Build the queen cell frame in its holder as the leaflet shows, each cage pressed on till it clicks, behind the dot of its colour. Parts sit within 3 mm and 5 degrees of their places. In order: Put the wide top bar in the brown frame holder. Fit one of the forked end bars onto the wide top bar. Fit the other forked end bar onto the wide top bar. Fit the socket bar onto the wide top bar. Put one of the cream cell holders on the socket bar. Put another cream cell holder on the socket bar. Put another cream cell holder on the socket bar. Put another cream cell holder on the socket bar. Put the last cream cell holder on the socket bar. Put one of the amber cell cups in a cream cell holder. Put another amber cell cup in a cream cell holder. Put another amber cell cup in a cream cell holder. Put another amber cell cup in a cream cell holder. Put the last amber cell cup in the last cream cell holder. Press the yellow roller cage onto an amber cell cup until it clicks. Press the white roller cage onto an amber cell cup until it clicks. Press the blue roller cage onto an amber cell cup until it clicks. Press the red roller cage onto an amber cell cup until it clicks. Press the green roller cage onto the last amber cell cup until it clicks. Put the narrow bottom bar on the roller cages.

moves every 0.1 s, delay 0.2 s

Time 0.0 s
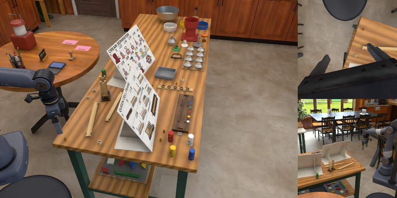C540 R393687442500600499466501594110e314604434

hold
R500498500
R500493500e500494500
R500487500e500486500
R500482499e500481500
R500477499e499480500
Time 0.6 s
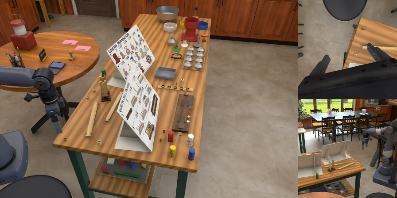C540 R393684442500600499466501594110e314601434

R500474500e498480500
R499477500e499480500
R500479500e500480500
R500482499e501480500
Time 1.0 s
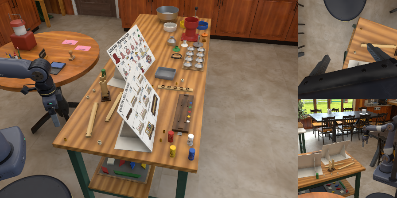C540 R393674442500600499466501594110e313593434

R500481499e500480500
R500480500e500480500
R500479500e500480500
R500479500e500479500
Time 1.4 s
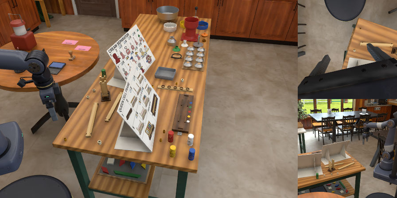C540 R393665442500600499466501594110e313584434

R500480499e500479500
R500480499e500479500
R499480500e500479500
R499479500e500479500
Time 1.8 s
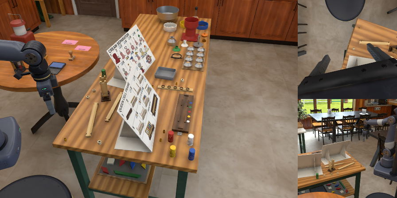C540 R393656442500600499466501594110e313575434

R500479500e500479500
R500482499e501480500
R500488499e502482500
hold
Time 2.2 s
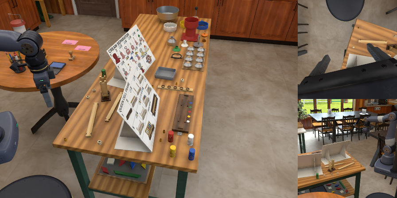C540 R393647442500600499466501594110e313565434

R500499500
hold
R500498500
hold
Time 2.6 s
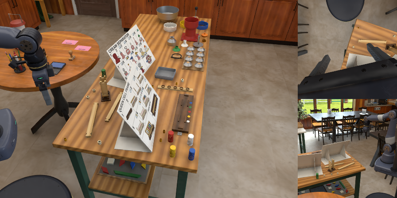C540 R393646442500600499466501594110e314563434

R500500500500500500460
R501506503500497500460
R503515508500493500460
R506527514500488500460
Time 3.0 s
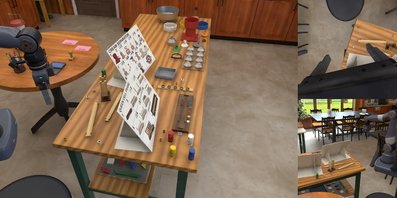C540 R394647443500600499464501593097e314563434

R509537519500484500460
R510543523500481500466
R510543524501481500500
R510544524501481500500
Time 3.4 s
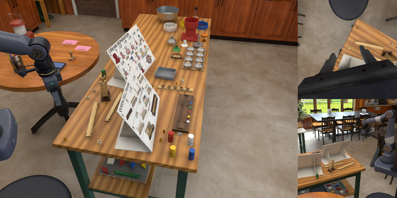C540 R397662451500600499444501583061e325564437

R510544523500481500500
R510544523500480499500
R510543523501480499500
R509544524501480500500
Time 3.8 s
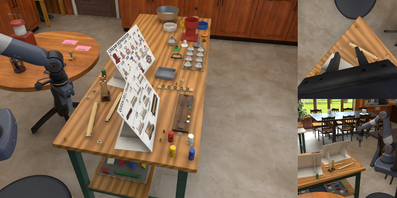C540 R402682462500600499422501563045e341569443

R510544524501481500500
R510544523501481499500
R510544523501481499500
R509544522500481500500
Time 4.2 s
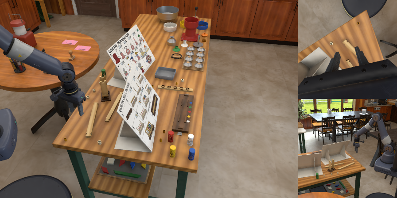C540 R406702472500600500407500537045e357578452

R509544521500482500500
R508543520501484499500
R507540517501486499500
R505532512501490499500
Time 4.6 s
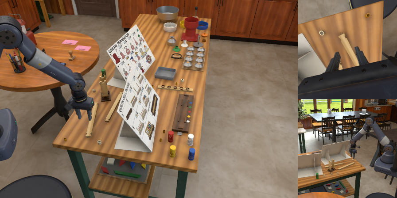C540 R410721482500600500401500510045e370592462

R503524506500494500500
R500514502500497500500
hold
hold
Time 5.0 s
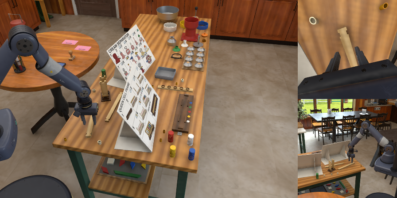C540 R412733486500600500400500499045e375601467

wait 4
R499498499
hold
hold
hold
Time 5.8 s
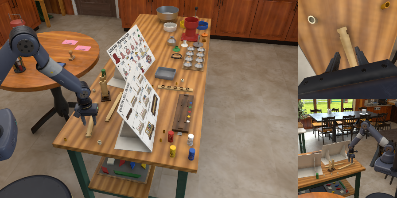C540 R411733486500600500400500499045e375600467

R499503508
R499507517
R498510523
R498512524
R498515516
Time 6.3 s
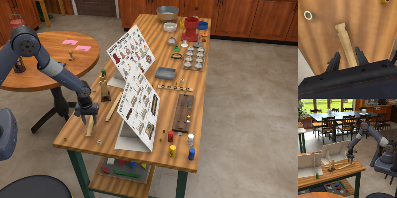C540 R411735491500600500400500499045e375604472

R499516506
R500511501
hold
hold
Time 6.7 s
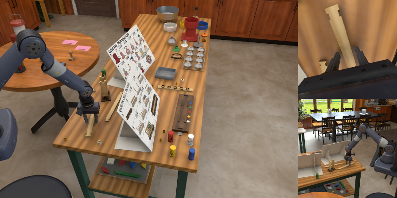C540 R411741497500600500400500499045e377609476

R499499498500500500473
hold
hold
hold
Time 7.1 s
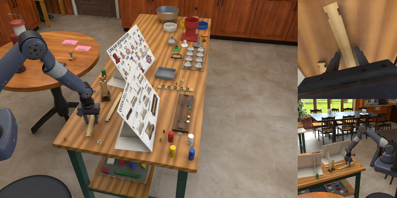C540 R411742497500600500400500499038e377609476

hold
hold
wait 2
R499490499
R500480499500501500500
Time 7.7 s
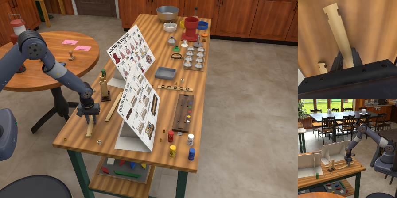C540 R411742497500600500400500499026e377609476

R501467496501504499500
R501458493501507499500
R501452491501510500500
R502452490501511500500
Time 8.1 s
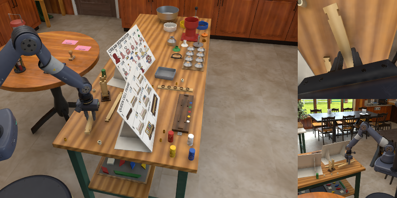C540 R411729495501600501400501505026e372599471

R502452489500512500500
R503451488500512500500
R503452488501512500500
R502453488501512500500
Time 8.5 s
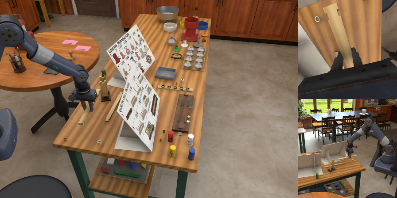C540 R412708491501600501403501523026e363586463

R502453488501513500500
R502453488501513500500
R503452488501512500500
R503452488501512500500
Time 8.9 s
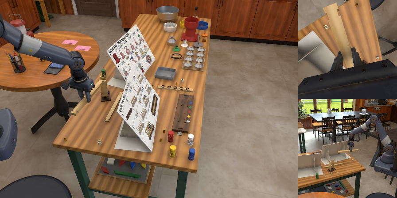C540 R413687486502600503409501541026e353577455

R502453489501512500500
R502456489501512500500
R502466491500509500500
R501477494500506500500
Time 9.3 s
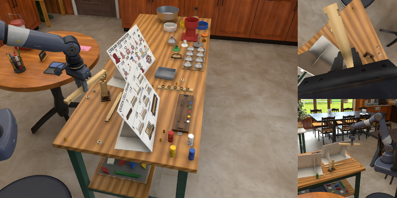C540 R415667481503600504418500557026e344571449

R500488497
hold
hold
hold
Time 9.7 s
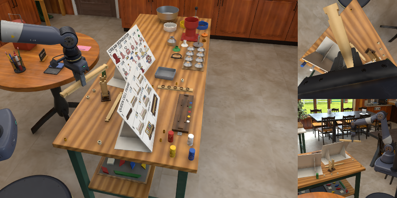C540 R415661480503600504421500562026e342570447

hold
B500499500
B498492500
B494479500
B489464500
B486453499
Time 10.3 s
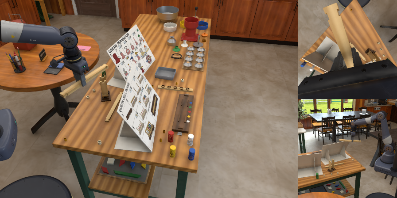C540 R415661478503600503421501561026e342570443

B485448499
B484447499
B486452500
B489461500
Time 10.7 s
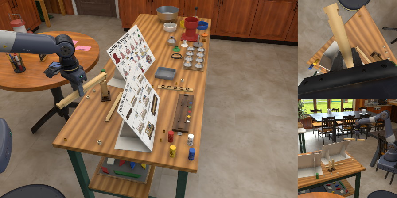C540 R417661455503600504421500562026e344570420

B492473500
B496488500
B501495503
B506493509
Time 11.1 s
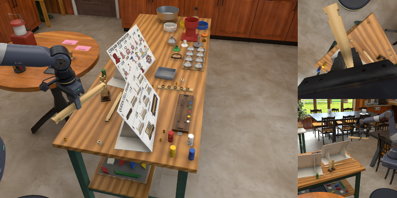C540 R418661439503600504421500562026e345570407

B510486517
B514479525
B518474532
B522469539
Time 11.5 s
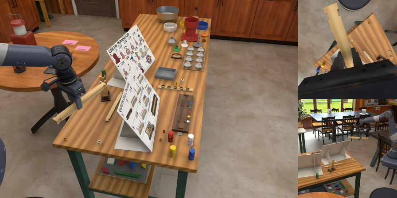C540 R420661441503600504419500559026e349570406

B526464545
B530459551
B533455557
B535452561
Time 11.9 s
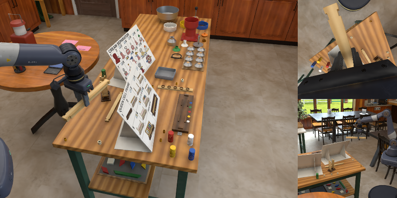C540 R427661446503600504412500548026e363570402

B538449564
B540447567
B541445570
B542444571
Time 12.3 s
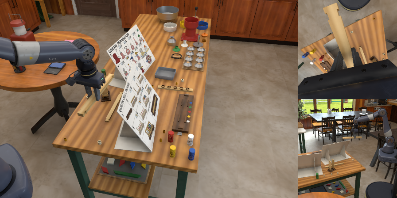C540 R437661456502600505405500531026e383570400

B543444571
B543443572
B541445570
B541445570
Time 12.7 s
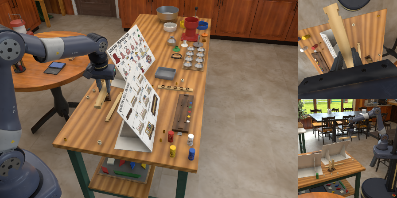C540 R447661469501600505400500509026e405570403

B539447567
B537450563
B535454558
B532457554
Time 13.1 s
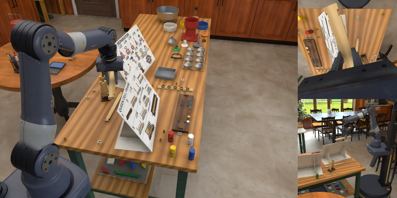C540 R452661483500600505401500488026e425570409

B528461549
R500499499 B524466543
B521471537
B516477529
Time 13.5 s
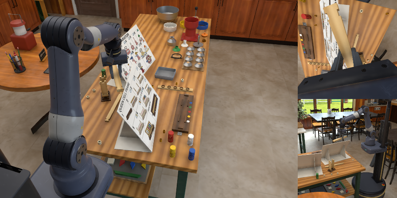C540 R454661494499600505404500473026e438570417

B512482522
B508488515
B504494507
hold
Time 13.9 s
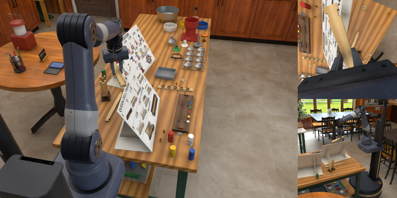C540 R455661501498600505406500465026e444570421

hold
hold
hold
R509502501500502500500
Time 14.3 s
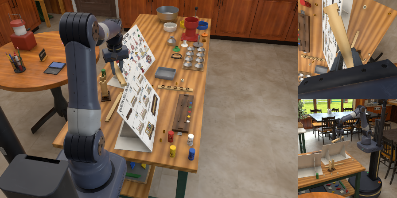C540 R454661501499600505407500464026e445570422

R520504504500504500500
R532508508500507500500
R541512509500509500500
R547515509500510500500
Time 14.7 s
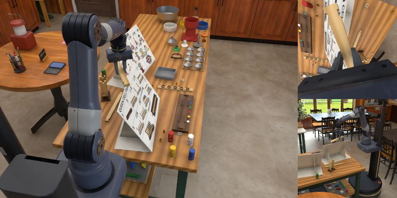C540 R462663503499600504405500470026e447572425

R547517509500509500500
R546519508500509499500
R545521506501509499500
R544522505501509499500
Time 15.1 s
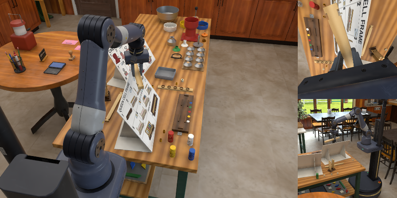C540 R483671508499600504401500484026e457578433

R543524504500509500500
R542526502500509500500
R541528501501508499500
R540529500501508499500
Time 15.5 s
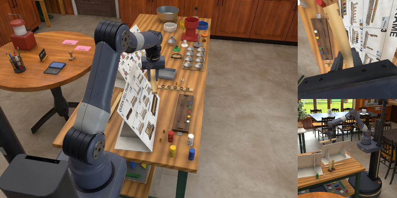C540 R502681510499600504400500498026e468586440

R539531498500508500500
R537532497500507500500
R536534497500507499500
R534535496501506499500
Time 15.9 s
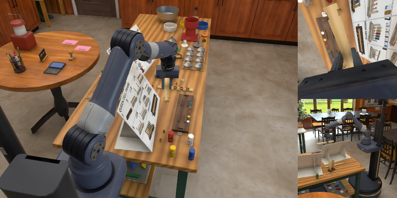C540 R519695510500600504400500509026e479597446

R532537496501506499500
R529538496500505499500
R525538497500504500500
R519537498501504500500
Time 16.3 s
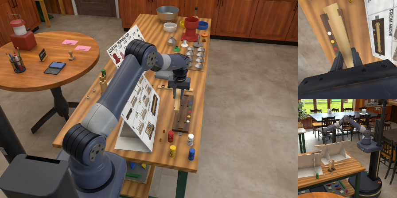C540 R534712509501600504402500518026e489610450

R514537497501503499500
R508531498500502499500
R503522499
R501511499
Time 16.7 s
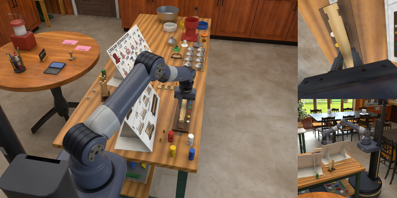C540 R540728508501600504403500523026e495623452

R500502499
hold
hold
hold
hold
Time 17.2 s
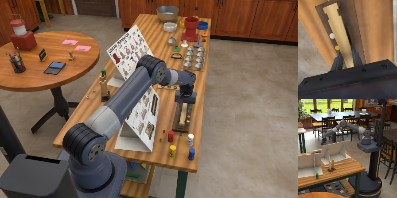C540 R541731509502600504403501523026e495625453

R499499500
hold
hold
R499499499
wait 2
R499499500
R498501501501500500500
R498504502
R498504501501500500500
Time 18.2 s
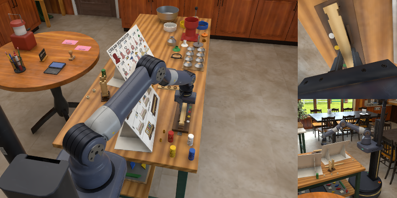C540 R540732509502600505403501523026e495625453

R498504500
R499504499
R499504499
R499502499
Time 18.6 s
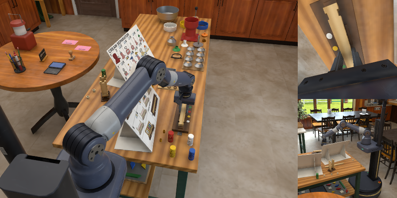C540 R540734510502600505403500523026e495626454

R499501498
R499501497500500501500
R499502498499500501500
R499503499498500500500
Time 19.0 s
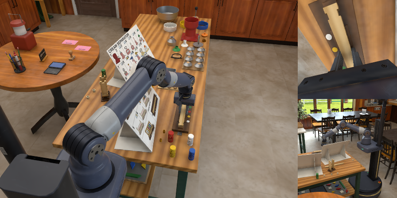C540 R540735509501600505403500523026e495627454

R499503499498500500500
R500502499498500501500
R500502499
hold
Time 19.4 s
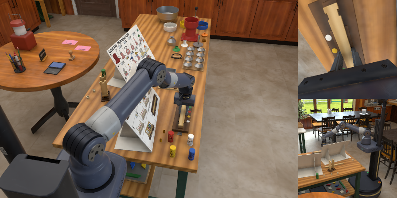C540 R540736509500600502403500523026e496630455

hold
R499500499500500500514
R499500499500500500511
hold
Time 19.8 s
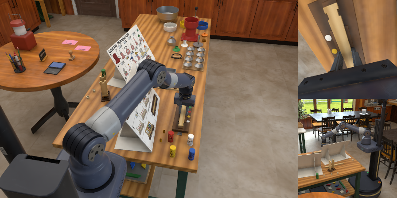C540 R540737509500600501403500523028e496631455

R500499500
hold
hold
hold
R499489499
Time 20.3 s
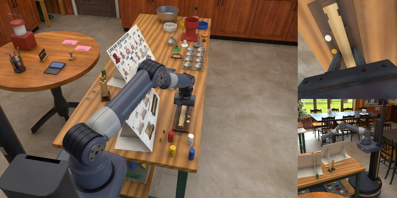C540 R540737509500600501403500523037e496631455

R498477501
R493465506501499500500
R485458511501498500517
R480454516501498500500
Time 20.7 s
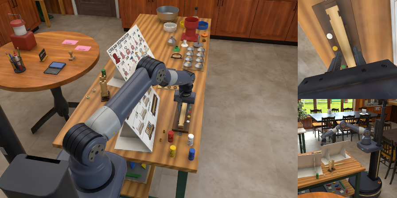C540 R538728510500600502402500522037e494625454

R478454519502497500500
R476456520502497501500
R475458519502497501500
R474459520502497500500
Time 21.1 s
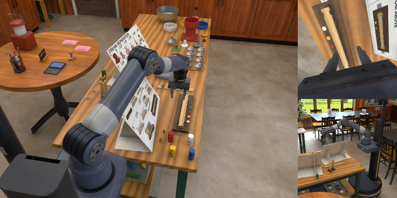C540 R529709518500600504402499518054e486613454

R473460521502497500500
R471461521502497500500
R469462521503497501500
R467464521503496501500
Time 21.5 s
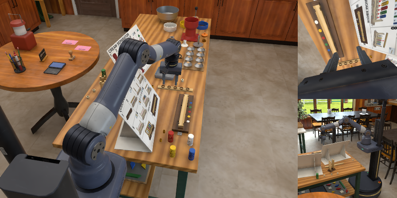C540 R517692528500600507401499514054e478606454

R465466522503496500500
R463469522503496500500
R461472522503496500500
R458475521503496500500
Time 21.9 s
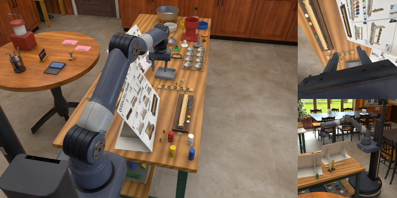C540 R502677537499599512400498508054e469601455

R456478521503496500500
R455483520503496500500
R454488519503496500500
R452493519504495500500
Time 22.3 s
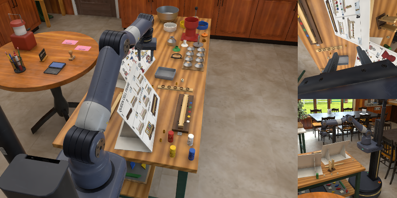C540 R483668547498599516400498502054e460600457

R451498517504495500500
R450503515503496500500
R451508514503496500500
R452513512504496500500
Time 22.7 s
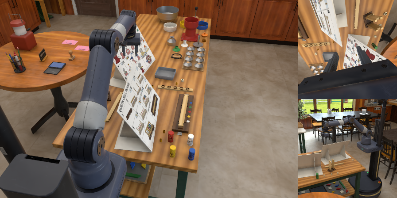C540 R461667555497598521400498495054e450600460

R452516510504496500500
R453519509503496500500
R455523508503496500500
R459529506503496500500
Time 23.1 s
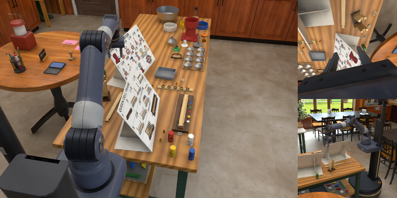C540 R439674560496597525401499489054e441603462

R464533505503497500500
R473537503502498500500
R483538501502499500500
R492532500501499500500
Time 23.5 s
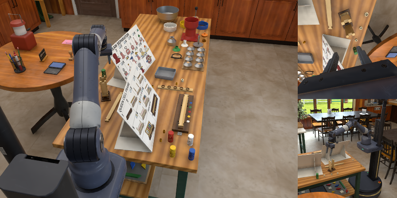C540 R423689562496596528401500484054e433608465

R497524499
R500512500
R501503499
hold
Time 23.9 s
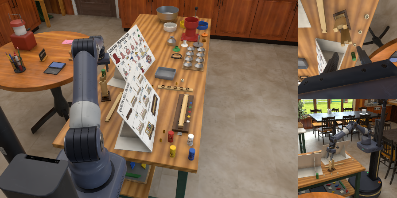C540 R421700563496596529401500483054e432613468

hold
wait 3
R502499498
hold
R501498499
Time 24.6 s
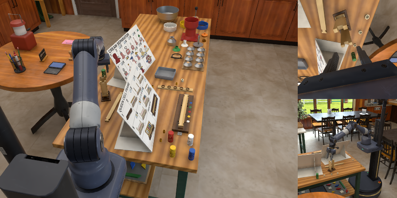C540 R421700563495596529401500483054e432613468

hold
hold
R499508499
R498516500501499501500
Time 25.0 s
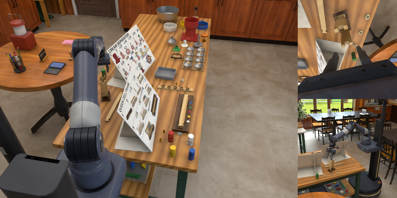C540 R421700563495596529401500483054e432613468

R499521500
R500522500
R500525499
R500523499
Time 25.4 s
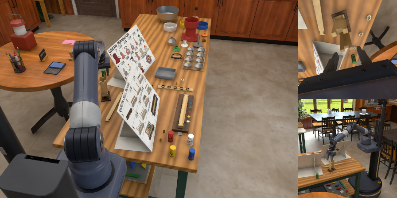C540 R421709563494595529402500482054e432617470

R501521498
R501517499
R501510499
hold
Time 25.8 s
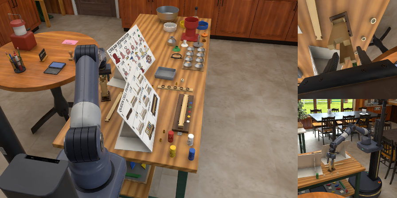C540 R421718563494595529402500482054e431622472

hold
R501499499500500500473
hold
hold
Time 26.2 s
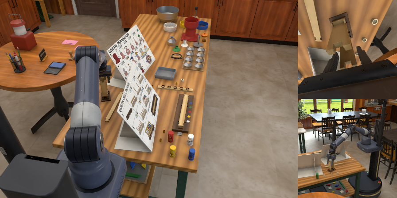C540 R421719563494595529402500482049e431623472

hold
hold
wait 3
R500489499
R500477499
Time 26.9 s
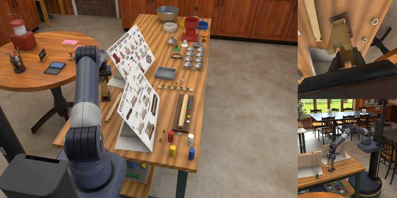C540 R421719563494595529402500482035e431623472

R501463498
R502453498
R504447498
R506447498
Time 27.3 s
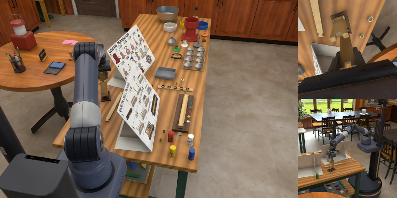C540 R421705563494595530402500482035e432615469

R509448497
R513447496500501500500
R517450494
R521452493499502500500
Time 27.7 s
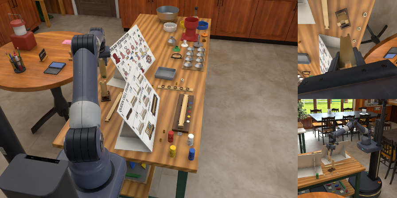C540 R425682562495595530401500483035e434605463

R526454492
R531458491500502500500
R536462489500503500500
R539468487500504500500
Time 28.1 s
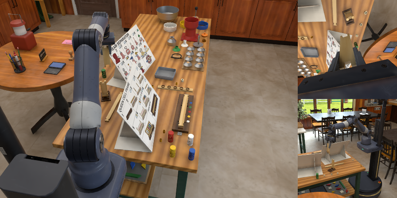C540 R435662559495596529401500486035e439597458

R543473485500504500500
R545477483500504500500
R546482481500504500500
R547487479500504499500
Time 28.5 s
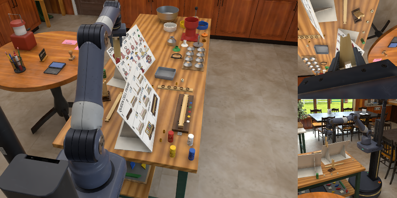C540 R454650553497595530400500491035e447591452

R548492476500504499500
R547497474500504500500
R545502473499504500500
R544505472499505500500
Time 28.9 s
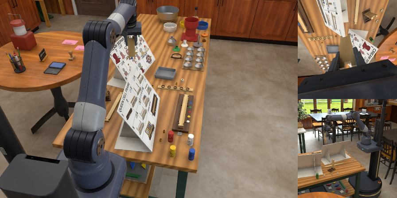C540 R474647544499595530400500497035e454585445

R542509471500505500500
R541513469500504500500
R540517469500504499500
R538520469500504499500
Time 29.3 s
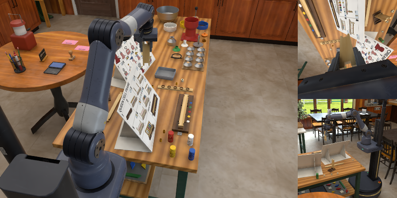C540 R493651531501596529400499504035e461582438

R535523470500504500500
R533526470500504500500
R531530470500504500500
R529532470500504499500
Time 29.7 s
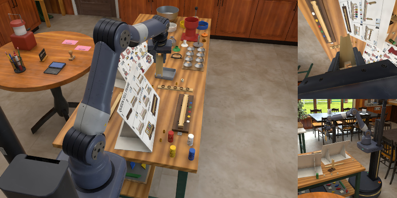C540 R509662519503596529401500510035e467580433

R527535470500504499500
R524535471500504500500
R522537472500503500500
R521538473500503500500
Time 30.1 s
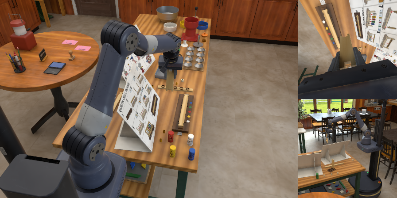C540 R521677506504596529401500516035e473582430

R520540473500503500500
R519540474500503499500
R516540476500503499500
R513538480500503500500
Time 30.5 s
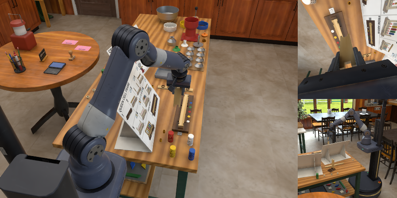C540 R531695495506595529402500520035e482586430

R509532486
R506523492
R502511496
hold
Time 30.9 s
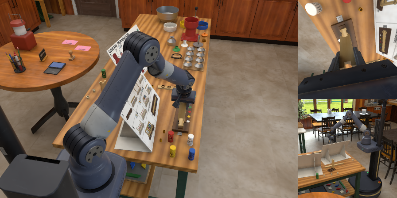C540 R535709489506596529403500522035e489592432

R499499499
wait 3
R499499500
R498499500
hold
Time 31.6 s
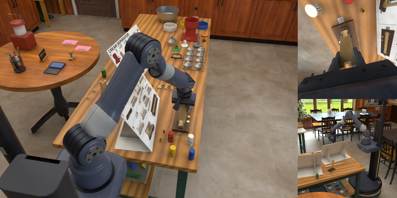C540 R535710488507596529403500523035e489593432

hold
hold
R500501499
R500503499501500499500
R499505499
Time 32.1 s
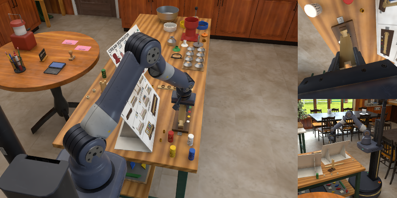C540 R535710488507596529403500522035e489593432

R499505499
R499505499
R500505499
R500505499
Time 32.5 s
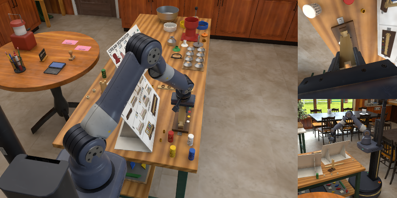C540 R535713488507595530403500522035e490594433

R500504500
R499504500
R499505500
R500505499
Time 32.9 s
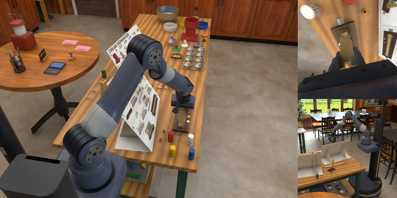C540 R535715488507595530403501523035e491595434

R500505499
R500504499
hold
hold
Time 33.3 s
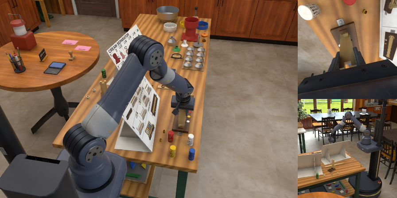C540 R535717488507595530403500522035e491596435

R500499500
hold
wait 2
R499500499500500500515
R499500499500500500510
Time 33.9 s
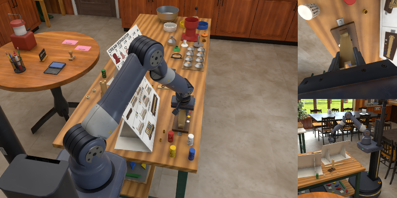C540 R535717488507595530403500522035e491596435

hold
hold
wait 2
R500490499
R499479499
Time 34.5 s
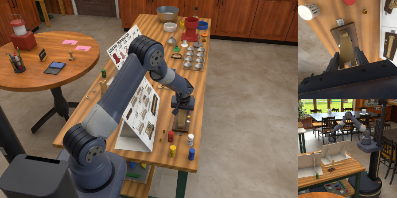C540 R535717488507595529403500522045e491596435

R499465500
R498455502
R492451507499499500500
R485454514498498500508
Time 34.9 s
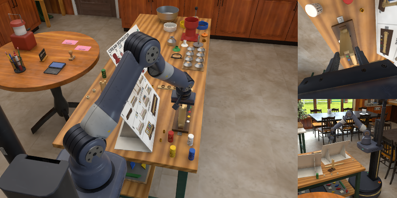C540 R535703489507595530403501523045e486589430

R480458520498498500500
R478461524498497500500
R475463526497496500500
R474465526497497500500
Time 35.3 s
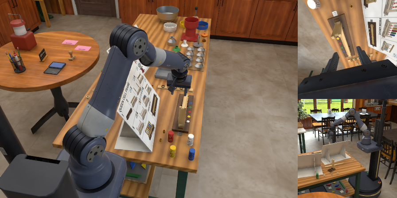C540 R527684497507596527402502519053e476582428

R471467527497497500500
R469469527497496500500
R467472527497496500500
R466474527497496500500
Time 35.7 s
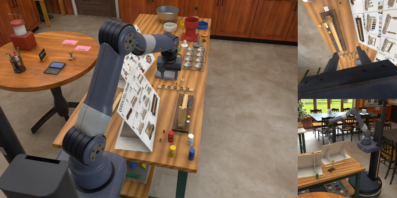C540 R514670509506597522401503514053e468580431

R464479527497496500500
R461483527497495500500
R459488526497495500500
R457492526497496501500
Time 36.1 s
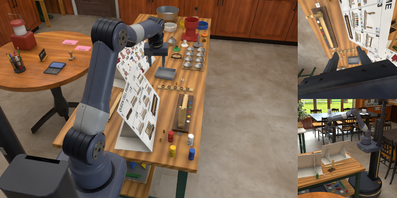C540 R498660521505598518400504507053e462581436

R456497524496496501500
R455503522496495500500
R455508521497495500500
R454512519497496501500
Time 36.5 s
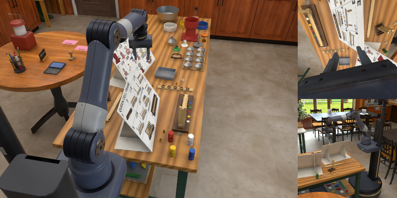C540 R479659532504599512400504501053e455585445

R456517517497496501500
R457521515497496501500
R457524513498496501500
R459526511498496501500
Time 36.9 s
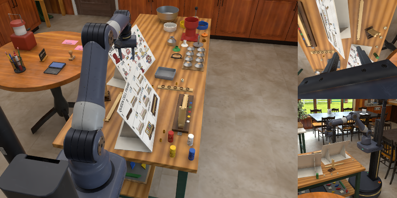C540 R459666540503600507400503494053e448592453

R459529510498496501500
R461531509498496501500
R462532508498497501500
R463533507498497501500
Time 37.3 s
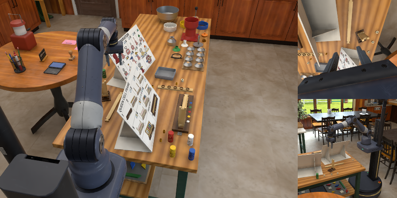C540 R441679545501600504401502488053e440601461

R467535506498497500500
R473535504498498500500
R482530502
R491522501500499501500
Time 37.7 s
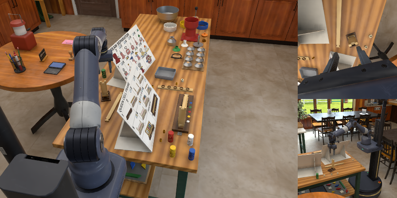C540 R426695548501600500401501484053e433612467

R496511500
R499503499
hold
hold
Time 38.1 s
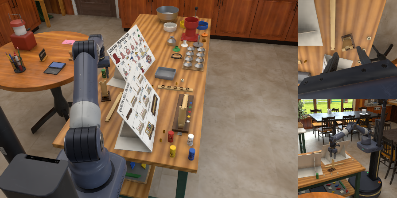C540 R423701548501600500401501483053e431615469

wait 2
R502499499
R502499498
hold
R501499499
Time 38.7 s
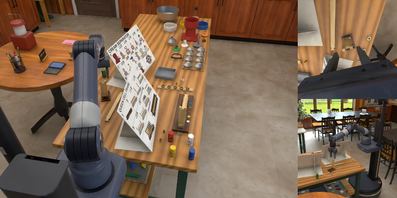C540 R424701548500600500401500483053e432615469

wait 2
R501507499
R501515500500499501500
R501521500
R501522500
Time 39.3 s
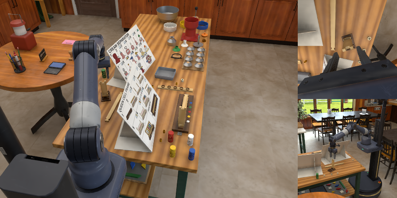C540 R424703548500600500401500483053e432617470

R500524499
R500523498
R500521498
R501517499
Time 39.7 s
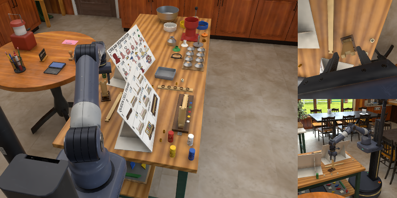C540 R424714549500600500402500482053e432622472

R501510499
hold
hold
R500499499500500500473
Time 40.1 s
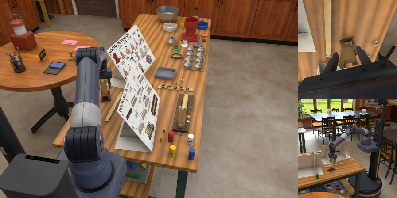C540 R424720548500600500402500482053e431625473

hold
hold
R501499499
hold
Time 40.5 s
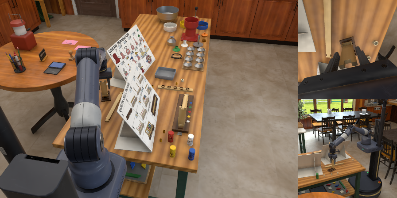C540 R424720549500600500402500482039e431625473

hold
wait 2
R501489499
R501478498
R500465492
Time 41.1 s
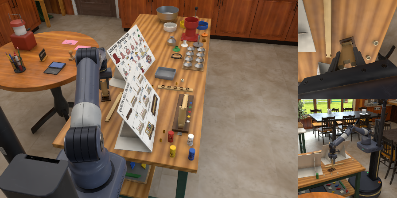C540 R424720548500600500402500482035e431624473

R499457484500499500500
R498455475
R498457469500499500500
R498460465500498500500
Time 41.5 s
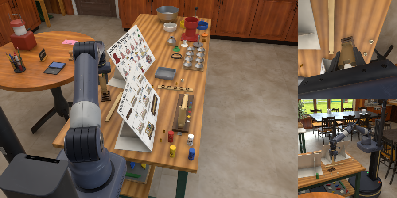C540 R424704544500600500402500482035e432609466

R498461463
R498462462499499500500
R498462462499498500500
R497463462
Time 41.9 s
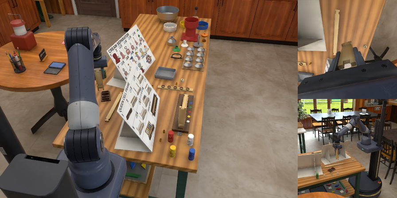C540 R422687529500600501402500480035e432590451

R497462461499499500500
R498463461499498500500
R498463462
R497463462500499500500
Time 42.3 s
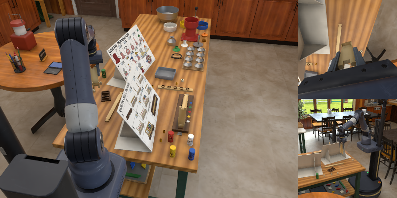C540 R421671512500600500403500477035e433577434

R497463462500498500500
R498463462
R498465464499499500500
R499473472499499500500
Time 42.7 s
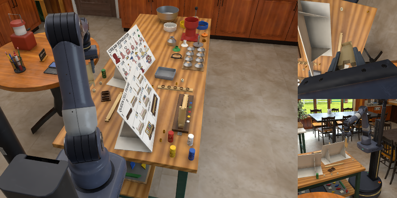C540 R420655496500600501403500474035e434568415

R499481480499499500500
R500490490
hold
R501499500
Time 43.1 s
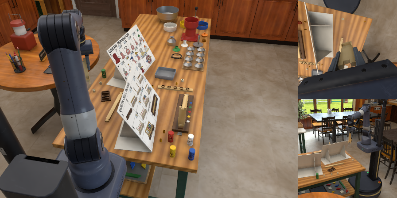C540 R419645485500600500404500473035e436565405

hold
hold
B499496500
B497490500
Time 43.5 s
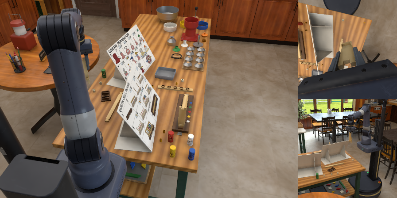C540 R419645485500600500404500473035e436565405

B494482500
B491475500
B489468500
B487462499
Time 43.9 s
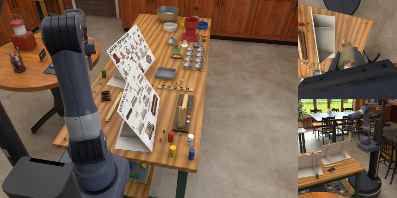C540 R426645481500600500404500473035e442565402

B485456499
R500500499 B483450500
B482446500
B481442499
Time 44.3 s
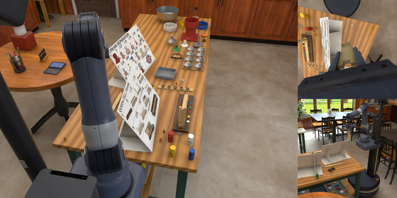C540 R444645471500600500404500473035e460565392

B480439499
B478436500
B477434500
B477433499
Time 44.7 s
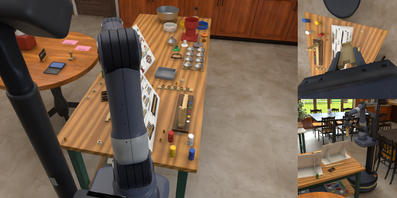C540 R468645458500600500404500474035e484565378

B478433499
B478434500
B479436500
B479438499
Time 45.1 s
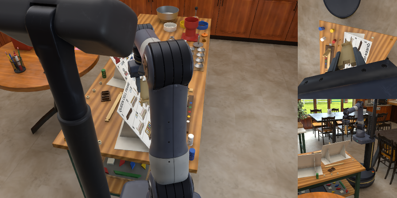C540 R496645442500600500404500474035e512565363

B480441499
B481444500
B484450500
B485456499
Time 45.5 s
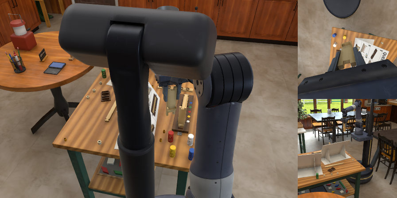C540 R520645429500600500403500474035e536565349

B487460499
B489467500
B491474500
B493481500
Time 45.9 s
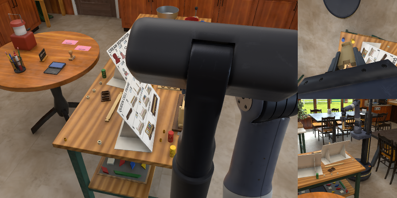C540 R537645420500600500403500474035e552565340

B496488500
hold
B502497502
B505495506
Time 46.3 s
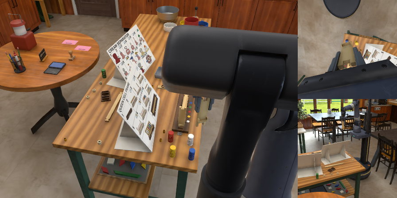C540 R542645417500600500403500474035e557565337

B509490510
B513486513
B517482517
B521478522
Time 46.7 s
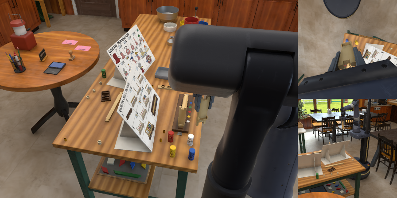C540 R543645419500600500404500471035e561565340

B525475525
B528471529
B531468532
B534465535
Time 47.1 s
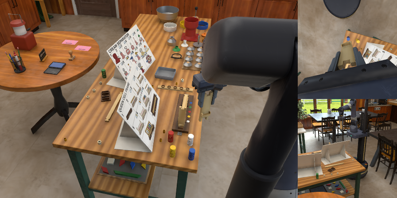C540 R547645426500600500407500464035e571565348

B537462538
B540460541
B543457543
B545455545
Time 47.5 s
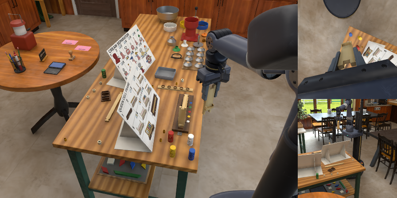C540 R552645437500600500411500454035e584565363

B547453548
B548452549
B549451549
B551449552
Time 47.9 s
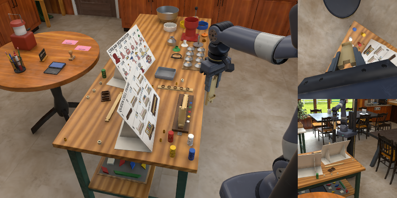C540 R556645452500600500419500442035e599565383

B552448553
B552448552
B552448552
B551449552
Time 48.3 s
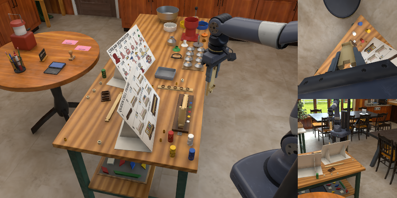C540 R559645468500600500429500429035e612565407

B551449552
B550450550
B549451549
B547453548
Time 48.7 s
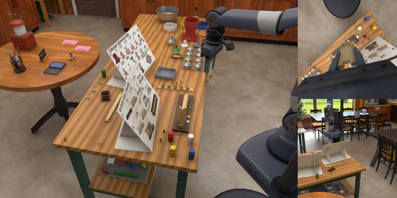C540 R559645485500600500441500419035e621565433

B546455547
B544456545
B542458543
B539461539
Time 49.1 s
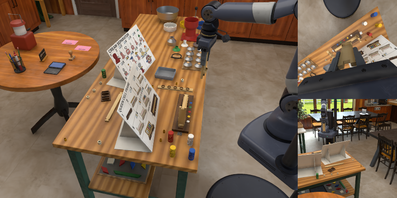C540 R556645500500600500454500411035e625565457

B536463536
B533466534
B529470530
B526473527
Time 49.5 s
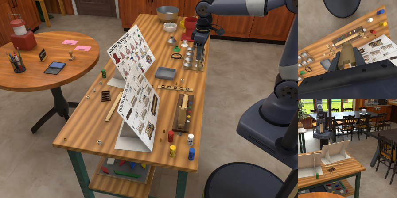C540 R552645512500600500464500407035e626565477

B522476524
B519479520
B515484516
B512488512
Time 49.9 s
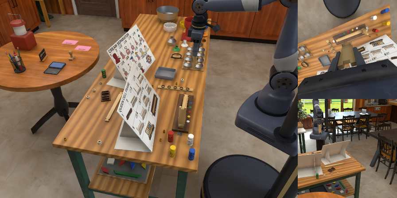C540 R549645519500600500471500404035e625565490

B508492508
B504496504
hold
hold
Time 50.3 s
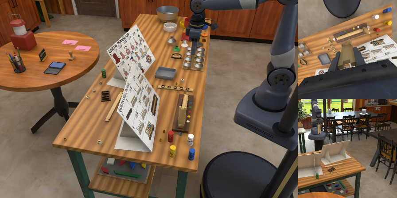C540 R548645521500600500474500404035e624565495

hold
hold
R501508504500506500500
R501517508500513500500
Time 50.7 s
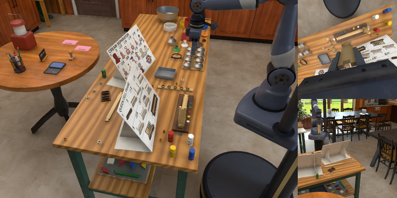C540 R548645521500600500474500404035e624565495

R501529512500521500500
R502538516500528500500
R502543518500532500500
R501543519501533501500
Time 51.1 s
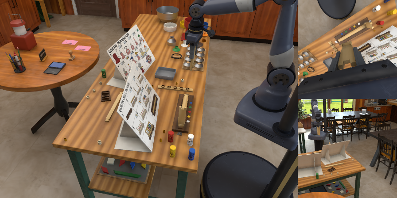C540 R548657526501600500446500416035e620566497

R501544519501533501500
R502544519500532500500
R502545519500532500500
R502544518501532501500
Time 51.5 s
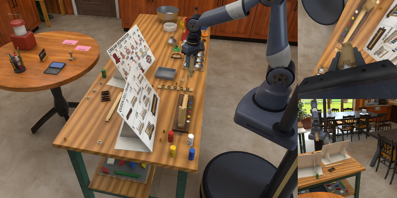C540 R548677534500600500412500452035e610570504

R502544517501532501500
R502544517500530500500
R501542515500526500500
R501538512500522501500
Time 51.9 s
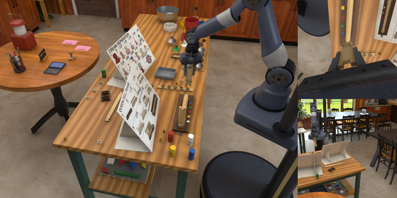C540 R548697542500600500400500498035e599578513

R502529508501515501500
R502521504501508500500
R501510501
hold
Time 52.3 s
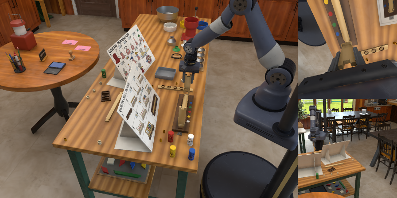C540 R549710546500600500403500522035e592585519

R501499500
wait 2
R501502499
R501504499
R501505498
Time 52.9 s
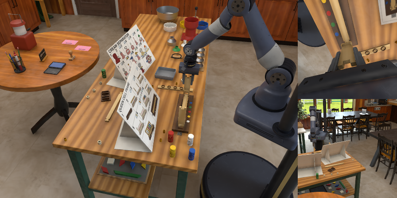C540 R548711546500600501403499523035e591585519

R501504499
R501504499
R501504500
R501505500
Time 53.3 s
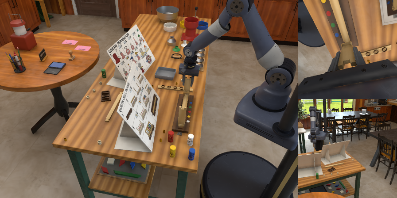C540 R548714545500600501403500523035e590587520

R501505500
R501505500
R501505500
R501504500
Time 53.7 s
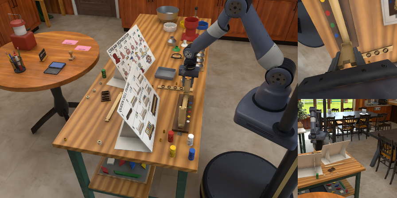C540 R548716545500600501403500523035e589588521

R501502500
hold
hold
R501500500500500500515
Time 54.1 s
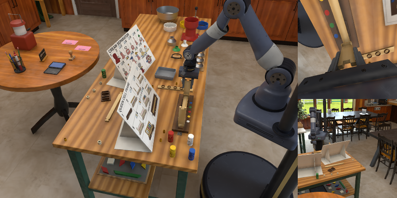C540 R548718545500600500403500522035e588589521

R501500500500500500510
hold
hold
hold
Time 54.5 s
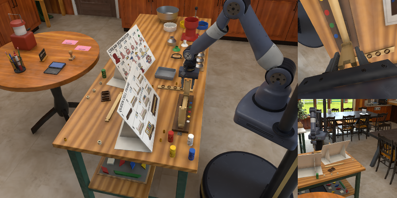C540 R548718545500600500403500522045e588589521

hold
R501489500
R501477500
R501463500
R501454502499498500500
R500455508499486500500
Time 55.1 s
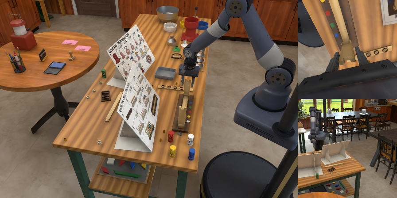C540 R549711545500600501403500522045e593584518

R499463516500472500500
R499482522500461500500
R499499525500455500500
R498513526500452500500
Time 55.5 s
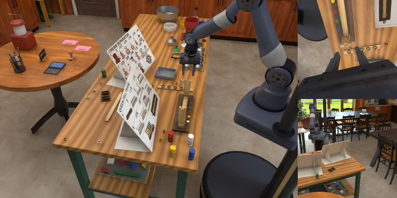C540 R548694550499600500400499494045e600579517

R498520527500451500500
R499529526500453501500
R499536525501455501500
R499540520501463501500
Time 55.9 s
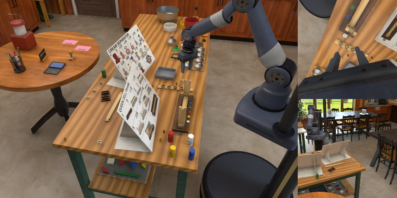C540 R547700562500600499429499429045e595586526

R500541514501473500500
R500542509501482500500
R500541506500489500500
R501534503500494501500
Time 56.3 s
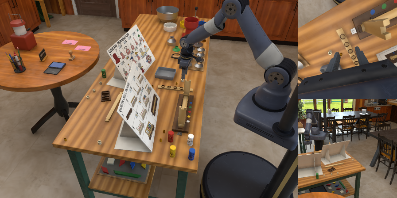C540 R546718570500600500472500404045e588598535

R501525501
R501512499
R501503499
hold
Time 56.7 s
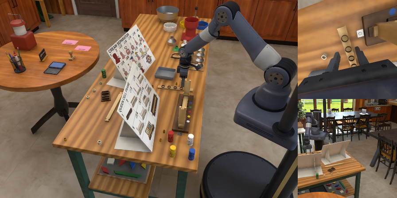C540 R546732571500600499480499402045e584606539

R501499500
R500500500
R495502501
R488503502
R482505503500499499500
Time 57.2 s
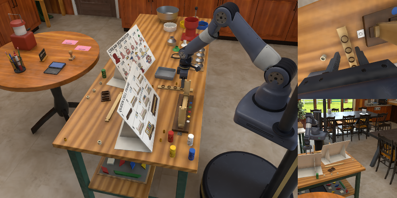C540 R545732571499600500479499402045e583607539

R479508504
R480511504501500500500
R485513503
R492514501
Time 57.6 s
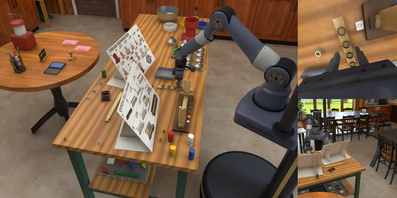C540 R537736572501600500480500402045e578614539

R498513500
R500507500
R501502500
hold
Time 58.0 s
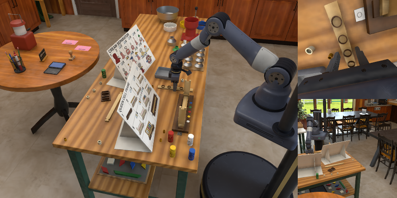C540 R534741573501600500480500402045e576618540

R501499499500500500474
hold
hold
hold
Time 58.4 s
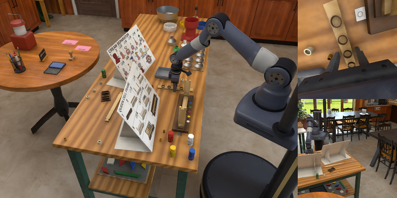C540 R534742573500600500480500402039e576619540

hold
hold
hold
R501499500500500500490
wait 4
R501490500
R501479500
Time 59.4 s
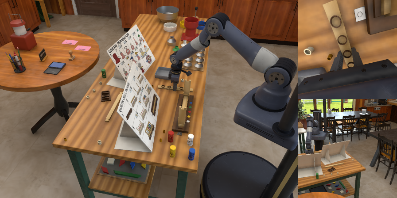C540 R534742573501600500480500402027e576619540

R501466498500498500500
R501456495500496500500
R502451491501493500500
R503452487501490499500
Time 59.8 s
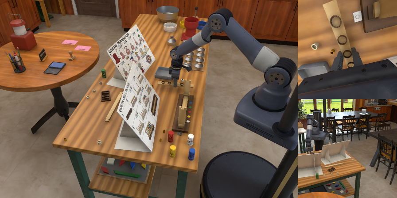C540 R534728572500600501483501401027e580609536

R503453482502486499500
R504456477503482499500
R505460470503477498500
R505465466503474497500
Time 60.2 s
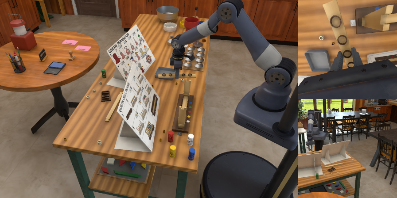C540 R535708564501600504504504400027e586593526

R506470461504470497500
R507475458504468496500
R507480455504466495500
R507485454504465494500
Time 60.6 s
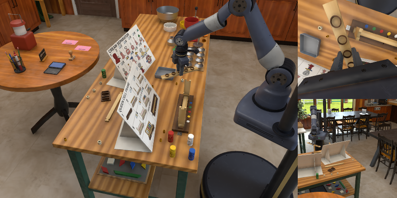C540 R537694548502599511547509412027e593581513

R507488453504464493500
R507492453504464493500
R507500455503466493500
R506510461503470493500
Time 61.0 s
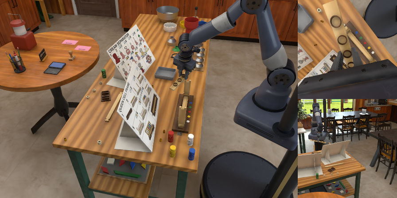C540 R540689527504598520587507450027e598575500

R504524476502482495500
R502535492500494498500
R501541499
R501540501
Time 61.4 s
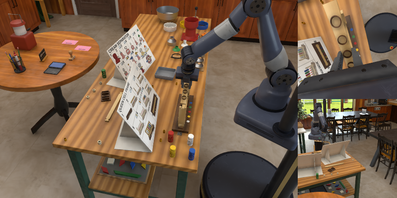C540 R542699516505597524598501478027e593578495

R501532500
R501522500
R501511500
R501503501
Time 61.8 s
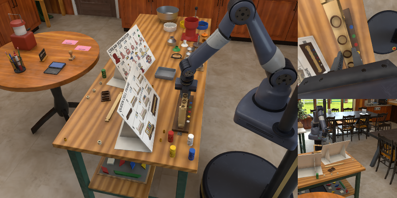C540 R542714516505597524597501478027e583585496

hold
hold
hold
R501502500499500500500
R501504500498499501500
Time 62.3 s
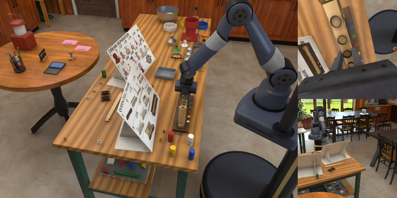C540 R542715516504597524597501478027e582586496

R501505500498500501500
R501505500497500501500
R501505500497500501500
R502505500497500501500
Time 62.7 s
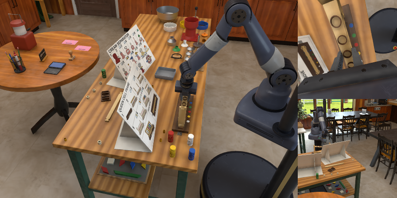C540 R542717516503598520598501478027e581587498

R501505500497500500500
R501505500497500500500
R501505501496500501500
R501505501495500502500
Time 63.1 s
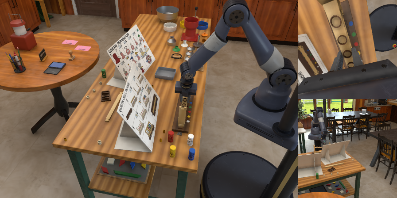C540 R542720516503599516598500478027e580588499

R501505501495500502500
R501505500496500501500
R501505500496500501500
R501504500495500501500
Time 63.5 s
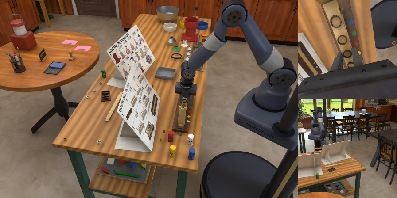C540 R542722516501600509598501478027e580590502

R501504500495500501500
R501505501496500501500
R501505501
R501504500
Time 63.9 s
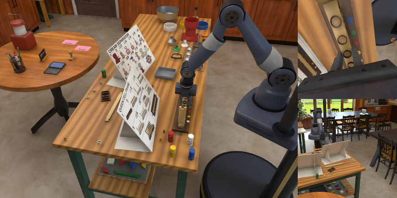C540 R542725516500600502598500478027e579591505

R501504500
R501504500
R501504500
R501503500
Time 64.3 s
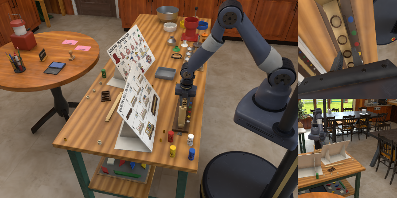C540 R542727516500600502598500478027e577593506

hold
hold
hold
hold
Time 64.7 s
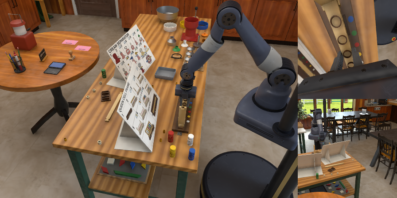C540 R542728516500600501598500478027e577593506

R501500500500500500514
R501500500500500500511
R501500501
hold
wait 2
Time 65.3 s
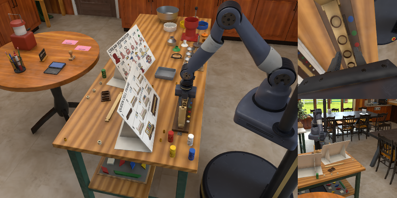C540 R542728516500600501598500478038e577593506

R501490500
R501478500
R501465502
R500456506500501500497
R498454516500505500500
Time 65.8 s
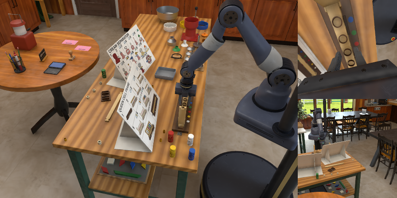C540 R542722516500600502598500478038e582588505

R497459527500508500500
R496466537500510500500
R496474543500512500500
R497481546499513500500
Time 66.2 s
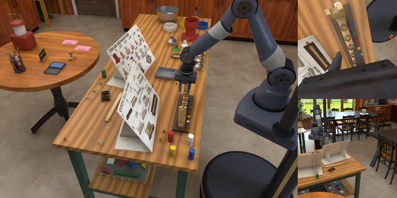C540 R540703525500600502595501470035e593580507

R498486549500514500500
R501493550500514500500
R503499551500514501500
R505506550500513501500
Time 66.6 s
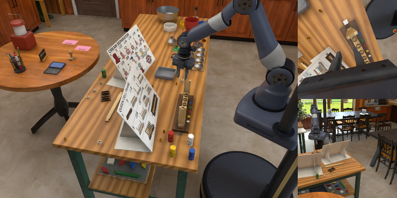C540 R539695545500600501587500451035e594582516

R507511548500512500500
R509517547500512500500
R510521546501512500500
R512524543501511500500
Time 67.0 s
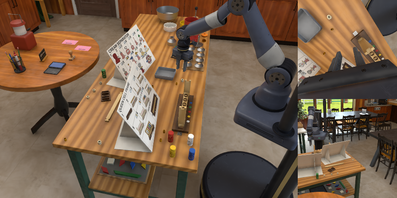C540 R540699567500600500576500435035e593589529

R512527541500511500500
R512532537500510501500
R511535532501508501500
R508538522501506500500
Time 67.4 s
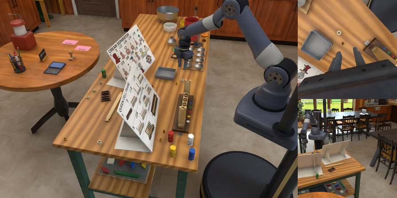C540 R545710586500600500564500423035e591601541

R505538512
R503532505501501500500
R502524501
R501512500
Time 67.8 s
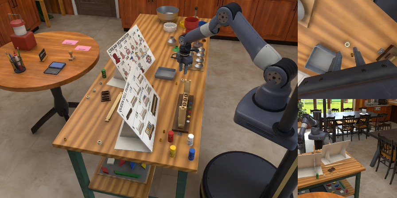C540 R548727595500600500558500418035e589612549

hold
hold
R500499499
hold
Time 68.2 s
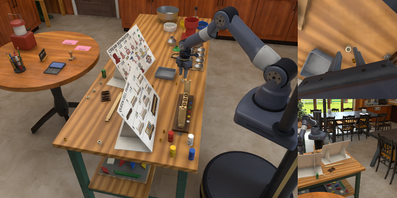C540 R548732595500600501558501418035e588614550

hold
hold
R500500499
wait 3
R500507498499501500500
R500515497
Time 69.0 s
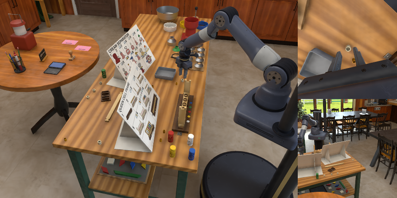C540 R547732595500600501558501418035e588615550

R500518497
R501515499
R501509500
hold
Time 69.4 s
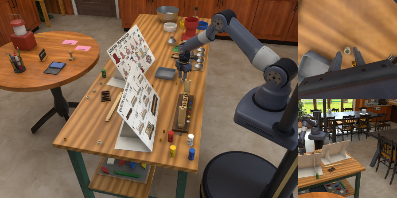C540 R547739594500600500557500418035e586620551

hold
R501499499500500500475
hold
hold
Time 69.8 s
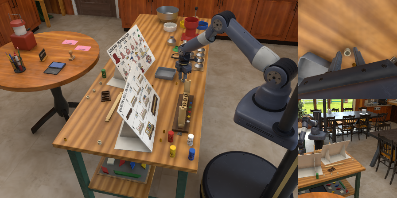C540 R547740594500600500557500418033e586620551

hold
hold
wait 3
R500490498
R499478495500499500500
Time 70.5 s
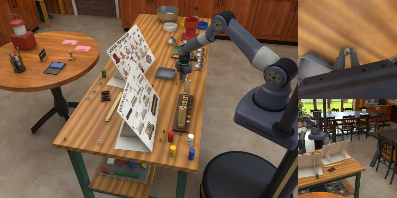C540 R547740594500600500557500418017e586620551

R496467485500497500500
R493461474500495500500
R490459467500493500500
R489460464500492500500
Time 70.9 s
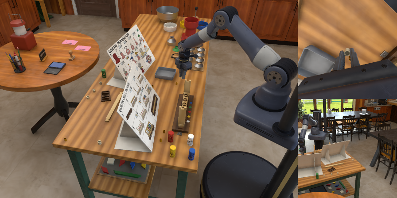C540 R545727588500600500560500420017e587609545

R488463462499492500500
R488464461499492500500
R489466460500492500500
R490468458500491500500
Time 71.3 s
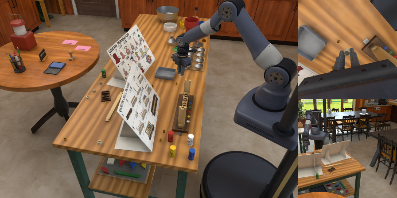C540 R540711572500600500570500428017e588595532

R490471455499491500500
R491475453499490500500
R493483450500489500500
R495490449500489500500
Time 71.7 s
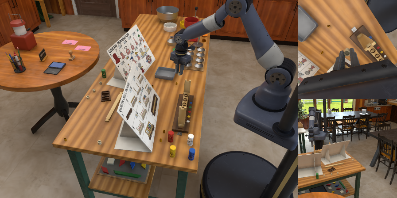C540 R536698552500600500579500439017e591585519

R497497448500489500500
R500504447499489500500
R502511448499488500500
R503516451500489500500
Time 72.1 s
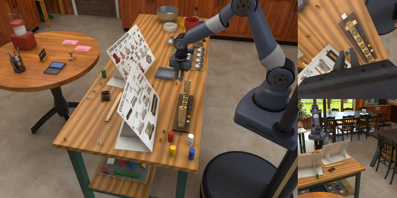C540 R534697529500600501588500453017e592581507

R504522453500490501500
R506526454500490501500
R506529459499490500500
R506531464499491500500
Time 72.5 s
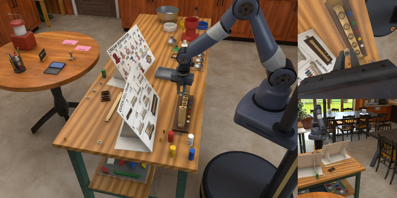C540 R536706508499600501595501468017e588582498

R504528475500494500500
R503521487
R502512495
hold
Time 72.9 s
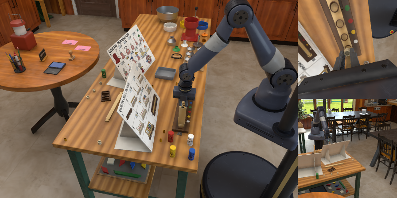C540 R537719496500600501597500477017e580588493

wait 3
R501500501
hold
R501499501
hold
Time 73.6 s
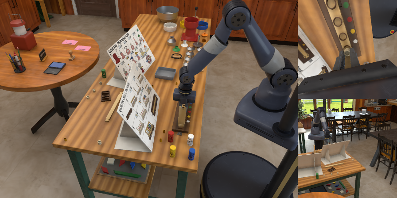C540 R537720496500600501597500477017e579588493

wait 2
R501501501
R501503501
R501505500
R501505500
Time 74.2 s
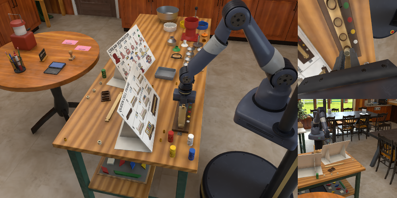C540 R537720497500600501597500477017e579589493

R501505500
R501504500
R501504500
R501503501
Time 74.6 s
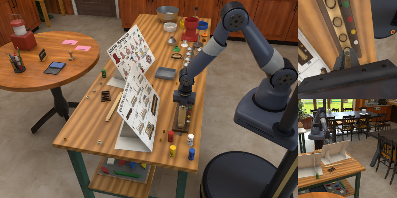C540 R537723496500600501597500477017e577590493

hold
hold
R501500500500500500515
R501500500500500500511
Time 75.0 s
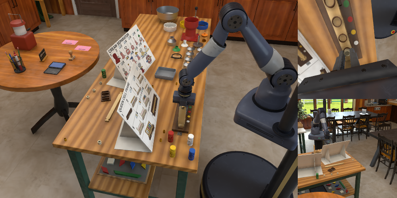C540 R537724496500600501597500477017e577591493

hold
hold
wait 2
R502490500
R502480500
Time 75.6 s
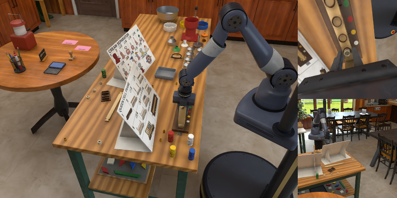C540 R537724496500600501597500477028e577591493

R504468498500498500500
R508460494500497500500
R514457488500496500500
R519458483499495500508
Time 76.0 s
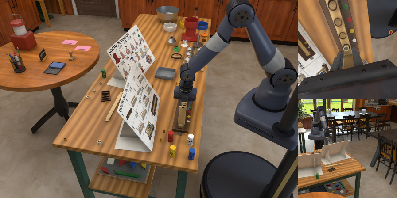C540 R539711495500600501598500479028e586583492

R523462480499493500500
R526467477500492500500
R528470475500492500500
R527472476499492500500
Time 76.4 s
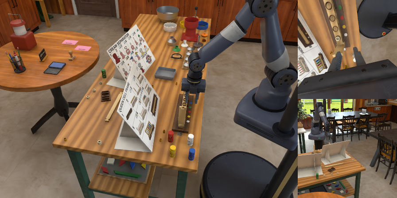C540 R548694486499600500599501489036e603572487

R521478482499494499500
R514485488499496499500
R507493494
R503498499
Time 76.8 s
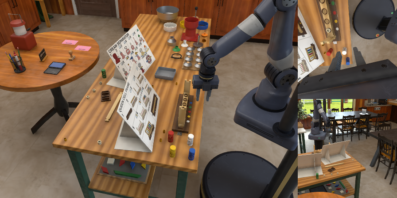C540 R558685478500600500600500498036e617567485

R501500500500500500500
hold
hold
hold
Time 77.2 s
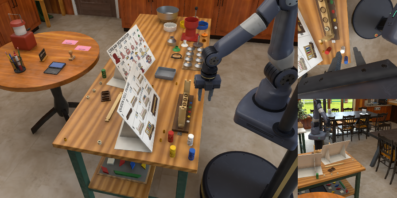C540 R558685478500600500600500499036e618567485

B498503498
B493508495
B488514492
B484520489
B480526485
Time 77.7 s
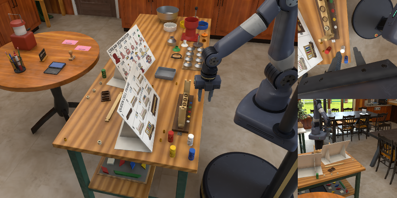C540 R558685475500600499600500497036e617567481

B476531482
B472535479
B469540477
B466544474
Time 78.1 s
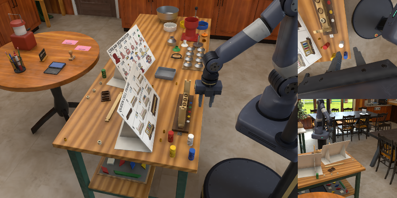C540 R557685463500600500600500492036e617567467

B463547472
B461551470
B459554469
B458555468
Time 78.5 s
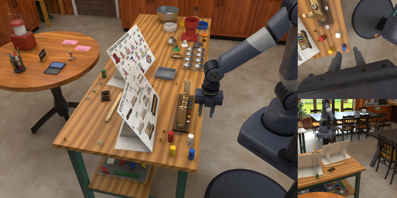C540 R554684446500600500599500484036e614567444

B457556468
B457556468
B457556467
B457556467
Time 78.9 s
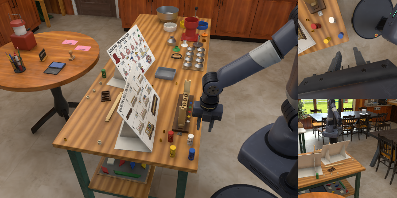C540 R548685425500600500597500474036e608567417

B458554468
R501500501 B460552470
B462549472
B464546473
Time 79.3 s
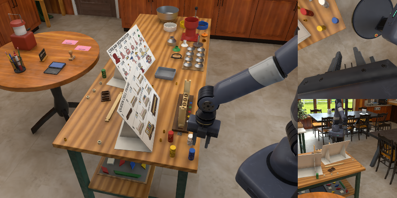C540 R541685405500600500594500465036e599567392

B468542475
B471538478
B474533481
B478528484
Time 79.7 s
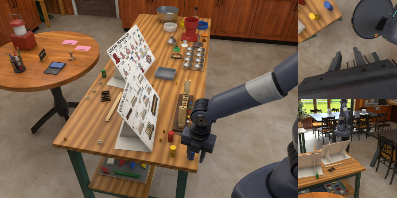C540 R534685390500600500591500458036e591567373

B482523486
B486517490
B491511494
B496505497
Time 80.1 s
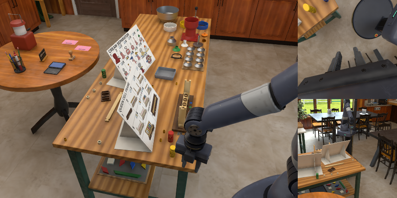C540 R529685382500600500589500454036e586567362

B499504497
B501510492
B502520485
B503530478
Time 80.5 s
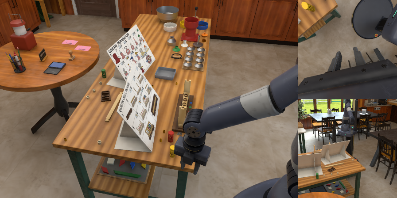C540 R528684382499600500588500452036e584567361

B503539473
B504547467
B505553462
B506558458
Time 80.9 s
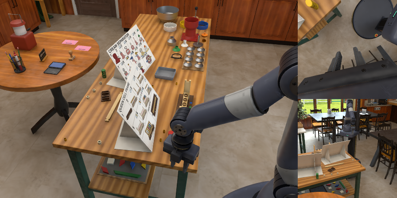C540 R516685384499600500584500445036e570567359

B507563454
B508567452
B508568451
B507568451
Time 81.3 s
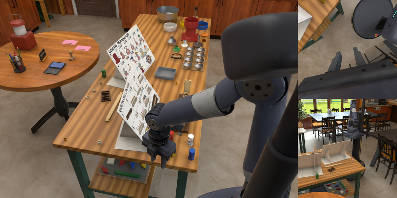C540 R496685390499600500576500435036e546567358

B507566452
B507563455
B506559458
B505553462
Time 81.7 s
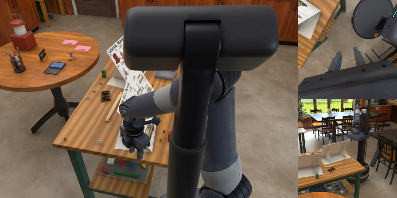C540 R476685400500600500565500424036e521567361

B505546467
B504539472
B503530478
B502521485
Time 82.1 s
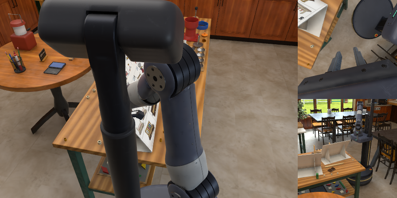C540 R463685409500600500557500418036e504567365

B501511492
hold
hold
hold
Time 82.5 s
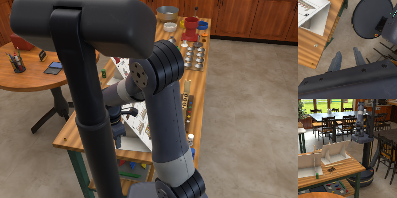C540 R460685412500600500555500416036e499566367

hold
R496501507500497500500
R490502516500493500500
R483503528500488500500
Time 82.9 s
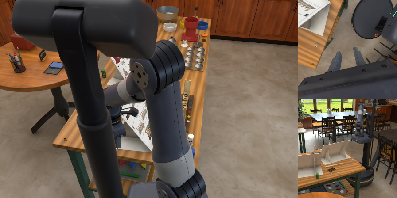C540 R459685413500600500556500417036e499567368

R478504536500485500500
R475505540500484500500
R474505541501485500500
R474504541501486501500
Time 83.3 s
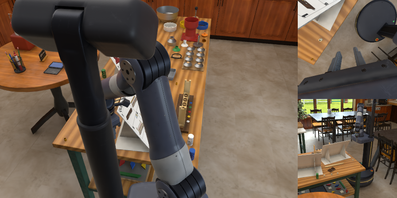C540 R450687428500600499572499431036e490573379

R474504541500487501500
R475509540500488500500
R476515537501490500500
R480525531501492501500
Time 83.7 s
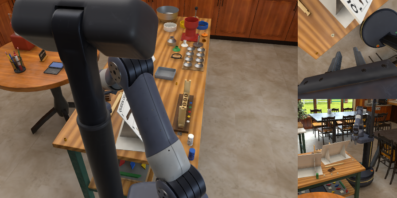C540 R438689446500600499585499447036e481583392

R485534524501494501500
R490539517501495500500
R493540512
R495540507500498501500
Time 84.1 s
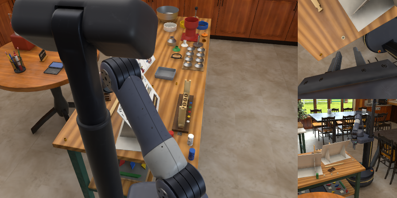C540 R430703457501600500590499456036e472596403

R497540505
R499540503
R500539501501499500500
R500532500
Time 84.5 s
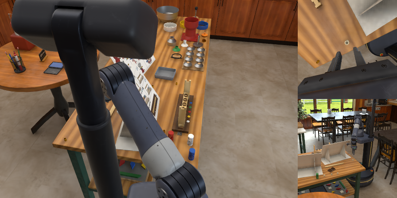C540 R428721460500600499591500458036e468608410

R500522500
R500511499
hold
hold
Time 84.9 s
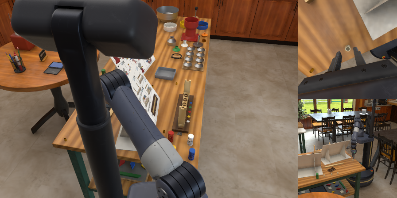C540 R428732461500600500591500459036e465615413

R501499499
R501501499
R501507498500501500500
R501514498
R501517498
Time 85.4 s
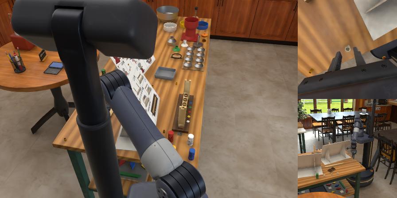C540 R428733460500600500591500458036e465616413

R501515498
R500509499
hold
R501499499
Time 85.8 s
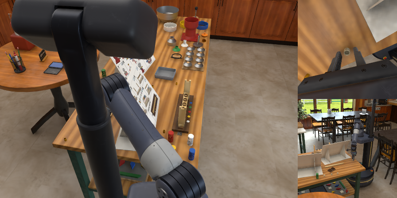C540 R428740460500600500591499458036e464620414

R501499499500500501474
hold
hold
R501499499
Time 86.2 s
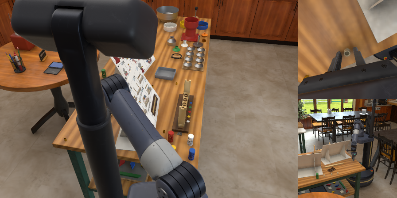C540 R428740460500600500591500458027e464620415

hold
hold
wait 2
R501488499
R501476499
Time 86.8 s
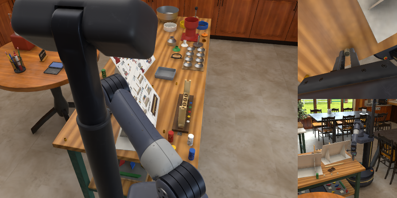C540 R428740460500600500591500458017e464620414

R501461500
R501451500500501499500
R502445501500502499500
R504445502500503500500
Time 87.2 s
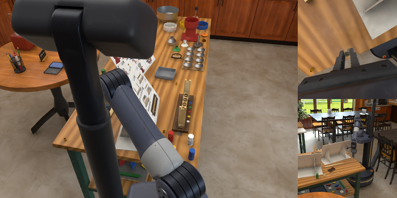C540 R428725460500600500590500457017e467610411

R506446503500505500500
R507446504500506500500
R508447506500508500500
R511447509499510500500
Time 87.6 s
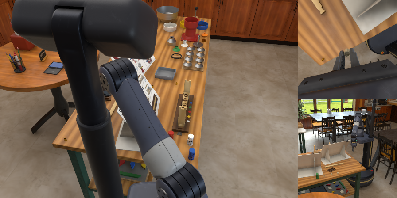C540 R430701462500600501587500451017e473597405

R516449512499514500500
R521452516500518500500
R526459521500523500500
R532466525500529499500
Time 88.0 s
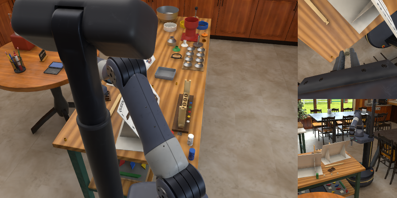C540 R436679467500600500575500434017e480590402

R538477528500533499500
R543486529500536500500
R546494528500537500500
R548498526500537500500
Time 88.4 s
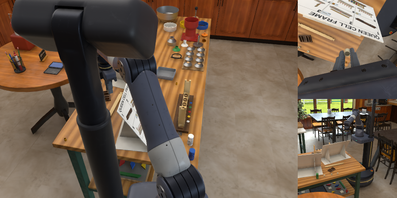C540 R452668479500600500534500406017e488590406

R549501523500537499500
R550503522501537499500
R550506521501537500500
R551508519500536500500
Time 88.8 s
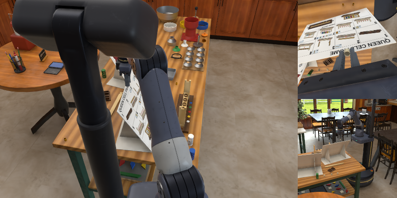C540 R473668491500600500478500402017e497592412

R551511517500536500500
R550514514501535500500
R550516513501534499500
R549518511500533499500
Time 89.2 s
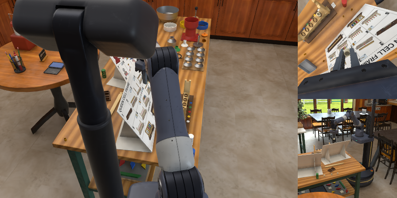C540 R495674499500600500430500428017e506596417

R550521510500533500500
R549522508501532500500
R548523507501532500500
R547524506501531500500
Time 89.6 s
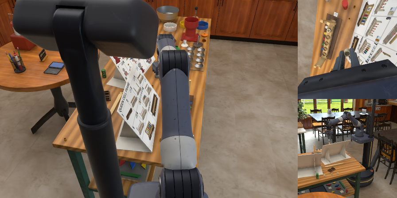C540 R517683504500600500404501471017e516602423

R545528505500529500500
R540529504500526500500
R526528502501517499500
R513523500501508499500
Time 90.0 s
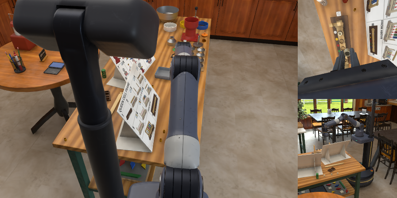C540 R536695507500600500401500515017e526611427

R504513499
hold
R500499499500500500500
hold
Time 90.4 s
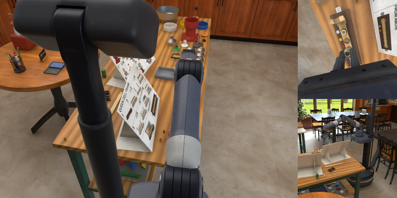C540 R539702508501600501402501522017e528614429

R500500499
R500507498
R500517498
R500529497499500500500
R500536496499501501500
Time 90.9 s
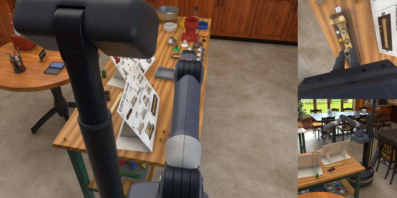C540 R539705507501600501402501522017e528616429

R500531497
R501521498500500500500
R500510498
hold
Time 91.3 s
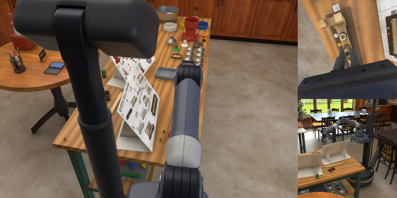C540 R539719506500600499403501523017e528622432

hold
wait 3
R501501499
R501503499
R501504499
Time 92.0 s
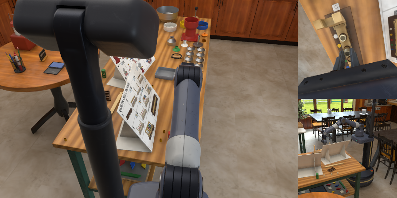C540 R539719506501600499403501523017e528623432

R501505499
R501505499
R500504499
R500504499
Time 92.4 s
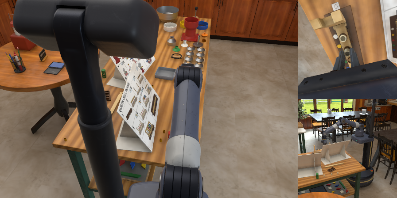C540 R539722506501600499403501523017e528624433

R500505499
hold
hold
R500501499500500500514
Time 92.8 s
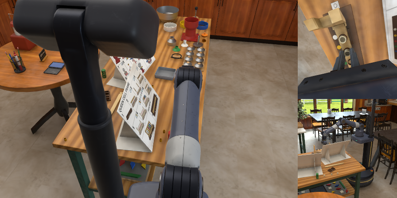C540 R539724506501600499403501523017e528625433

R500501499500500500511
hold
hold
hold
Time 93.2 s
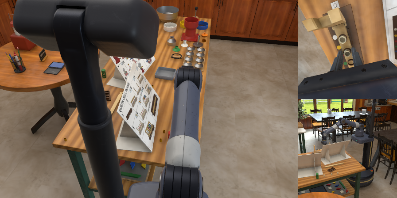C540 R539724506501600499403501523028e528625433

hold
R501490499
R501479498500501500500
R502466493501502499500
R505458487502503499500
R508454481503504498500
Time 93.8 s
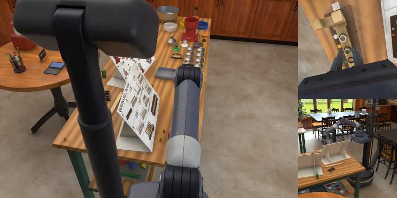C540 R540718506501600499403501524028e528619431

R510457476503506498508
R510460472503507498500
R511461469504508497500
R512463466505508497500
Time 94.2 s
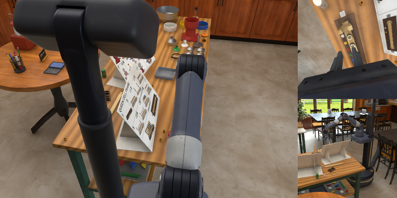C540 R543699497504600504405502531032e529599420

R513465465505508497500
R513465465505509497500
R513465465505509497500
R514466464505508498500
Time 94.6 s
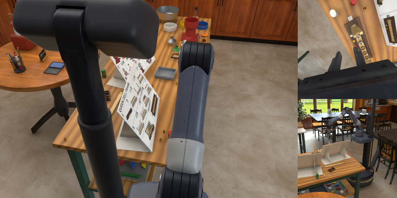C540 R549684483509599511410503543036e528582402

R513467465506508498500
R513466465506509498500
R512468467505508498500
R510475474504506498500
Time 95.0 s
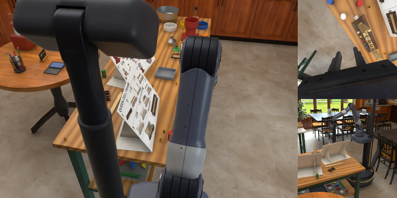C540 R554669467514597519416502554036e526571383

R507483482503504499500
R503492491
R501497497500501500500
hold
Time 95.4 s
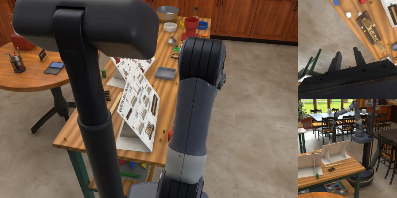C540 R558659457518596524421500561036e524567372

hold
hold
hold
hold
hold
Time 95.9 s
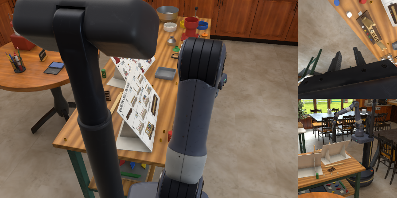C540 R558659457518596523421500561036e524567372

R500500499
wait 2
R500500500
B500503499
B499507497
B498513495
B497518494
B496523492
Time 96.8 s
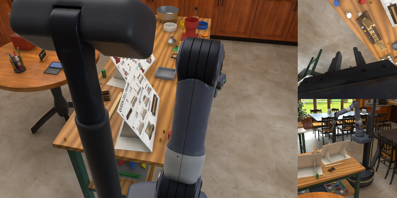C540 R556660457518596523422500562036e521567372

B495528490
B495533488
B495537486
B494541485
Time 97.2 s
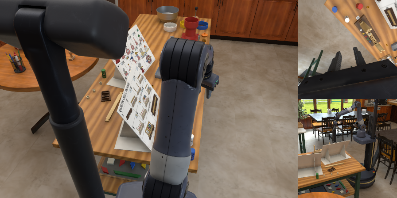C540 R548659455519596523423500564036e510567371

B493546483
B492550481
B492553480
B492558479
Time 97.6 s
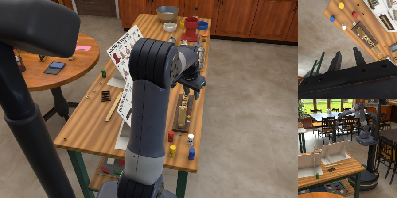C540 R534659453520596522427500568036e492567371

B491560478
B491562477
B491566476
B490568476
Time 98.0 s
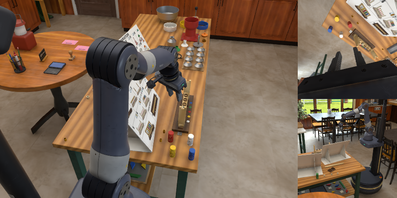C540 R516659452521596520432500573036e468567373

B490570475
B490571474
B490572473
B490572473
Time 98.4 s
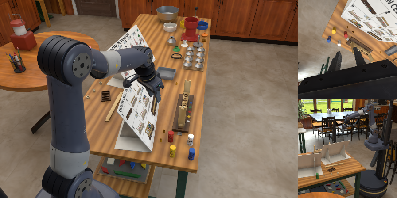C540 R494659452523596518437500578036e441567377

B490573473
B490573473
B489572474
B490571474
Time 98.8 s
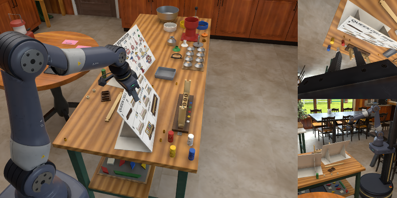C540 R471659453524596516444500583036e412567383

B490571474
B490570475
B490566476
B491565476
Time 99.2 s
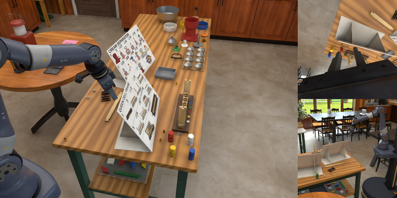C540 R449659457526596515451500587036e385567391

B491562477
B491559478
B492556479
B493553481
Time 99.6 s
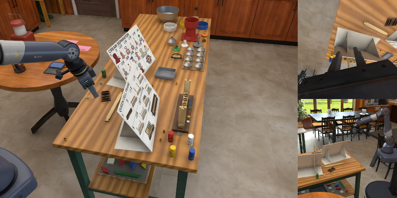C540 R430659461527596513457500590036e362567400

B493548483
B493544484
B494539485
B495535487
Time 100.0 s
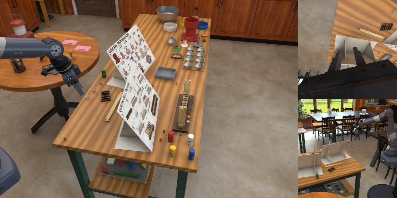C540 R415659465527596511462500593036e344567408

B495531489
B496526491
B497521492
B497516494
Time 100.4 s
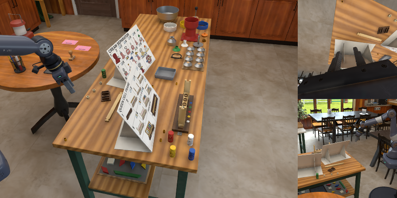C540 R406659468528596510466500594036e332567414

B498510496
B499505498
B501504499
B504510500
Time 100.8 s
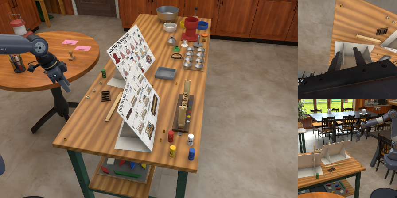C540 R403659470528596510467500594036e328567416

B509519500
B513528500
B517536500
B521544500
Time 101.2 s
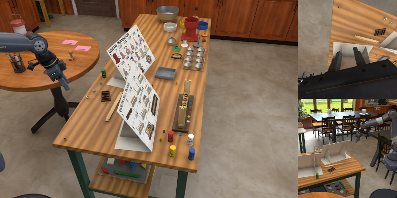C540 R400659477528596510467500594036e325567424

B524551499
B526556499
B526558499
B528561499
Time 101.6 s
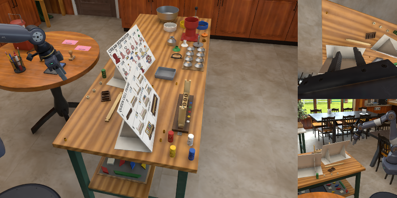C540 R390659498528596510467500594036e315567445

B528561500
B527559500
B526556499
B525553499
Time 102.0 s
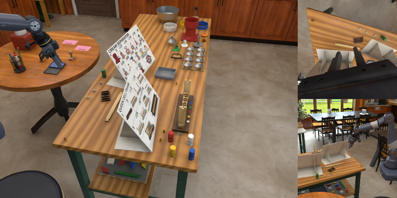C540 R378659525528596510467500594036e303567472

B522547500
B519541500
R500499498 B515533500
B511524500
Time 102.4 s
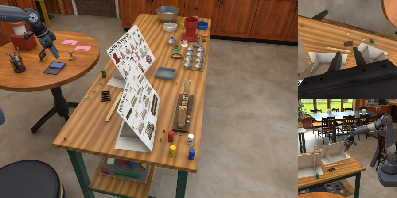C540 R368659546528596509467500594036e293567493

B506514500
B502505500
hold
hold
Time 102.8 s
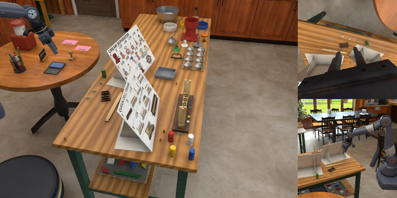C540 R365659553528596510467500595036e290567500

hold
R505508504
R512517509
R521528515
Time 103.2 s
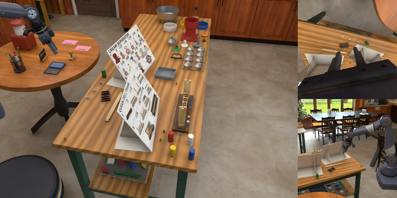C540 R366661553528596510467500594036e291567500

R526536518
R528540521
R528540522
R528540521
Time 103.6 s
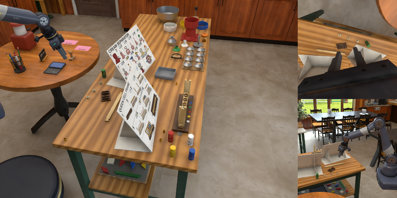C540 R376675561527596509467500595036e305575511

R529541521
R529540522
R528540522
R528539521
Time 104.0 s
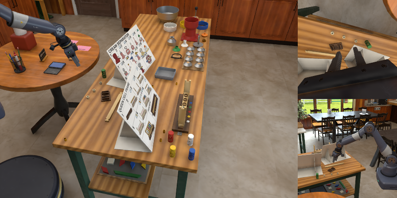C540 R389693571527596509467500595036e319589523

R528539521500499499500
R528541521
R526541520
R524540518
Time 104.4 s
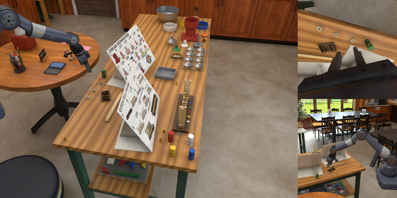C540 R402711581527596509467501594036e331608532

R521537515
R514532511
R508523506
R503512503
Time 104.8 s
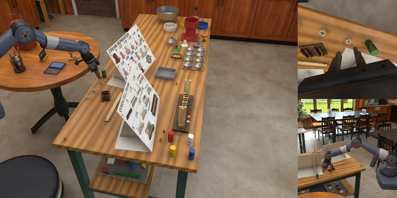C540 R410728588527596509467501594036e338627538

R501503500
hold
hold
hold
hold
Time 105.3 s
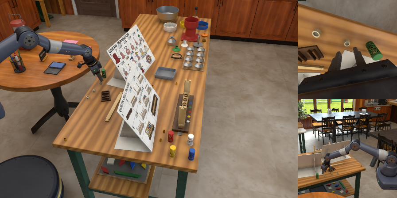C540 R411731589528596509467501594036e339631538

R498507501501499500500
R497515502
R498518502
R499515501
R499509499
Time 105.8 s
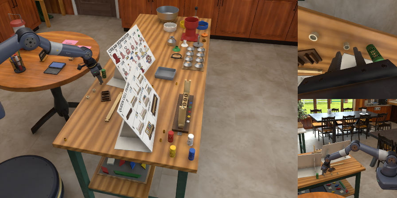C540 R411737590528596510466500594036e340635539

hold
hold
R500499500500500500473
hold
hold
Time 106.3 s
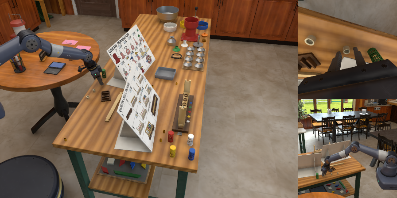C540 R411739590528596510466500594036e340637539

hold
hold
hold
hold
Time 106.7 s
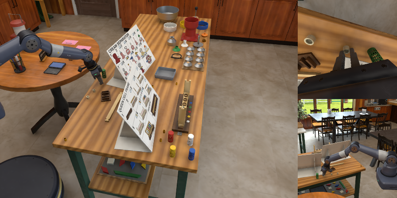C540 R411739590528596510466500594017e340637539

hold
R499489498
R498478495
R496466487500497500500
R494459478500495500500
R492456472500494501500
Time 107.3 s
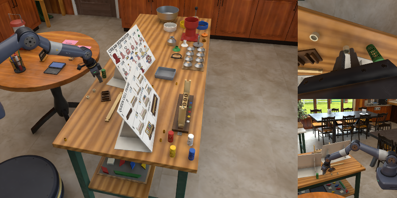C540 R410731587528595511464500593017e339628537

R491457468500493501500
R491459467500493501500
R491459466500493500500
R490460466499492500500
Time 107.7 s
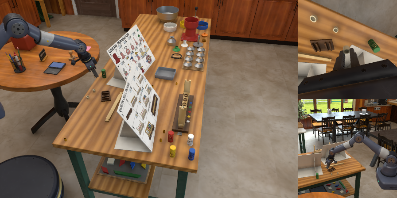C540 R407712574526596514455499589017e335607527

R490459466499492501500
R490460466500493501500
R490460466500493500500
R490459465500492500500
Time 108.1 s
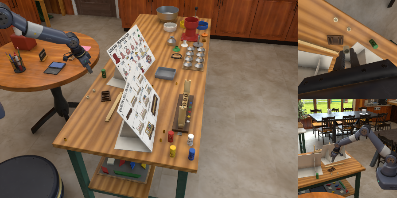C540 R403695560524596517445499584017e328592516

R491460466500492500500
R491460466500493500500
R490460466500493500500
R490460466500492500500
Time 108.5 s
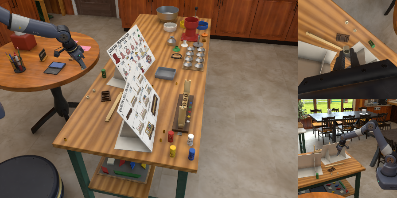C540 R399678545523595520436499577017e318580504

R491462467500493500500
R492470474500495500500
R495480483499496500500
R498490492
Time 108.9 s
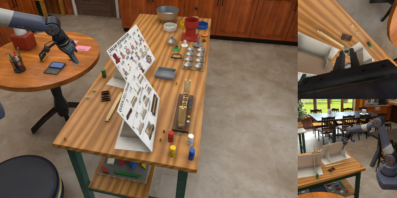C540 R395662531521595522428499570017e309573495

hold
hold
hold
B499499501
R499499499 B496494504
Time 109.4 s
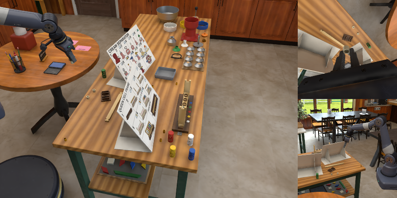C540 R394660529520596522427500568016e308572495

B492488507
B488482511
B485475515
B481469519
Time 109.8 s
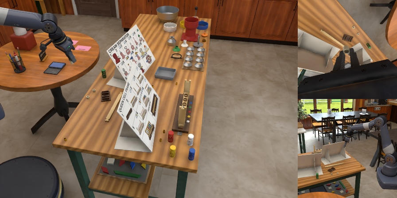C540 R394659527520596522426500567016e309572490

B477464522
B475459525
B472454528
B469450530
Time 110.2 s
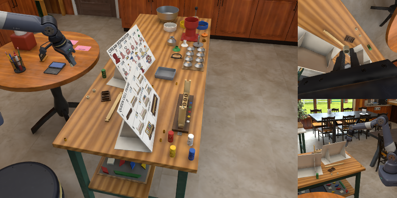C540 R396659519519596523422500563016e313572476

B468447532
B466443534
R501500499 B465442535
B463440537
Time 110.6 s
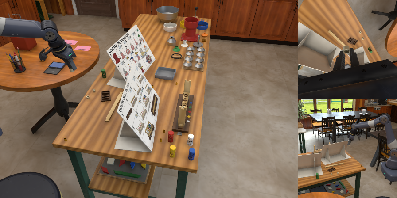C540 R399659507516595525417500555016e321572455

B463439537
B464439537
B464440536
B465442535
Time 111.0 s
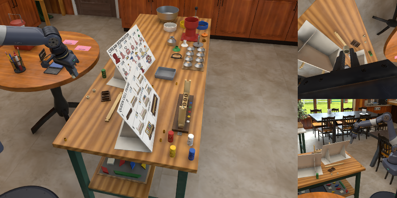C540 R405659493514595526411500545016e334572433

B466444534
B467446533
B469450531
B471453529
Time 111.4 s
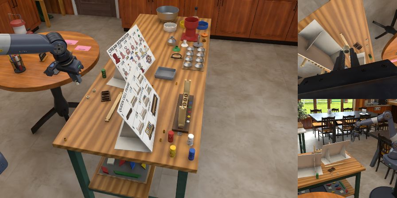C540 R412659480511595528407500536016e347572414

B474458525
B477462523
B481468519
B484474516
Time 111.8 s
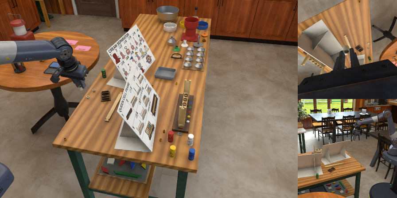C540 R419659471508595529404500528016e358572400

B487481512
B491487508
B496493504
B500496502
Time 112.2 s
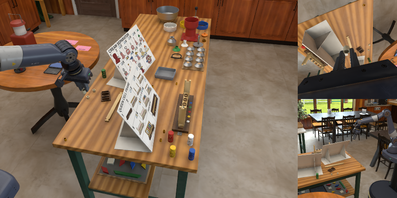C540 R422659466507595529403500523016e364572393

B504492500
B507483500
B511473500
B515465500
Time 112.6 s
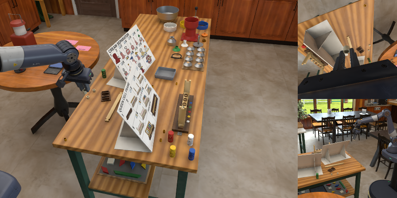C540 R424659467507595529403500523016e369572394

B518457500
B521451501
B523446501
B525443501
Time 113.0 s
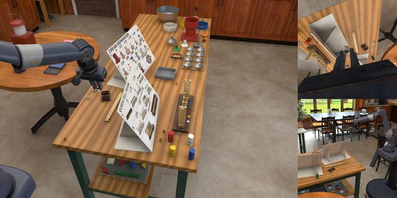C540 R442659471507595529403500523016e388572398

B526439501
B526438500
B526437500
B526440501
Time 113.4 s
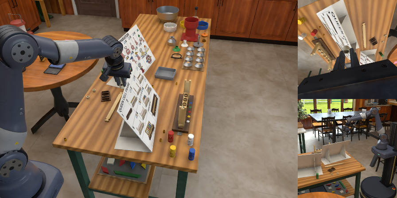C540 R469659477507596529403500522016e416572404

B525442501
B523447500
B520452500
B518458501
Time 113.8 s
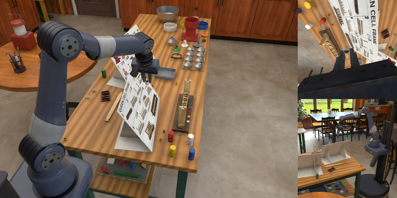C540 R497660484507596529403500522016e442572411

B514466501
B510476500
B507484500
hold
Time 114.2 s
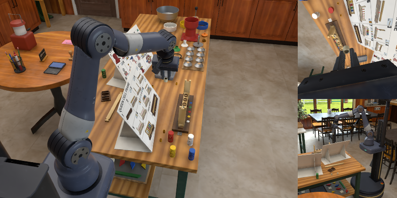C540 R515660488506596529402500522016e459572414

hold
hold
hold
hold
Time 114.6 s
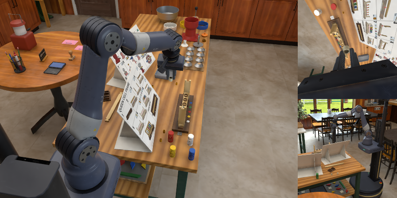C540 R517659488507595529402500522016e460572415

R503507503
R507515508
R512526514
R515534518
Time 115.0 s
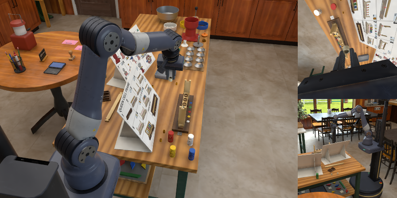C540 R518662489507596529402500522016e462574417

R518538520
R518539520
R518539520500500499500
R518539521
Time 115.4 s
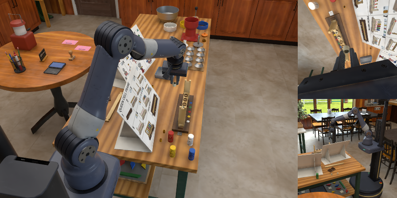C540 R525677498506596529402500522016e472583428

R518538521
R518539520
R517540519
R515539518
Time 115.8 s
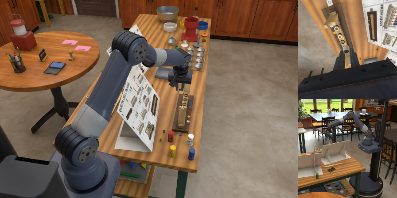C540 R533694507507596528402500522016e482598439

R514538516
R512535514
R508528509500500500500
R504520505
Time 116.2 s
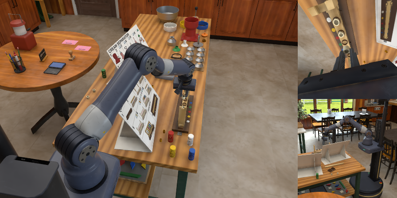C540 R540712515507596528402500522016e488614446

R501510501
hold
hold
hold
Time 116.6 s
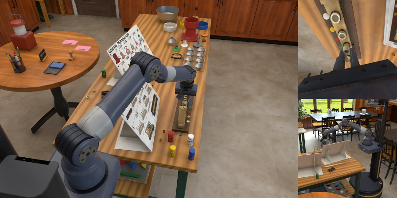C540 R542719518506596528402500522017e490619448

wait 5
R499500499499500499500
R498502500498500499500
R498504500
R499504500499500500500
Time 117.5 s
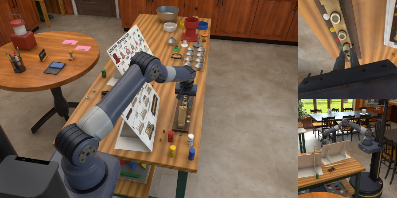C540 R542719518507596527402501522017e490619449

R500503499
R499504499
R499504499
hold
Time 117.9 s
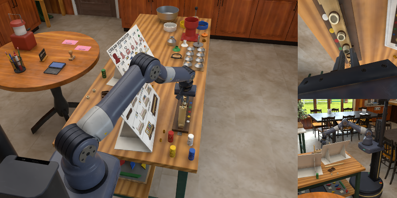C540 R542721518507596526402502522017e490621449

hold
R500498499500500500515
R500499499500500500511
hold
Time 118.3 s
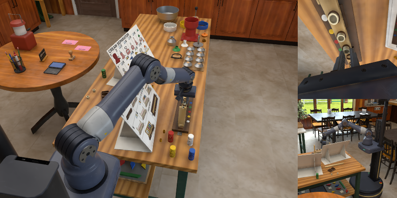C540 R541722518507596526402501522017e490621449

hold
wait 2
R499488499
R498477500
R494464502500497499500
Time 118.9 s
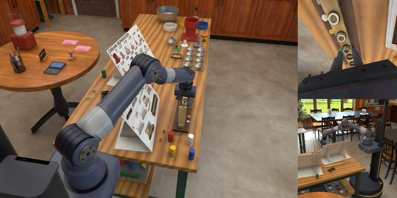C540 R542722518507596525402501522028e490620449

R488455506500493498500
R481452511499490497500
R475456515498487496508
R471461518498484495500
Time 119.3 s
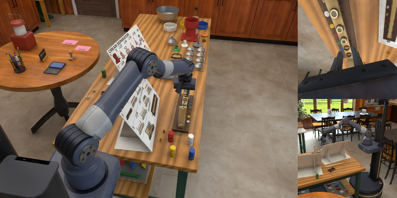C540 R538706520508596526401504515028e484610447

R467463519499482494500
R465466520498481494500
R464467520498480494500
R463470520498479494500
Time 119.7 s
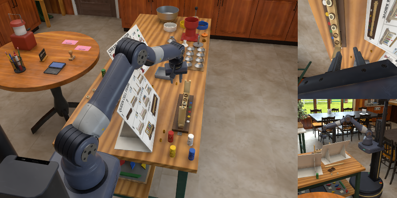C540 R525689528509596526401512490036e474601448

R460472520498478494500
R457474520497478493500
R457477518497478493500
R455480517497477493500
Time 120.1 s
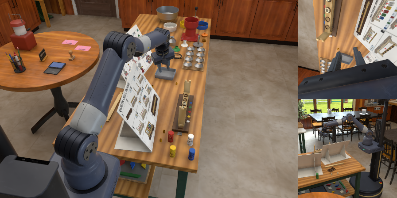C540 R508676537510596525411520459036e464597450

R453483516497476493500
R452487515497475493500
R451491515497475493500
R450495514497475493500
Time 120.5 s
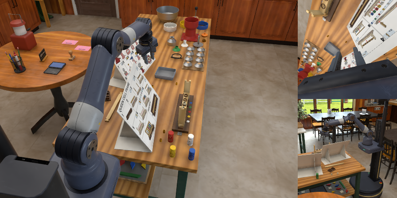C540 R488668545512596524434526429036e454595452

R449498512496476493500
R449502510496476493500
R450506508497476493500
R450509507496475493500
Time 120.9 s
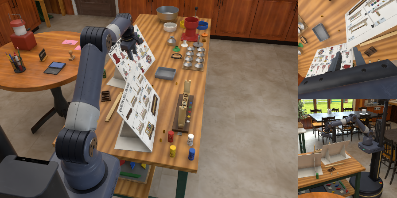C540 R465667551514596524468527409036e443595455

R450512506496475493500
R451517504496477493500
R452520502496477494500
R455522501496478494500
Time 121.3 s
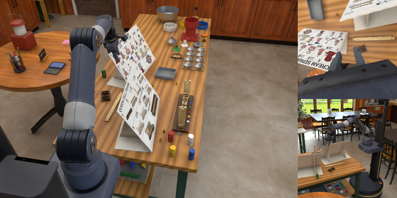C540 R443672554516596524507523403036e432598458

R455525500497478494500
R456528498497479495500
R458530496496480495500
R462534496496482495500
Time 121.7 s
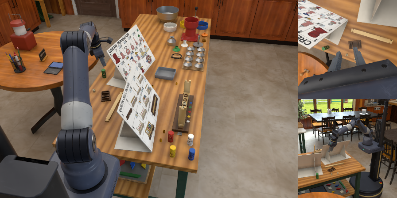C540 R423682554517596523541515410036e422603461

R465536496497483495500
R469539496498485496500
R474541497498488497500
R481541498498491498500
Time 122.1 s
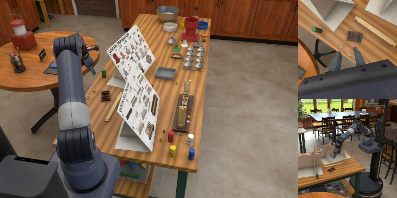C540 R406698553519596523565505424036e413612464

R485541498499493498500
R491541497499495499500
R494540498500496500500
R497534499500498500500
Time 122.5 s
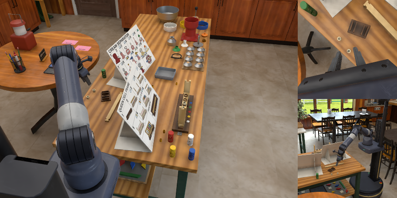C540 R398717552519595523574501433036e408623468

R499524499
R500512499
hold
hold
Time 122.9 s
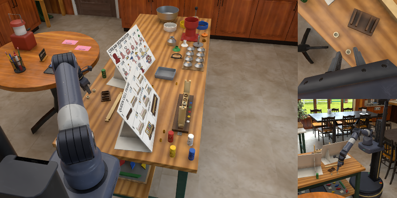C540 R396730552519596522576500435036e407631470

hold
R501499499
hold
R502499499
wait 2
R501499499
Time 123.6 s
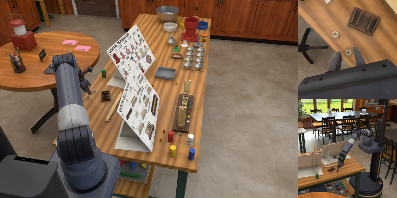C540 R396731552519596523576500435036e407631470

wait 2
R500507499
R499516500500499500500
R499520500
R499516500
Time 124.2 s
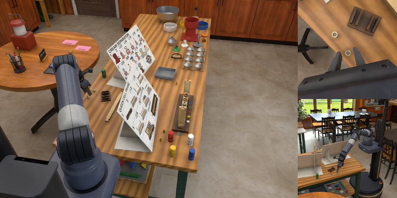C540 R396734552519596522576500435036e407634471

R500509499
hold
hold
R501499499500500500474
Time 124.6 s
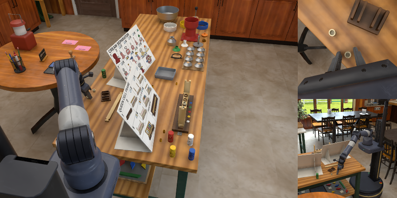C540 R396739553519596523576500436036e406638472

hold
hold
hold
hold
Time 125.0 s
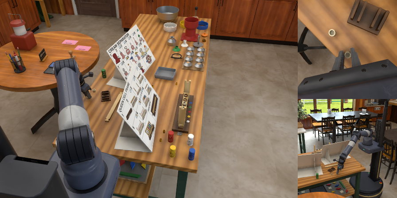C540 R396739553519596522576500436017e406638472

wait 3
R500488499
R501476499
R502461499501502500500
R504452499501504501500
R506446500501506502500
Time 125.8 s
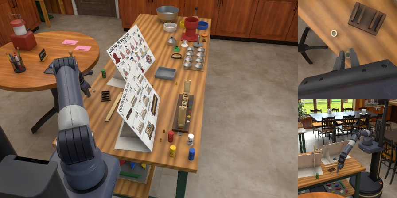C540 R396733553519596523576500435017e407630470

R510446500501509502500
R513447500502513503500
R516448501503517504500
R521450502504522506500
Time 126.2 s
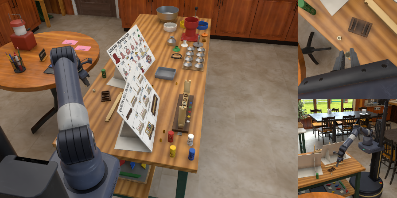C540 R399710553519595523568504427017e410616466

R526452503505526507500
R531455503506531508500
R535458504507536509500
R539463504508541510500
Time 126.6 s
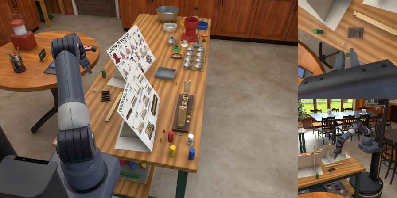C540 R409688554518596523537515408017e417606462

R542469504508544511500
R544473503509546512500
R545478501509546512500
R545482499509547512500
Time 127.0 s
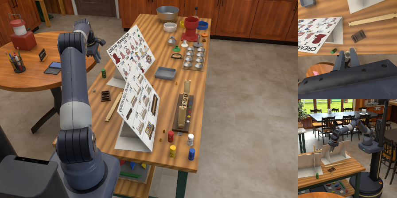C540 R426673557517596523473527408017e426602460

R545486498508546513500
R546489497508547513500
R545492495508547513500
R544496494507546512500
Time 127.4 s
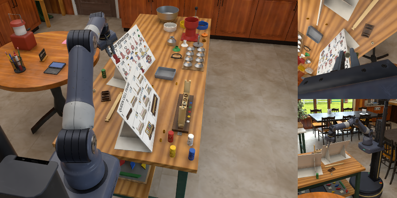C540 R446666557515596524415525453017e436599459

R545498493507547513500
R545501493508547513500
R545503492508547513500
R545506490507547513500
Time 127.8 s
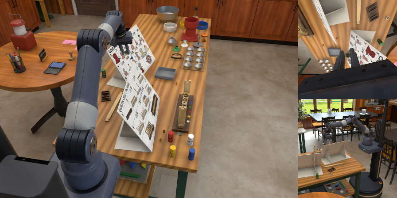C540 R465665555514596525403508523017e446599458

R544508489506546513500
R544511489507547513500
R545514488507548513500
R543517486506546513500
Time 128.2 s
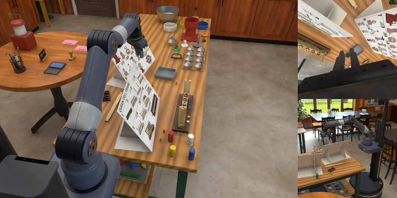C540 R485668551512596525443486581017e455600456

R542519485506546514500
R543522484506547514500
R542526483506547513500
R540528483506545513500
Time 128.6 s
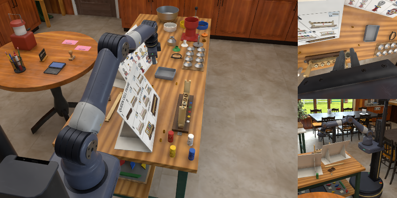C540 R504677546510596526513473595017e466604455

R539530482505544513500
R538532481505543513500
R535534481505541512500
R534535480504540511500
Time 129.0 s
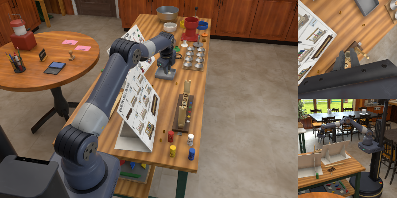C540 R522690539509596527575476561017e476610454

R533536481504539511500
R530537483504535511500
R526535485503530509500
R518530489502521506500
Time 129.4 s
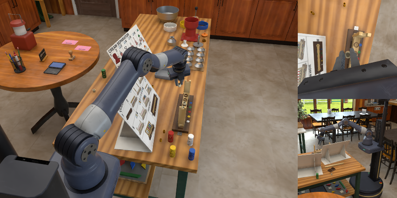C540 R537706531508596528599490506017e486620452

R509522494501512503500
R504511497
R501503499500501500500
hold
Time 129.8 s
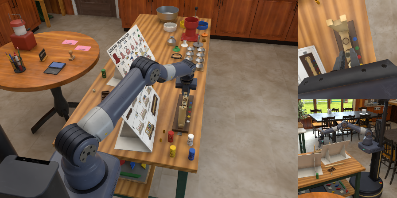C540 R544718527508596528598498478017e490627452

hold
R499499499500500500500
hold
R499501499501500501500
R498503499502500501500
R498504498
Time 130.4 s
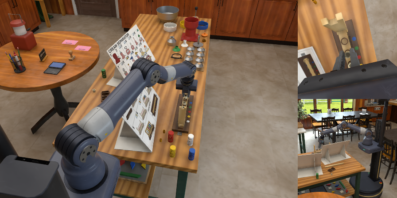C540 R544719527508596528597499478017e490628452

R498504499502500500500
R498505499
R499504499
R499504499
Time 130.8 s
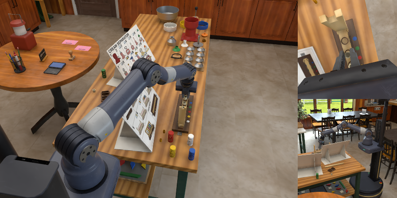C540 R544721527507595530597500478017e490628452

R499504499
R499504499
hold
R499501499
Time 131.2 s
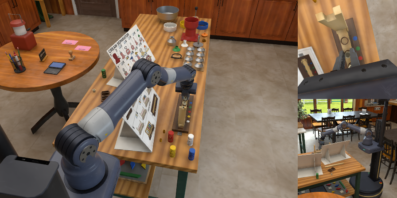C540 R544723527507595531597500478017e491629452

hold
hold
R499501499500500500514
R499501499500500500511
hold
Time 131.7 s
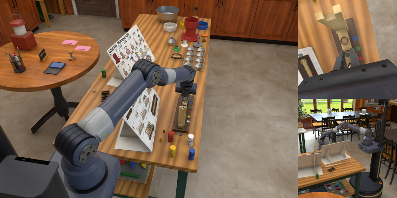C540 R544723527507595531597500478023e491629452

hold
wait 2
R499490499
R498478500
R494463503500499500500
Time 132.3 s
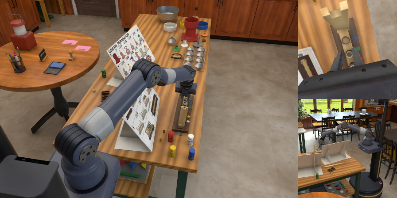C540 R543723527507595530597500478028e490628452

R488454506500497501508
R480451510500495501500
R474454514500494501500
R469458518500492501500
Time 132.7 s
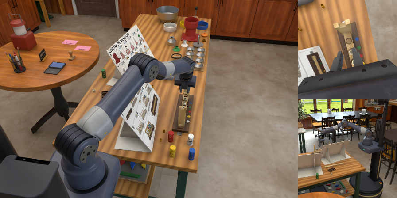C540 R540706529505595531598501481036e486617451

R465461519500491501500
R462464519500491501500
R461466519500491501500
R459468520501490501500
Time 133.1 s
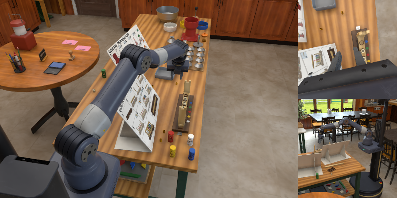C540 R526689537501595531600502493036e478610452

R457472520501490501500
R454474520501489502500
R453477519501489502500
R452481518502489501500
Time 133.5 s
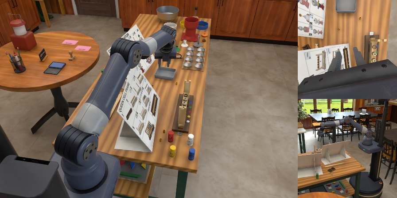C540 R507676546495595531600503508036e470606455

R450485518502489501500
R449490517502488502500
R448494516502488502500
R448497514502489501500
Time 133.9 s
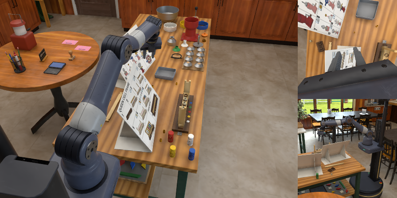C540 R485668554488594532597505525036e461605458

R448501513502489501500
R447506512503489502500
R447511512503489502500
R449514510503489501500
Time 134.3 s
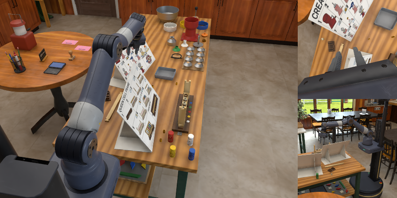C540 R462668561480593532591505541036e452606461

R450518509503489501500
R451521507504490501500
R452525506504490501500
R454527505504491502500
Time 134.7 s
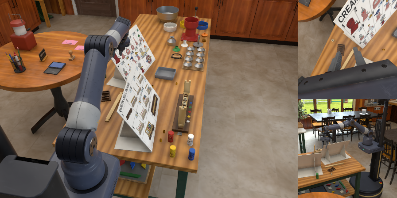C540 R440675565473591532583505556036e443608464

R457530504503492502500
R459533503503492501500
R461536502503492501500
R466540502503493501500
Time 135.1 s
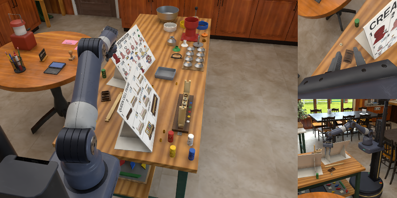C540 R420688568467589532574503567036e435614468

R472543502503494501500
R478543501503496501500
R485542500502497500500
R490542499501498500500
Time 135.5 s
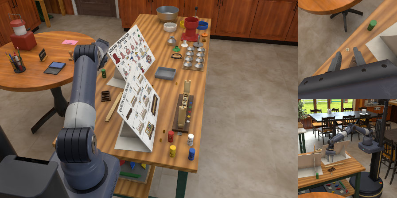C540 R405707569463587532567501574036e430625472

R493541499
R496534499
R499525499
R500513499
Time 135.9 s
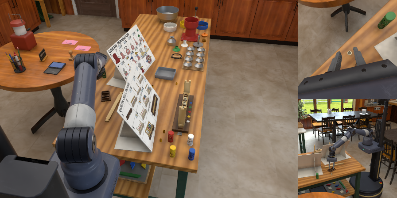C540 R401725569462587532565500576036e428637475

hold
hold
R501499499
R501500499
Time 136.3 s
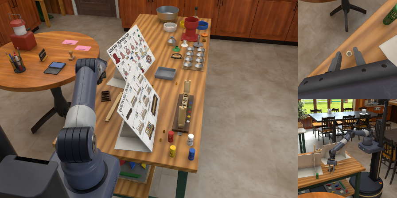C540 R400731569462587532565500576036e428639476

R501507500500499500500
R500514500
R500518499
R500515499
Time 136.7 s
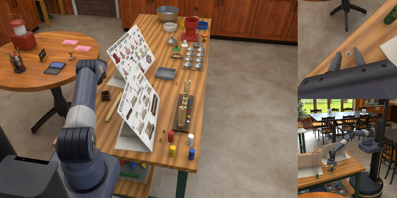C540 R401734569462587532565500576036e428643476

R500509499
hold
hold
R501499499501500500473
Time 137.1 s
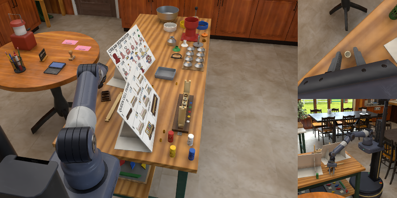C540 R400739569462587532565500576036e427647477

R501499499
hold
hold
hold
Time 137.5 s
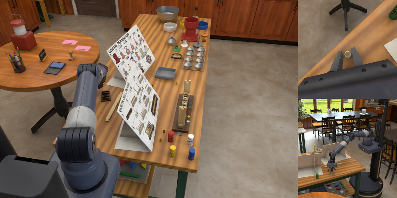C540 R400739569462587533565500576018e427646477

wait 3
R501489499
R501477499
R502463499
R504453499
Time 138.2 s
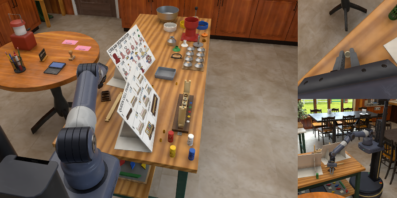C540 R400736569462587533565500576017e428642476

R506447499499501500500
R509447499
R513449499499502500500
R516449499499503500500
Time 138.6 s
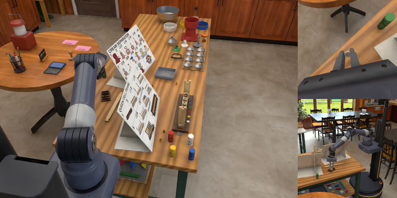C540 R402716569463587533566500576017e429627473

R520450498499504500500
R524453498499505499500
R529456498499506499500
R534458499499506499500
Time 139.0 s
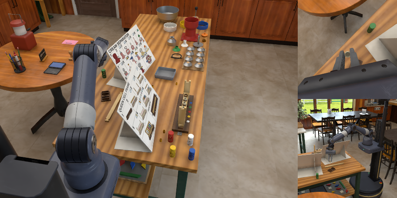C540 R410694569465587534570501572017e433615469

R538463498498507499500
R542468498498509499500
R546471497499510499500
R548476496499510499500
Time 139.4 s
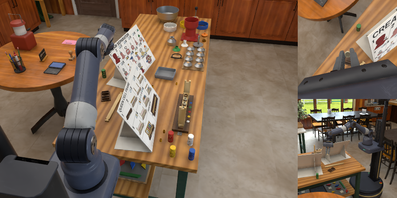C540 R425677569470589535577501564017e439609465

R550480495499510499500
R551486494499510499500
R553489493500511499500
R552493492500511499500
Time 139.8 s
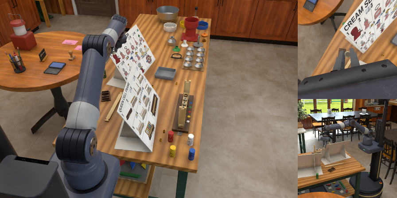C540 R446668568476589538586501552017e448606462

R553497491500511499500
R554502490500511499500
R553506490500512499500
R552508489500512499500
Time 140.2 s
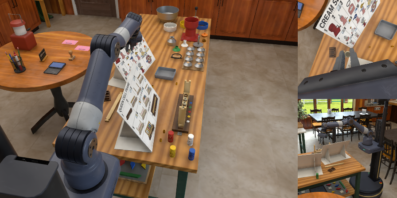C540 R470665565484590541593500537017e456606460

R550511488501511500500
R550515486501511500500
R548519485501510499500
R546521485501510499500
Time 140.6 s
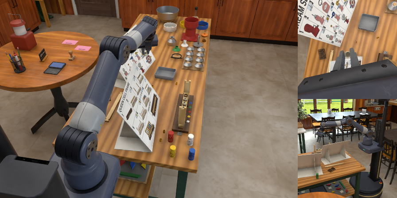C540 R492670560491590544598500520017e465608458

R544524484501510500500
R542526483502510500500
R539529482502509500500
R538531481502509499500
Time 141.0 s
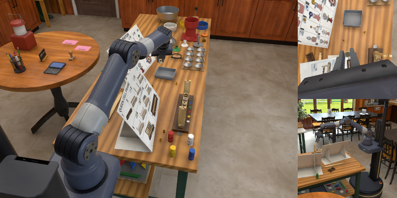C540 R513680554498589546600499505017e474611455

R537533480502509499500
R535534480502508500500
R533535481502508500500
R531536481502508500500
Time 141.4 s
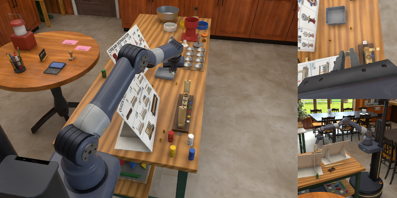C540 R529695546505588548600499491017e482616453

R528537483502507500500
R524535485501506500500
R517529489501504500500
R509521494
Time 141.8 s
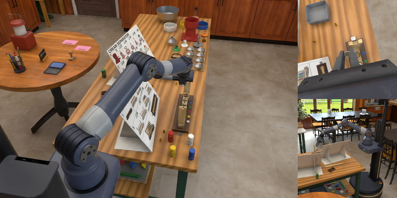C540 R543711539510586550598500481017e489625452

R503511497
hold
R499499499
hold
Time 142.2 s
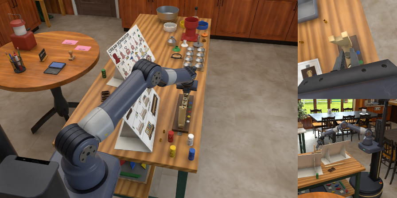C540 R547719537511586550598500478017e491629452

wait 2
R498499499
hold
R498499500
hold
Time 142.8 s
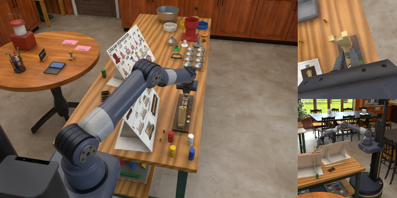C540 R546719537511586550598500478017e491628452

hold
R500499499
R500500498
R499502498
R499504497
R499505498
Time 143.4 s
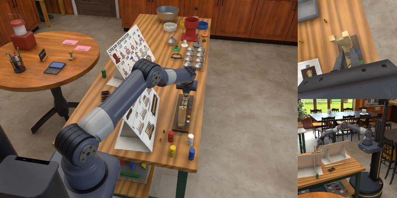C540 R546719537511586550598500478017e491628452

R499504498
R499504499
R499504499
R499503499500501500500
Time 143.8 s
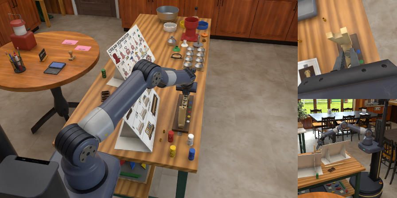C540 R546722536511586550598500478017e491629452

hold
R499502499500500500500
hold
R500499499
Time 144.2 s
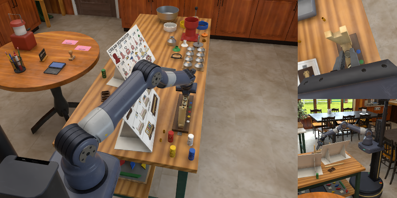C540 R546722536512586550597500478017e491630452

hold
hold
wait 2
R499499499500500500514
R499499499500500500511
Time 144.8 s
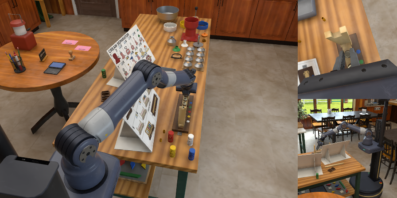C540 R546722536511586550597500478017e491630452

hold
hold
hold
hold
R499490499
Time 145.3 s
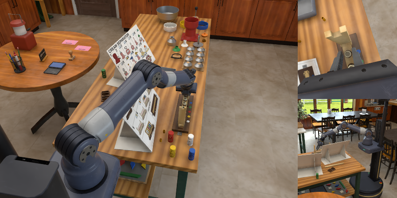C540 R546722536511586550597500478028e491630452

R499479499
R497464499
R494452498499499499500
R489448495499497498500
R484448493498496498500
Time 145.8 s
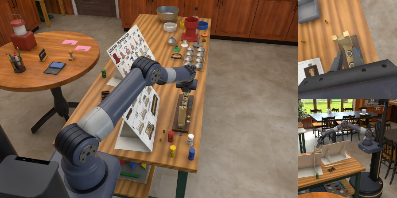C540 R545711536512586550597500478028e489620450

R477452491497494498500
R471455489497493497503
R466461486497492496500
R460466484496490496500
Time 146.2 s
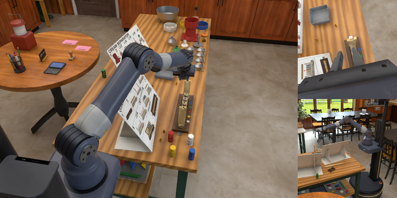C540 R537690533511587548599496485028e480602444

R456475482495489495500
R453480481495488495500
R451485480495487495500
R451489480495487496500
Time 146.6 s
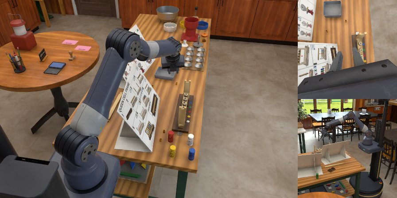C540 R519676526511589545599488501031e468586436

R450492480495487496500
R450493480495487495500
R449494479495487495500
R450494479494487496500
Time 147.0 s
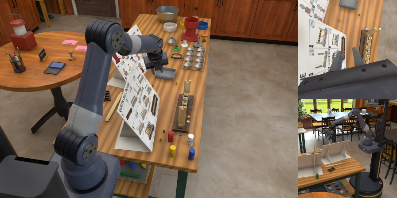C540 R498672517509591540596481521031e455576428

R450493479494487497500
R449494480495487497500
R449496479495486496500
R450498479495486496500
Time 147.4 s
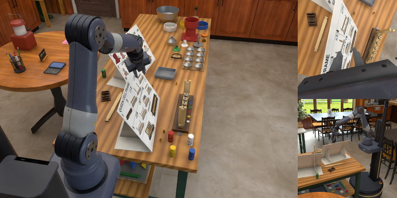C540 R476669508508593535588477541031e445570419

R450501480495485497500
R450505480494484497500
R451510479494483497500
R451514479494483497500
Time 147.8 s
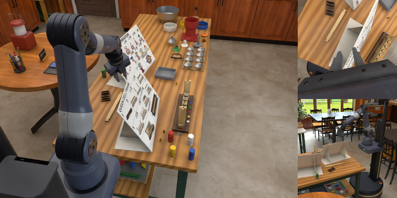C540 R453669499507595530575475561031e437567412

R454519480494482497500
R455523480494481497500
R457526481494482498500
R459530482494482498500
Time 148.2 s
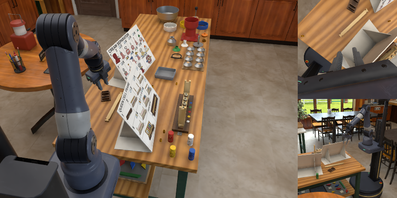C540 R432676489506597523554478581031e431567411

R462534483495481499500
R463536483495481499500
R465537483494481499500
R465538483494481500500
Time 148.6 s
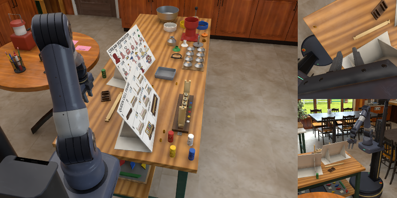C540 R415690482504599516529484594031e424570420

R465538483495481500500
R466538484495481500500
R466539484495482501500
R467539484496482501500
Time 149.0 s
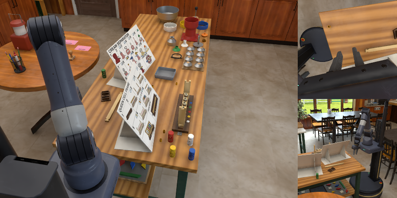C540 R399707474503600508500492600031e413578431

R471538486496484501500
R476536488496486501500
R483530492498490501500
R490523494499495501500
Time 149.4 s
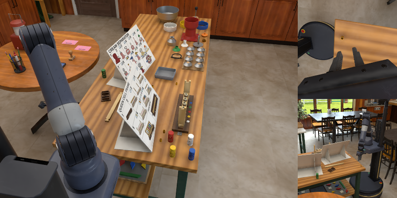C540 R385725468501600502474499597031e399589441

R497512497
R500503499500499501500
hold
hold
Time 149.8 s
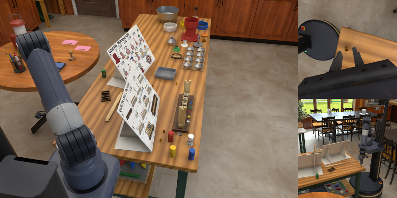C540 R381733466501600500467500594031e396594444

hold
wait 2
R502499499
hold
hold
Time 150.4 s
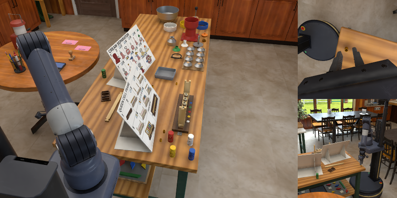C540 R381733466500600500467500594031e396594444

R501500500
hold
R501503499
R503509498
R503514497
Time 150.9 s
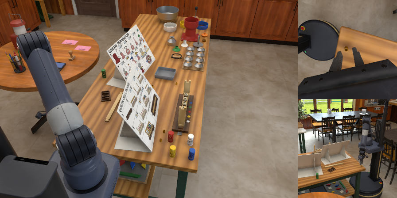C540 R382733466500600500467500594031e396595444

R502516498
R501512499
hold
hold
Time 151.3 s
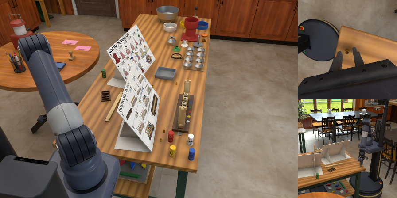C540 R382740465500600500466500594031e394600448

R501499499500500500476
hold
hold
hold
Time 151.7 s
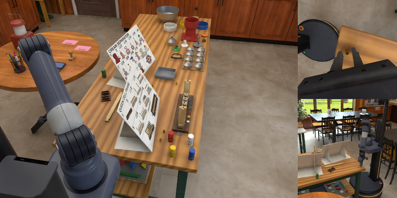C540 R382740465500600500467500594018e394600448

hold
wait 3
R501489500500499500500
R503477500500495500500
R508463499500483500500
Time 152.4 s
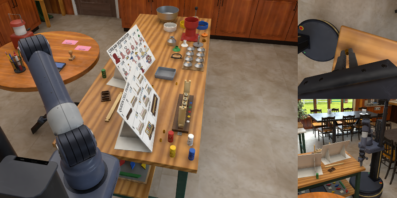C540 R382739465500600500466500594011e394598447

R514453498500471500500
R518448498500462500500
R520448498500457500500
R521450498500455500500
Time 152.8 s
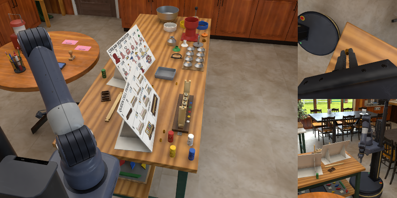C540 R387722465500600500438500579011e405583436

R521450498500453500500
R522450498500452500500
R521452498500454499500
R517461498500463499500
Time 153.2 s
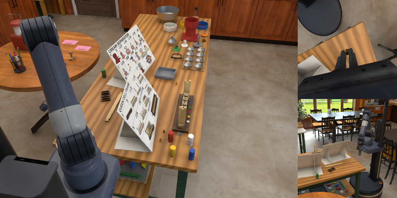C540 R395700464499600501402499521011e418571419

R512474499499474499500
R507487500499486500500
R502496500500496500500
hold
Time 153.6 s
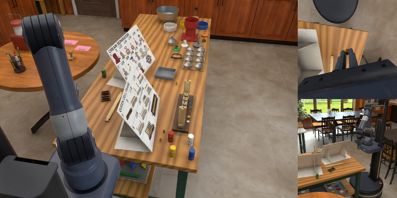C540 R402685464500600500404500472011e424566409

hold
hold
hold
B499499501
B497496505
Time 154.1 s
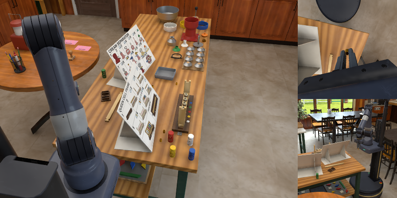C540 R402685464500600500404500471011e424566409

B494492511
B490487517
B487483522
B484479527
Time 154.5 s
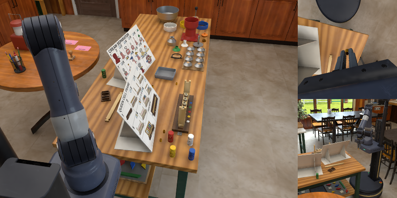C540 R402685460500600500405500468011e426566406

B481475533
B478470538
B476466543
B474463548
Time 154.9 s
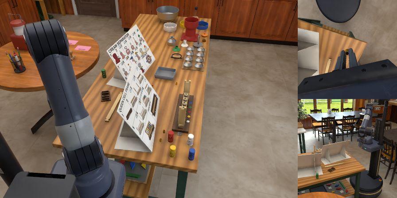C540 R403685447500600500409500459011e432566395

B472460552
B469456556
B466452560
B465450563
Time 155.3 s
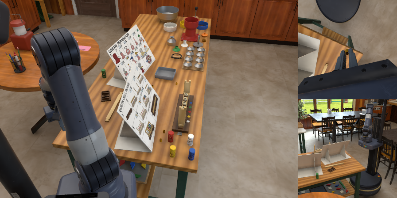C540 R407685427500600500416500445011e444566380

B464448567
B463446569
B462444571
B460442573
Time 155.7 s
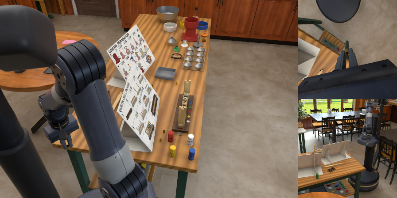C540 R417685402500600500429500429011e462566364

B459441574
B459439577
B460440576
B459439577
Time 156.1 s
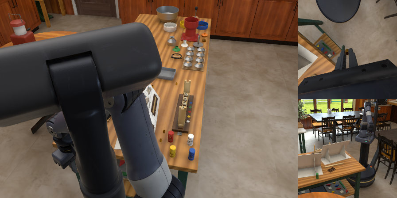C540 R434685377500600500447500415011e486566350

B459440576
B459440576
B459440575
B460442573
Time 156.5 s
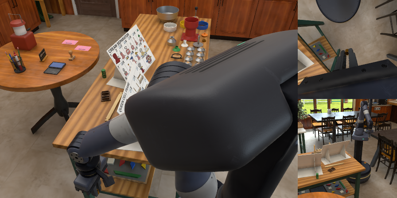C540 R456685356500600500468500405011e514566343

B462444571
B463446569
B464447567
B465450563
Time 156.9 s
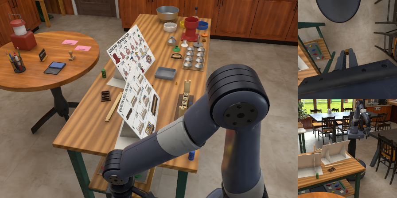C540 R481685342500600500490500401011e540566341

B467453560
B469456557
B471459553
B473463547
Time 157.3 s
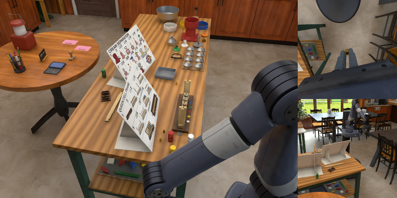C540 R505685334500600500508500400011e563566345

B476467542
B478470538
B482475533
B484479528
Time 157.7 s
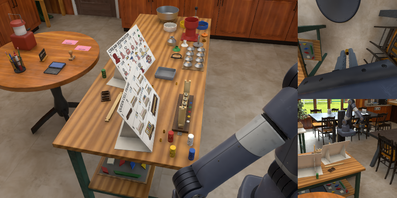C540 R522685332500600500521500402011e578566350

B487483522
B490487517
B494492511
B497496505
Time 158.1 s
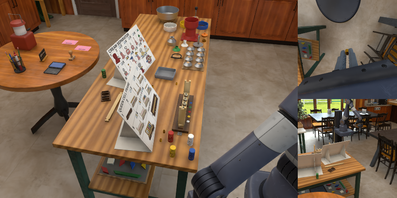C540 R531685332500600500528500404011e586566353

B499496501
B500492500
B501484500
B501477500
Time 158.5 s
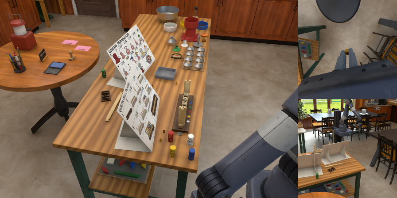C540 R533685333500600500529500404011e587566355

B500469500
B500463499
B501456499
B501451500
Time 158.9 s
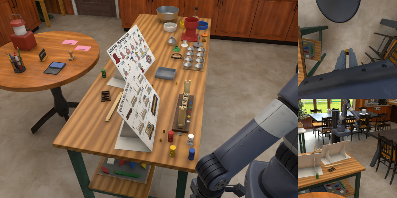C540 R535685346500600500529500404011e589566368

B501445500
B501440500
B501437500
B501434499
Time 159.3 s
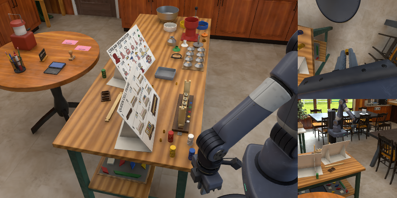C540 R538685369500600500529500404011e593566391

B501431499
B501430500
B501429500
B501430499
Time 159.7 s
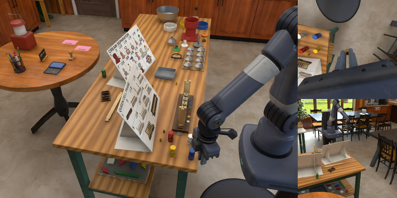C540 R543685399500600500529500404011e598566421

B501430499
B501431500
B501434500
B501438499
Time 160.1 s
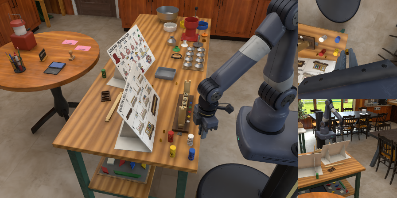C540 R548685429500600500529500404011e603566451

B501442499
B501447500
B501452500
B501458500
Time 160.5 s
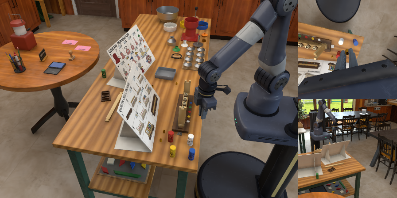C540 R552685455500600500529500404011e607566477

B501465500
B500471500
B500478500
B500486500
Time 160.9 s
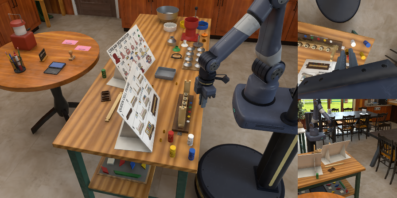C540 R555685471500600500529500404011e609566493

hold
hold
hold
hold
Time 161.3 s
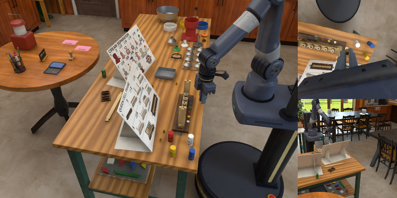C540 R555685474500600500529500404011e610566496

hold
R495501508500491500500
R489503516500481500500
R481508525500469500500
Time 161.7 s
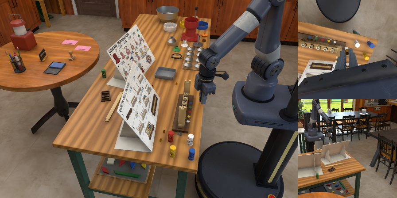C540 R554685475500600500534500406011e609567496

R475513532500460500500
R474521535501458500500
R477528532501460500500
R482533525500468500500
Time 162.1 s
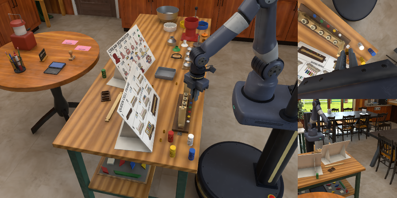C540 R544691488501600500578499437011e599570499

R486535519500476501500
R491538513501483501500
R495539509501489500500
R498532505500494500500
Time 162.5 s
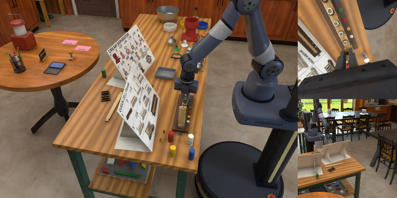C540 R538707496501600501596499472011e583578500

R499523502
R501512501
hold
hold
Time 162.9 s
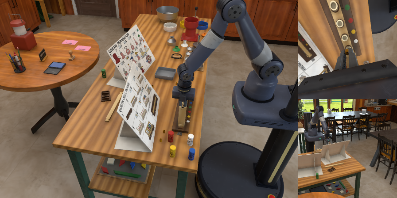C540 R537718497501600501597499477011e575584500

hold
hold
R501501499
R501503497
R501504496
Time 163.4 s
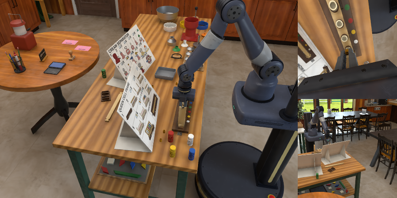C540 R537718497501600501597499477011e575584500

R501504498
R501504500
R501505500
R501505500
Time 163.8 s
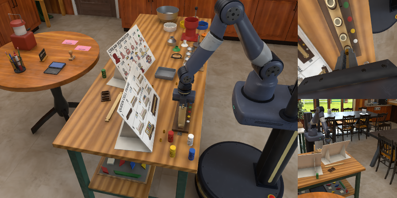C540 R537720496501600501597499477011e573586499

hold
hold
R501499501500500501515
R501499501500500500511
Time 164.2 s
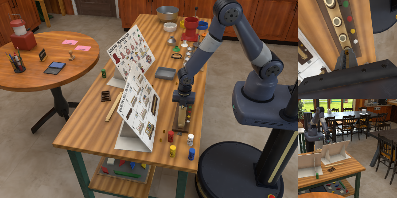C540 R537721496501600501597499477011e572587499

R501499500500500500500
hold
hold
hold
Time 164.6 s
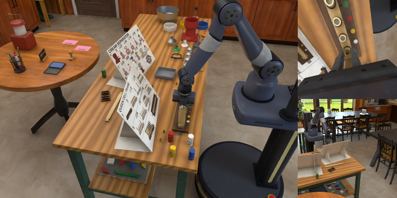C540 R537721496501600501597500477022e572586499

R500490501
R500479504
R497471517500503500500
R493469530500507500508
R489473541500509500500
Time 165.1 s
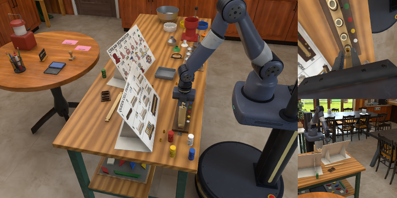C540 R536714499501600501597500475022e578582502

R487480547500509500500
R485487549500510500500
R482492549500509500500
R480496550500509500500
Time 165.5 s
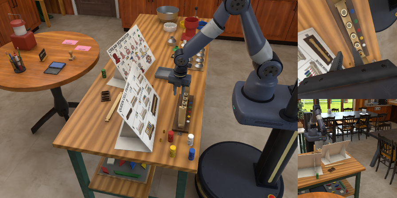C540 R530704518501600500592500462030e581579512

R479500549500508501500
R479504547500507501500
R478507547501507500500
R476510547501507500500
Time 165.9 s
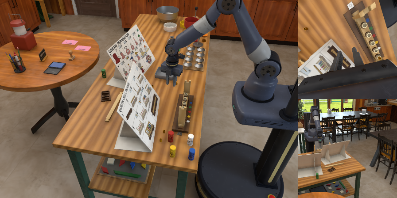C540 R521704539500600499587500451030e576585523

R476513545500506500500
R476516543500506501500
R476518542501506501500
R477522540501505501500
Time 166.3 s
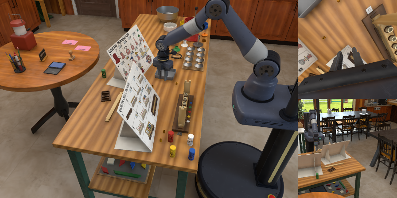C540 R510710559500600499582499442030e568597534

R479527537500504501500
R484531529500504500500
R488534522501503500500
R493530513501502501500
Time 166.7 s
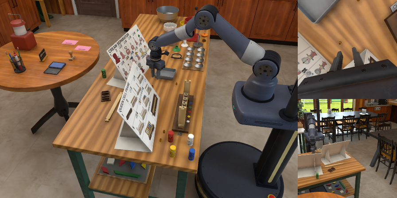C540 R500721575501600499577499437030e561614543

R497523506
R499513501
hold
hold
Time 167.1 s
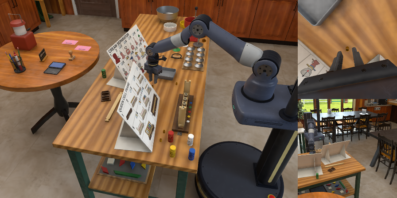C540 R498732579500600500576500435030e558624546

hold
hold
hold
R501499499
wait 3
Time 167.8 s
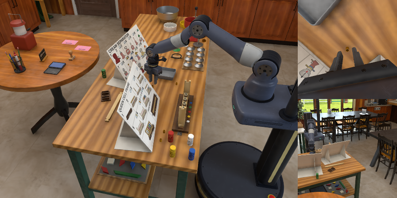C540 R498732578500600500576500435030e558623546

R499507498
R497514497
R497517498
R500515499
R501508500
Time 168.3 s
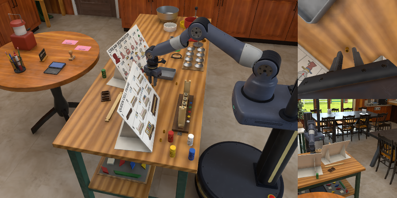C540 R497737578500600500576500435030e556628546

R501502500
hold
R501499500500500500477
hold
hold
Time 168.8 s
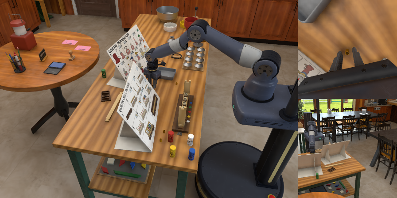C540 R497740578500600500576500435030e556629547

hold
hold
hold
hold
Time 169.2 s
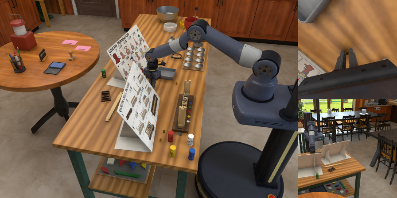C540 R497740578500600500576500435011e556629547

hold
R501489499
R502477498
R507464491500499500500
R513457483500498500500
R518457474500496500500
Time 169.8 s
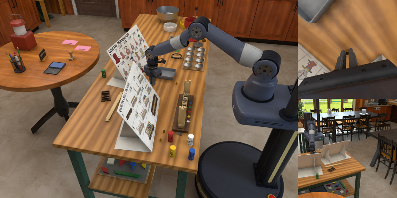C540 R498731576500600500577500436011e558621545

R524465467500495499500
R527471462500495499500
R529475460499494500500
R529479458499493500500
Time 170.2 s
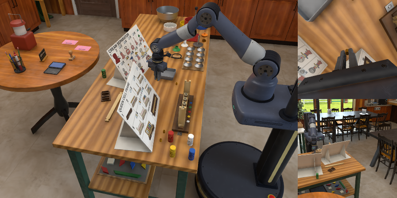C540 R508715563500600501581501441011e566601536

R529482457500493500500
R529485456500493499500
R529487455499492499500
R528491454499491500500
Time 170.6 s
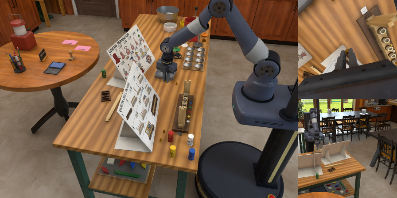C540 R520707544500600501586501450011e575587525

R527495453500491500500
R525501452500490500500
R523506451500489500500
R520513453499489500500
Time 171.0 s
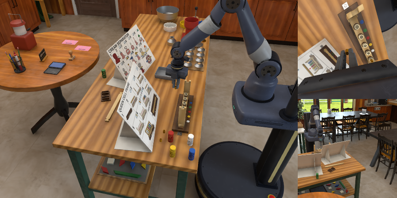C540 R532705523499600501593501463011e582579514

R517520459499490499500
R511524473499493499500
R505522489500497500500
R502513498
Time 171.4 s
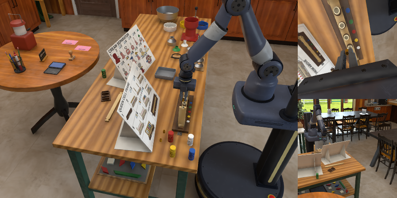C540 R539713506500600500597500476011e579581506

hold
hold
hold
hold
R500500501
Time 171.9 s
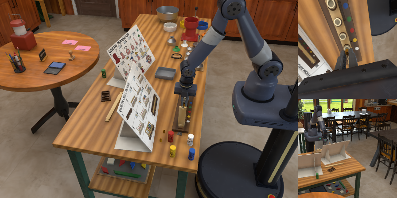C540 R540717506500600501597500477011e577583505

hold
R500500501
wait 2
R501499501
hold
R501502501
R501504500
R501505500
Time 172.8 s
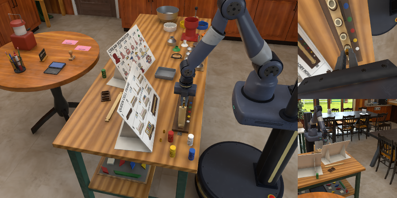C540 R539717506500600501597500477011e576583506

R501505500
R501505501
R501504501
R501503500
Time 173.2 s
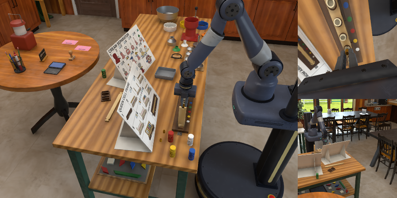C540 R539719506500600501597500477011e574584506

R501503500
R501503500
hold
hold
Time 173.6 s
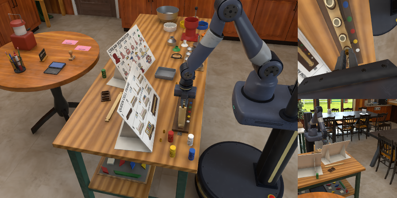C540 R540721506500600501597500477011e573585506

hold
R501500501500499500514
R500500501500499500511
hold
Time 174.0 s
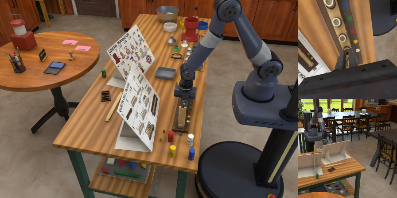C540 R540721506500600501597500477017e573586506

hold
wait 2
R501490500
R500480499
R494469495
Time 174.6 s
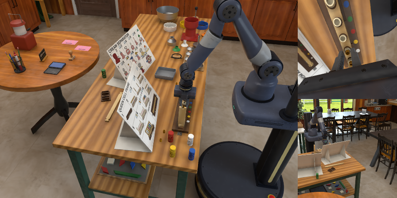C540 R539721506500600501597500477022e574585506

R487462489499500500508
R480462483499499500500
R474467478
R471474473500499500500
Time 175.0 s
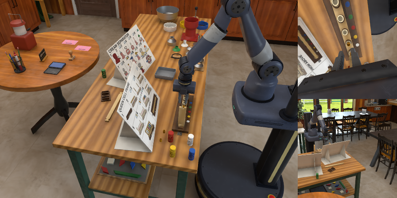C540 R535707502500600500597500478029e583578503

R468481470500498500500
R469496469
R471512469499499500500
R477527474499499500500
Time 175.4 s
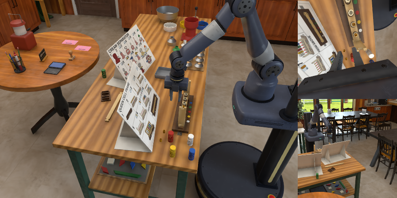C540 R522697490500600500598500480030e580580497

R484537481
R491541489500499501500
R495540494
R498539497
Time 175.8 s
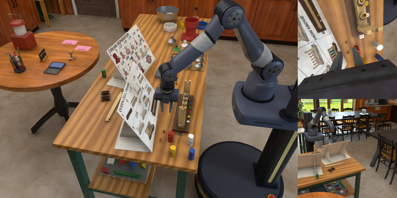C540 R513710480501600500598499481030e568592491

R499539498
R500532500
R501522500
R501511501
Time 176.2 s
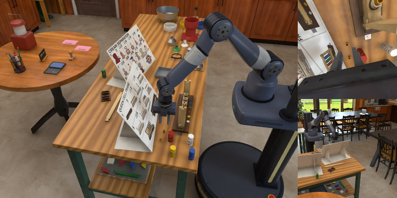C540 R511727478500600500598500482030e560602489

R501503501
hold
hold
hold
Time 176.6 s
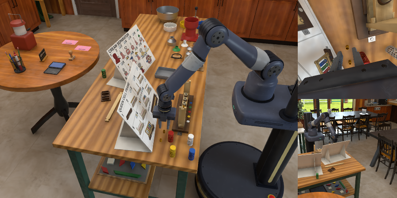C540 R511732478500600500598500482030e559604489

R501507501
R501515501
R502517501
R502515501
R501509501
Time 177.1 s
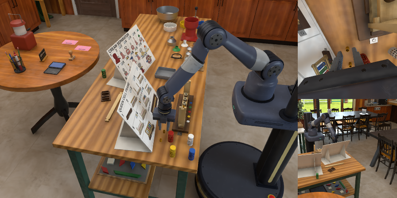C540 R511737478500600500598500482030e556608488

R501503500
hold
R501499501500500500477
hold
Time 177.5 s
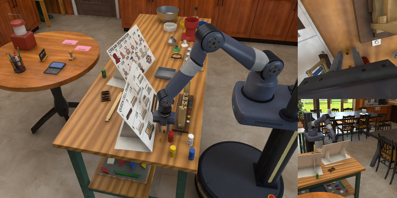C540 R512740478500600500598500482030e555610488

hold
hold
hold
hold
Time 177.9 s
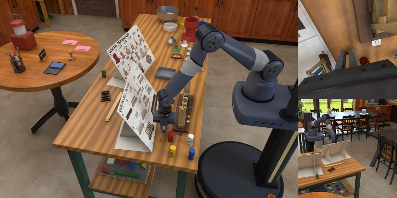C540 R511740478500600500598500482010e555610488

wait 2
R501490500
R501478501
R502465502
R503456503
R504450506
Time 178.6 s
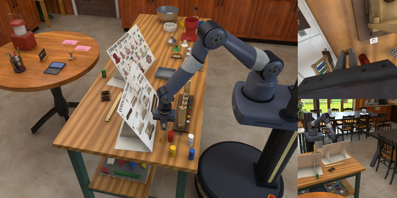C540 R512731478500600500598500482010e559604489

R507450510
R510452516
R514457522
R519466529500501500500
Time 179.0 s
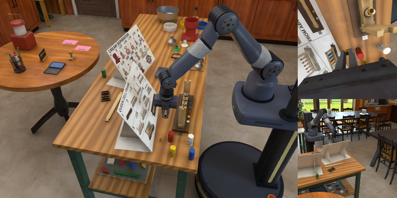C540 R514710483500600500598500482010e570589493

R525475535
R529489538500502500500
R531500539
R532511537501501499500
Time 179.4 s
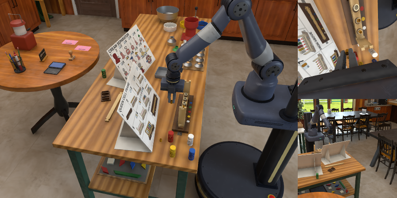C540 R524699497499600499598501480010e582579502

R532519535501501500500
R529526530501502500500
R525530524
R515528514
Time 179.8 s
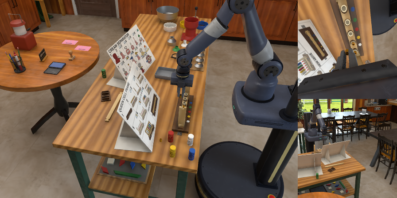C540 R537707512500600500597500478010e583578509

R507522506
R503512502
hold
hold
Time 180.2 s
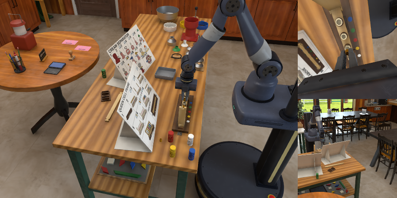C540 R541717516500600501597500477010e578582512

R500500500
R501502500
R501504500
R501505500
R501505500
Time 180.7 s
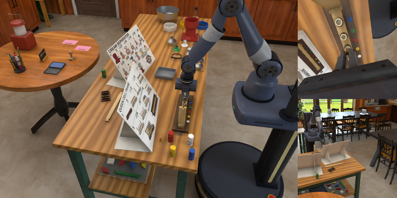C540 R542717516500600501597500477010e577583512

R501504500
R501504500
R501504500
R501504500
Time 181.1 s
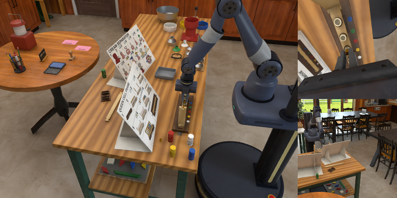C540 R542720515500600501597500477010e575584512

R500503500
R500502501
hold
hold
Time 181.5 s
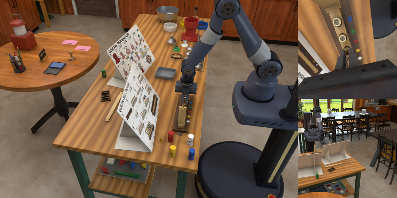C540 R542721515500600501597500477010e574585512

R501500500500500500514
R501500500500500500511
hold
hold
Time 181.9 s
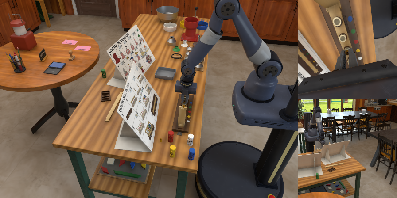C540 R542721515500600500597500477016e574585512

hold
hold
R501489500
R499478498500502500500
R494468489500509500500
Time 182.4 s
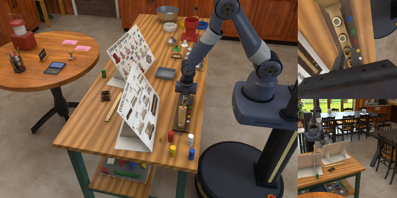C540 R542720515500600501597500477021e575584512

R487463480500517500508
R481464470500524500500
R477469464500529500500
R475475461500531500500
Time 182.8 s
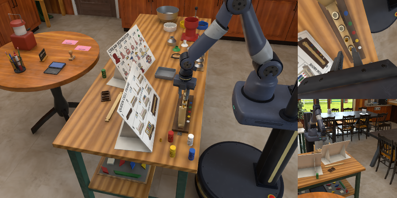C540 R536705507500600501589500455029e584577506

R473482459499531500500
R472490458499530500500
R471497458499529500500
R471505458499527500500
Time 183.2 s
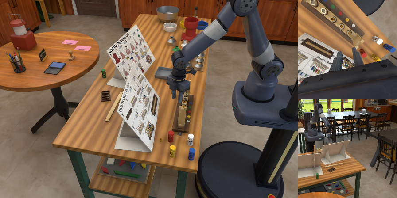C540 R525697489500600501560501420029e583579498

R472512459500526501500
R475523464500522501500
R478532469499519500500
R484539478499514500500
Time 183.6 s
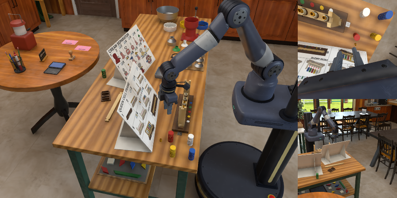C540 R512702471500600501526501403029e573588488

R490541485499509501500
R494542491499506501500
R497542495500504501500
R499535498
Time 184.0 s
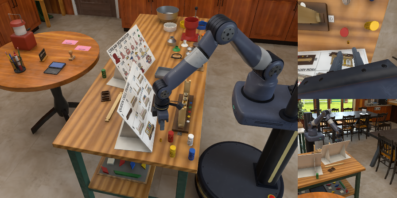C540 R507720463500600500510500400029e562602482

R500525500
R500512501
hold
hold
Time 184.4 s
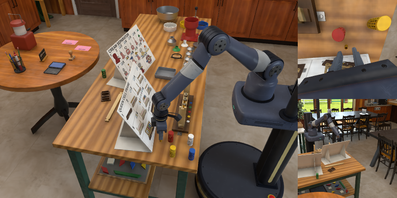C540 R506732462500600501508501400029e558609480

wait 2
R502506502
R503514504499500500500
R503517504
R502515502
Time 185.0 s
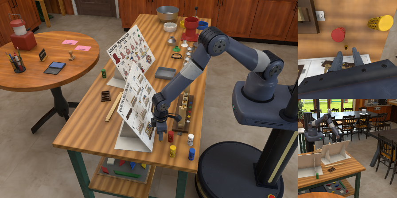C540 R506734463500600500508500400029e557611480

R501508501500500500500
R501502501
hold
R501499500500500500477
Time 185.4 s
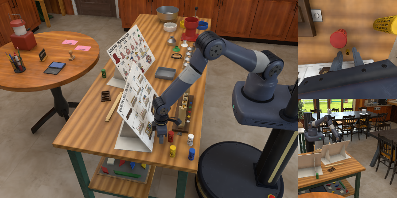C540 R506740463500600500508500400029e555614480

hold
hold
hold
hold
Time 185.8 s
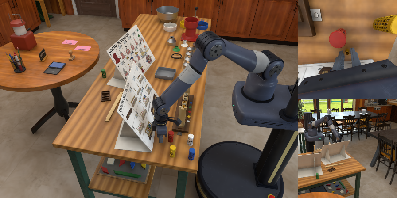C540 R506740463500600500508500400012e555614480

hold
hold
R501499501
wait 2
R501489502500501500500
R502478504500503500500
R507468514500510500500
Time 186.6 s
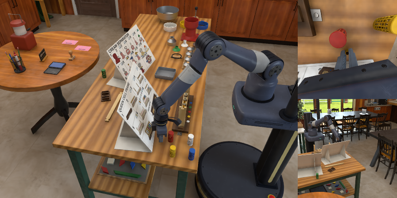C540 R506738463500600500507500400011e556613480

R511463525500518500500
R514464534500525500500
R517469539500529500500
R520473542500532500500
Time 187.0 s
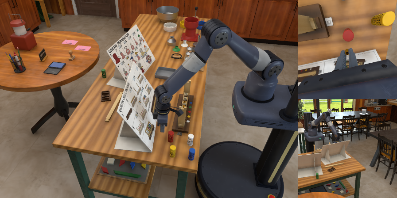C540 R510723473500600500482500402011e562600487

R522475543501533500500
R523478544501535499500
R525481544500536499500
R527486544500538500500
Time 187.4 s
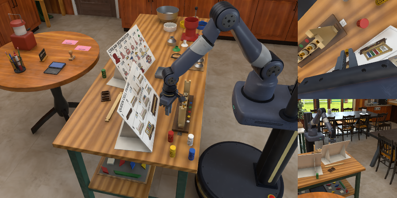C540 R519713492500600500437500422011e571588498

R529490543501539500500
R531494543501540500500
R533499541501540500500
R533507539500539500500
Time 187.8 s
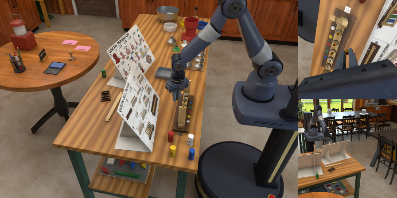C540 R532708511499600500404499471011e580580508

R530513535500535500500
R520518522501523500500
R510519510501510500500
R503513503
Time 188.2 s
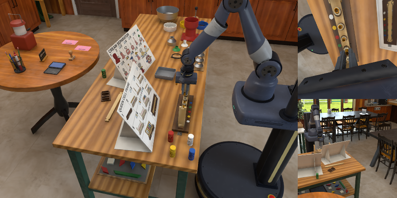C540 R544713525499600500402499521011e581580517

hold
R500500500500500500500
hold
hold
R501502500
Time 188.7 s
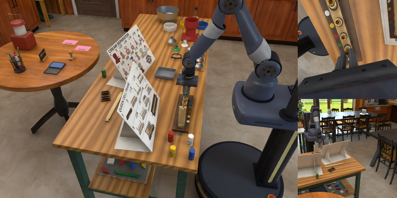C540 R544717526500600501403499523011e579582518

R500504500
R500505500
R500505501
R500505501
R500505500
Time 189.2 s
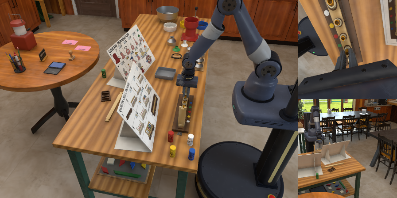C540 R544719526500600501403499523010e577583518

R501505500
hold
hold
hold
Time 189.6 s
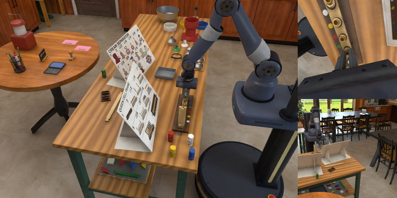C540 R544721526500600501403500523010e575585518

R501500500500500500514
R501500500500500500511
hold
hold
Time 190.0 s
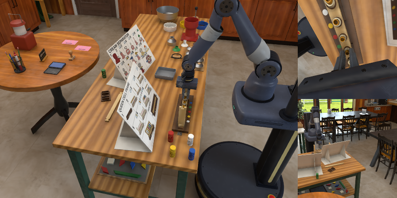C540 R544721526500600501403500523021e575585518

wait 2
R500490500
R500479501
R500467505500502501500
R498460510500504500508
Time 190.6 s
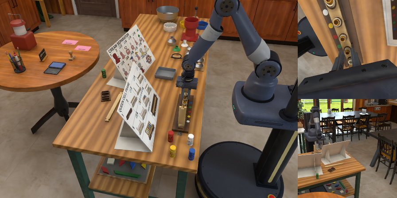C540 R544718526500600501403499523021e579582518

R496461521500508500500
R493468532500512500500
R491479542499515500500
R491489547499517500500
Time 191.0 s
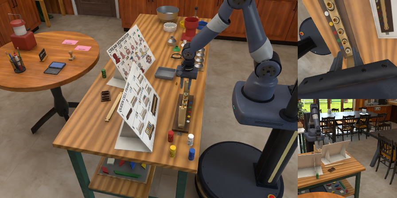C540 R542702532499600501405499532030e590575519

R493499548500518500500
R495506548500517500500
R497512547500516500500
R498517546501516500500
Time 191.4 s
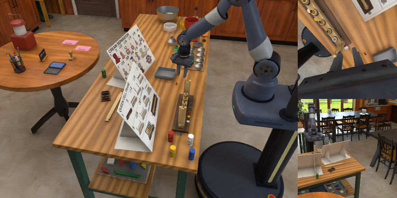C540 R538699552499600500416499555030e588578529

R500522544501515500500
R501526541500514500500
R502532537500512500500
R502537531501510500500
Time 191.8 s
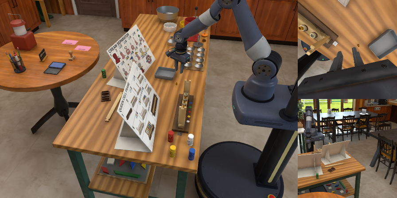C540 R537707572499600500432500573030e583588542

R502538521501507500500
R501537513501504500500
R501531506
R501522501500501501500
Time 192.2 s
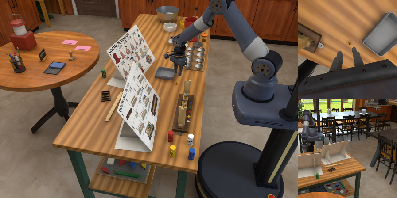C540 R538723584500600500442500582029e577600552

R501511500
hold
hold
hold
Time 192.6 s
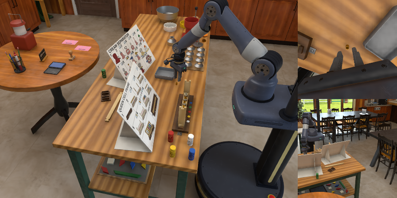C540 R538732585499600500443500582029e575604555

hold
hold
R500499499
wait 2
R501500499
hold
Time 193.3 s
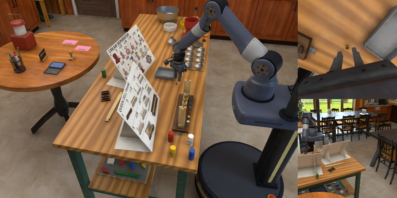C540 R538732585499600500443500582029e575604554

R501501499
R500507499500500499500
R500514499
R500518500501499499500
R500516500
R500510499500500500500
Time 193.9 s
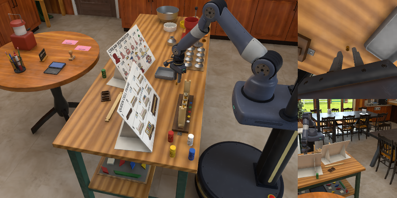C540 R537736585500600500443500582029e573608556

hold
hold
R501499500500500500477
hold
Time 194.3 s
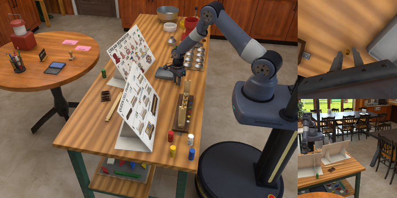C540 R537740585501600500443500582029e572610556

hold
hold
hold
hold
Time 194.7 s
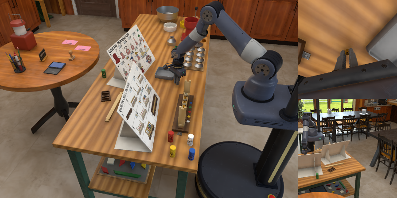C540 R537740585501600500443500582011e572610556

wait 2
R501489499
R501478497500499500500
R502467490500497501500
R503458482500494500500
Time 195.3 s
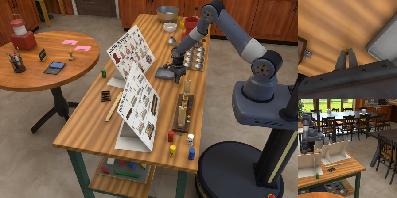C540 R537735585501600500442500582011e573607555

R504455475500490500500
R505457471500489500500
R505459469500488500500
R505459467500487499500
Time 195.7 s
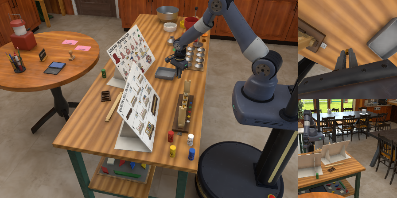C540 R539717575500600501432499574011e580591544

R506461465500486499500
R506464464500485500500
R507466462500484500500
R508471459500483499500
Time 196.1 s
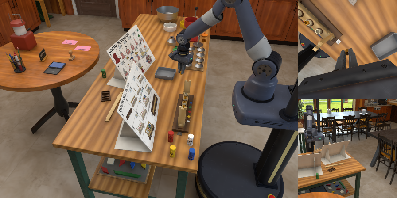C540 R541700560500600502418499558011e589578531

R509484457499481499500
R510499457499480500500
R508519468500485500500
R505535481500490500500
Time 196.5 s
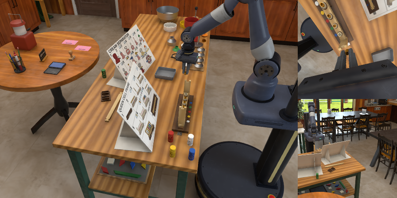C540 R545693541500600502405499533011e597572520

R502543490499495500500
R501542495500498500500
R501534498500499500500
R501524499
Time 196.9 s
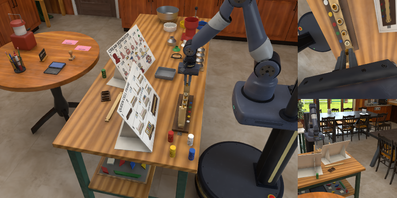C540 R546710535501600502403500523011e585578521

R501512500
R501504500
hold
hold
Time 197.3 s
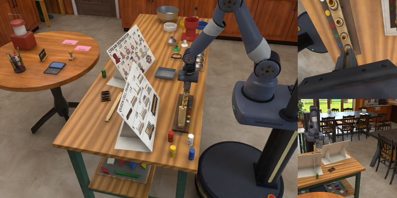C540 R546717535500600502403500522011e580582523

hold
R500502501
R500504501
R500505501
R500504501
R500504501
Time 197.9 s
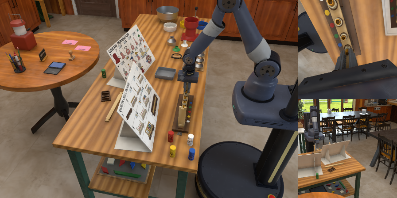C540 R546718535500600502403500522011e579583523

R500504500
R501504500
R501504500
R501504500
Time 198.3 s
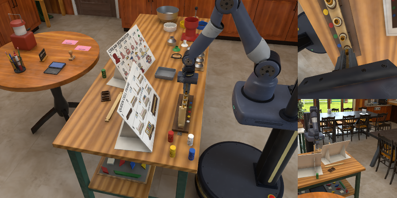C540 R546720535500600502403500523011e577584524

hold
hold
R501499500500500500515
R501499500500500500511
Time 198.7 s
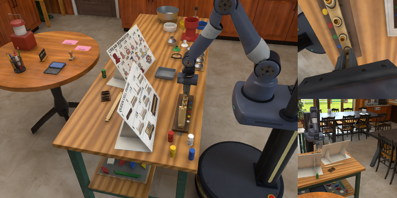C540 R546721535500600502403500523011e577585524

hold
hold
hold
hold
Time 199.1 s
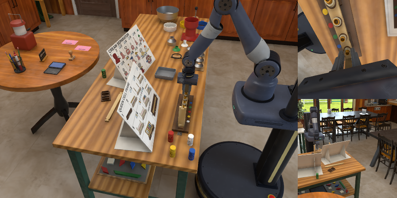C540 R546721535500600502403500523022e577585524

hold
hold
R501500501
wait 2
R500498500
R500490499
R499481497500499500500
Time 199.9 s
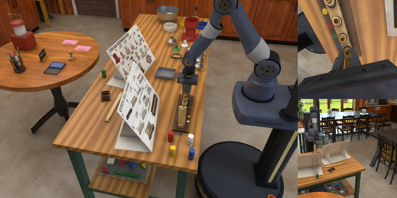C540 R546721536500600502403500522022e577585524

R495473486500496500500
R489469474500492500524
R484471464500489500500
R483476459499488500500
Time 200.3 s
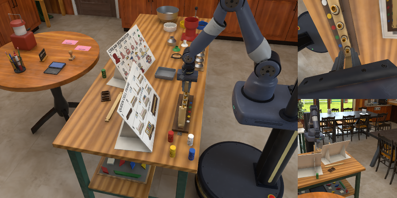C540 R543710529500600502401500516022e584579518

R482480456499487500500
R483483455499487500500
R483486454499487500500
R484489453499487500500
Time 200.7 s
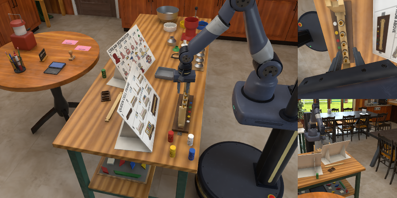C540 R536701511500600502400500497042e587576507

R485493452499488500500
R487495452499488500500
R488498451499488500500
R489501451499488500500
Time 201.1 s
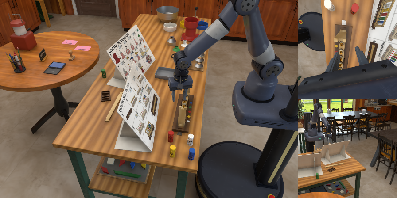C540 R529698489500600501402500478046e585577498

R490504451499488500500
R491506451499488500500
R492509451499489500500
R493512452499490501500
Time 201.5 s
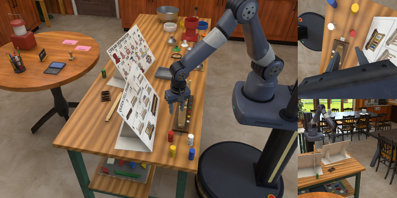C540 R525699467500600501408501461046e581582487

R494517455499490501500
R495523460500491500500
R496530468500493500500
R498533477499495500500
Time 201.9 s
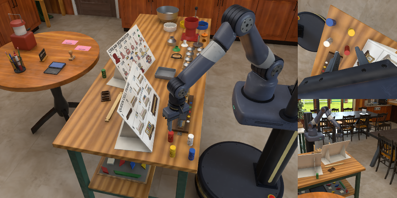C540 R522707447500600501415501447046e575590475

R499529488499497501500
R500523496
R500512500
R500502501499500500500
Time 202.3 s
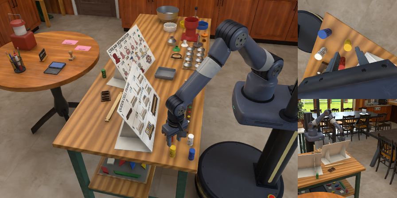C540 R521720440500600501418500443046e570599469

R501499501
hold
hold
hold
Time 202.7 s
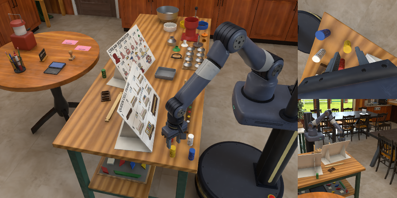C540 R521721440500600500418500443046e570600469

hold
R501498501
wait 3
R499507502
R499515503
R500520503
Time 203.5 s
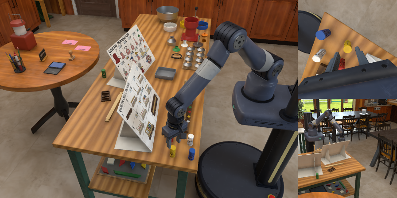C540 R521721440500600500418500443046e569601469

R500521502
R500520501
R501517501
R501509501
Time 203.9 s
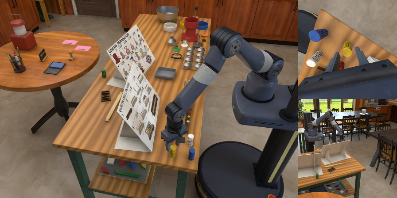C540 R520730441500600500418500443046e565607467

hold
hold
R501499500500500500473
hold
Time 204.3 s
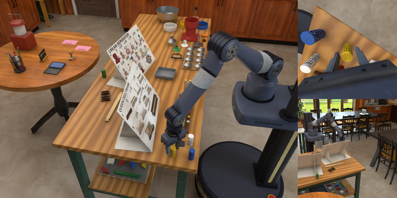C540 R520734441500600500418500443046e565608467

hold
R501499501
hold
hold
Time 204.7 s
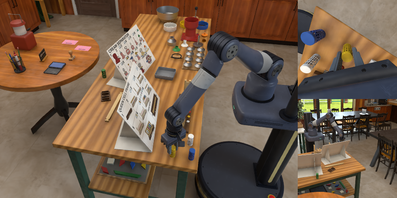C540 R520734441500600500418500443028e565608466

hold
hold
R501489502
R502478504500501500500
R504468513500504500500
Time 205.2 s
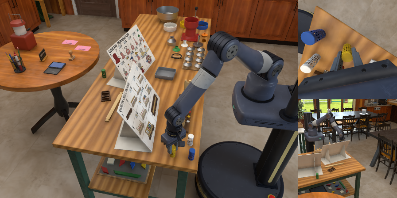C540 R520732441500600500418500443027e565607467

R507461522500507500500
R510458530500509500500
R511460534500510500500
R511462536501511499500
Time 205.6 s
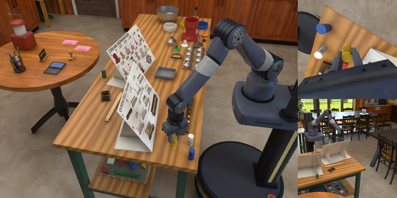C540 R523716450500600500413500451027e572594475

R512463537501512499500
R512465538500512500500
R512465540500513500500
R513468541501514499500
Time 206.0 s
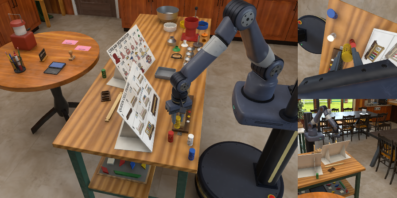C540 R527700466500600500406500467027e582581486

R513470542501515499500
R513474543501516500500
R514479545501518500500
R515490547501519500500
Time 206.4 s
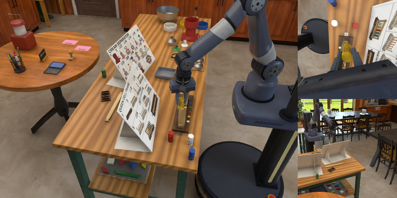C540 R533687484500600500401500489027e594572497

R515502546501519500500
R511520535501515500500
R507535523501510500500
R504543513501506500500
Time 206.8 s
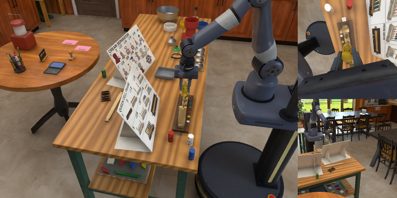C540 R538688502500600501401500516027e597570504

R503541508500503500500
R502533504
R501525501
R501513500
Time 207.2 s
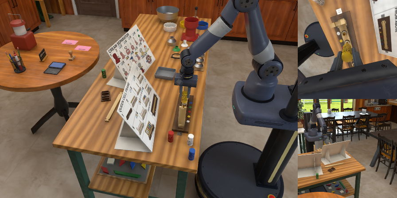C540 R539706506501600501402501522027e585577506

hold
hold
hold
R500501501
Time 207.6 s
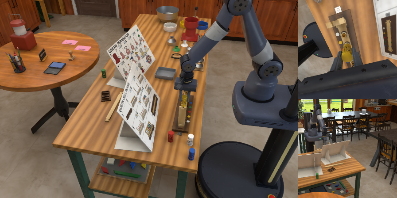C540 R539709506501600501402500522027e582579506

R501503501500501501500
R501505501
R501505501
R501505501
R501504501
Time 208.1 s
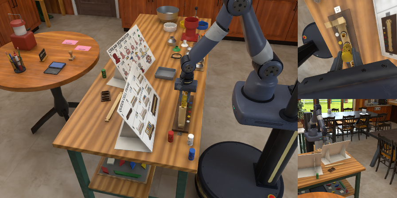C540 R540711506500600501403500523027e581580506

R501505500
R501505500
R501505501
R500504501
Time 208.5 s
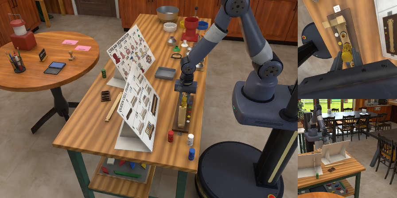C540 R540713506500600501403500523027e579581506

R500505500
R501505500
R501505501
R501505501
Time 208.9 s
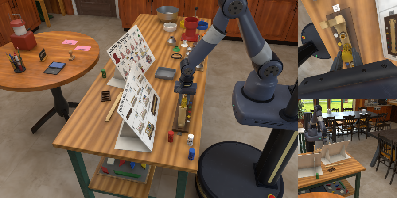C540 R539716506500600501403500523027e577582506

R500505500
R501504500
R501506501
R501507501
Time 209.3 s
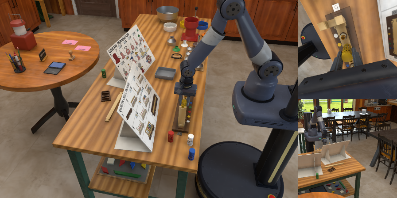C540 R540717506500600501403500523027e576583506

R500500500
hold
hold
R501500501
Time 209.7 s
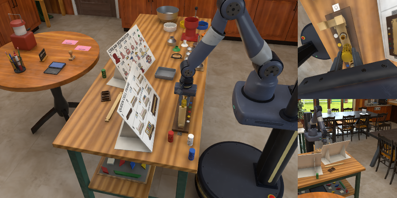C540 R539717506500600501403500522027e576583506

hold
hold
R501500501500500500514
R501500501500500500511
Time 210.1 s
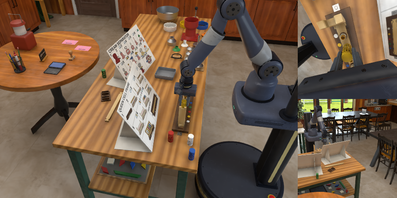C540 R539717506500600501403500522027e576583506

hold
hold
hold
hold
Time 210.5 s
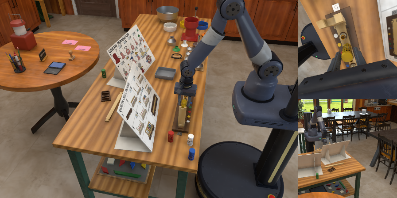C540 R540718507500600501403500522038e576583506

R501491500
R501480500
R500468497500498500500
R500461491500496500508
R500465476500492500500
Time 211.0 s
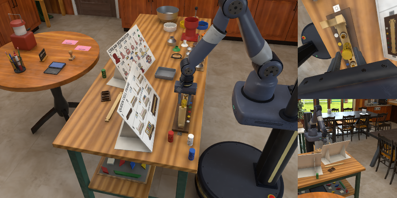C540 R540712506500600501402500522038e582579506

R501476462500487500500
R501489454500485500500
R502497452499484500500
R504506453499484499500
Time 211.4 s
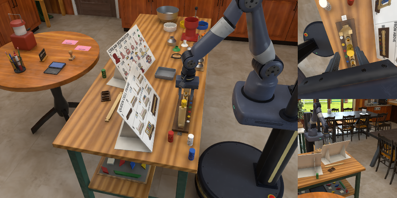C540 R540699494499600501400499507046e591574499

R506514455499484499500
R507521457499485500500
R507526460499486500500
R507531465499488500500
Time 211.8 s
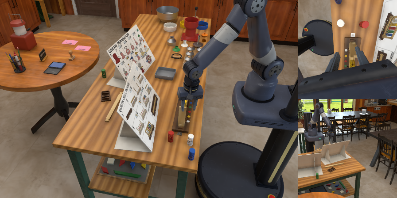C540 R541703473500600501401500483046e588577488

R506533473499491500500
R505529484499494500500
R503521494
R501511499
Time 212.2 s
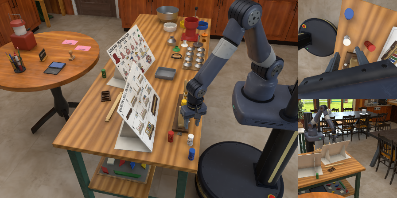C540 R544716459500600501406500467046e580585478

hold
hold
hold
R500507502
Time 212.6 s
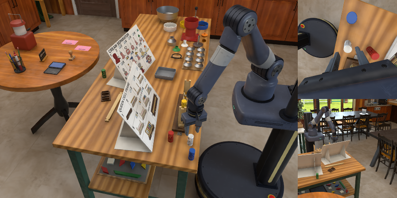C540 R544721458500600500406500466046e578587477

R499515503
R499520503
R500522502
R501521501
R501517501
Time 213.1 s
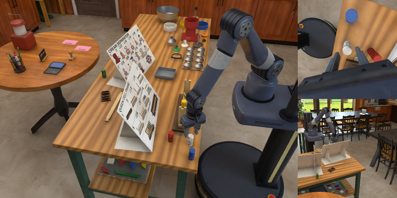C540 R544728459500600500406500466046e573593474

R501509501
hold
hold
R500499501500500500473
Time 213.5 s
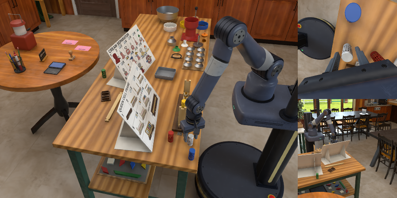C540 R544734459500600500406500466046e570597473

hold
hold
hold
hold
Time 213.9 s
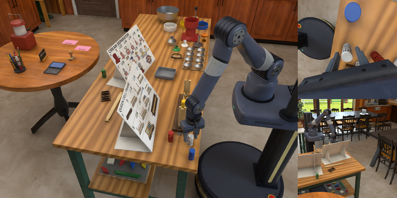C540 R544734459500600500406500466046e570597473

hold
hold
hold
hold
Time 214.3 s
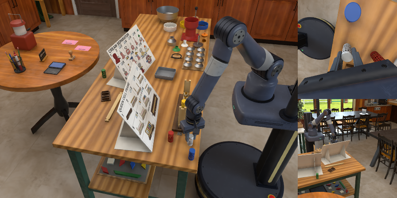C540 R544734459500600500406500466027e570597473

hold
R501489501
R501476501
R501462502500497500500
R500452503500494500500
R500447506500489500500
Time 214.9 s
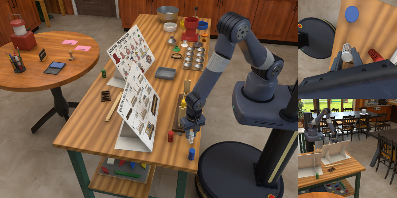C540 R544724459500600500407500464027e576590476

R499446510500482500500
R497449515500472500500
R495454520501462500500
R495464523501456500500
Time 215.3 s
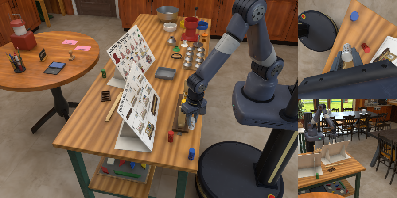C540 R543701463499600500420499440027e590576485

R495473525500452500500
R495481525500451500500
R496486525501451500500
R497492526501450500500
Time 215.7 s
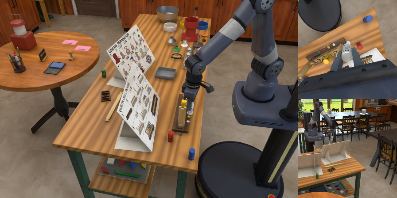C540 R540689474499600500478500402027e597571493

R497498526501451500500
R497504526501451500500
R498508525501451500500
R499514525500450500500
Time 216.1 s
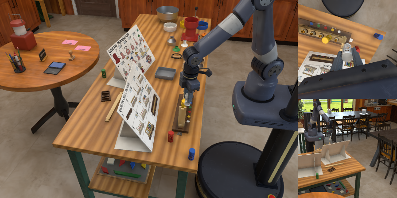C540 R539687485500600501551501414027e598570498

R499521525500452500500
R499531520501462500500
R500539513501474500500
R500536507500486500500
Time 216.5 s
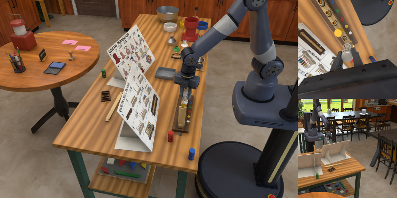C540 R538697495500600501594500465027e591573500

R500526503500495501500
R501513501
hold
R501499501500500500500
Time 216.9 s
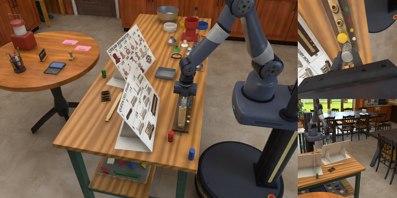C540 R538709496499600501597501477027e582579500

hold
R500500500
R500502500
R499504500
R499505500
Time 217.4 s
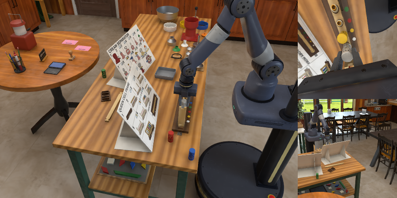C540 R538709496500600501597501478027e582579500

R499505500500500499500
R500505500
R500505500
R501505500
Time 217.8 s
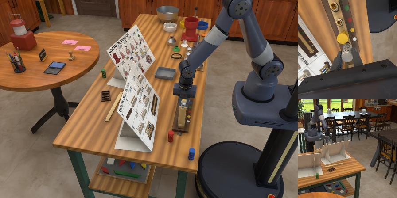C540 R537711496501600501597500478027e579581500

R501505501
R501505501
R501505501
R501505500
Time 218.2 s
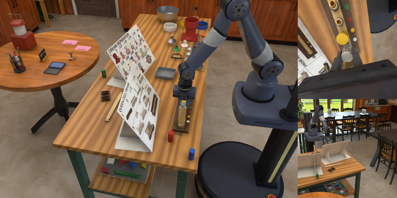C540 R537714496501600501597500478027e577582500

R501505500
R501505501
R501505501
R501505500
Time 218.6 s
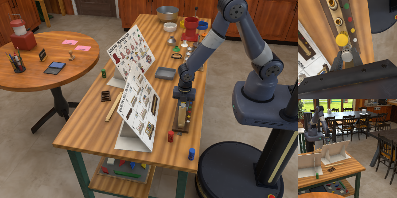C540 R537716496501600501597500478027e576584500

R500505500
R501507500
R500500500
hold
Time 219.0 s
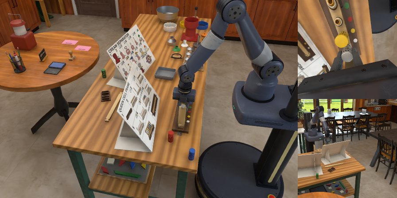C540 R537717496501600501597500478027e575584499

R501500501
R501500501
hold
hold
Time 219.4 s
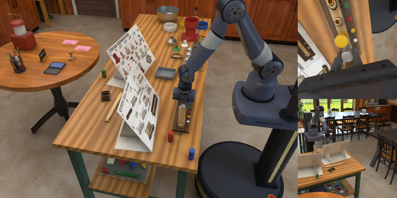C540 R537717496500600501597500478027e575584500

R501500500500500500515
R501500501500500500511
hold
hold
hold
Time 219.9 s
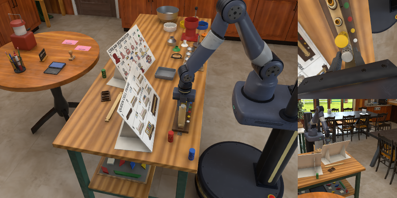C540 R537718496500600501597500478038e575584500

hold
R500491500
R500480499
R501468496500499500500
R501461490500497500508
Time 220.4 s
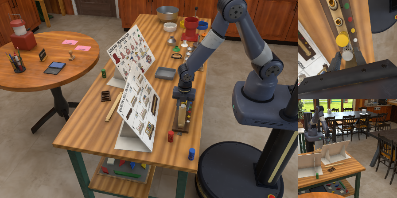C540 R537713496500600501597500478038e578582500

R500467476500493500500
R499478462500489500500
R499487453500487500500
R501494452499487500500
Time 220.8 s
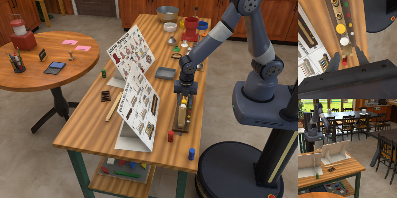C540 R537700486500600501599500487046e588576496

R503500452499487500500
R505505452499486500500
R506511454499487500500
R507516456499488500500
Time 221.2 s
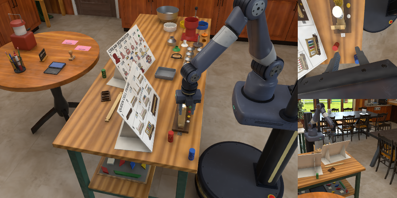C540 R538699464500600501600500508046e588577486

R508520457499488500500
R509523459499489500500
R509527464499490500500
R508530470499491500500
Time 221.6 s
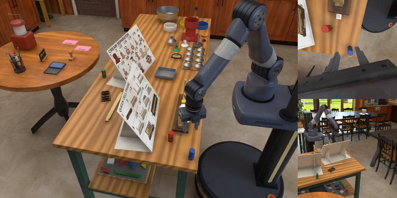C540 R541708445500600501597500526046e585584474

R505527482
R503521493
R501511499499499501500
hold
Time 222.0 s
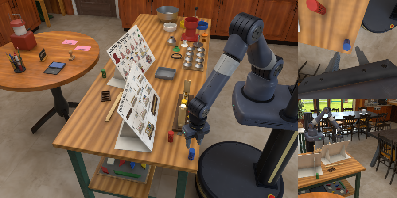C540 R543720436500600500594500533046e580592465

R500499501500500500500
R500499501
hold
R501501501
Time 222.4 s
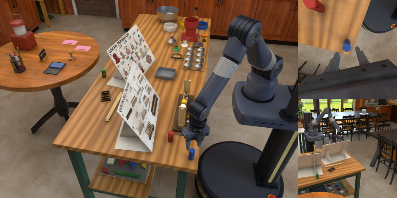C540 R543721436500600500594500534046e580592465

R500507502
R499514502
R499519502
R500522502
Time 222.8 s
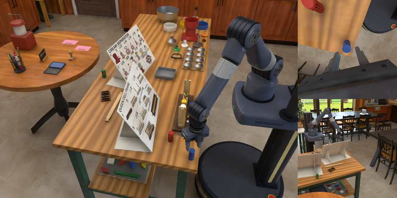C540 R543724436500600500594500534046e578594464

R500520501
R501516501
R501509501
hold
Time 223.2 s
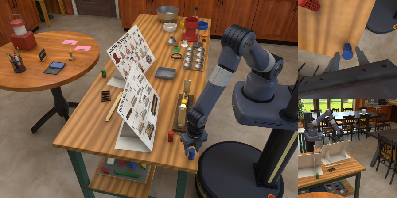C540 R542733436500600500594500534046e574600461

hold
R501499500500500500473
hold
hold
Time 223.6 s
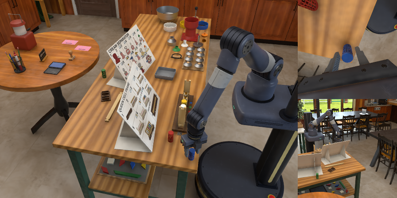C540 R543734436500600500594500534041e574601461

R500499501
hold
hold
hold
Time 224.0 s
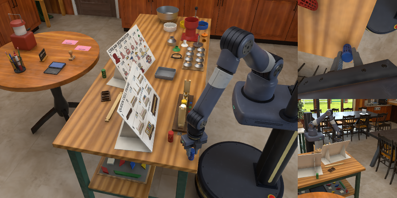C540 R543734437500600500594500534027e574601461

R501499501500500500490
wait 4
R501490501500501500500
R502479504500503500500
R506469516500512500500
R509465529500522500500
R512467538500530500500
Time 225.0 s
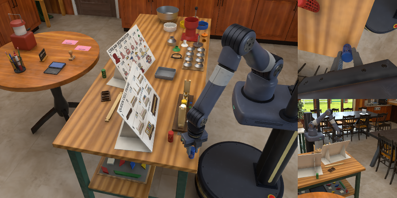C540 R543728438500600500595500530027e578594465

R514472543500534500500
R514474545500537500500
R513474545500539500500
R511475546501541499500
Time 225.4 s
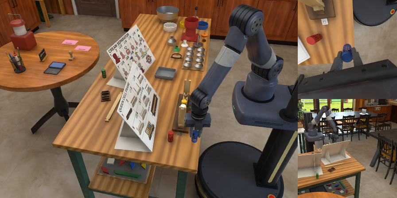C540 R548714455500600500599500483027e586581478

R509476546501542499500
R508477547501545500500
R506479547500548500500
R502483544500548500500
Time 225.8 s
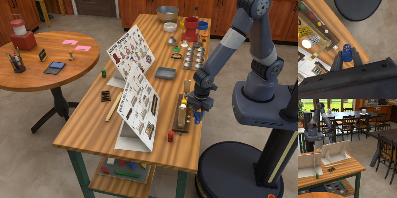C540 R552703475500600500569500428027e595572492

R498486541501548499500
R496489539501548499500
R495493539501548500500
R495497539501548500500
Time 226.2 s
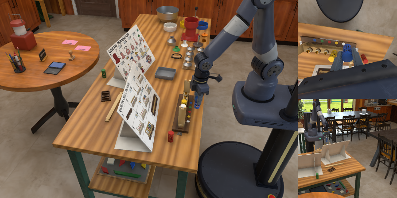C540 R553696493500600500503500400027e601569501

R494500538501548500500
R494503538500548500500
R494505539500548500500
R495508540501548500500
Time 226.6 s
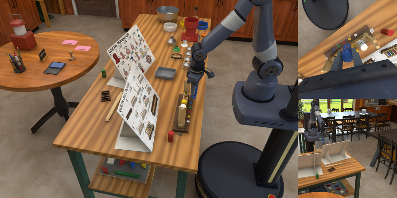C540 R550696510500600500435500424027e599570508

R495511539501548500500
R495516539501547500500
R495520536501542500500
R497522523501527500500
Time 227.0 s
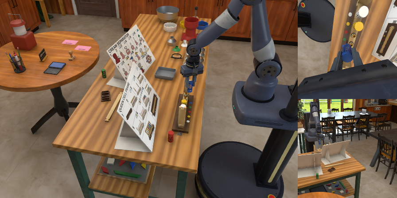C540 R548700527500600500401500488027e593573517

R499521510501512500500
R500513503500504501500
R501504500500501501500
hold
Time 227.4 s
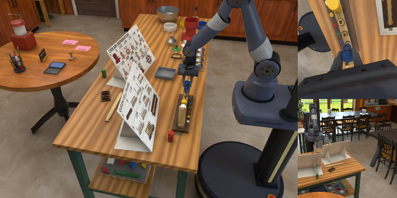C540 R546709535501600500402500522027e586578522

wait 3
R500499500
hold
R500500500
hold
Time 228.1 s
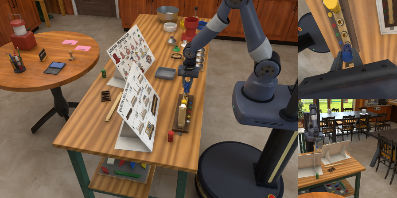C540 R546709535500600500403500523027e586578522

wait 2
R501501500
R500503500
R500505500501500499500
R500505500
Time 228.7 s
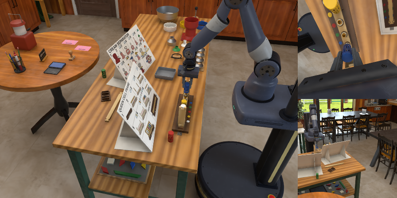C540 R546710535500600500403500523027e585578522

R501505500
R501505501
R501505501
R501505500
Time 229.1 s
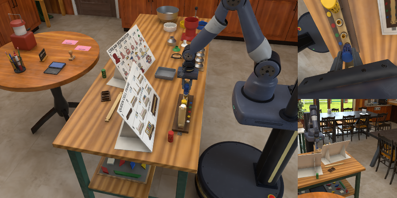C540 R546712535501600501403500523027e583580522

R501505500
R501505500
R500504500
R500504500
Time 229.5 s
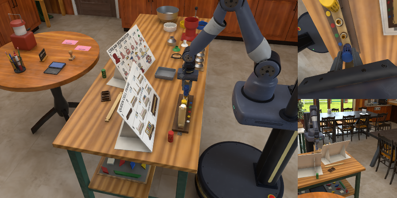C540 R546715535501600501403500522027e581581523

R501505500
R501505500
R501505500
R501505500
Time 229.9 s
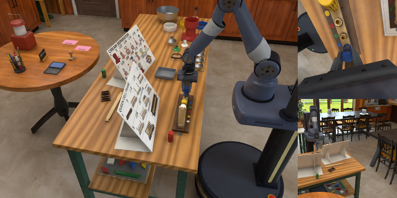C540 R546717535501600501403501522027e580583523

R501506500
hold
R501500500
hold
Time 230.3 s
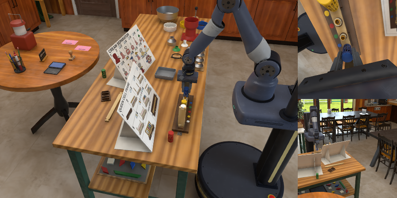C540 R546717535500600501403500522027e579583524

hold
hold
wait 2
R501500501500500500514
R501500501500500500511
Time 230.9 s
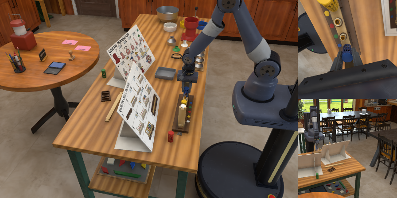C540 R546717535500600501403500523027e579583523

hold
hold
hold
hold
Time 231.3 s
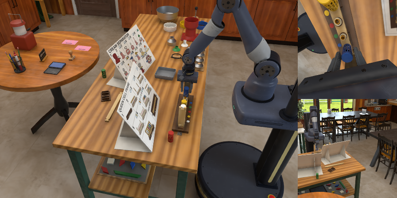C540 R546718535501600501403500523038e579583524

R500489500
R500477498
R497465493500499500500
R492459485500498500508
R484464472500496500500
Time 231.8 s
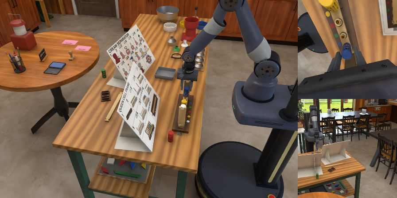C540 R546711535501600501403500522038e586578520

R478474461500494500500
R476483455500493500500
R476487452499494500500
R478492451499494500500
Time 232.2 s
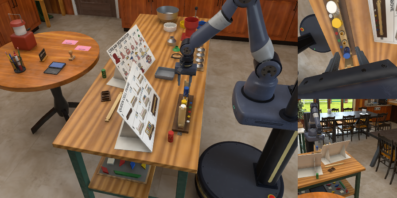C540 R538697521500600502401500515046e591574511

R480497450499493500500
R481502450499493500500
R483506450499494500500
R485511449499494500500
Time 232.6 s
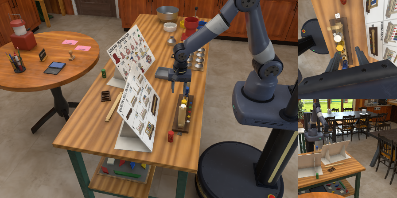C540 R528694499500600501400500505046e586576501

R487516450499494501500
R490522454499495501500
R492528457499496500500
R494535468499497500500
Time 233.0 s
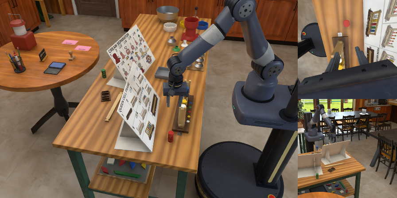C540 R522700477500600501400500496046e578583490

R496539479499497501500
R498534490
R500526497
R501514500
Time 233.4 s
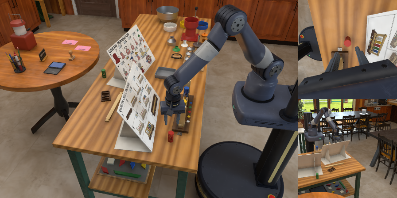C540 R520715464500600501400500491046e569593482

hold
hold
hold
hold
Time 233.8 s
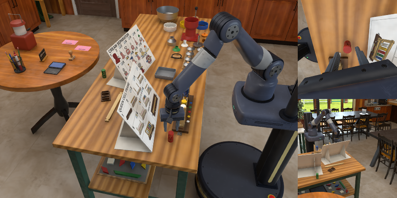C540 R519721464500600500400500491046e568595481

hold
R502499502
hold
R501499501
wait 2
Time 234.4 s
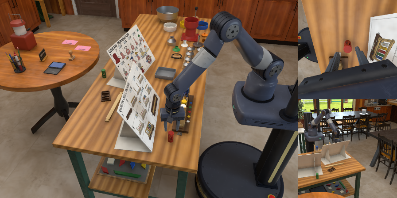C540 R520721464500600500400500491046e568595482

R501507502
R500515503
R500520503
R501521502
R501520501
R501517501
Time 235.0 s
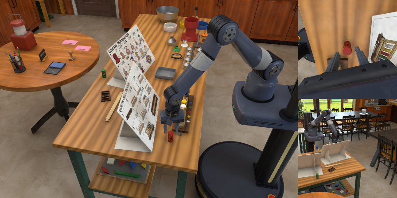C540 R519728465500600500400500491046e564600481

R500509501500500500500
hold
hold
R502499501500500500473
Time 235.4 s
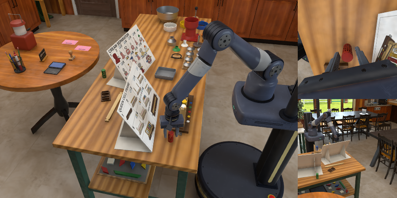C540 R519734465500600500400500491046e561604480

hold
hold
hold
hold
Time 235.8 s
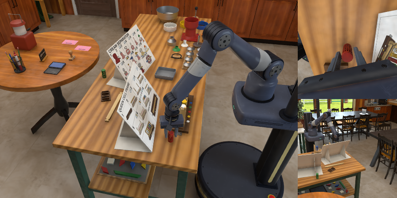C540 R520734465500600500400501491029e561604480

hold
hold
R500499501500500500490
hold
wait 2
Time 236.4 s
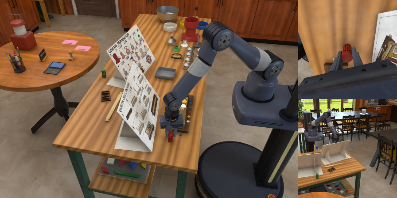C540 R519734465501600500400501491027e561604480

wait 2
R501490500
R501478501
R502465502
R503456504500501500500
R504451508
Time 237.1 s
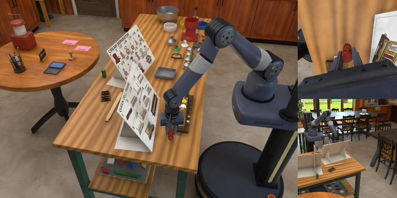C540 R519725465500600500400500491027e565598481

R506450512500502500500
R508452517500503500500
R510455521500504499500
R513460527500505499500
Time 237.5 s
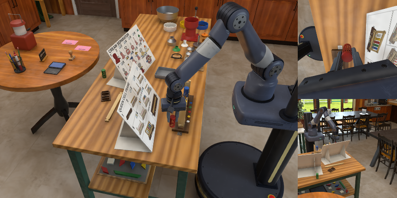C540 R522704470500600500400500495027e577584488

R515465533500505500500
R518471539501506500500
R519478542501507499500
R520485544501508499500
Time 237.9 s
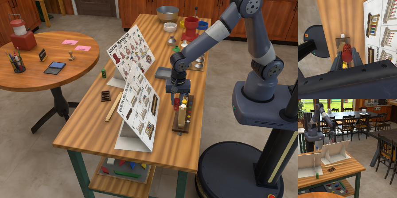C540 R528689484500600500400500503027e590575496

R520492545501508500500
R520502546501508500500
R519513543500507500500
R516524534500506499500
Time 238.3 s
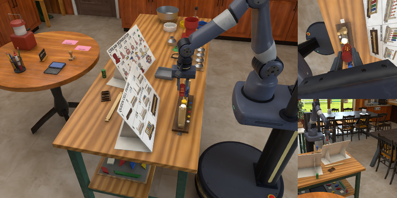C540 R536685503501600501401500515027e598570504

R512532525501505499500
R507538516501503500500
R504538510
R503533506
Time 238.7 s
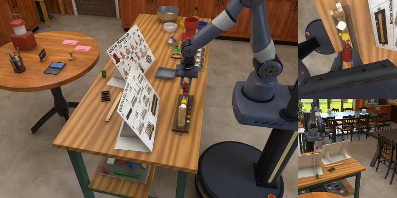C540 R541698515501600501402501522027e591573509

R502524503
R501512501
hold
hold
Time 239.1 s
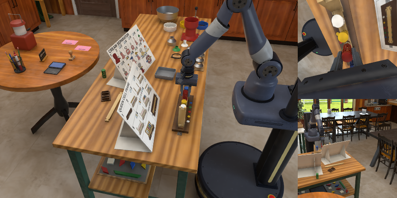C540 R542709516501600501402501522027e583578511

hold
hold
R501500499
hold
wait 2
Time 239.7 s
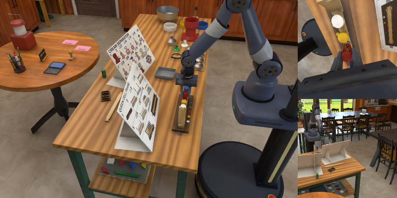C540 R542709516501600501402501522027e583578511

R500501501
R500503501500501501500
R500505501
R501505501500500501500
R501505500
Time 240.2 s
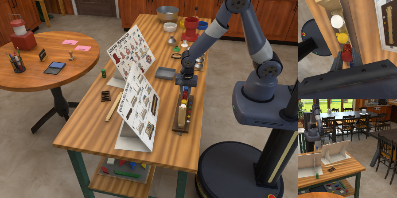C540 R542710516500600501403500523027e582579511

R501505500
R500505500
R500505501
R501505501
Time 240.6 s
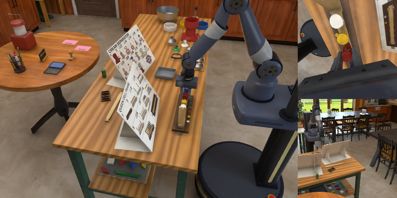C540 R542713516500600501403500522027e580580511

R501505500
R501504500
R501504500
R501505501
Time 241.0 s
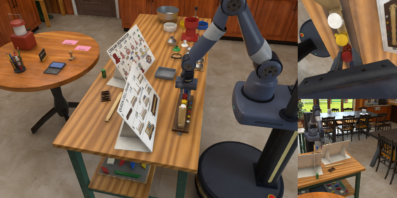C540 R542715516500600501403500522027e579581511

R500505501
R500505501
R501505500
R501506500
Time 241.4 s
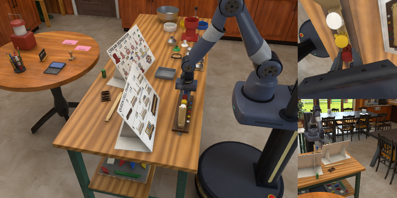C540 R542717516500600501403500522027e577583512

R500500500
hold
hold
R501500501
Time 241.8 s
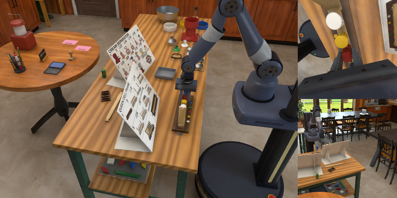C540 R541717516500600501403500522027e577583512

hold
hold
R501500500500500500515
R501500500500500500511
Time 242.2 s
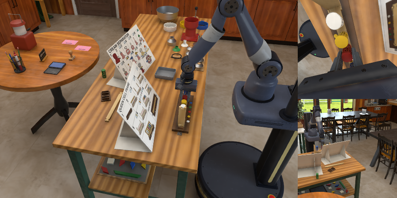C540 R541717516500600501403500522027e577583512

hold
hold
hold
hold
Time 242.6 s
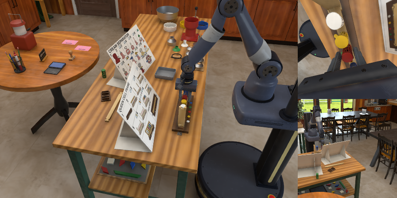C540 R542718516500600501403500522038e577583512

R501491500
R501481501
R503469503500498500500
R505460507500496500508
R510458514500492500500
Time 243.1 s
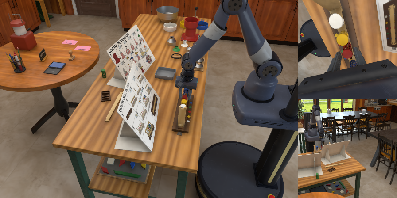C540 R542710516500600501402500521038e583578511

R514461520500488500500
R516463524500486500500
R517467525500486500500
R514475520500488499500
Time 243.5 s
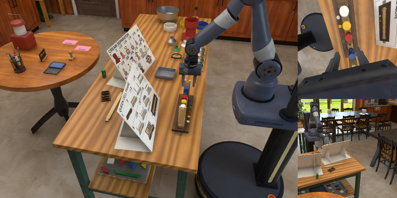C540 R547692524499600501400499505046e600569513

R509484513500492499500
R504492506500496499500
R502497502
R501499501500500500500
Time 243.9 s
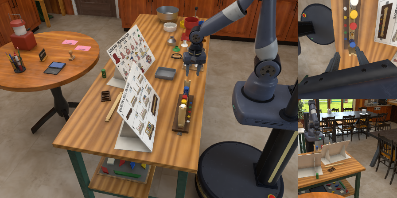C540 R551685530500600500400500492046e608567513

R500500501
hold
B499503499
B498509496
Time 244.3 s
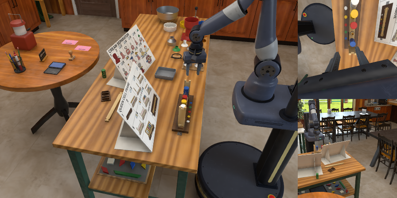C540 R551685531500600500400500492046e608567513

B497516493
B495523490
B494528487
B493534484
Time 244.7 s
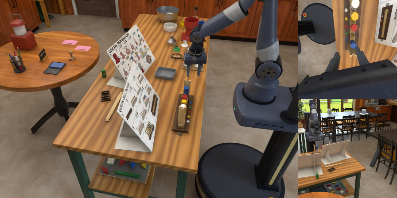C540 R552685526500600500400500494046e609567507

B492540482
B491545480
B490550477
B489554475
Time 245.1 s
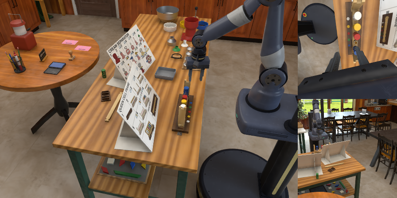C540 R554685514500600500400500500046e609567492

B488558474
B487563472
B487566470
B487568469
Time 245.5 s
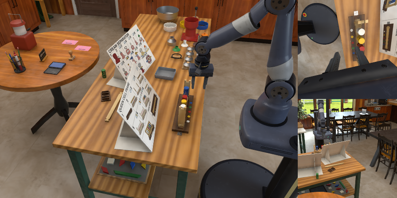C540 R555685496500600500400500508046e609567469

R500500499 B487568469
B486570468
B486570469
B486572468
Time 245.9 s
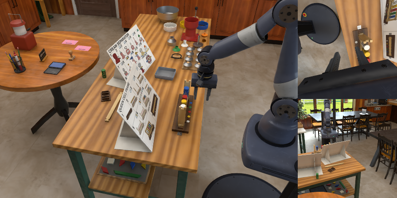C540 R555685473500600500402500517046e605567442

B487570469
B487569469
B487566470
B487564471
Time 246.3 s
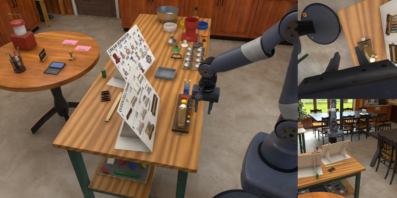C540 R552685451500600500404500527046e599567415

B487562472
B488558473
B490554475
B490549478
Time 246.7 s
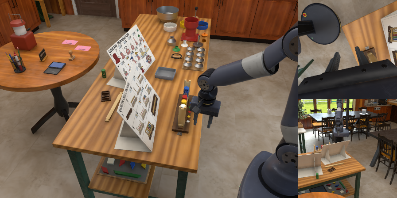C540 R548685431500600500406500535046e592567392

B491544480
B492539482
B493533485
B494527488
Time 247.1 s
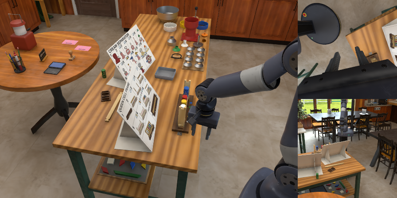C540 R544685418500600500409500541046e585567375

B495521491
B497514494
B499508496
hold
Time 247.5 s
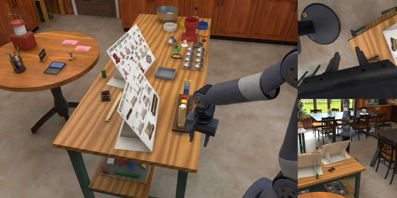C540 R541685411500600501410500543046e582567368

B501502499
B503505498
B506508496
B508512494
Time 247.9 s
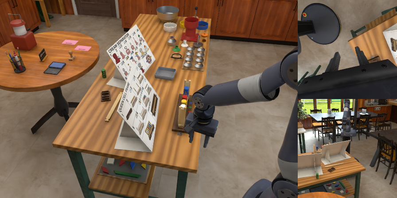C540 R541685411500600500410500544046e581567367

B509514493
B511517491
B513520490
B515523488
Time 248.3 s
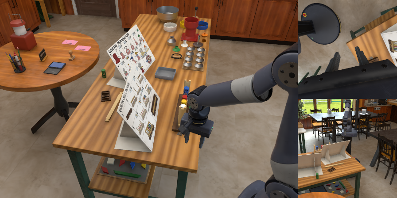C540 R535685410500600500411500546046e574567365

B517526487
B519528486
B521531484
B522534483
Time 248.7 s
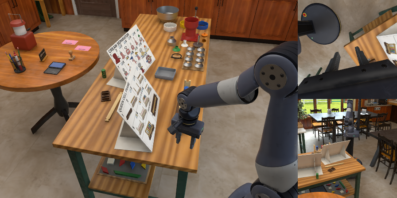C540 R525685410500600500413500549046e562567363

B524536482
B526538481
B527540479
B529543478
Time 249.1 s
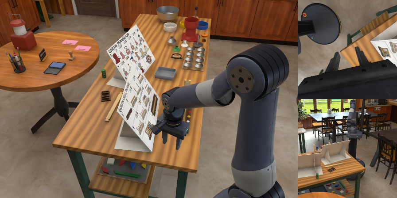C540 R511685409500600500416500554046e546567361

B530545477
B532547476
B533548475
B534551474
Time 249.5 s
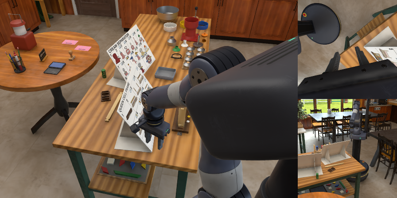C540 R493685410500600500420500560046e525567360

B535553474
B537554473
B538554472
B539557471
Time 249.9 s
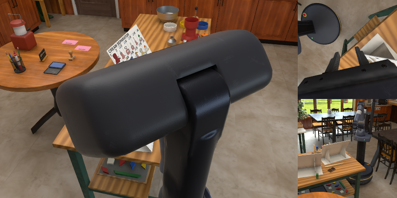C540 R472685412500600500425500566046e500567360

B539558470
B540559469
B541560469
B542561469
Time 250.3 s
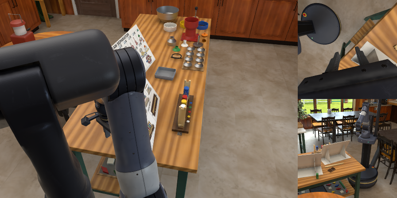C540 R450685417500600500431500573046e473567362

B542561469
B542562469
B543563468
B543562468
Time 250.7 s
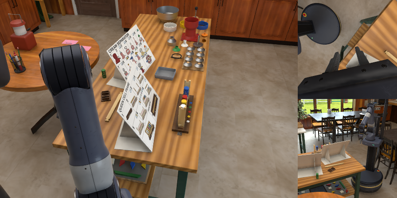C540 R427685425500600500439500579046e444567367

B543562468
B543562468
B542562468
B542562468
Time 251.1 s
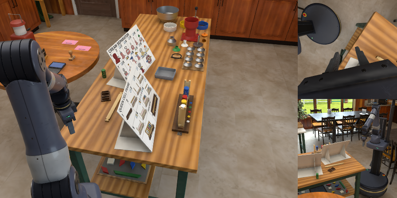C540 R404685434500600500447500585046e415567376

B542562468
B541560470
B542560469
B541559470
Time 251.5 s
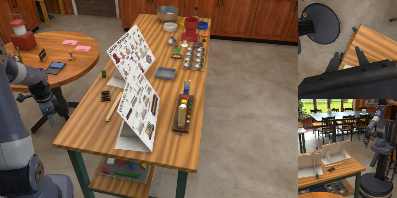C540 R382685446500600500455500589046e388567387

B540558470
B539558471
B538556472
B538555472
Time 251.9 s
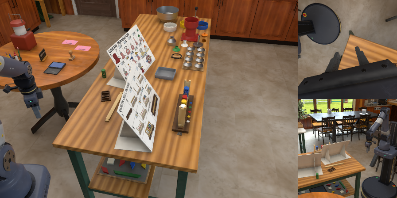C540 R363685459500600500463500593046e363567399

B536553472
B535552473
B533550475
B532548476
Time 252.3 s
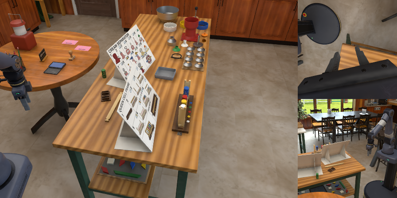C540 R346685473500600500472500596046e341567413

B532547476
B530544478
B528541479
B527540479
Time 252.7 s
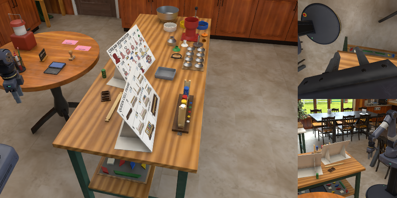C540 R332685485500600500478500598046e323567426

B525537481
B523535482
B521532484
B520530485
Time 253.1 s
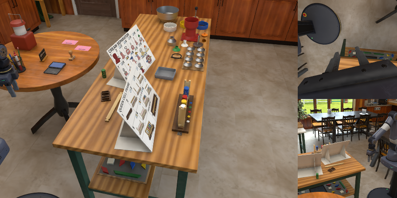C540 R322685496500600500484500599046e310567438

B518527486
B516524488
B514521489
B512519490
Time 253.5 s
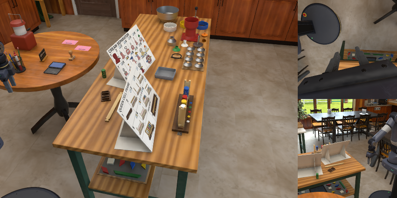C540 R315685505500600500489500599046e300567447

B511516492
B509513494
B506510495
B504507496
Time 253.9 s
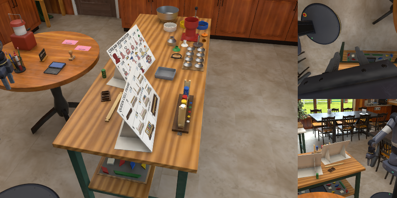C540 R311685510500600500491500600046e295567453

B503504498
B503502498
B507503492
B517506481
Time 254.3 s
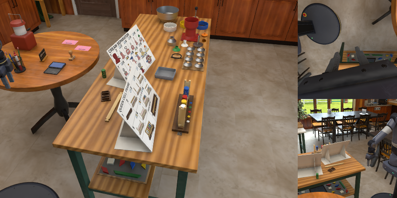C540 R311685511500600500492500600046e293567454

B529509469
B540511459
B549514450
B554515443
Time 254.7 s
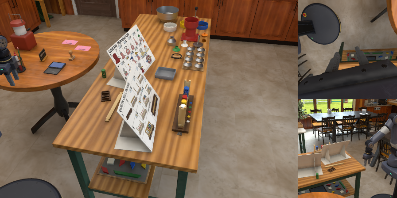C540 R318684520500600500501500600046e295567465

B559516437
B561517435
B561517435
B560516437
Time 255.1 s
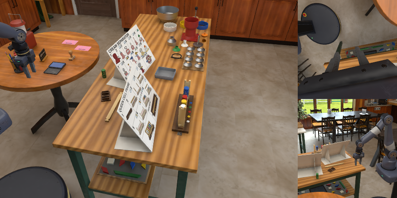C540 R335685539500600500519500598046e303567488

B555515442
B550514447
B542512456
B532509467
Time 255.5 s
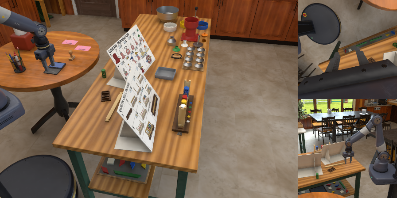C540 R355685553500600500537500593046e315567509

B520506478
B509503489
hold
hold
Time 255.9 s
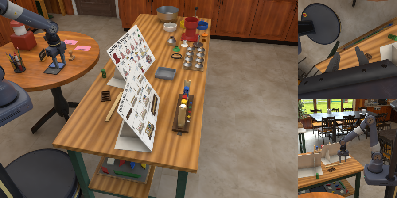C540 R364685557500600500543500590046e320567516

hold
hold
hold
hold
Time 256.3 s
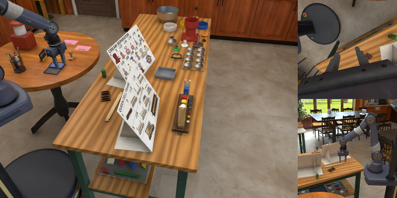C540 R364685557500600500543500590046e320567517

R507504506
R515509515
R524514524
R530518531
R533521534
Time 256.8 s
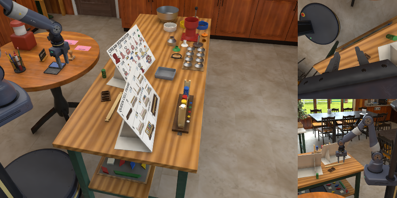C540 R370688563500600500543500590046e327570523

R534521535
R534521536
R534520536501499500500
R534520535
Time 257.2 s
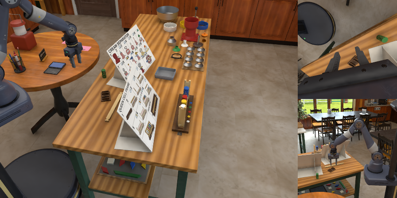C540 R385697579500600499543501590046e341581537

R534521534
R534522535
R533523534
R530524532
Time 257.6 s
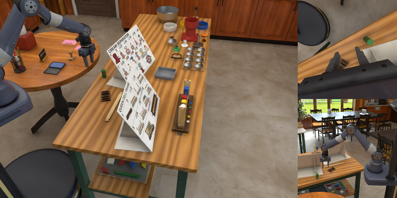C540 R400707595499600500543501590046e352597548

R526525528
R519523519
R512519511
R505510504
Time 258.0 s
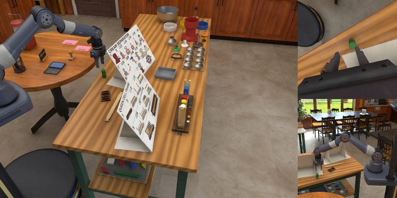C540 R411718607499600499543501590046e360616557

hold
hold
hold
R500506501500499500500
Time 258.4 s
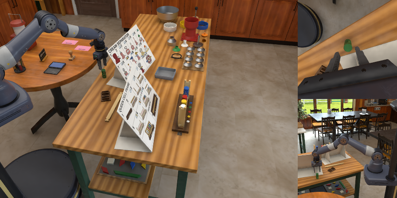C540 R412721609500600500543500590046e361619558

R500514502
R499520501
R499522500
R500519499
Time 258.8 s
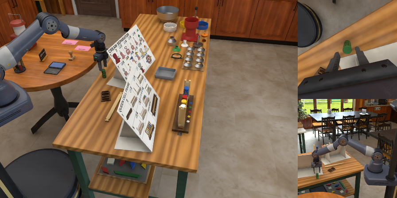C540 R412726609500600500542500591046e362623559

R500516499
R500509499
hold
hold
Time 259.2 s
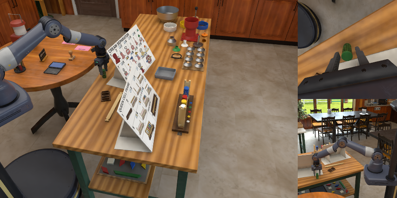C540 R412734609500600500542500591046e363628560

R499499499500500499473
hold
hold
hold
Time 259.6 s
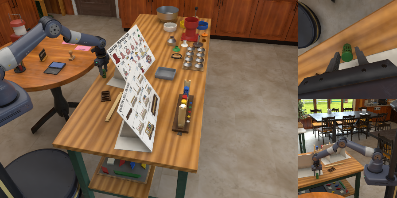C540 R412733609501600500542500591035e363627560

hold
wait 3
R500490499
R500479499
R500466497
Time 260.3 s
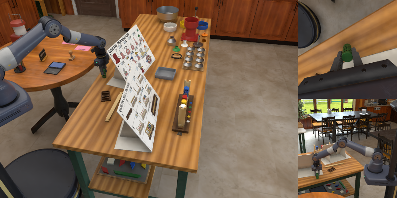C540 R412733609500600500542500591027e363626560

R499456494
R498451491
R497451488
R497452483
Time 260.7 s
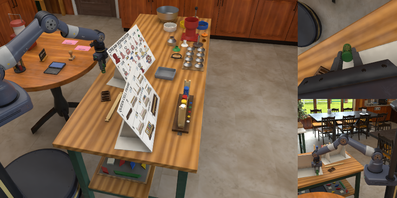C540 R412717608501600500542500591027e360614556

R496453479500501501500
R495455476
R495457473
R495460470
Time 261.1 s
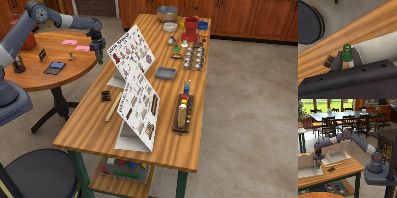C540 R411697600500600500543500590027e355599547

R494462468500501500500
R493462466
R493463466499501500500
R494463466
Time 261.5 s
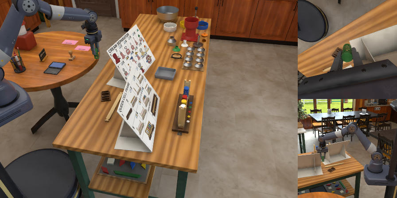C540 R409679587500600501543499590027e348585536

R494463466
R493463466500501501500
R493462466
R494463466500501500500
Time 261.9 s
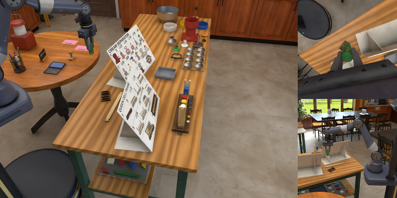C540 R406663572501600500544500590027e340576525

R494466468
R495473475
R497481483
R498491491
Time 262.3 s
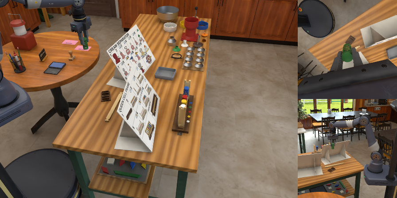C540 R403648558500600501545499589027e332570516

R499497497
hold
hold
hold
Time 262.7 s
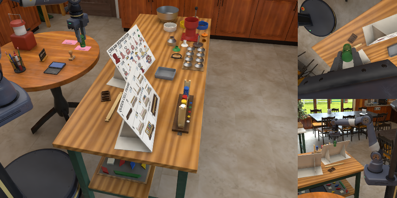C540 R403645555500600500545500589027e331570515

B496498500
B488495500
B479492500
B471489500
B463486500
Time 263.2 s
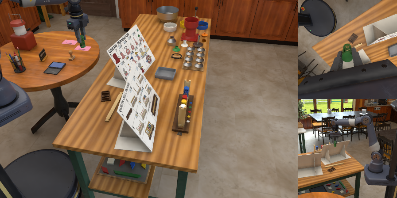C540 R402645552500600500545500589027e329569510

B456483500
B451481500
B446479500
B442478500
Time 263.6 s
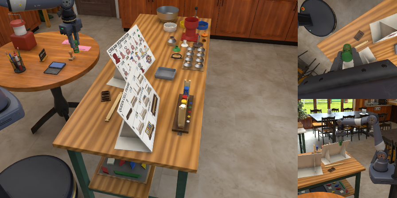C540 R396645534500600500545500589027e322569491

R500500499 B438476501
B437475501
B435475500
B437476500
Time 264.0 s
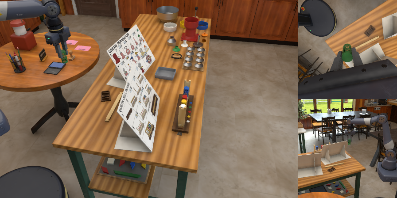C540 R386645508500600500545500589027e313570464

B439477500
B442477500
B446479500
B451481500
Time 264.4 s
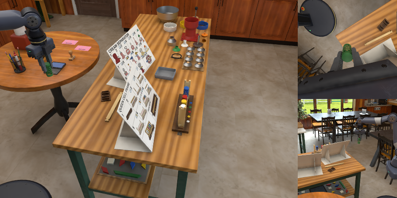C540 R377645480500600500545500589027e304570437

B457484500
B464486500
B472489500
B480492500
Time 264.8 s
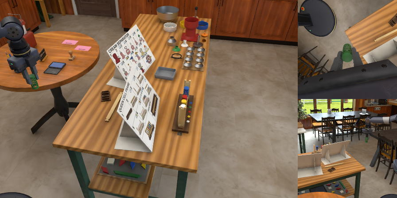C540 R369645459500600500545500589027e297570418

B489496500
B497498501
B501496502
B504491504
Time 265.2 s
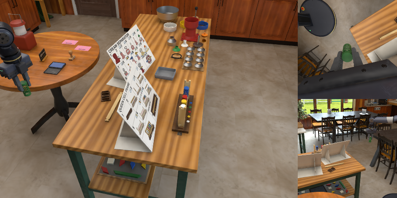C540 R367645451500600500545500589027e295570412

B506485506
B508480507
B509475509
B512470512
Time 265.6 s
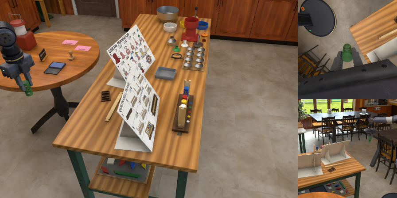C540 R371645452500600500544500590027e301570410

B514465514
B516460515
B517456517
B519452519
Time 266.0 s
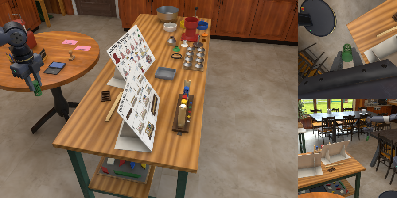C540 R382645451500600500541500591027e315570407

B521449520
B523445522
B523442523
B524439524
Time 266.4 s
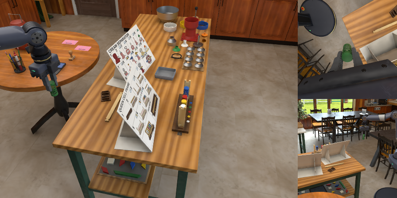C540 R400645452500600500535500594027e336570403

B525438524
B526436525
B527434526
B528433526
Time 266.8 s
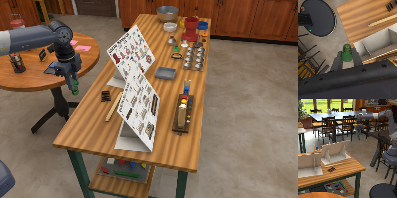C540 R423645453500600500528500596027e363570401

B528432527
B528432527
B527433526
B527434526
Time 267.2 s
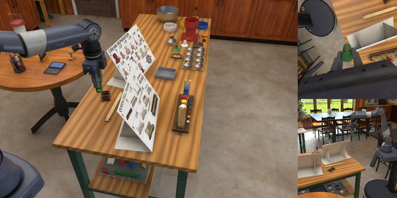C540 R447645457500600500520500598027e392570400

B527434526
B526435525
B525438524
B524441523
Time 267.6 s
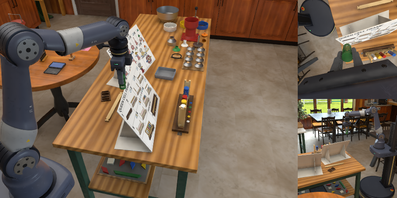C540 R471645463500600500512500599027e420570401

B523443523
B522445522
B521449520
B519453518
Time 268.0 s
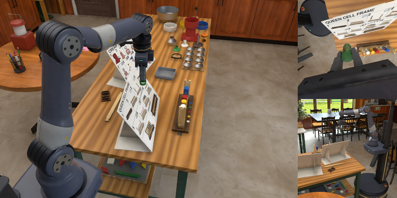C540 R491645470500600500505500600027e444570405

B517458516
B515461515
B514465514
B512471512
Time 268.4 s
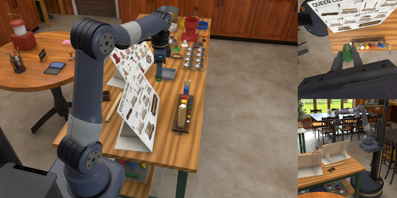C540 R507645476500600500500500600027e463570408

B509476509
B507481507
B505487505
B503492503
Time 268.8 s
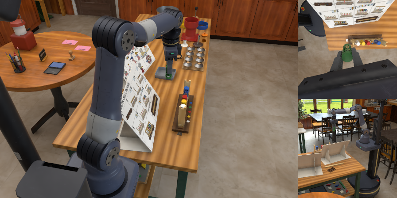C540 R516645480500600500497500600027e473570411

hold
hold
hold
hold
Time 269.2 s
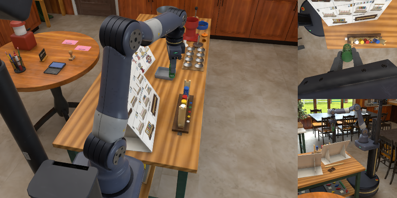C540 R518645481500600500496500600027e475570411

R501501500500499500500
R503506505500495500500
R507513511500490500500
R512523519500483500500
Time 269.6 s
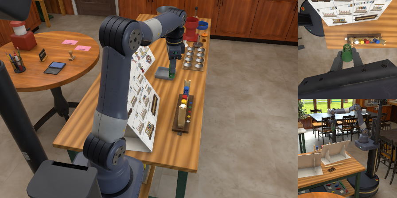C540 R518645482500600500494500600027e476570412

R516531526501477500500
R518534529501475500500
R519535530501474499500
R519535530501473499500
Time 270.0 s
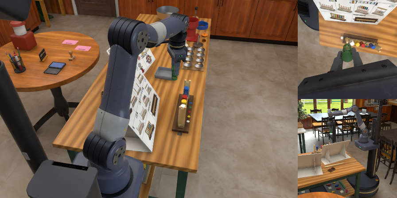C540 R524656491500600500466500594027e483577424

R518535530501473499500
R518534529501473499500
R518534529501474499500
R518534529501474500500
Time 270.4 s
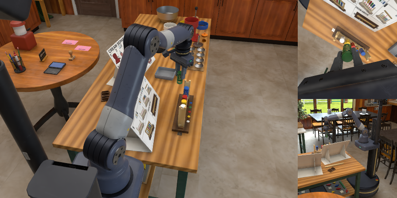C540 R532672505500600500432500573027e491590438

R518535529500474500500
R517538526501476499500
R513540522501480499500
R509539515501486499500
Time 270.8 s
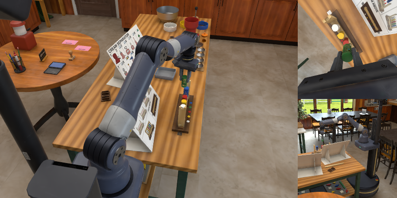C540 R540688518500600500409500541027e499609450

R505538509501491499500
R502531504
R501522501500499500500
R500511499
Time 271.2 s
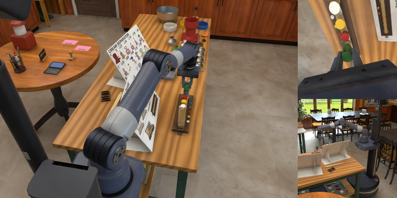C540 R544705524501600501403500522027e502622455

hold
hold
hold
R500500500
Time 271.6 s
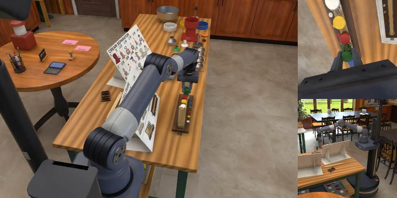C540 R544709525501600501403500522027e502624456

R499501501501500500500
R498503502
R498503502
R498504500
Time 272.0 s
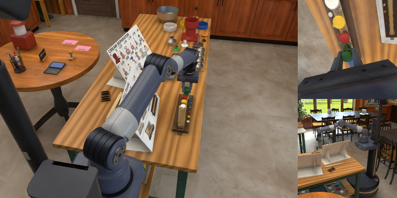C540 R544710525501600501403500522027e502625456

R499504499
R499505499
R500505499
R500505499
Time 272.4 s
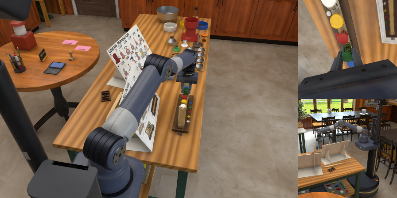C540 R543712526501600501403500522027e502626457

R500504499
R499504499
R499504499
R500504499
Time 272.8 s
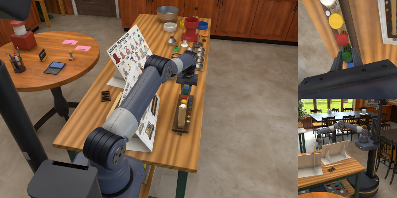C540 R543714526500600501403500522027e502627457

R500504499
R500504499
R500505499
R500505499
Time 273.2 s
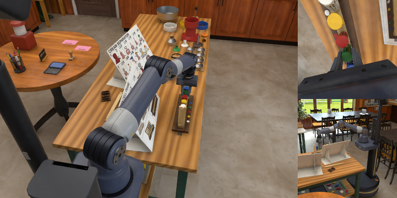C540 R543717526500600501403500522027e502628457

R500506499
hold
hold
R499502499
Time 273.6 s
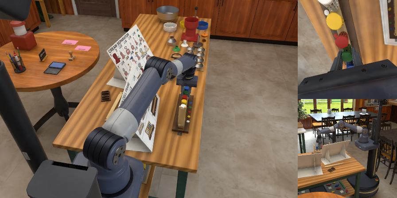C540 R543717526500600501403500522027e503629457

R499498499
R500497499
hold
R500499499
R499500499
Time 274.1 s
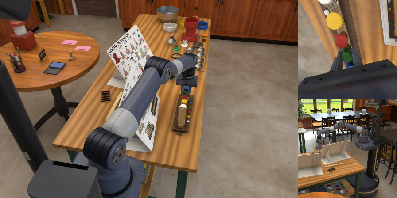C540 R543717526501600501403500522027e502628457

hold
hold
hold
R500500499501500500514
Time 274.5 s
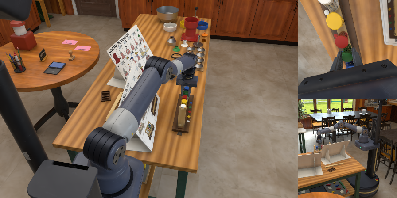C540 R543717526501600501402500522027e502628457

R500500499501500500511
hold
R500499499500500500500
hold
hold
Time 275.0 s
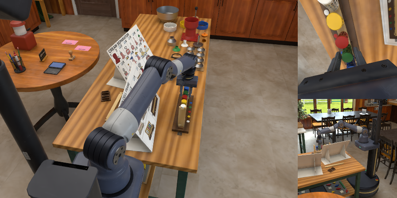C540 R543717526500600502402500522038e503628457

R500489500
R499477500
R494464500
R487457501500500500503
R475458503
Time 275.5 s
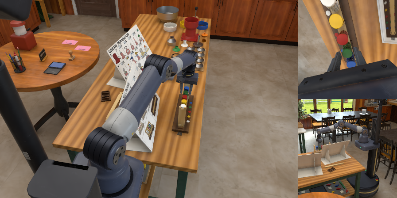C540 R543708526500600502402500522038e501623456

R465465504
R459468505
R457469504
R456471503
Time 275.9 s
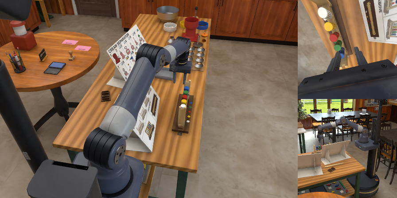C540 R529692528501600502403500522041e493610454

R456472503
R455474502
R454475501499501501500
R453477499
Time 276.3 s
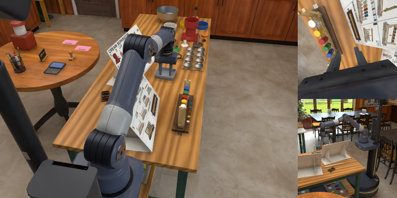C540 R509680529501600502403500522041e482600451

R452479498
R450481496
R450484494
R451487493
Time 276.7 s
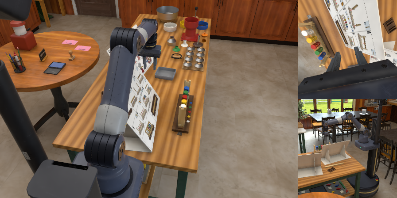C540 R488671528500600501403500523041e471592448

R451490492
R450494490
R449497487499500500500
R452505485
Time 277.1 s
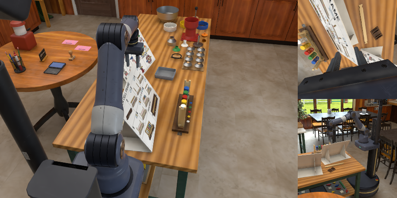C540 R466667525500600501403500523041e461586443

R455515484
R463527485500501501500
R471536487
R479542490
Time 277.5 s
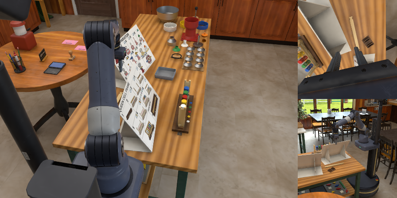C540 R446674519501600500403500524041e452584440

R485544493
R490544494
R492542496
R494541497
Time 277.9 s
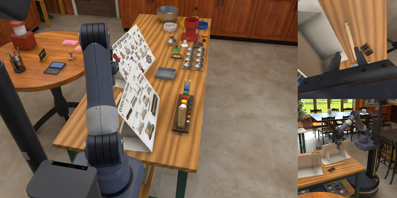C540 R439693516500600500403500524041e448589445

R496542497
R497542497
R498542497
R499542498
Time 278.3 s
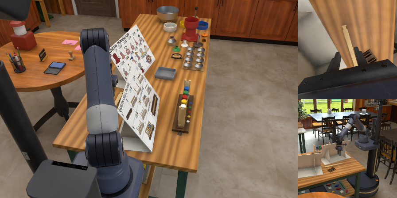C540 R436712515500600500403500524041e446597453

R499541498
R500534499
R500524499
R501511499
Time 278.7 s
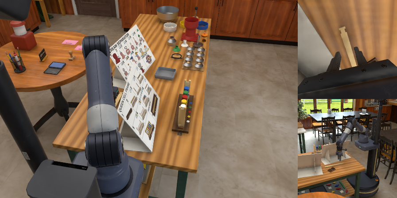C540 R436730514500600500403500524041e445608460

R501502499
hold
hold
hold
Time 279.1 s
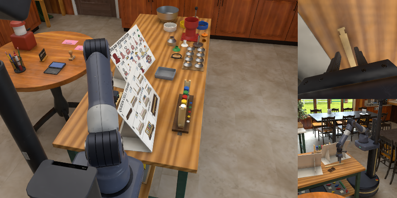C540 R436733514500600500403500524041e445610461

hold
R502503505
R503508511
R504512515
R504514515500500500500
R503515509
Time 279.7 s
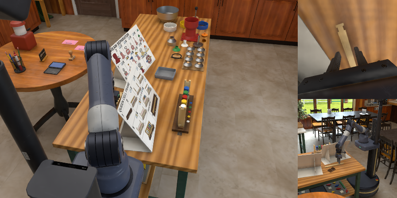C540 R437736519500600500403500524041e445615464

R502514503
R501508500
hold
hold
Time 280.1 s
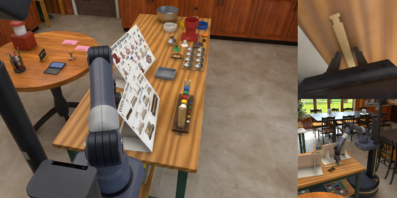C540 R437742522500600500403500524041e445620466

R501500499500500500472
hold
hold
hold
hold
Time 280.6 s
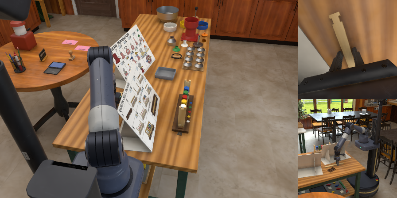C540 R437742522500600500403500524023e445620466

hold
hold
R500500498500500500490
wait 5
R500490499
R500478499
R501463500
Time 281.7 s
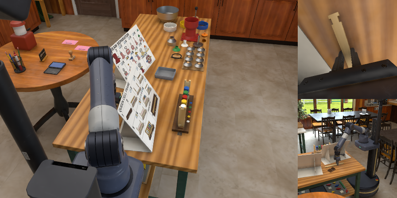C540 R437742521500600500403500524021e445619466

R502453499
R503447500
R504447500
R506447500
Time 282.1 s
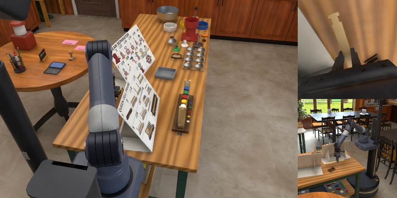C540 R438725522500600500403500524021e446607460

R507447499
R509448499
R511448499
R514449500
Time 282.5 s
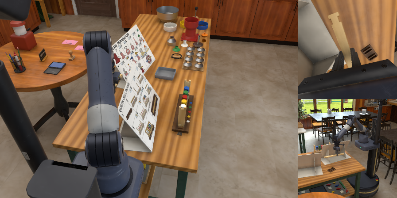C540 R440702522500600500403500524021e449595451

R516450500
R521451500
R525453499
R532459499
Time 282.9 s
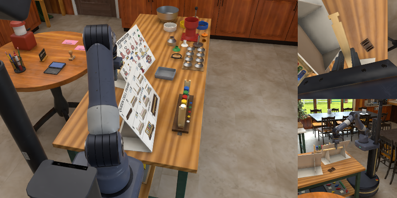C540 R446680522500600500403500524021e453587444

R538464500
R543474500
R548483500
R551494499
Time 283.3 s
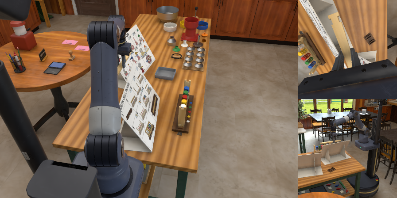C540 R461663523500600500403500524021e460584441

R552503497
R551510494501499499500
R549516491
R546520488
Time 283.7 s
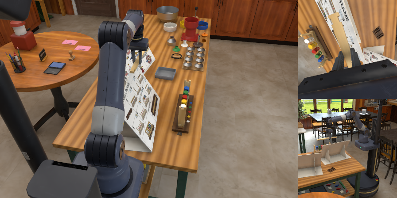C540 R483661522500600500403500524021e469586441

R545522487
R544524487
R544526486
R543527485
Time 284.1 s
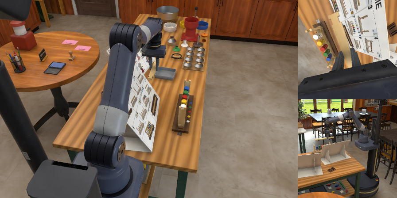C540 R504671518501600500403500523021e479588442

R542527484
R541529484
R539530485
R535530486501499499500
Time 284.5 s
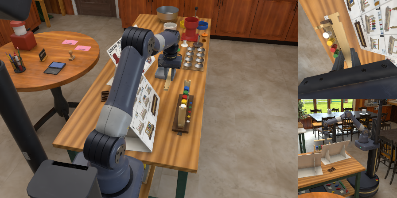C540 R522683512501600500403500523021e489593442

R531530488
R521527491
R512521494
R504510497
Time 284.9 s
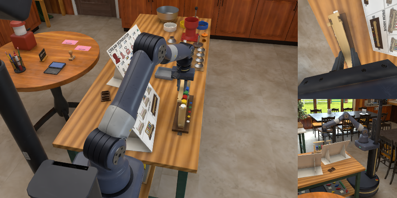C540 R537697507501600501402501522021e497600444

hold
R500499499
hold
hold
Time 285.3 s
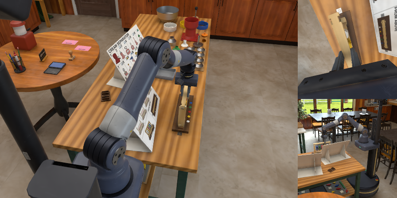C540 R539701506501600501402501522021e498601444

R499501500
R499503501500501500500
R499504502
R500504501
R500505499
R499505498
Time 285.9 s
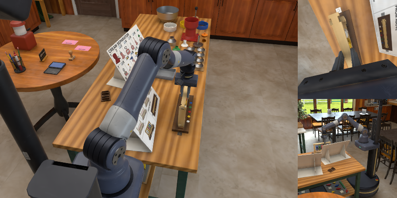C540 R539703507501600501403501523021e499603445

R499505499
R500504499
R500504499
R500503499
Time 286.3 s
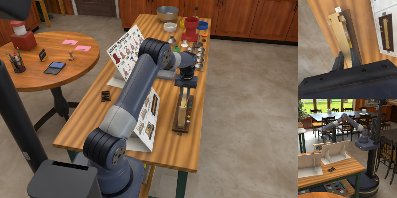C540 R539705507501600501403501523021e499604446

hold
hold
R499499499501500499514
R499499499501500499511
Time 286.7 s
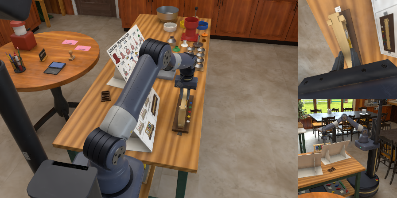C540 R539707507501600500403501523021e499604446

R500499499500500500500
hold
hold
hold
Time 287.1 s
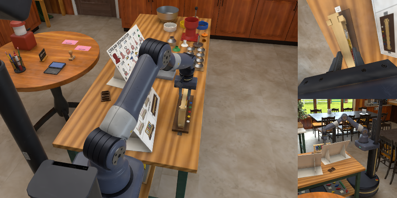C540 R539707507502600500403501523032e499604446

R499489499
R497478496
R491469486
R484465475500500500528
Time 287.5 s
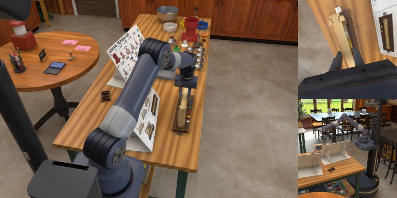C540 R539702506502600501403501523032e498601445

R478466467
R475470463
R475472461
R476475462
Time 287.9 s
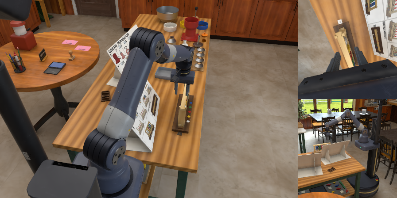C540 R530688493502600501403502523051e490586433

R480480470
R486486480
R493493489
hold
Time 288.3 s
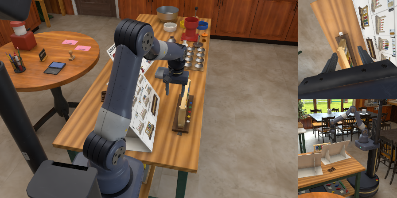C540 R522679480502600501403502523060e482575421

hold
hold
hold
hold
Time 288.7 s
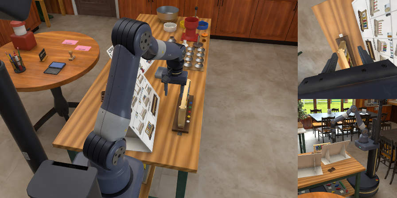C540 R521679479502600501403501523060e482575420

hold
hold
hold
hold
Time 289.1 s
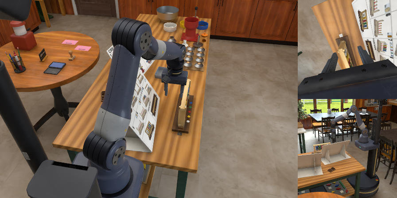C540 R521679479502600501403501523060e482575420

hold
hold
hold
hold
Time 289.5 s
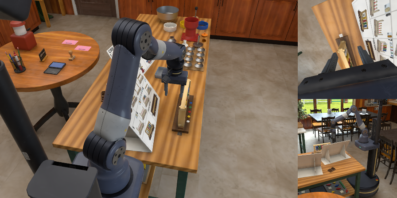C540 R521679479502600501403501523060e482575420

done
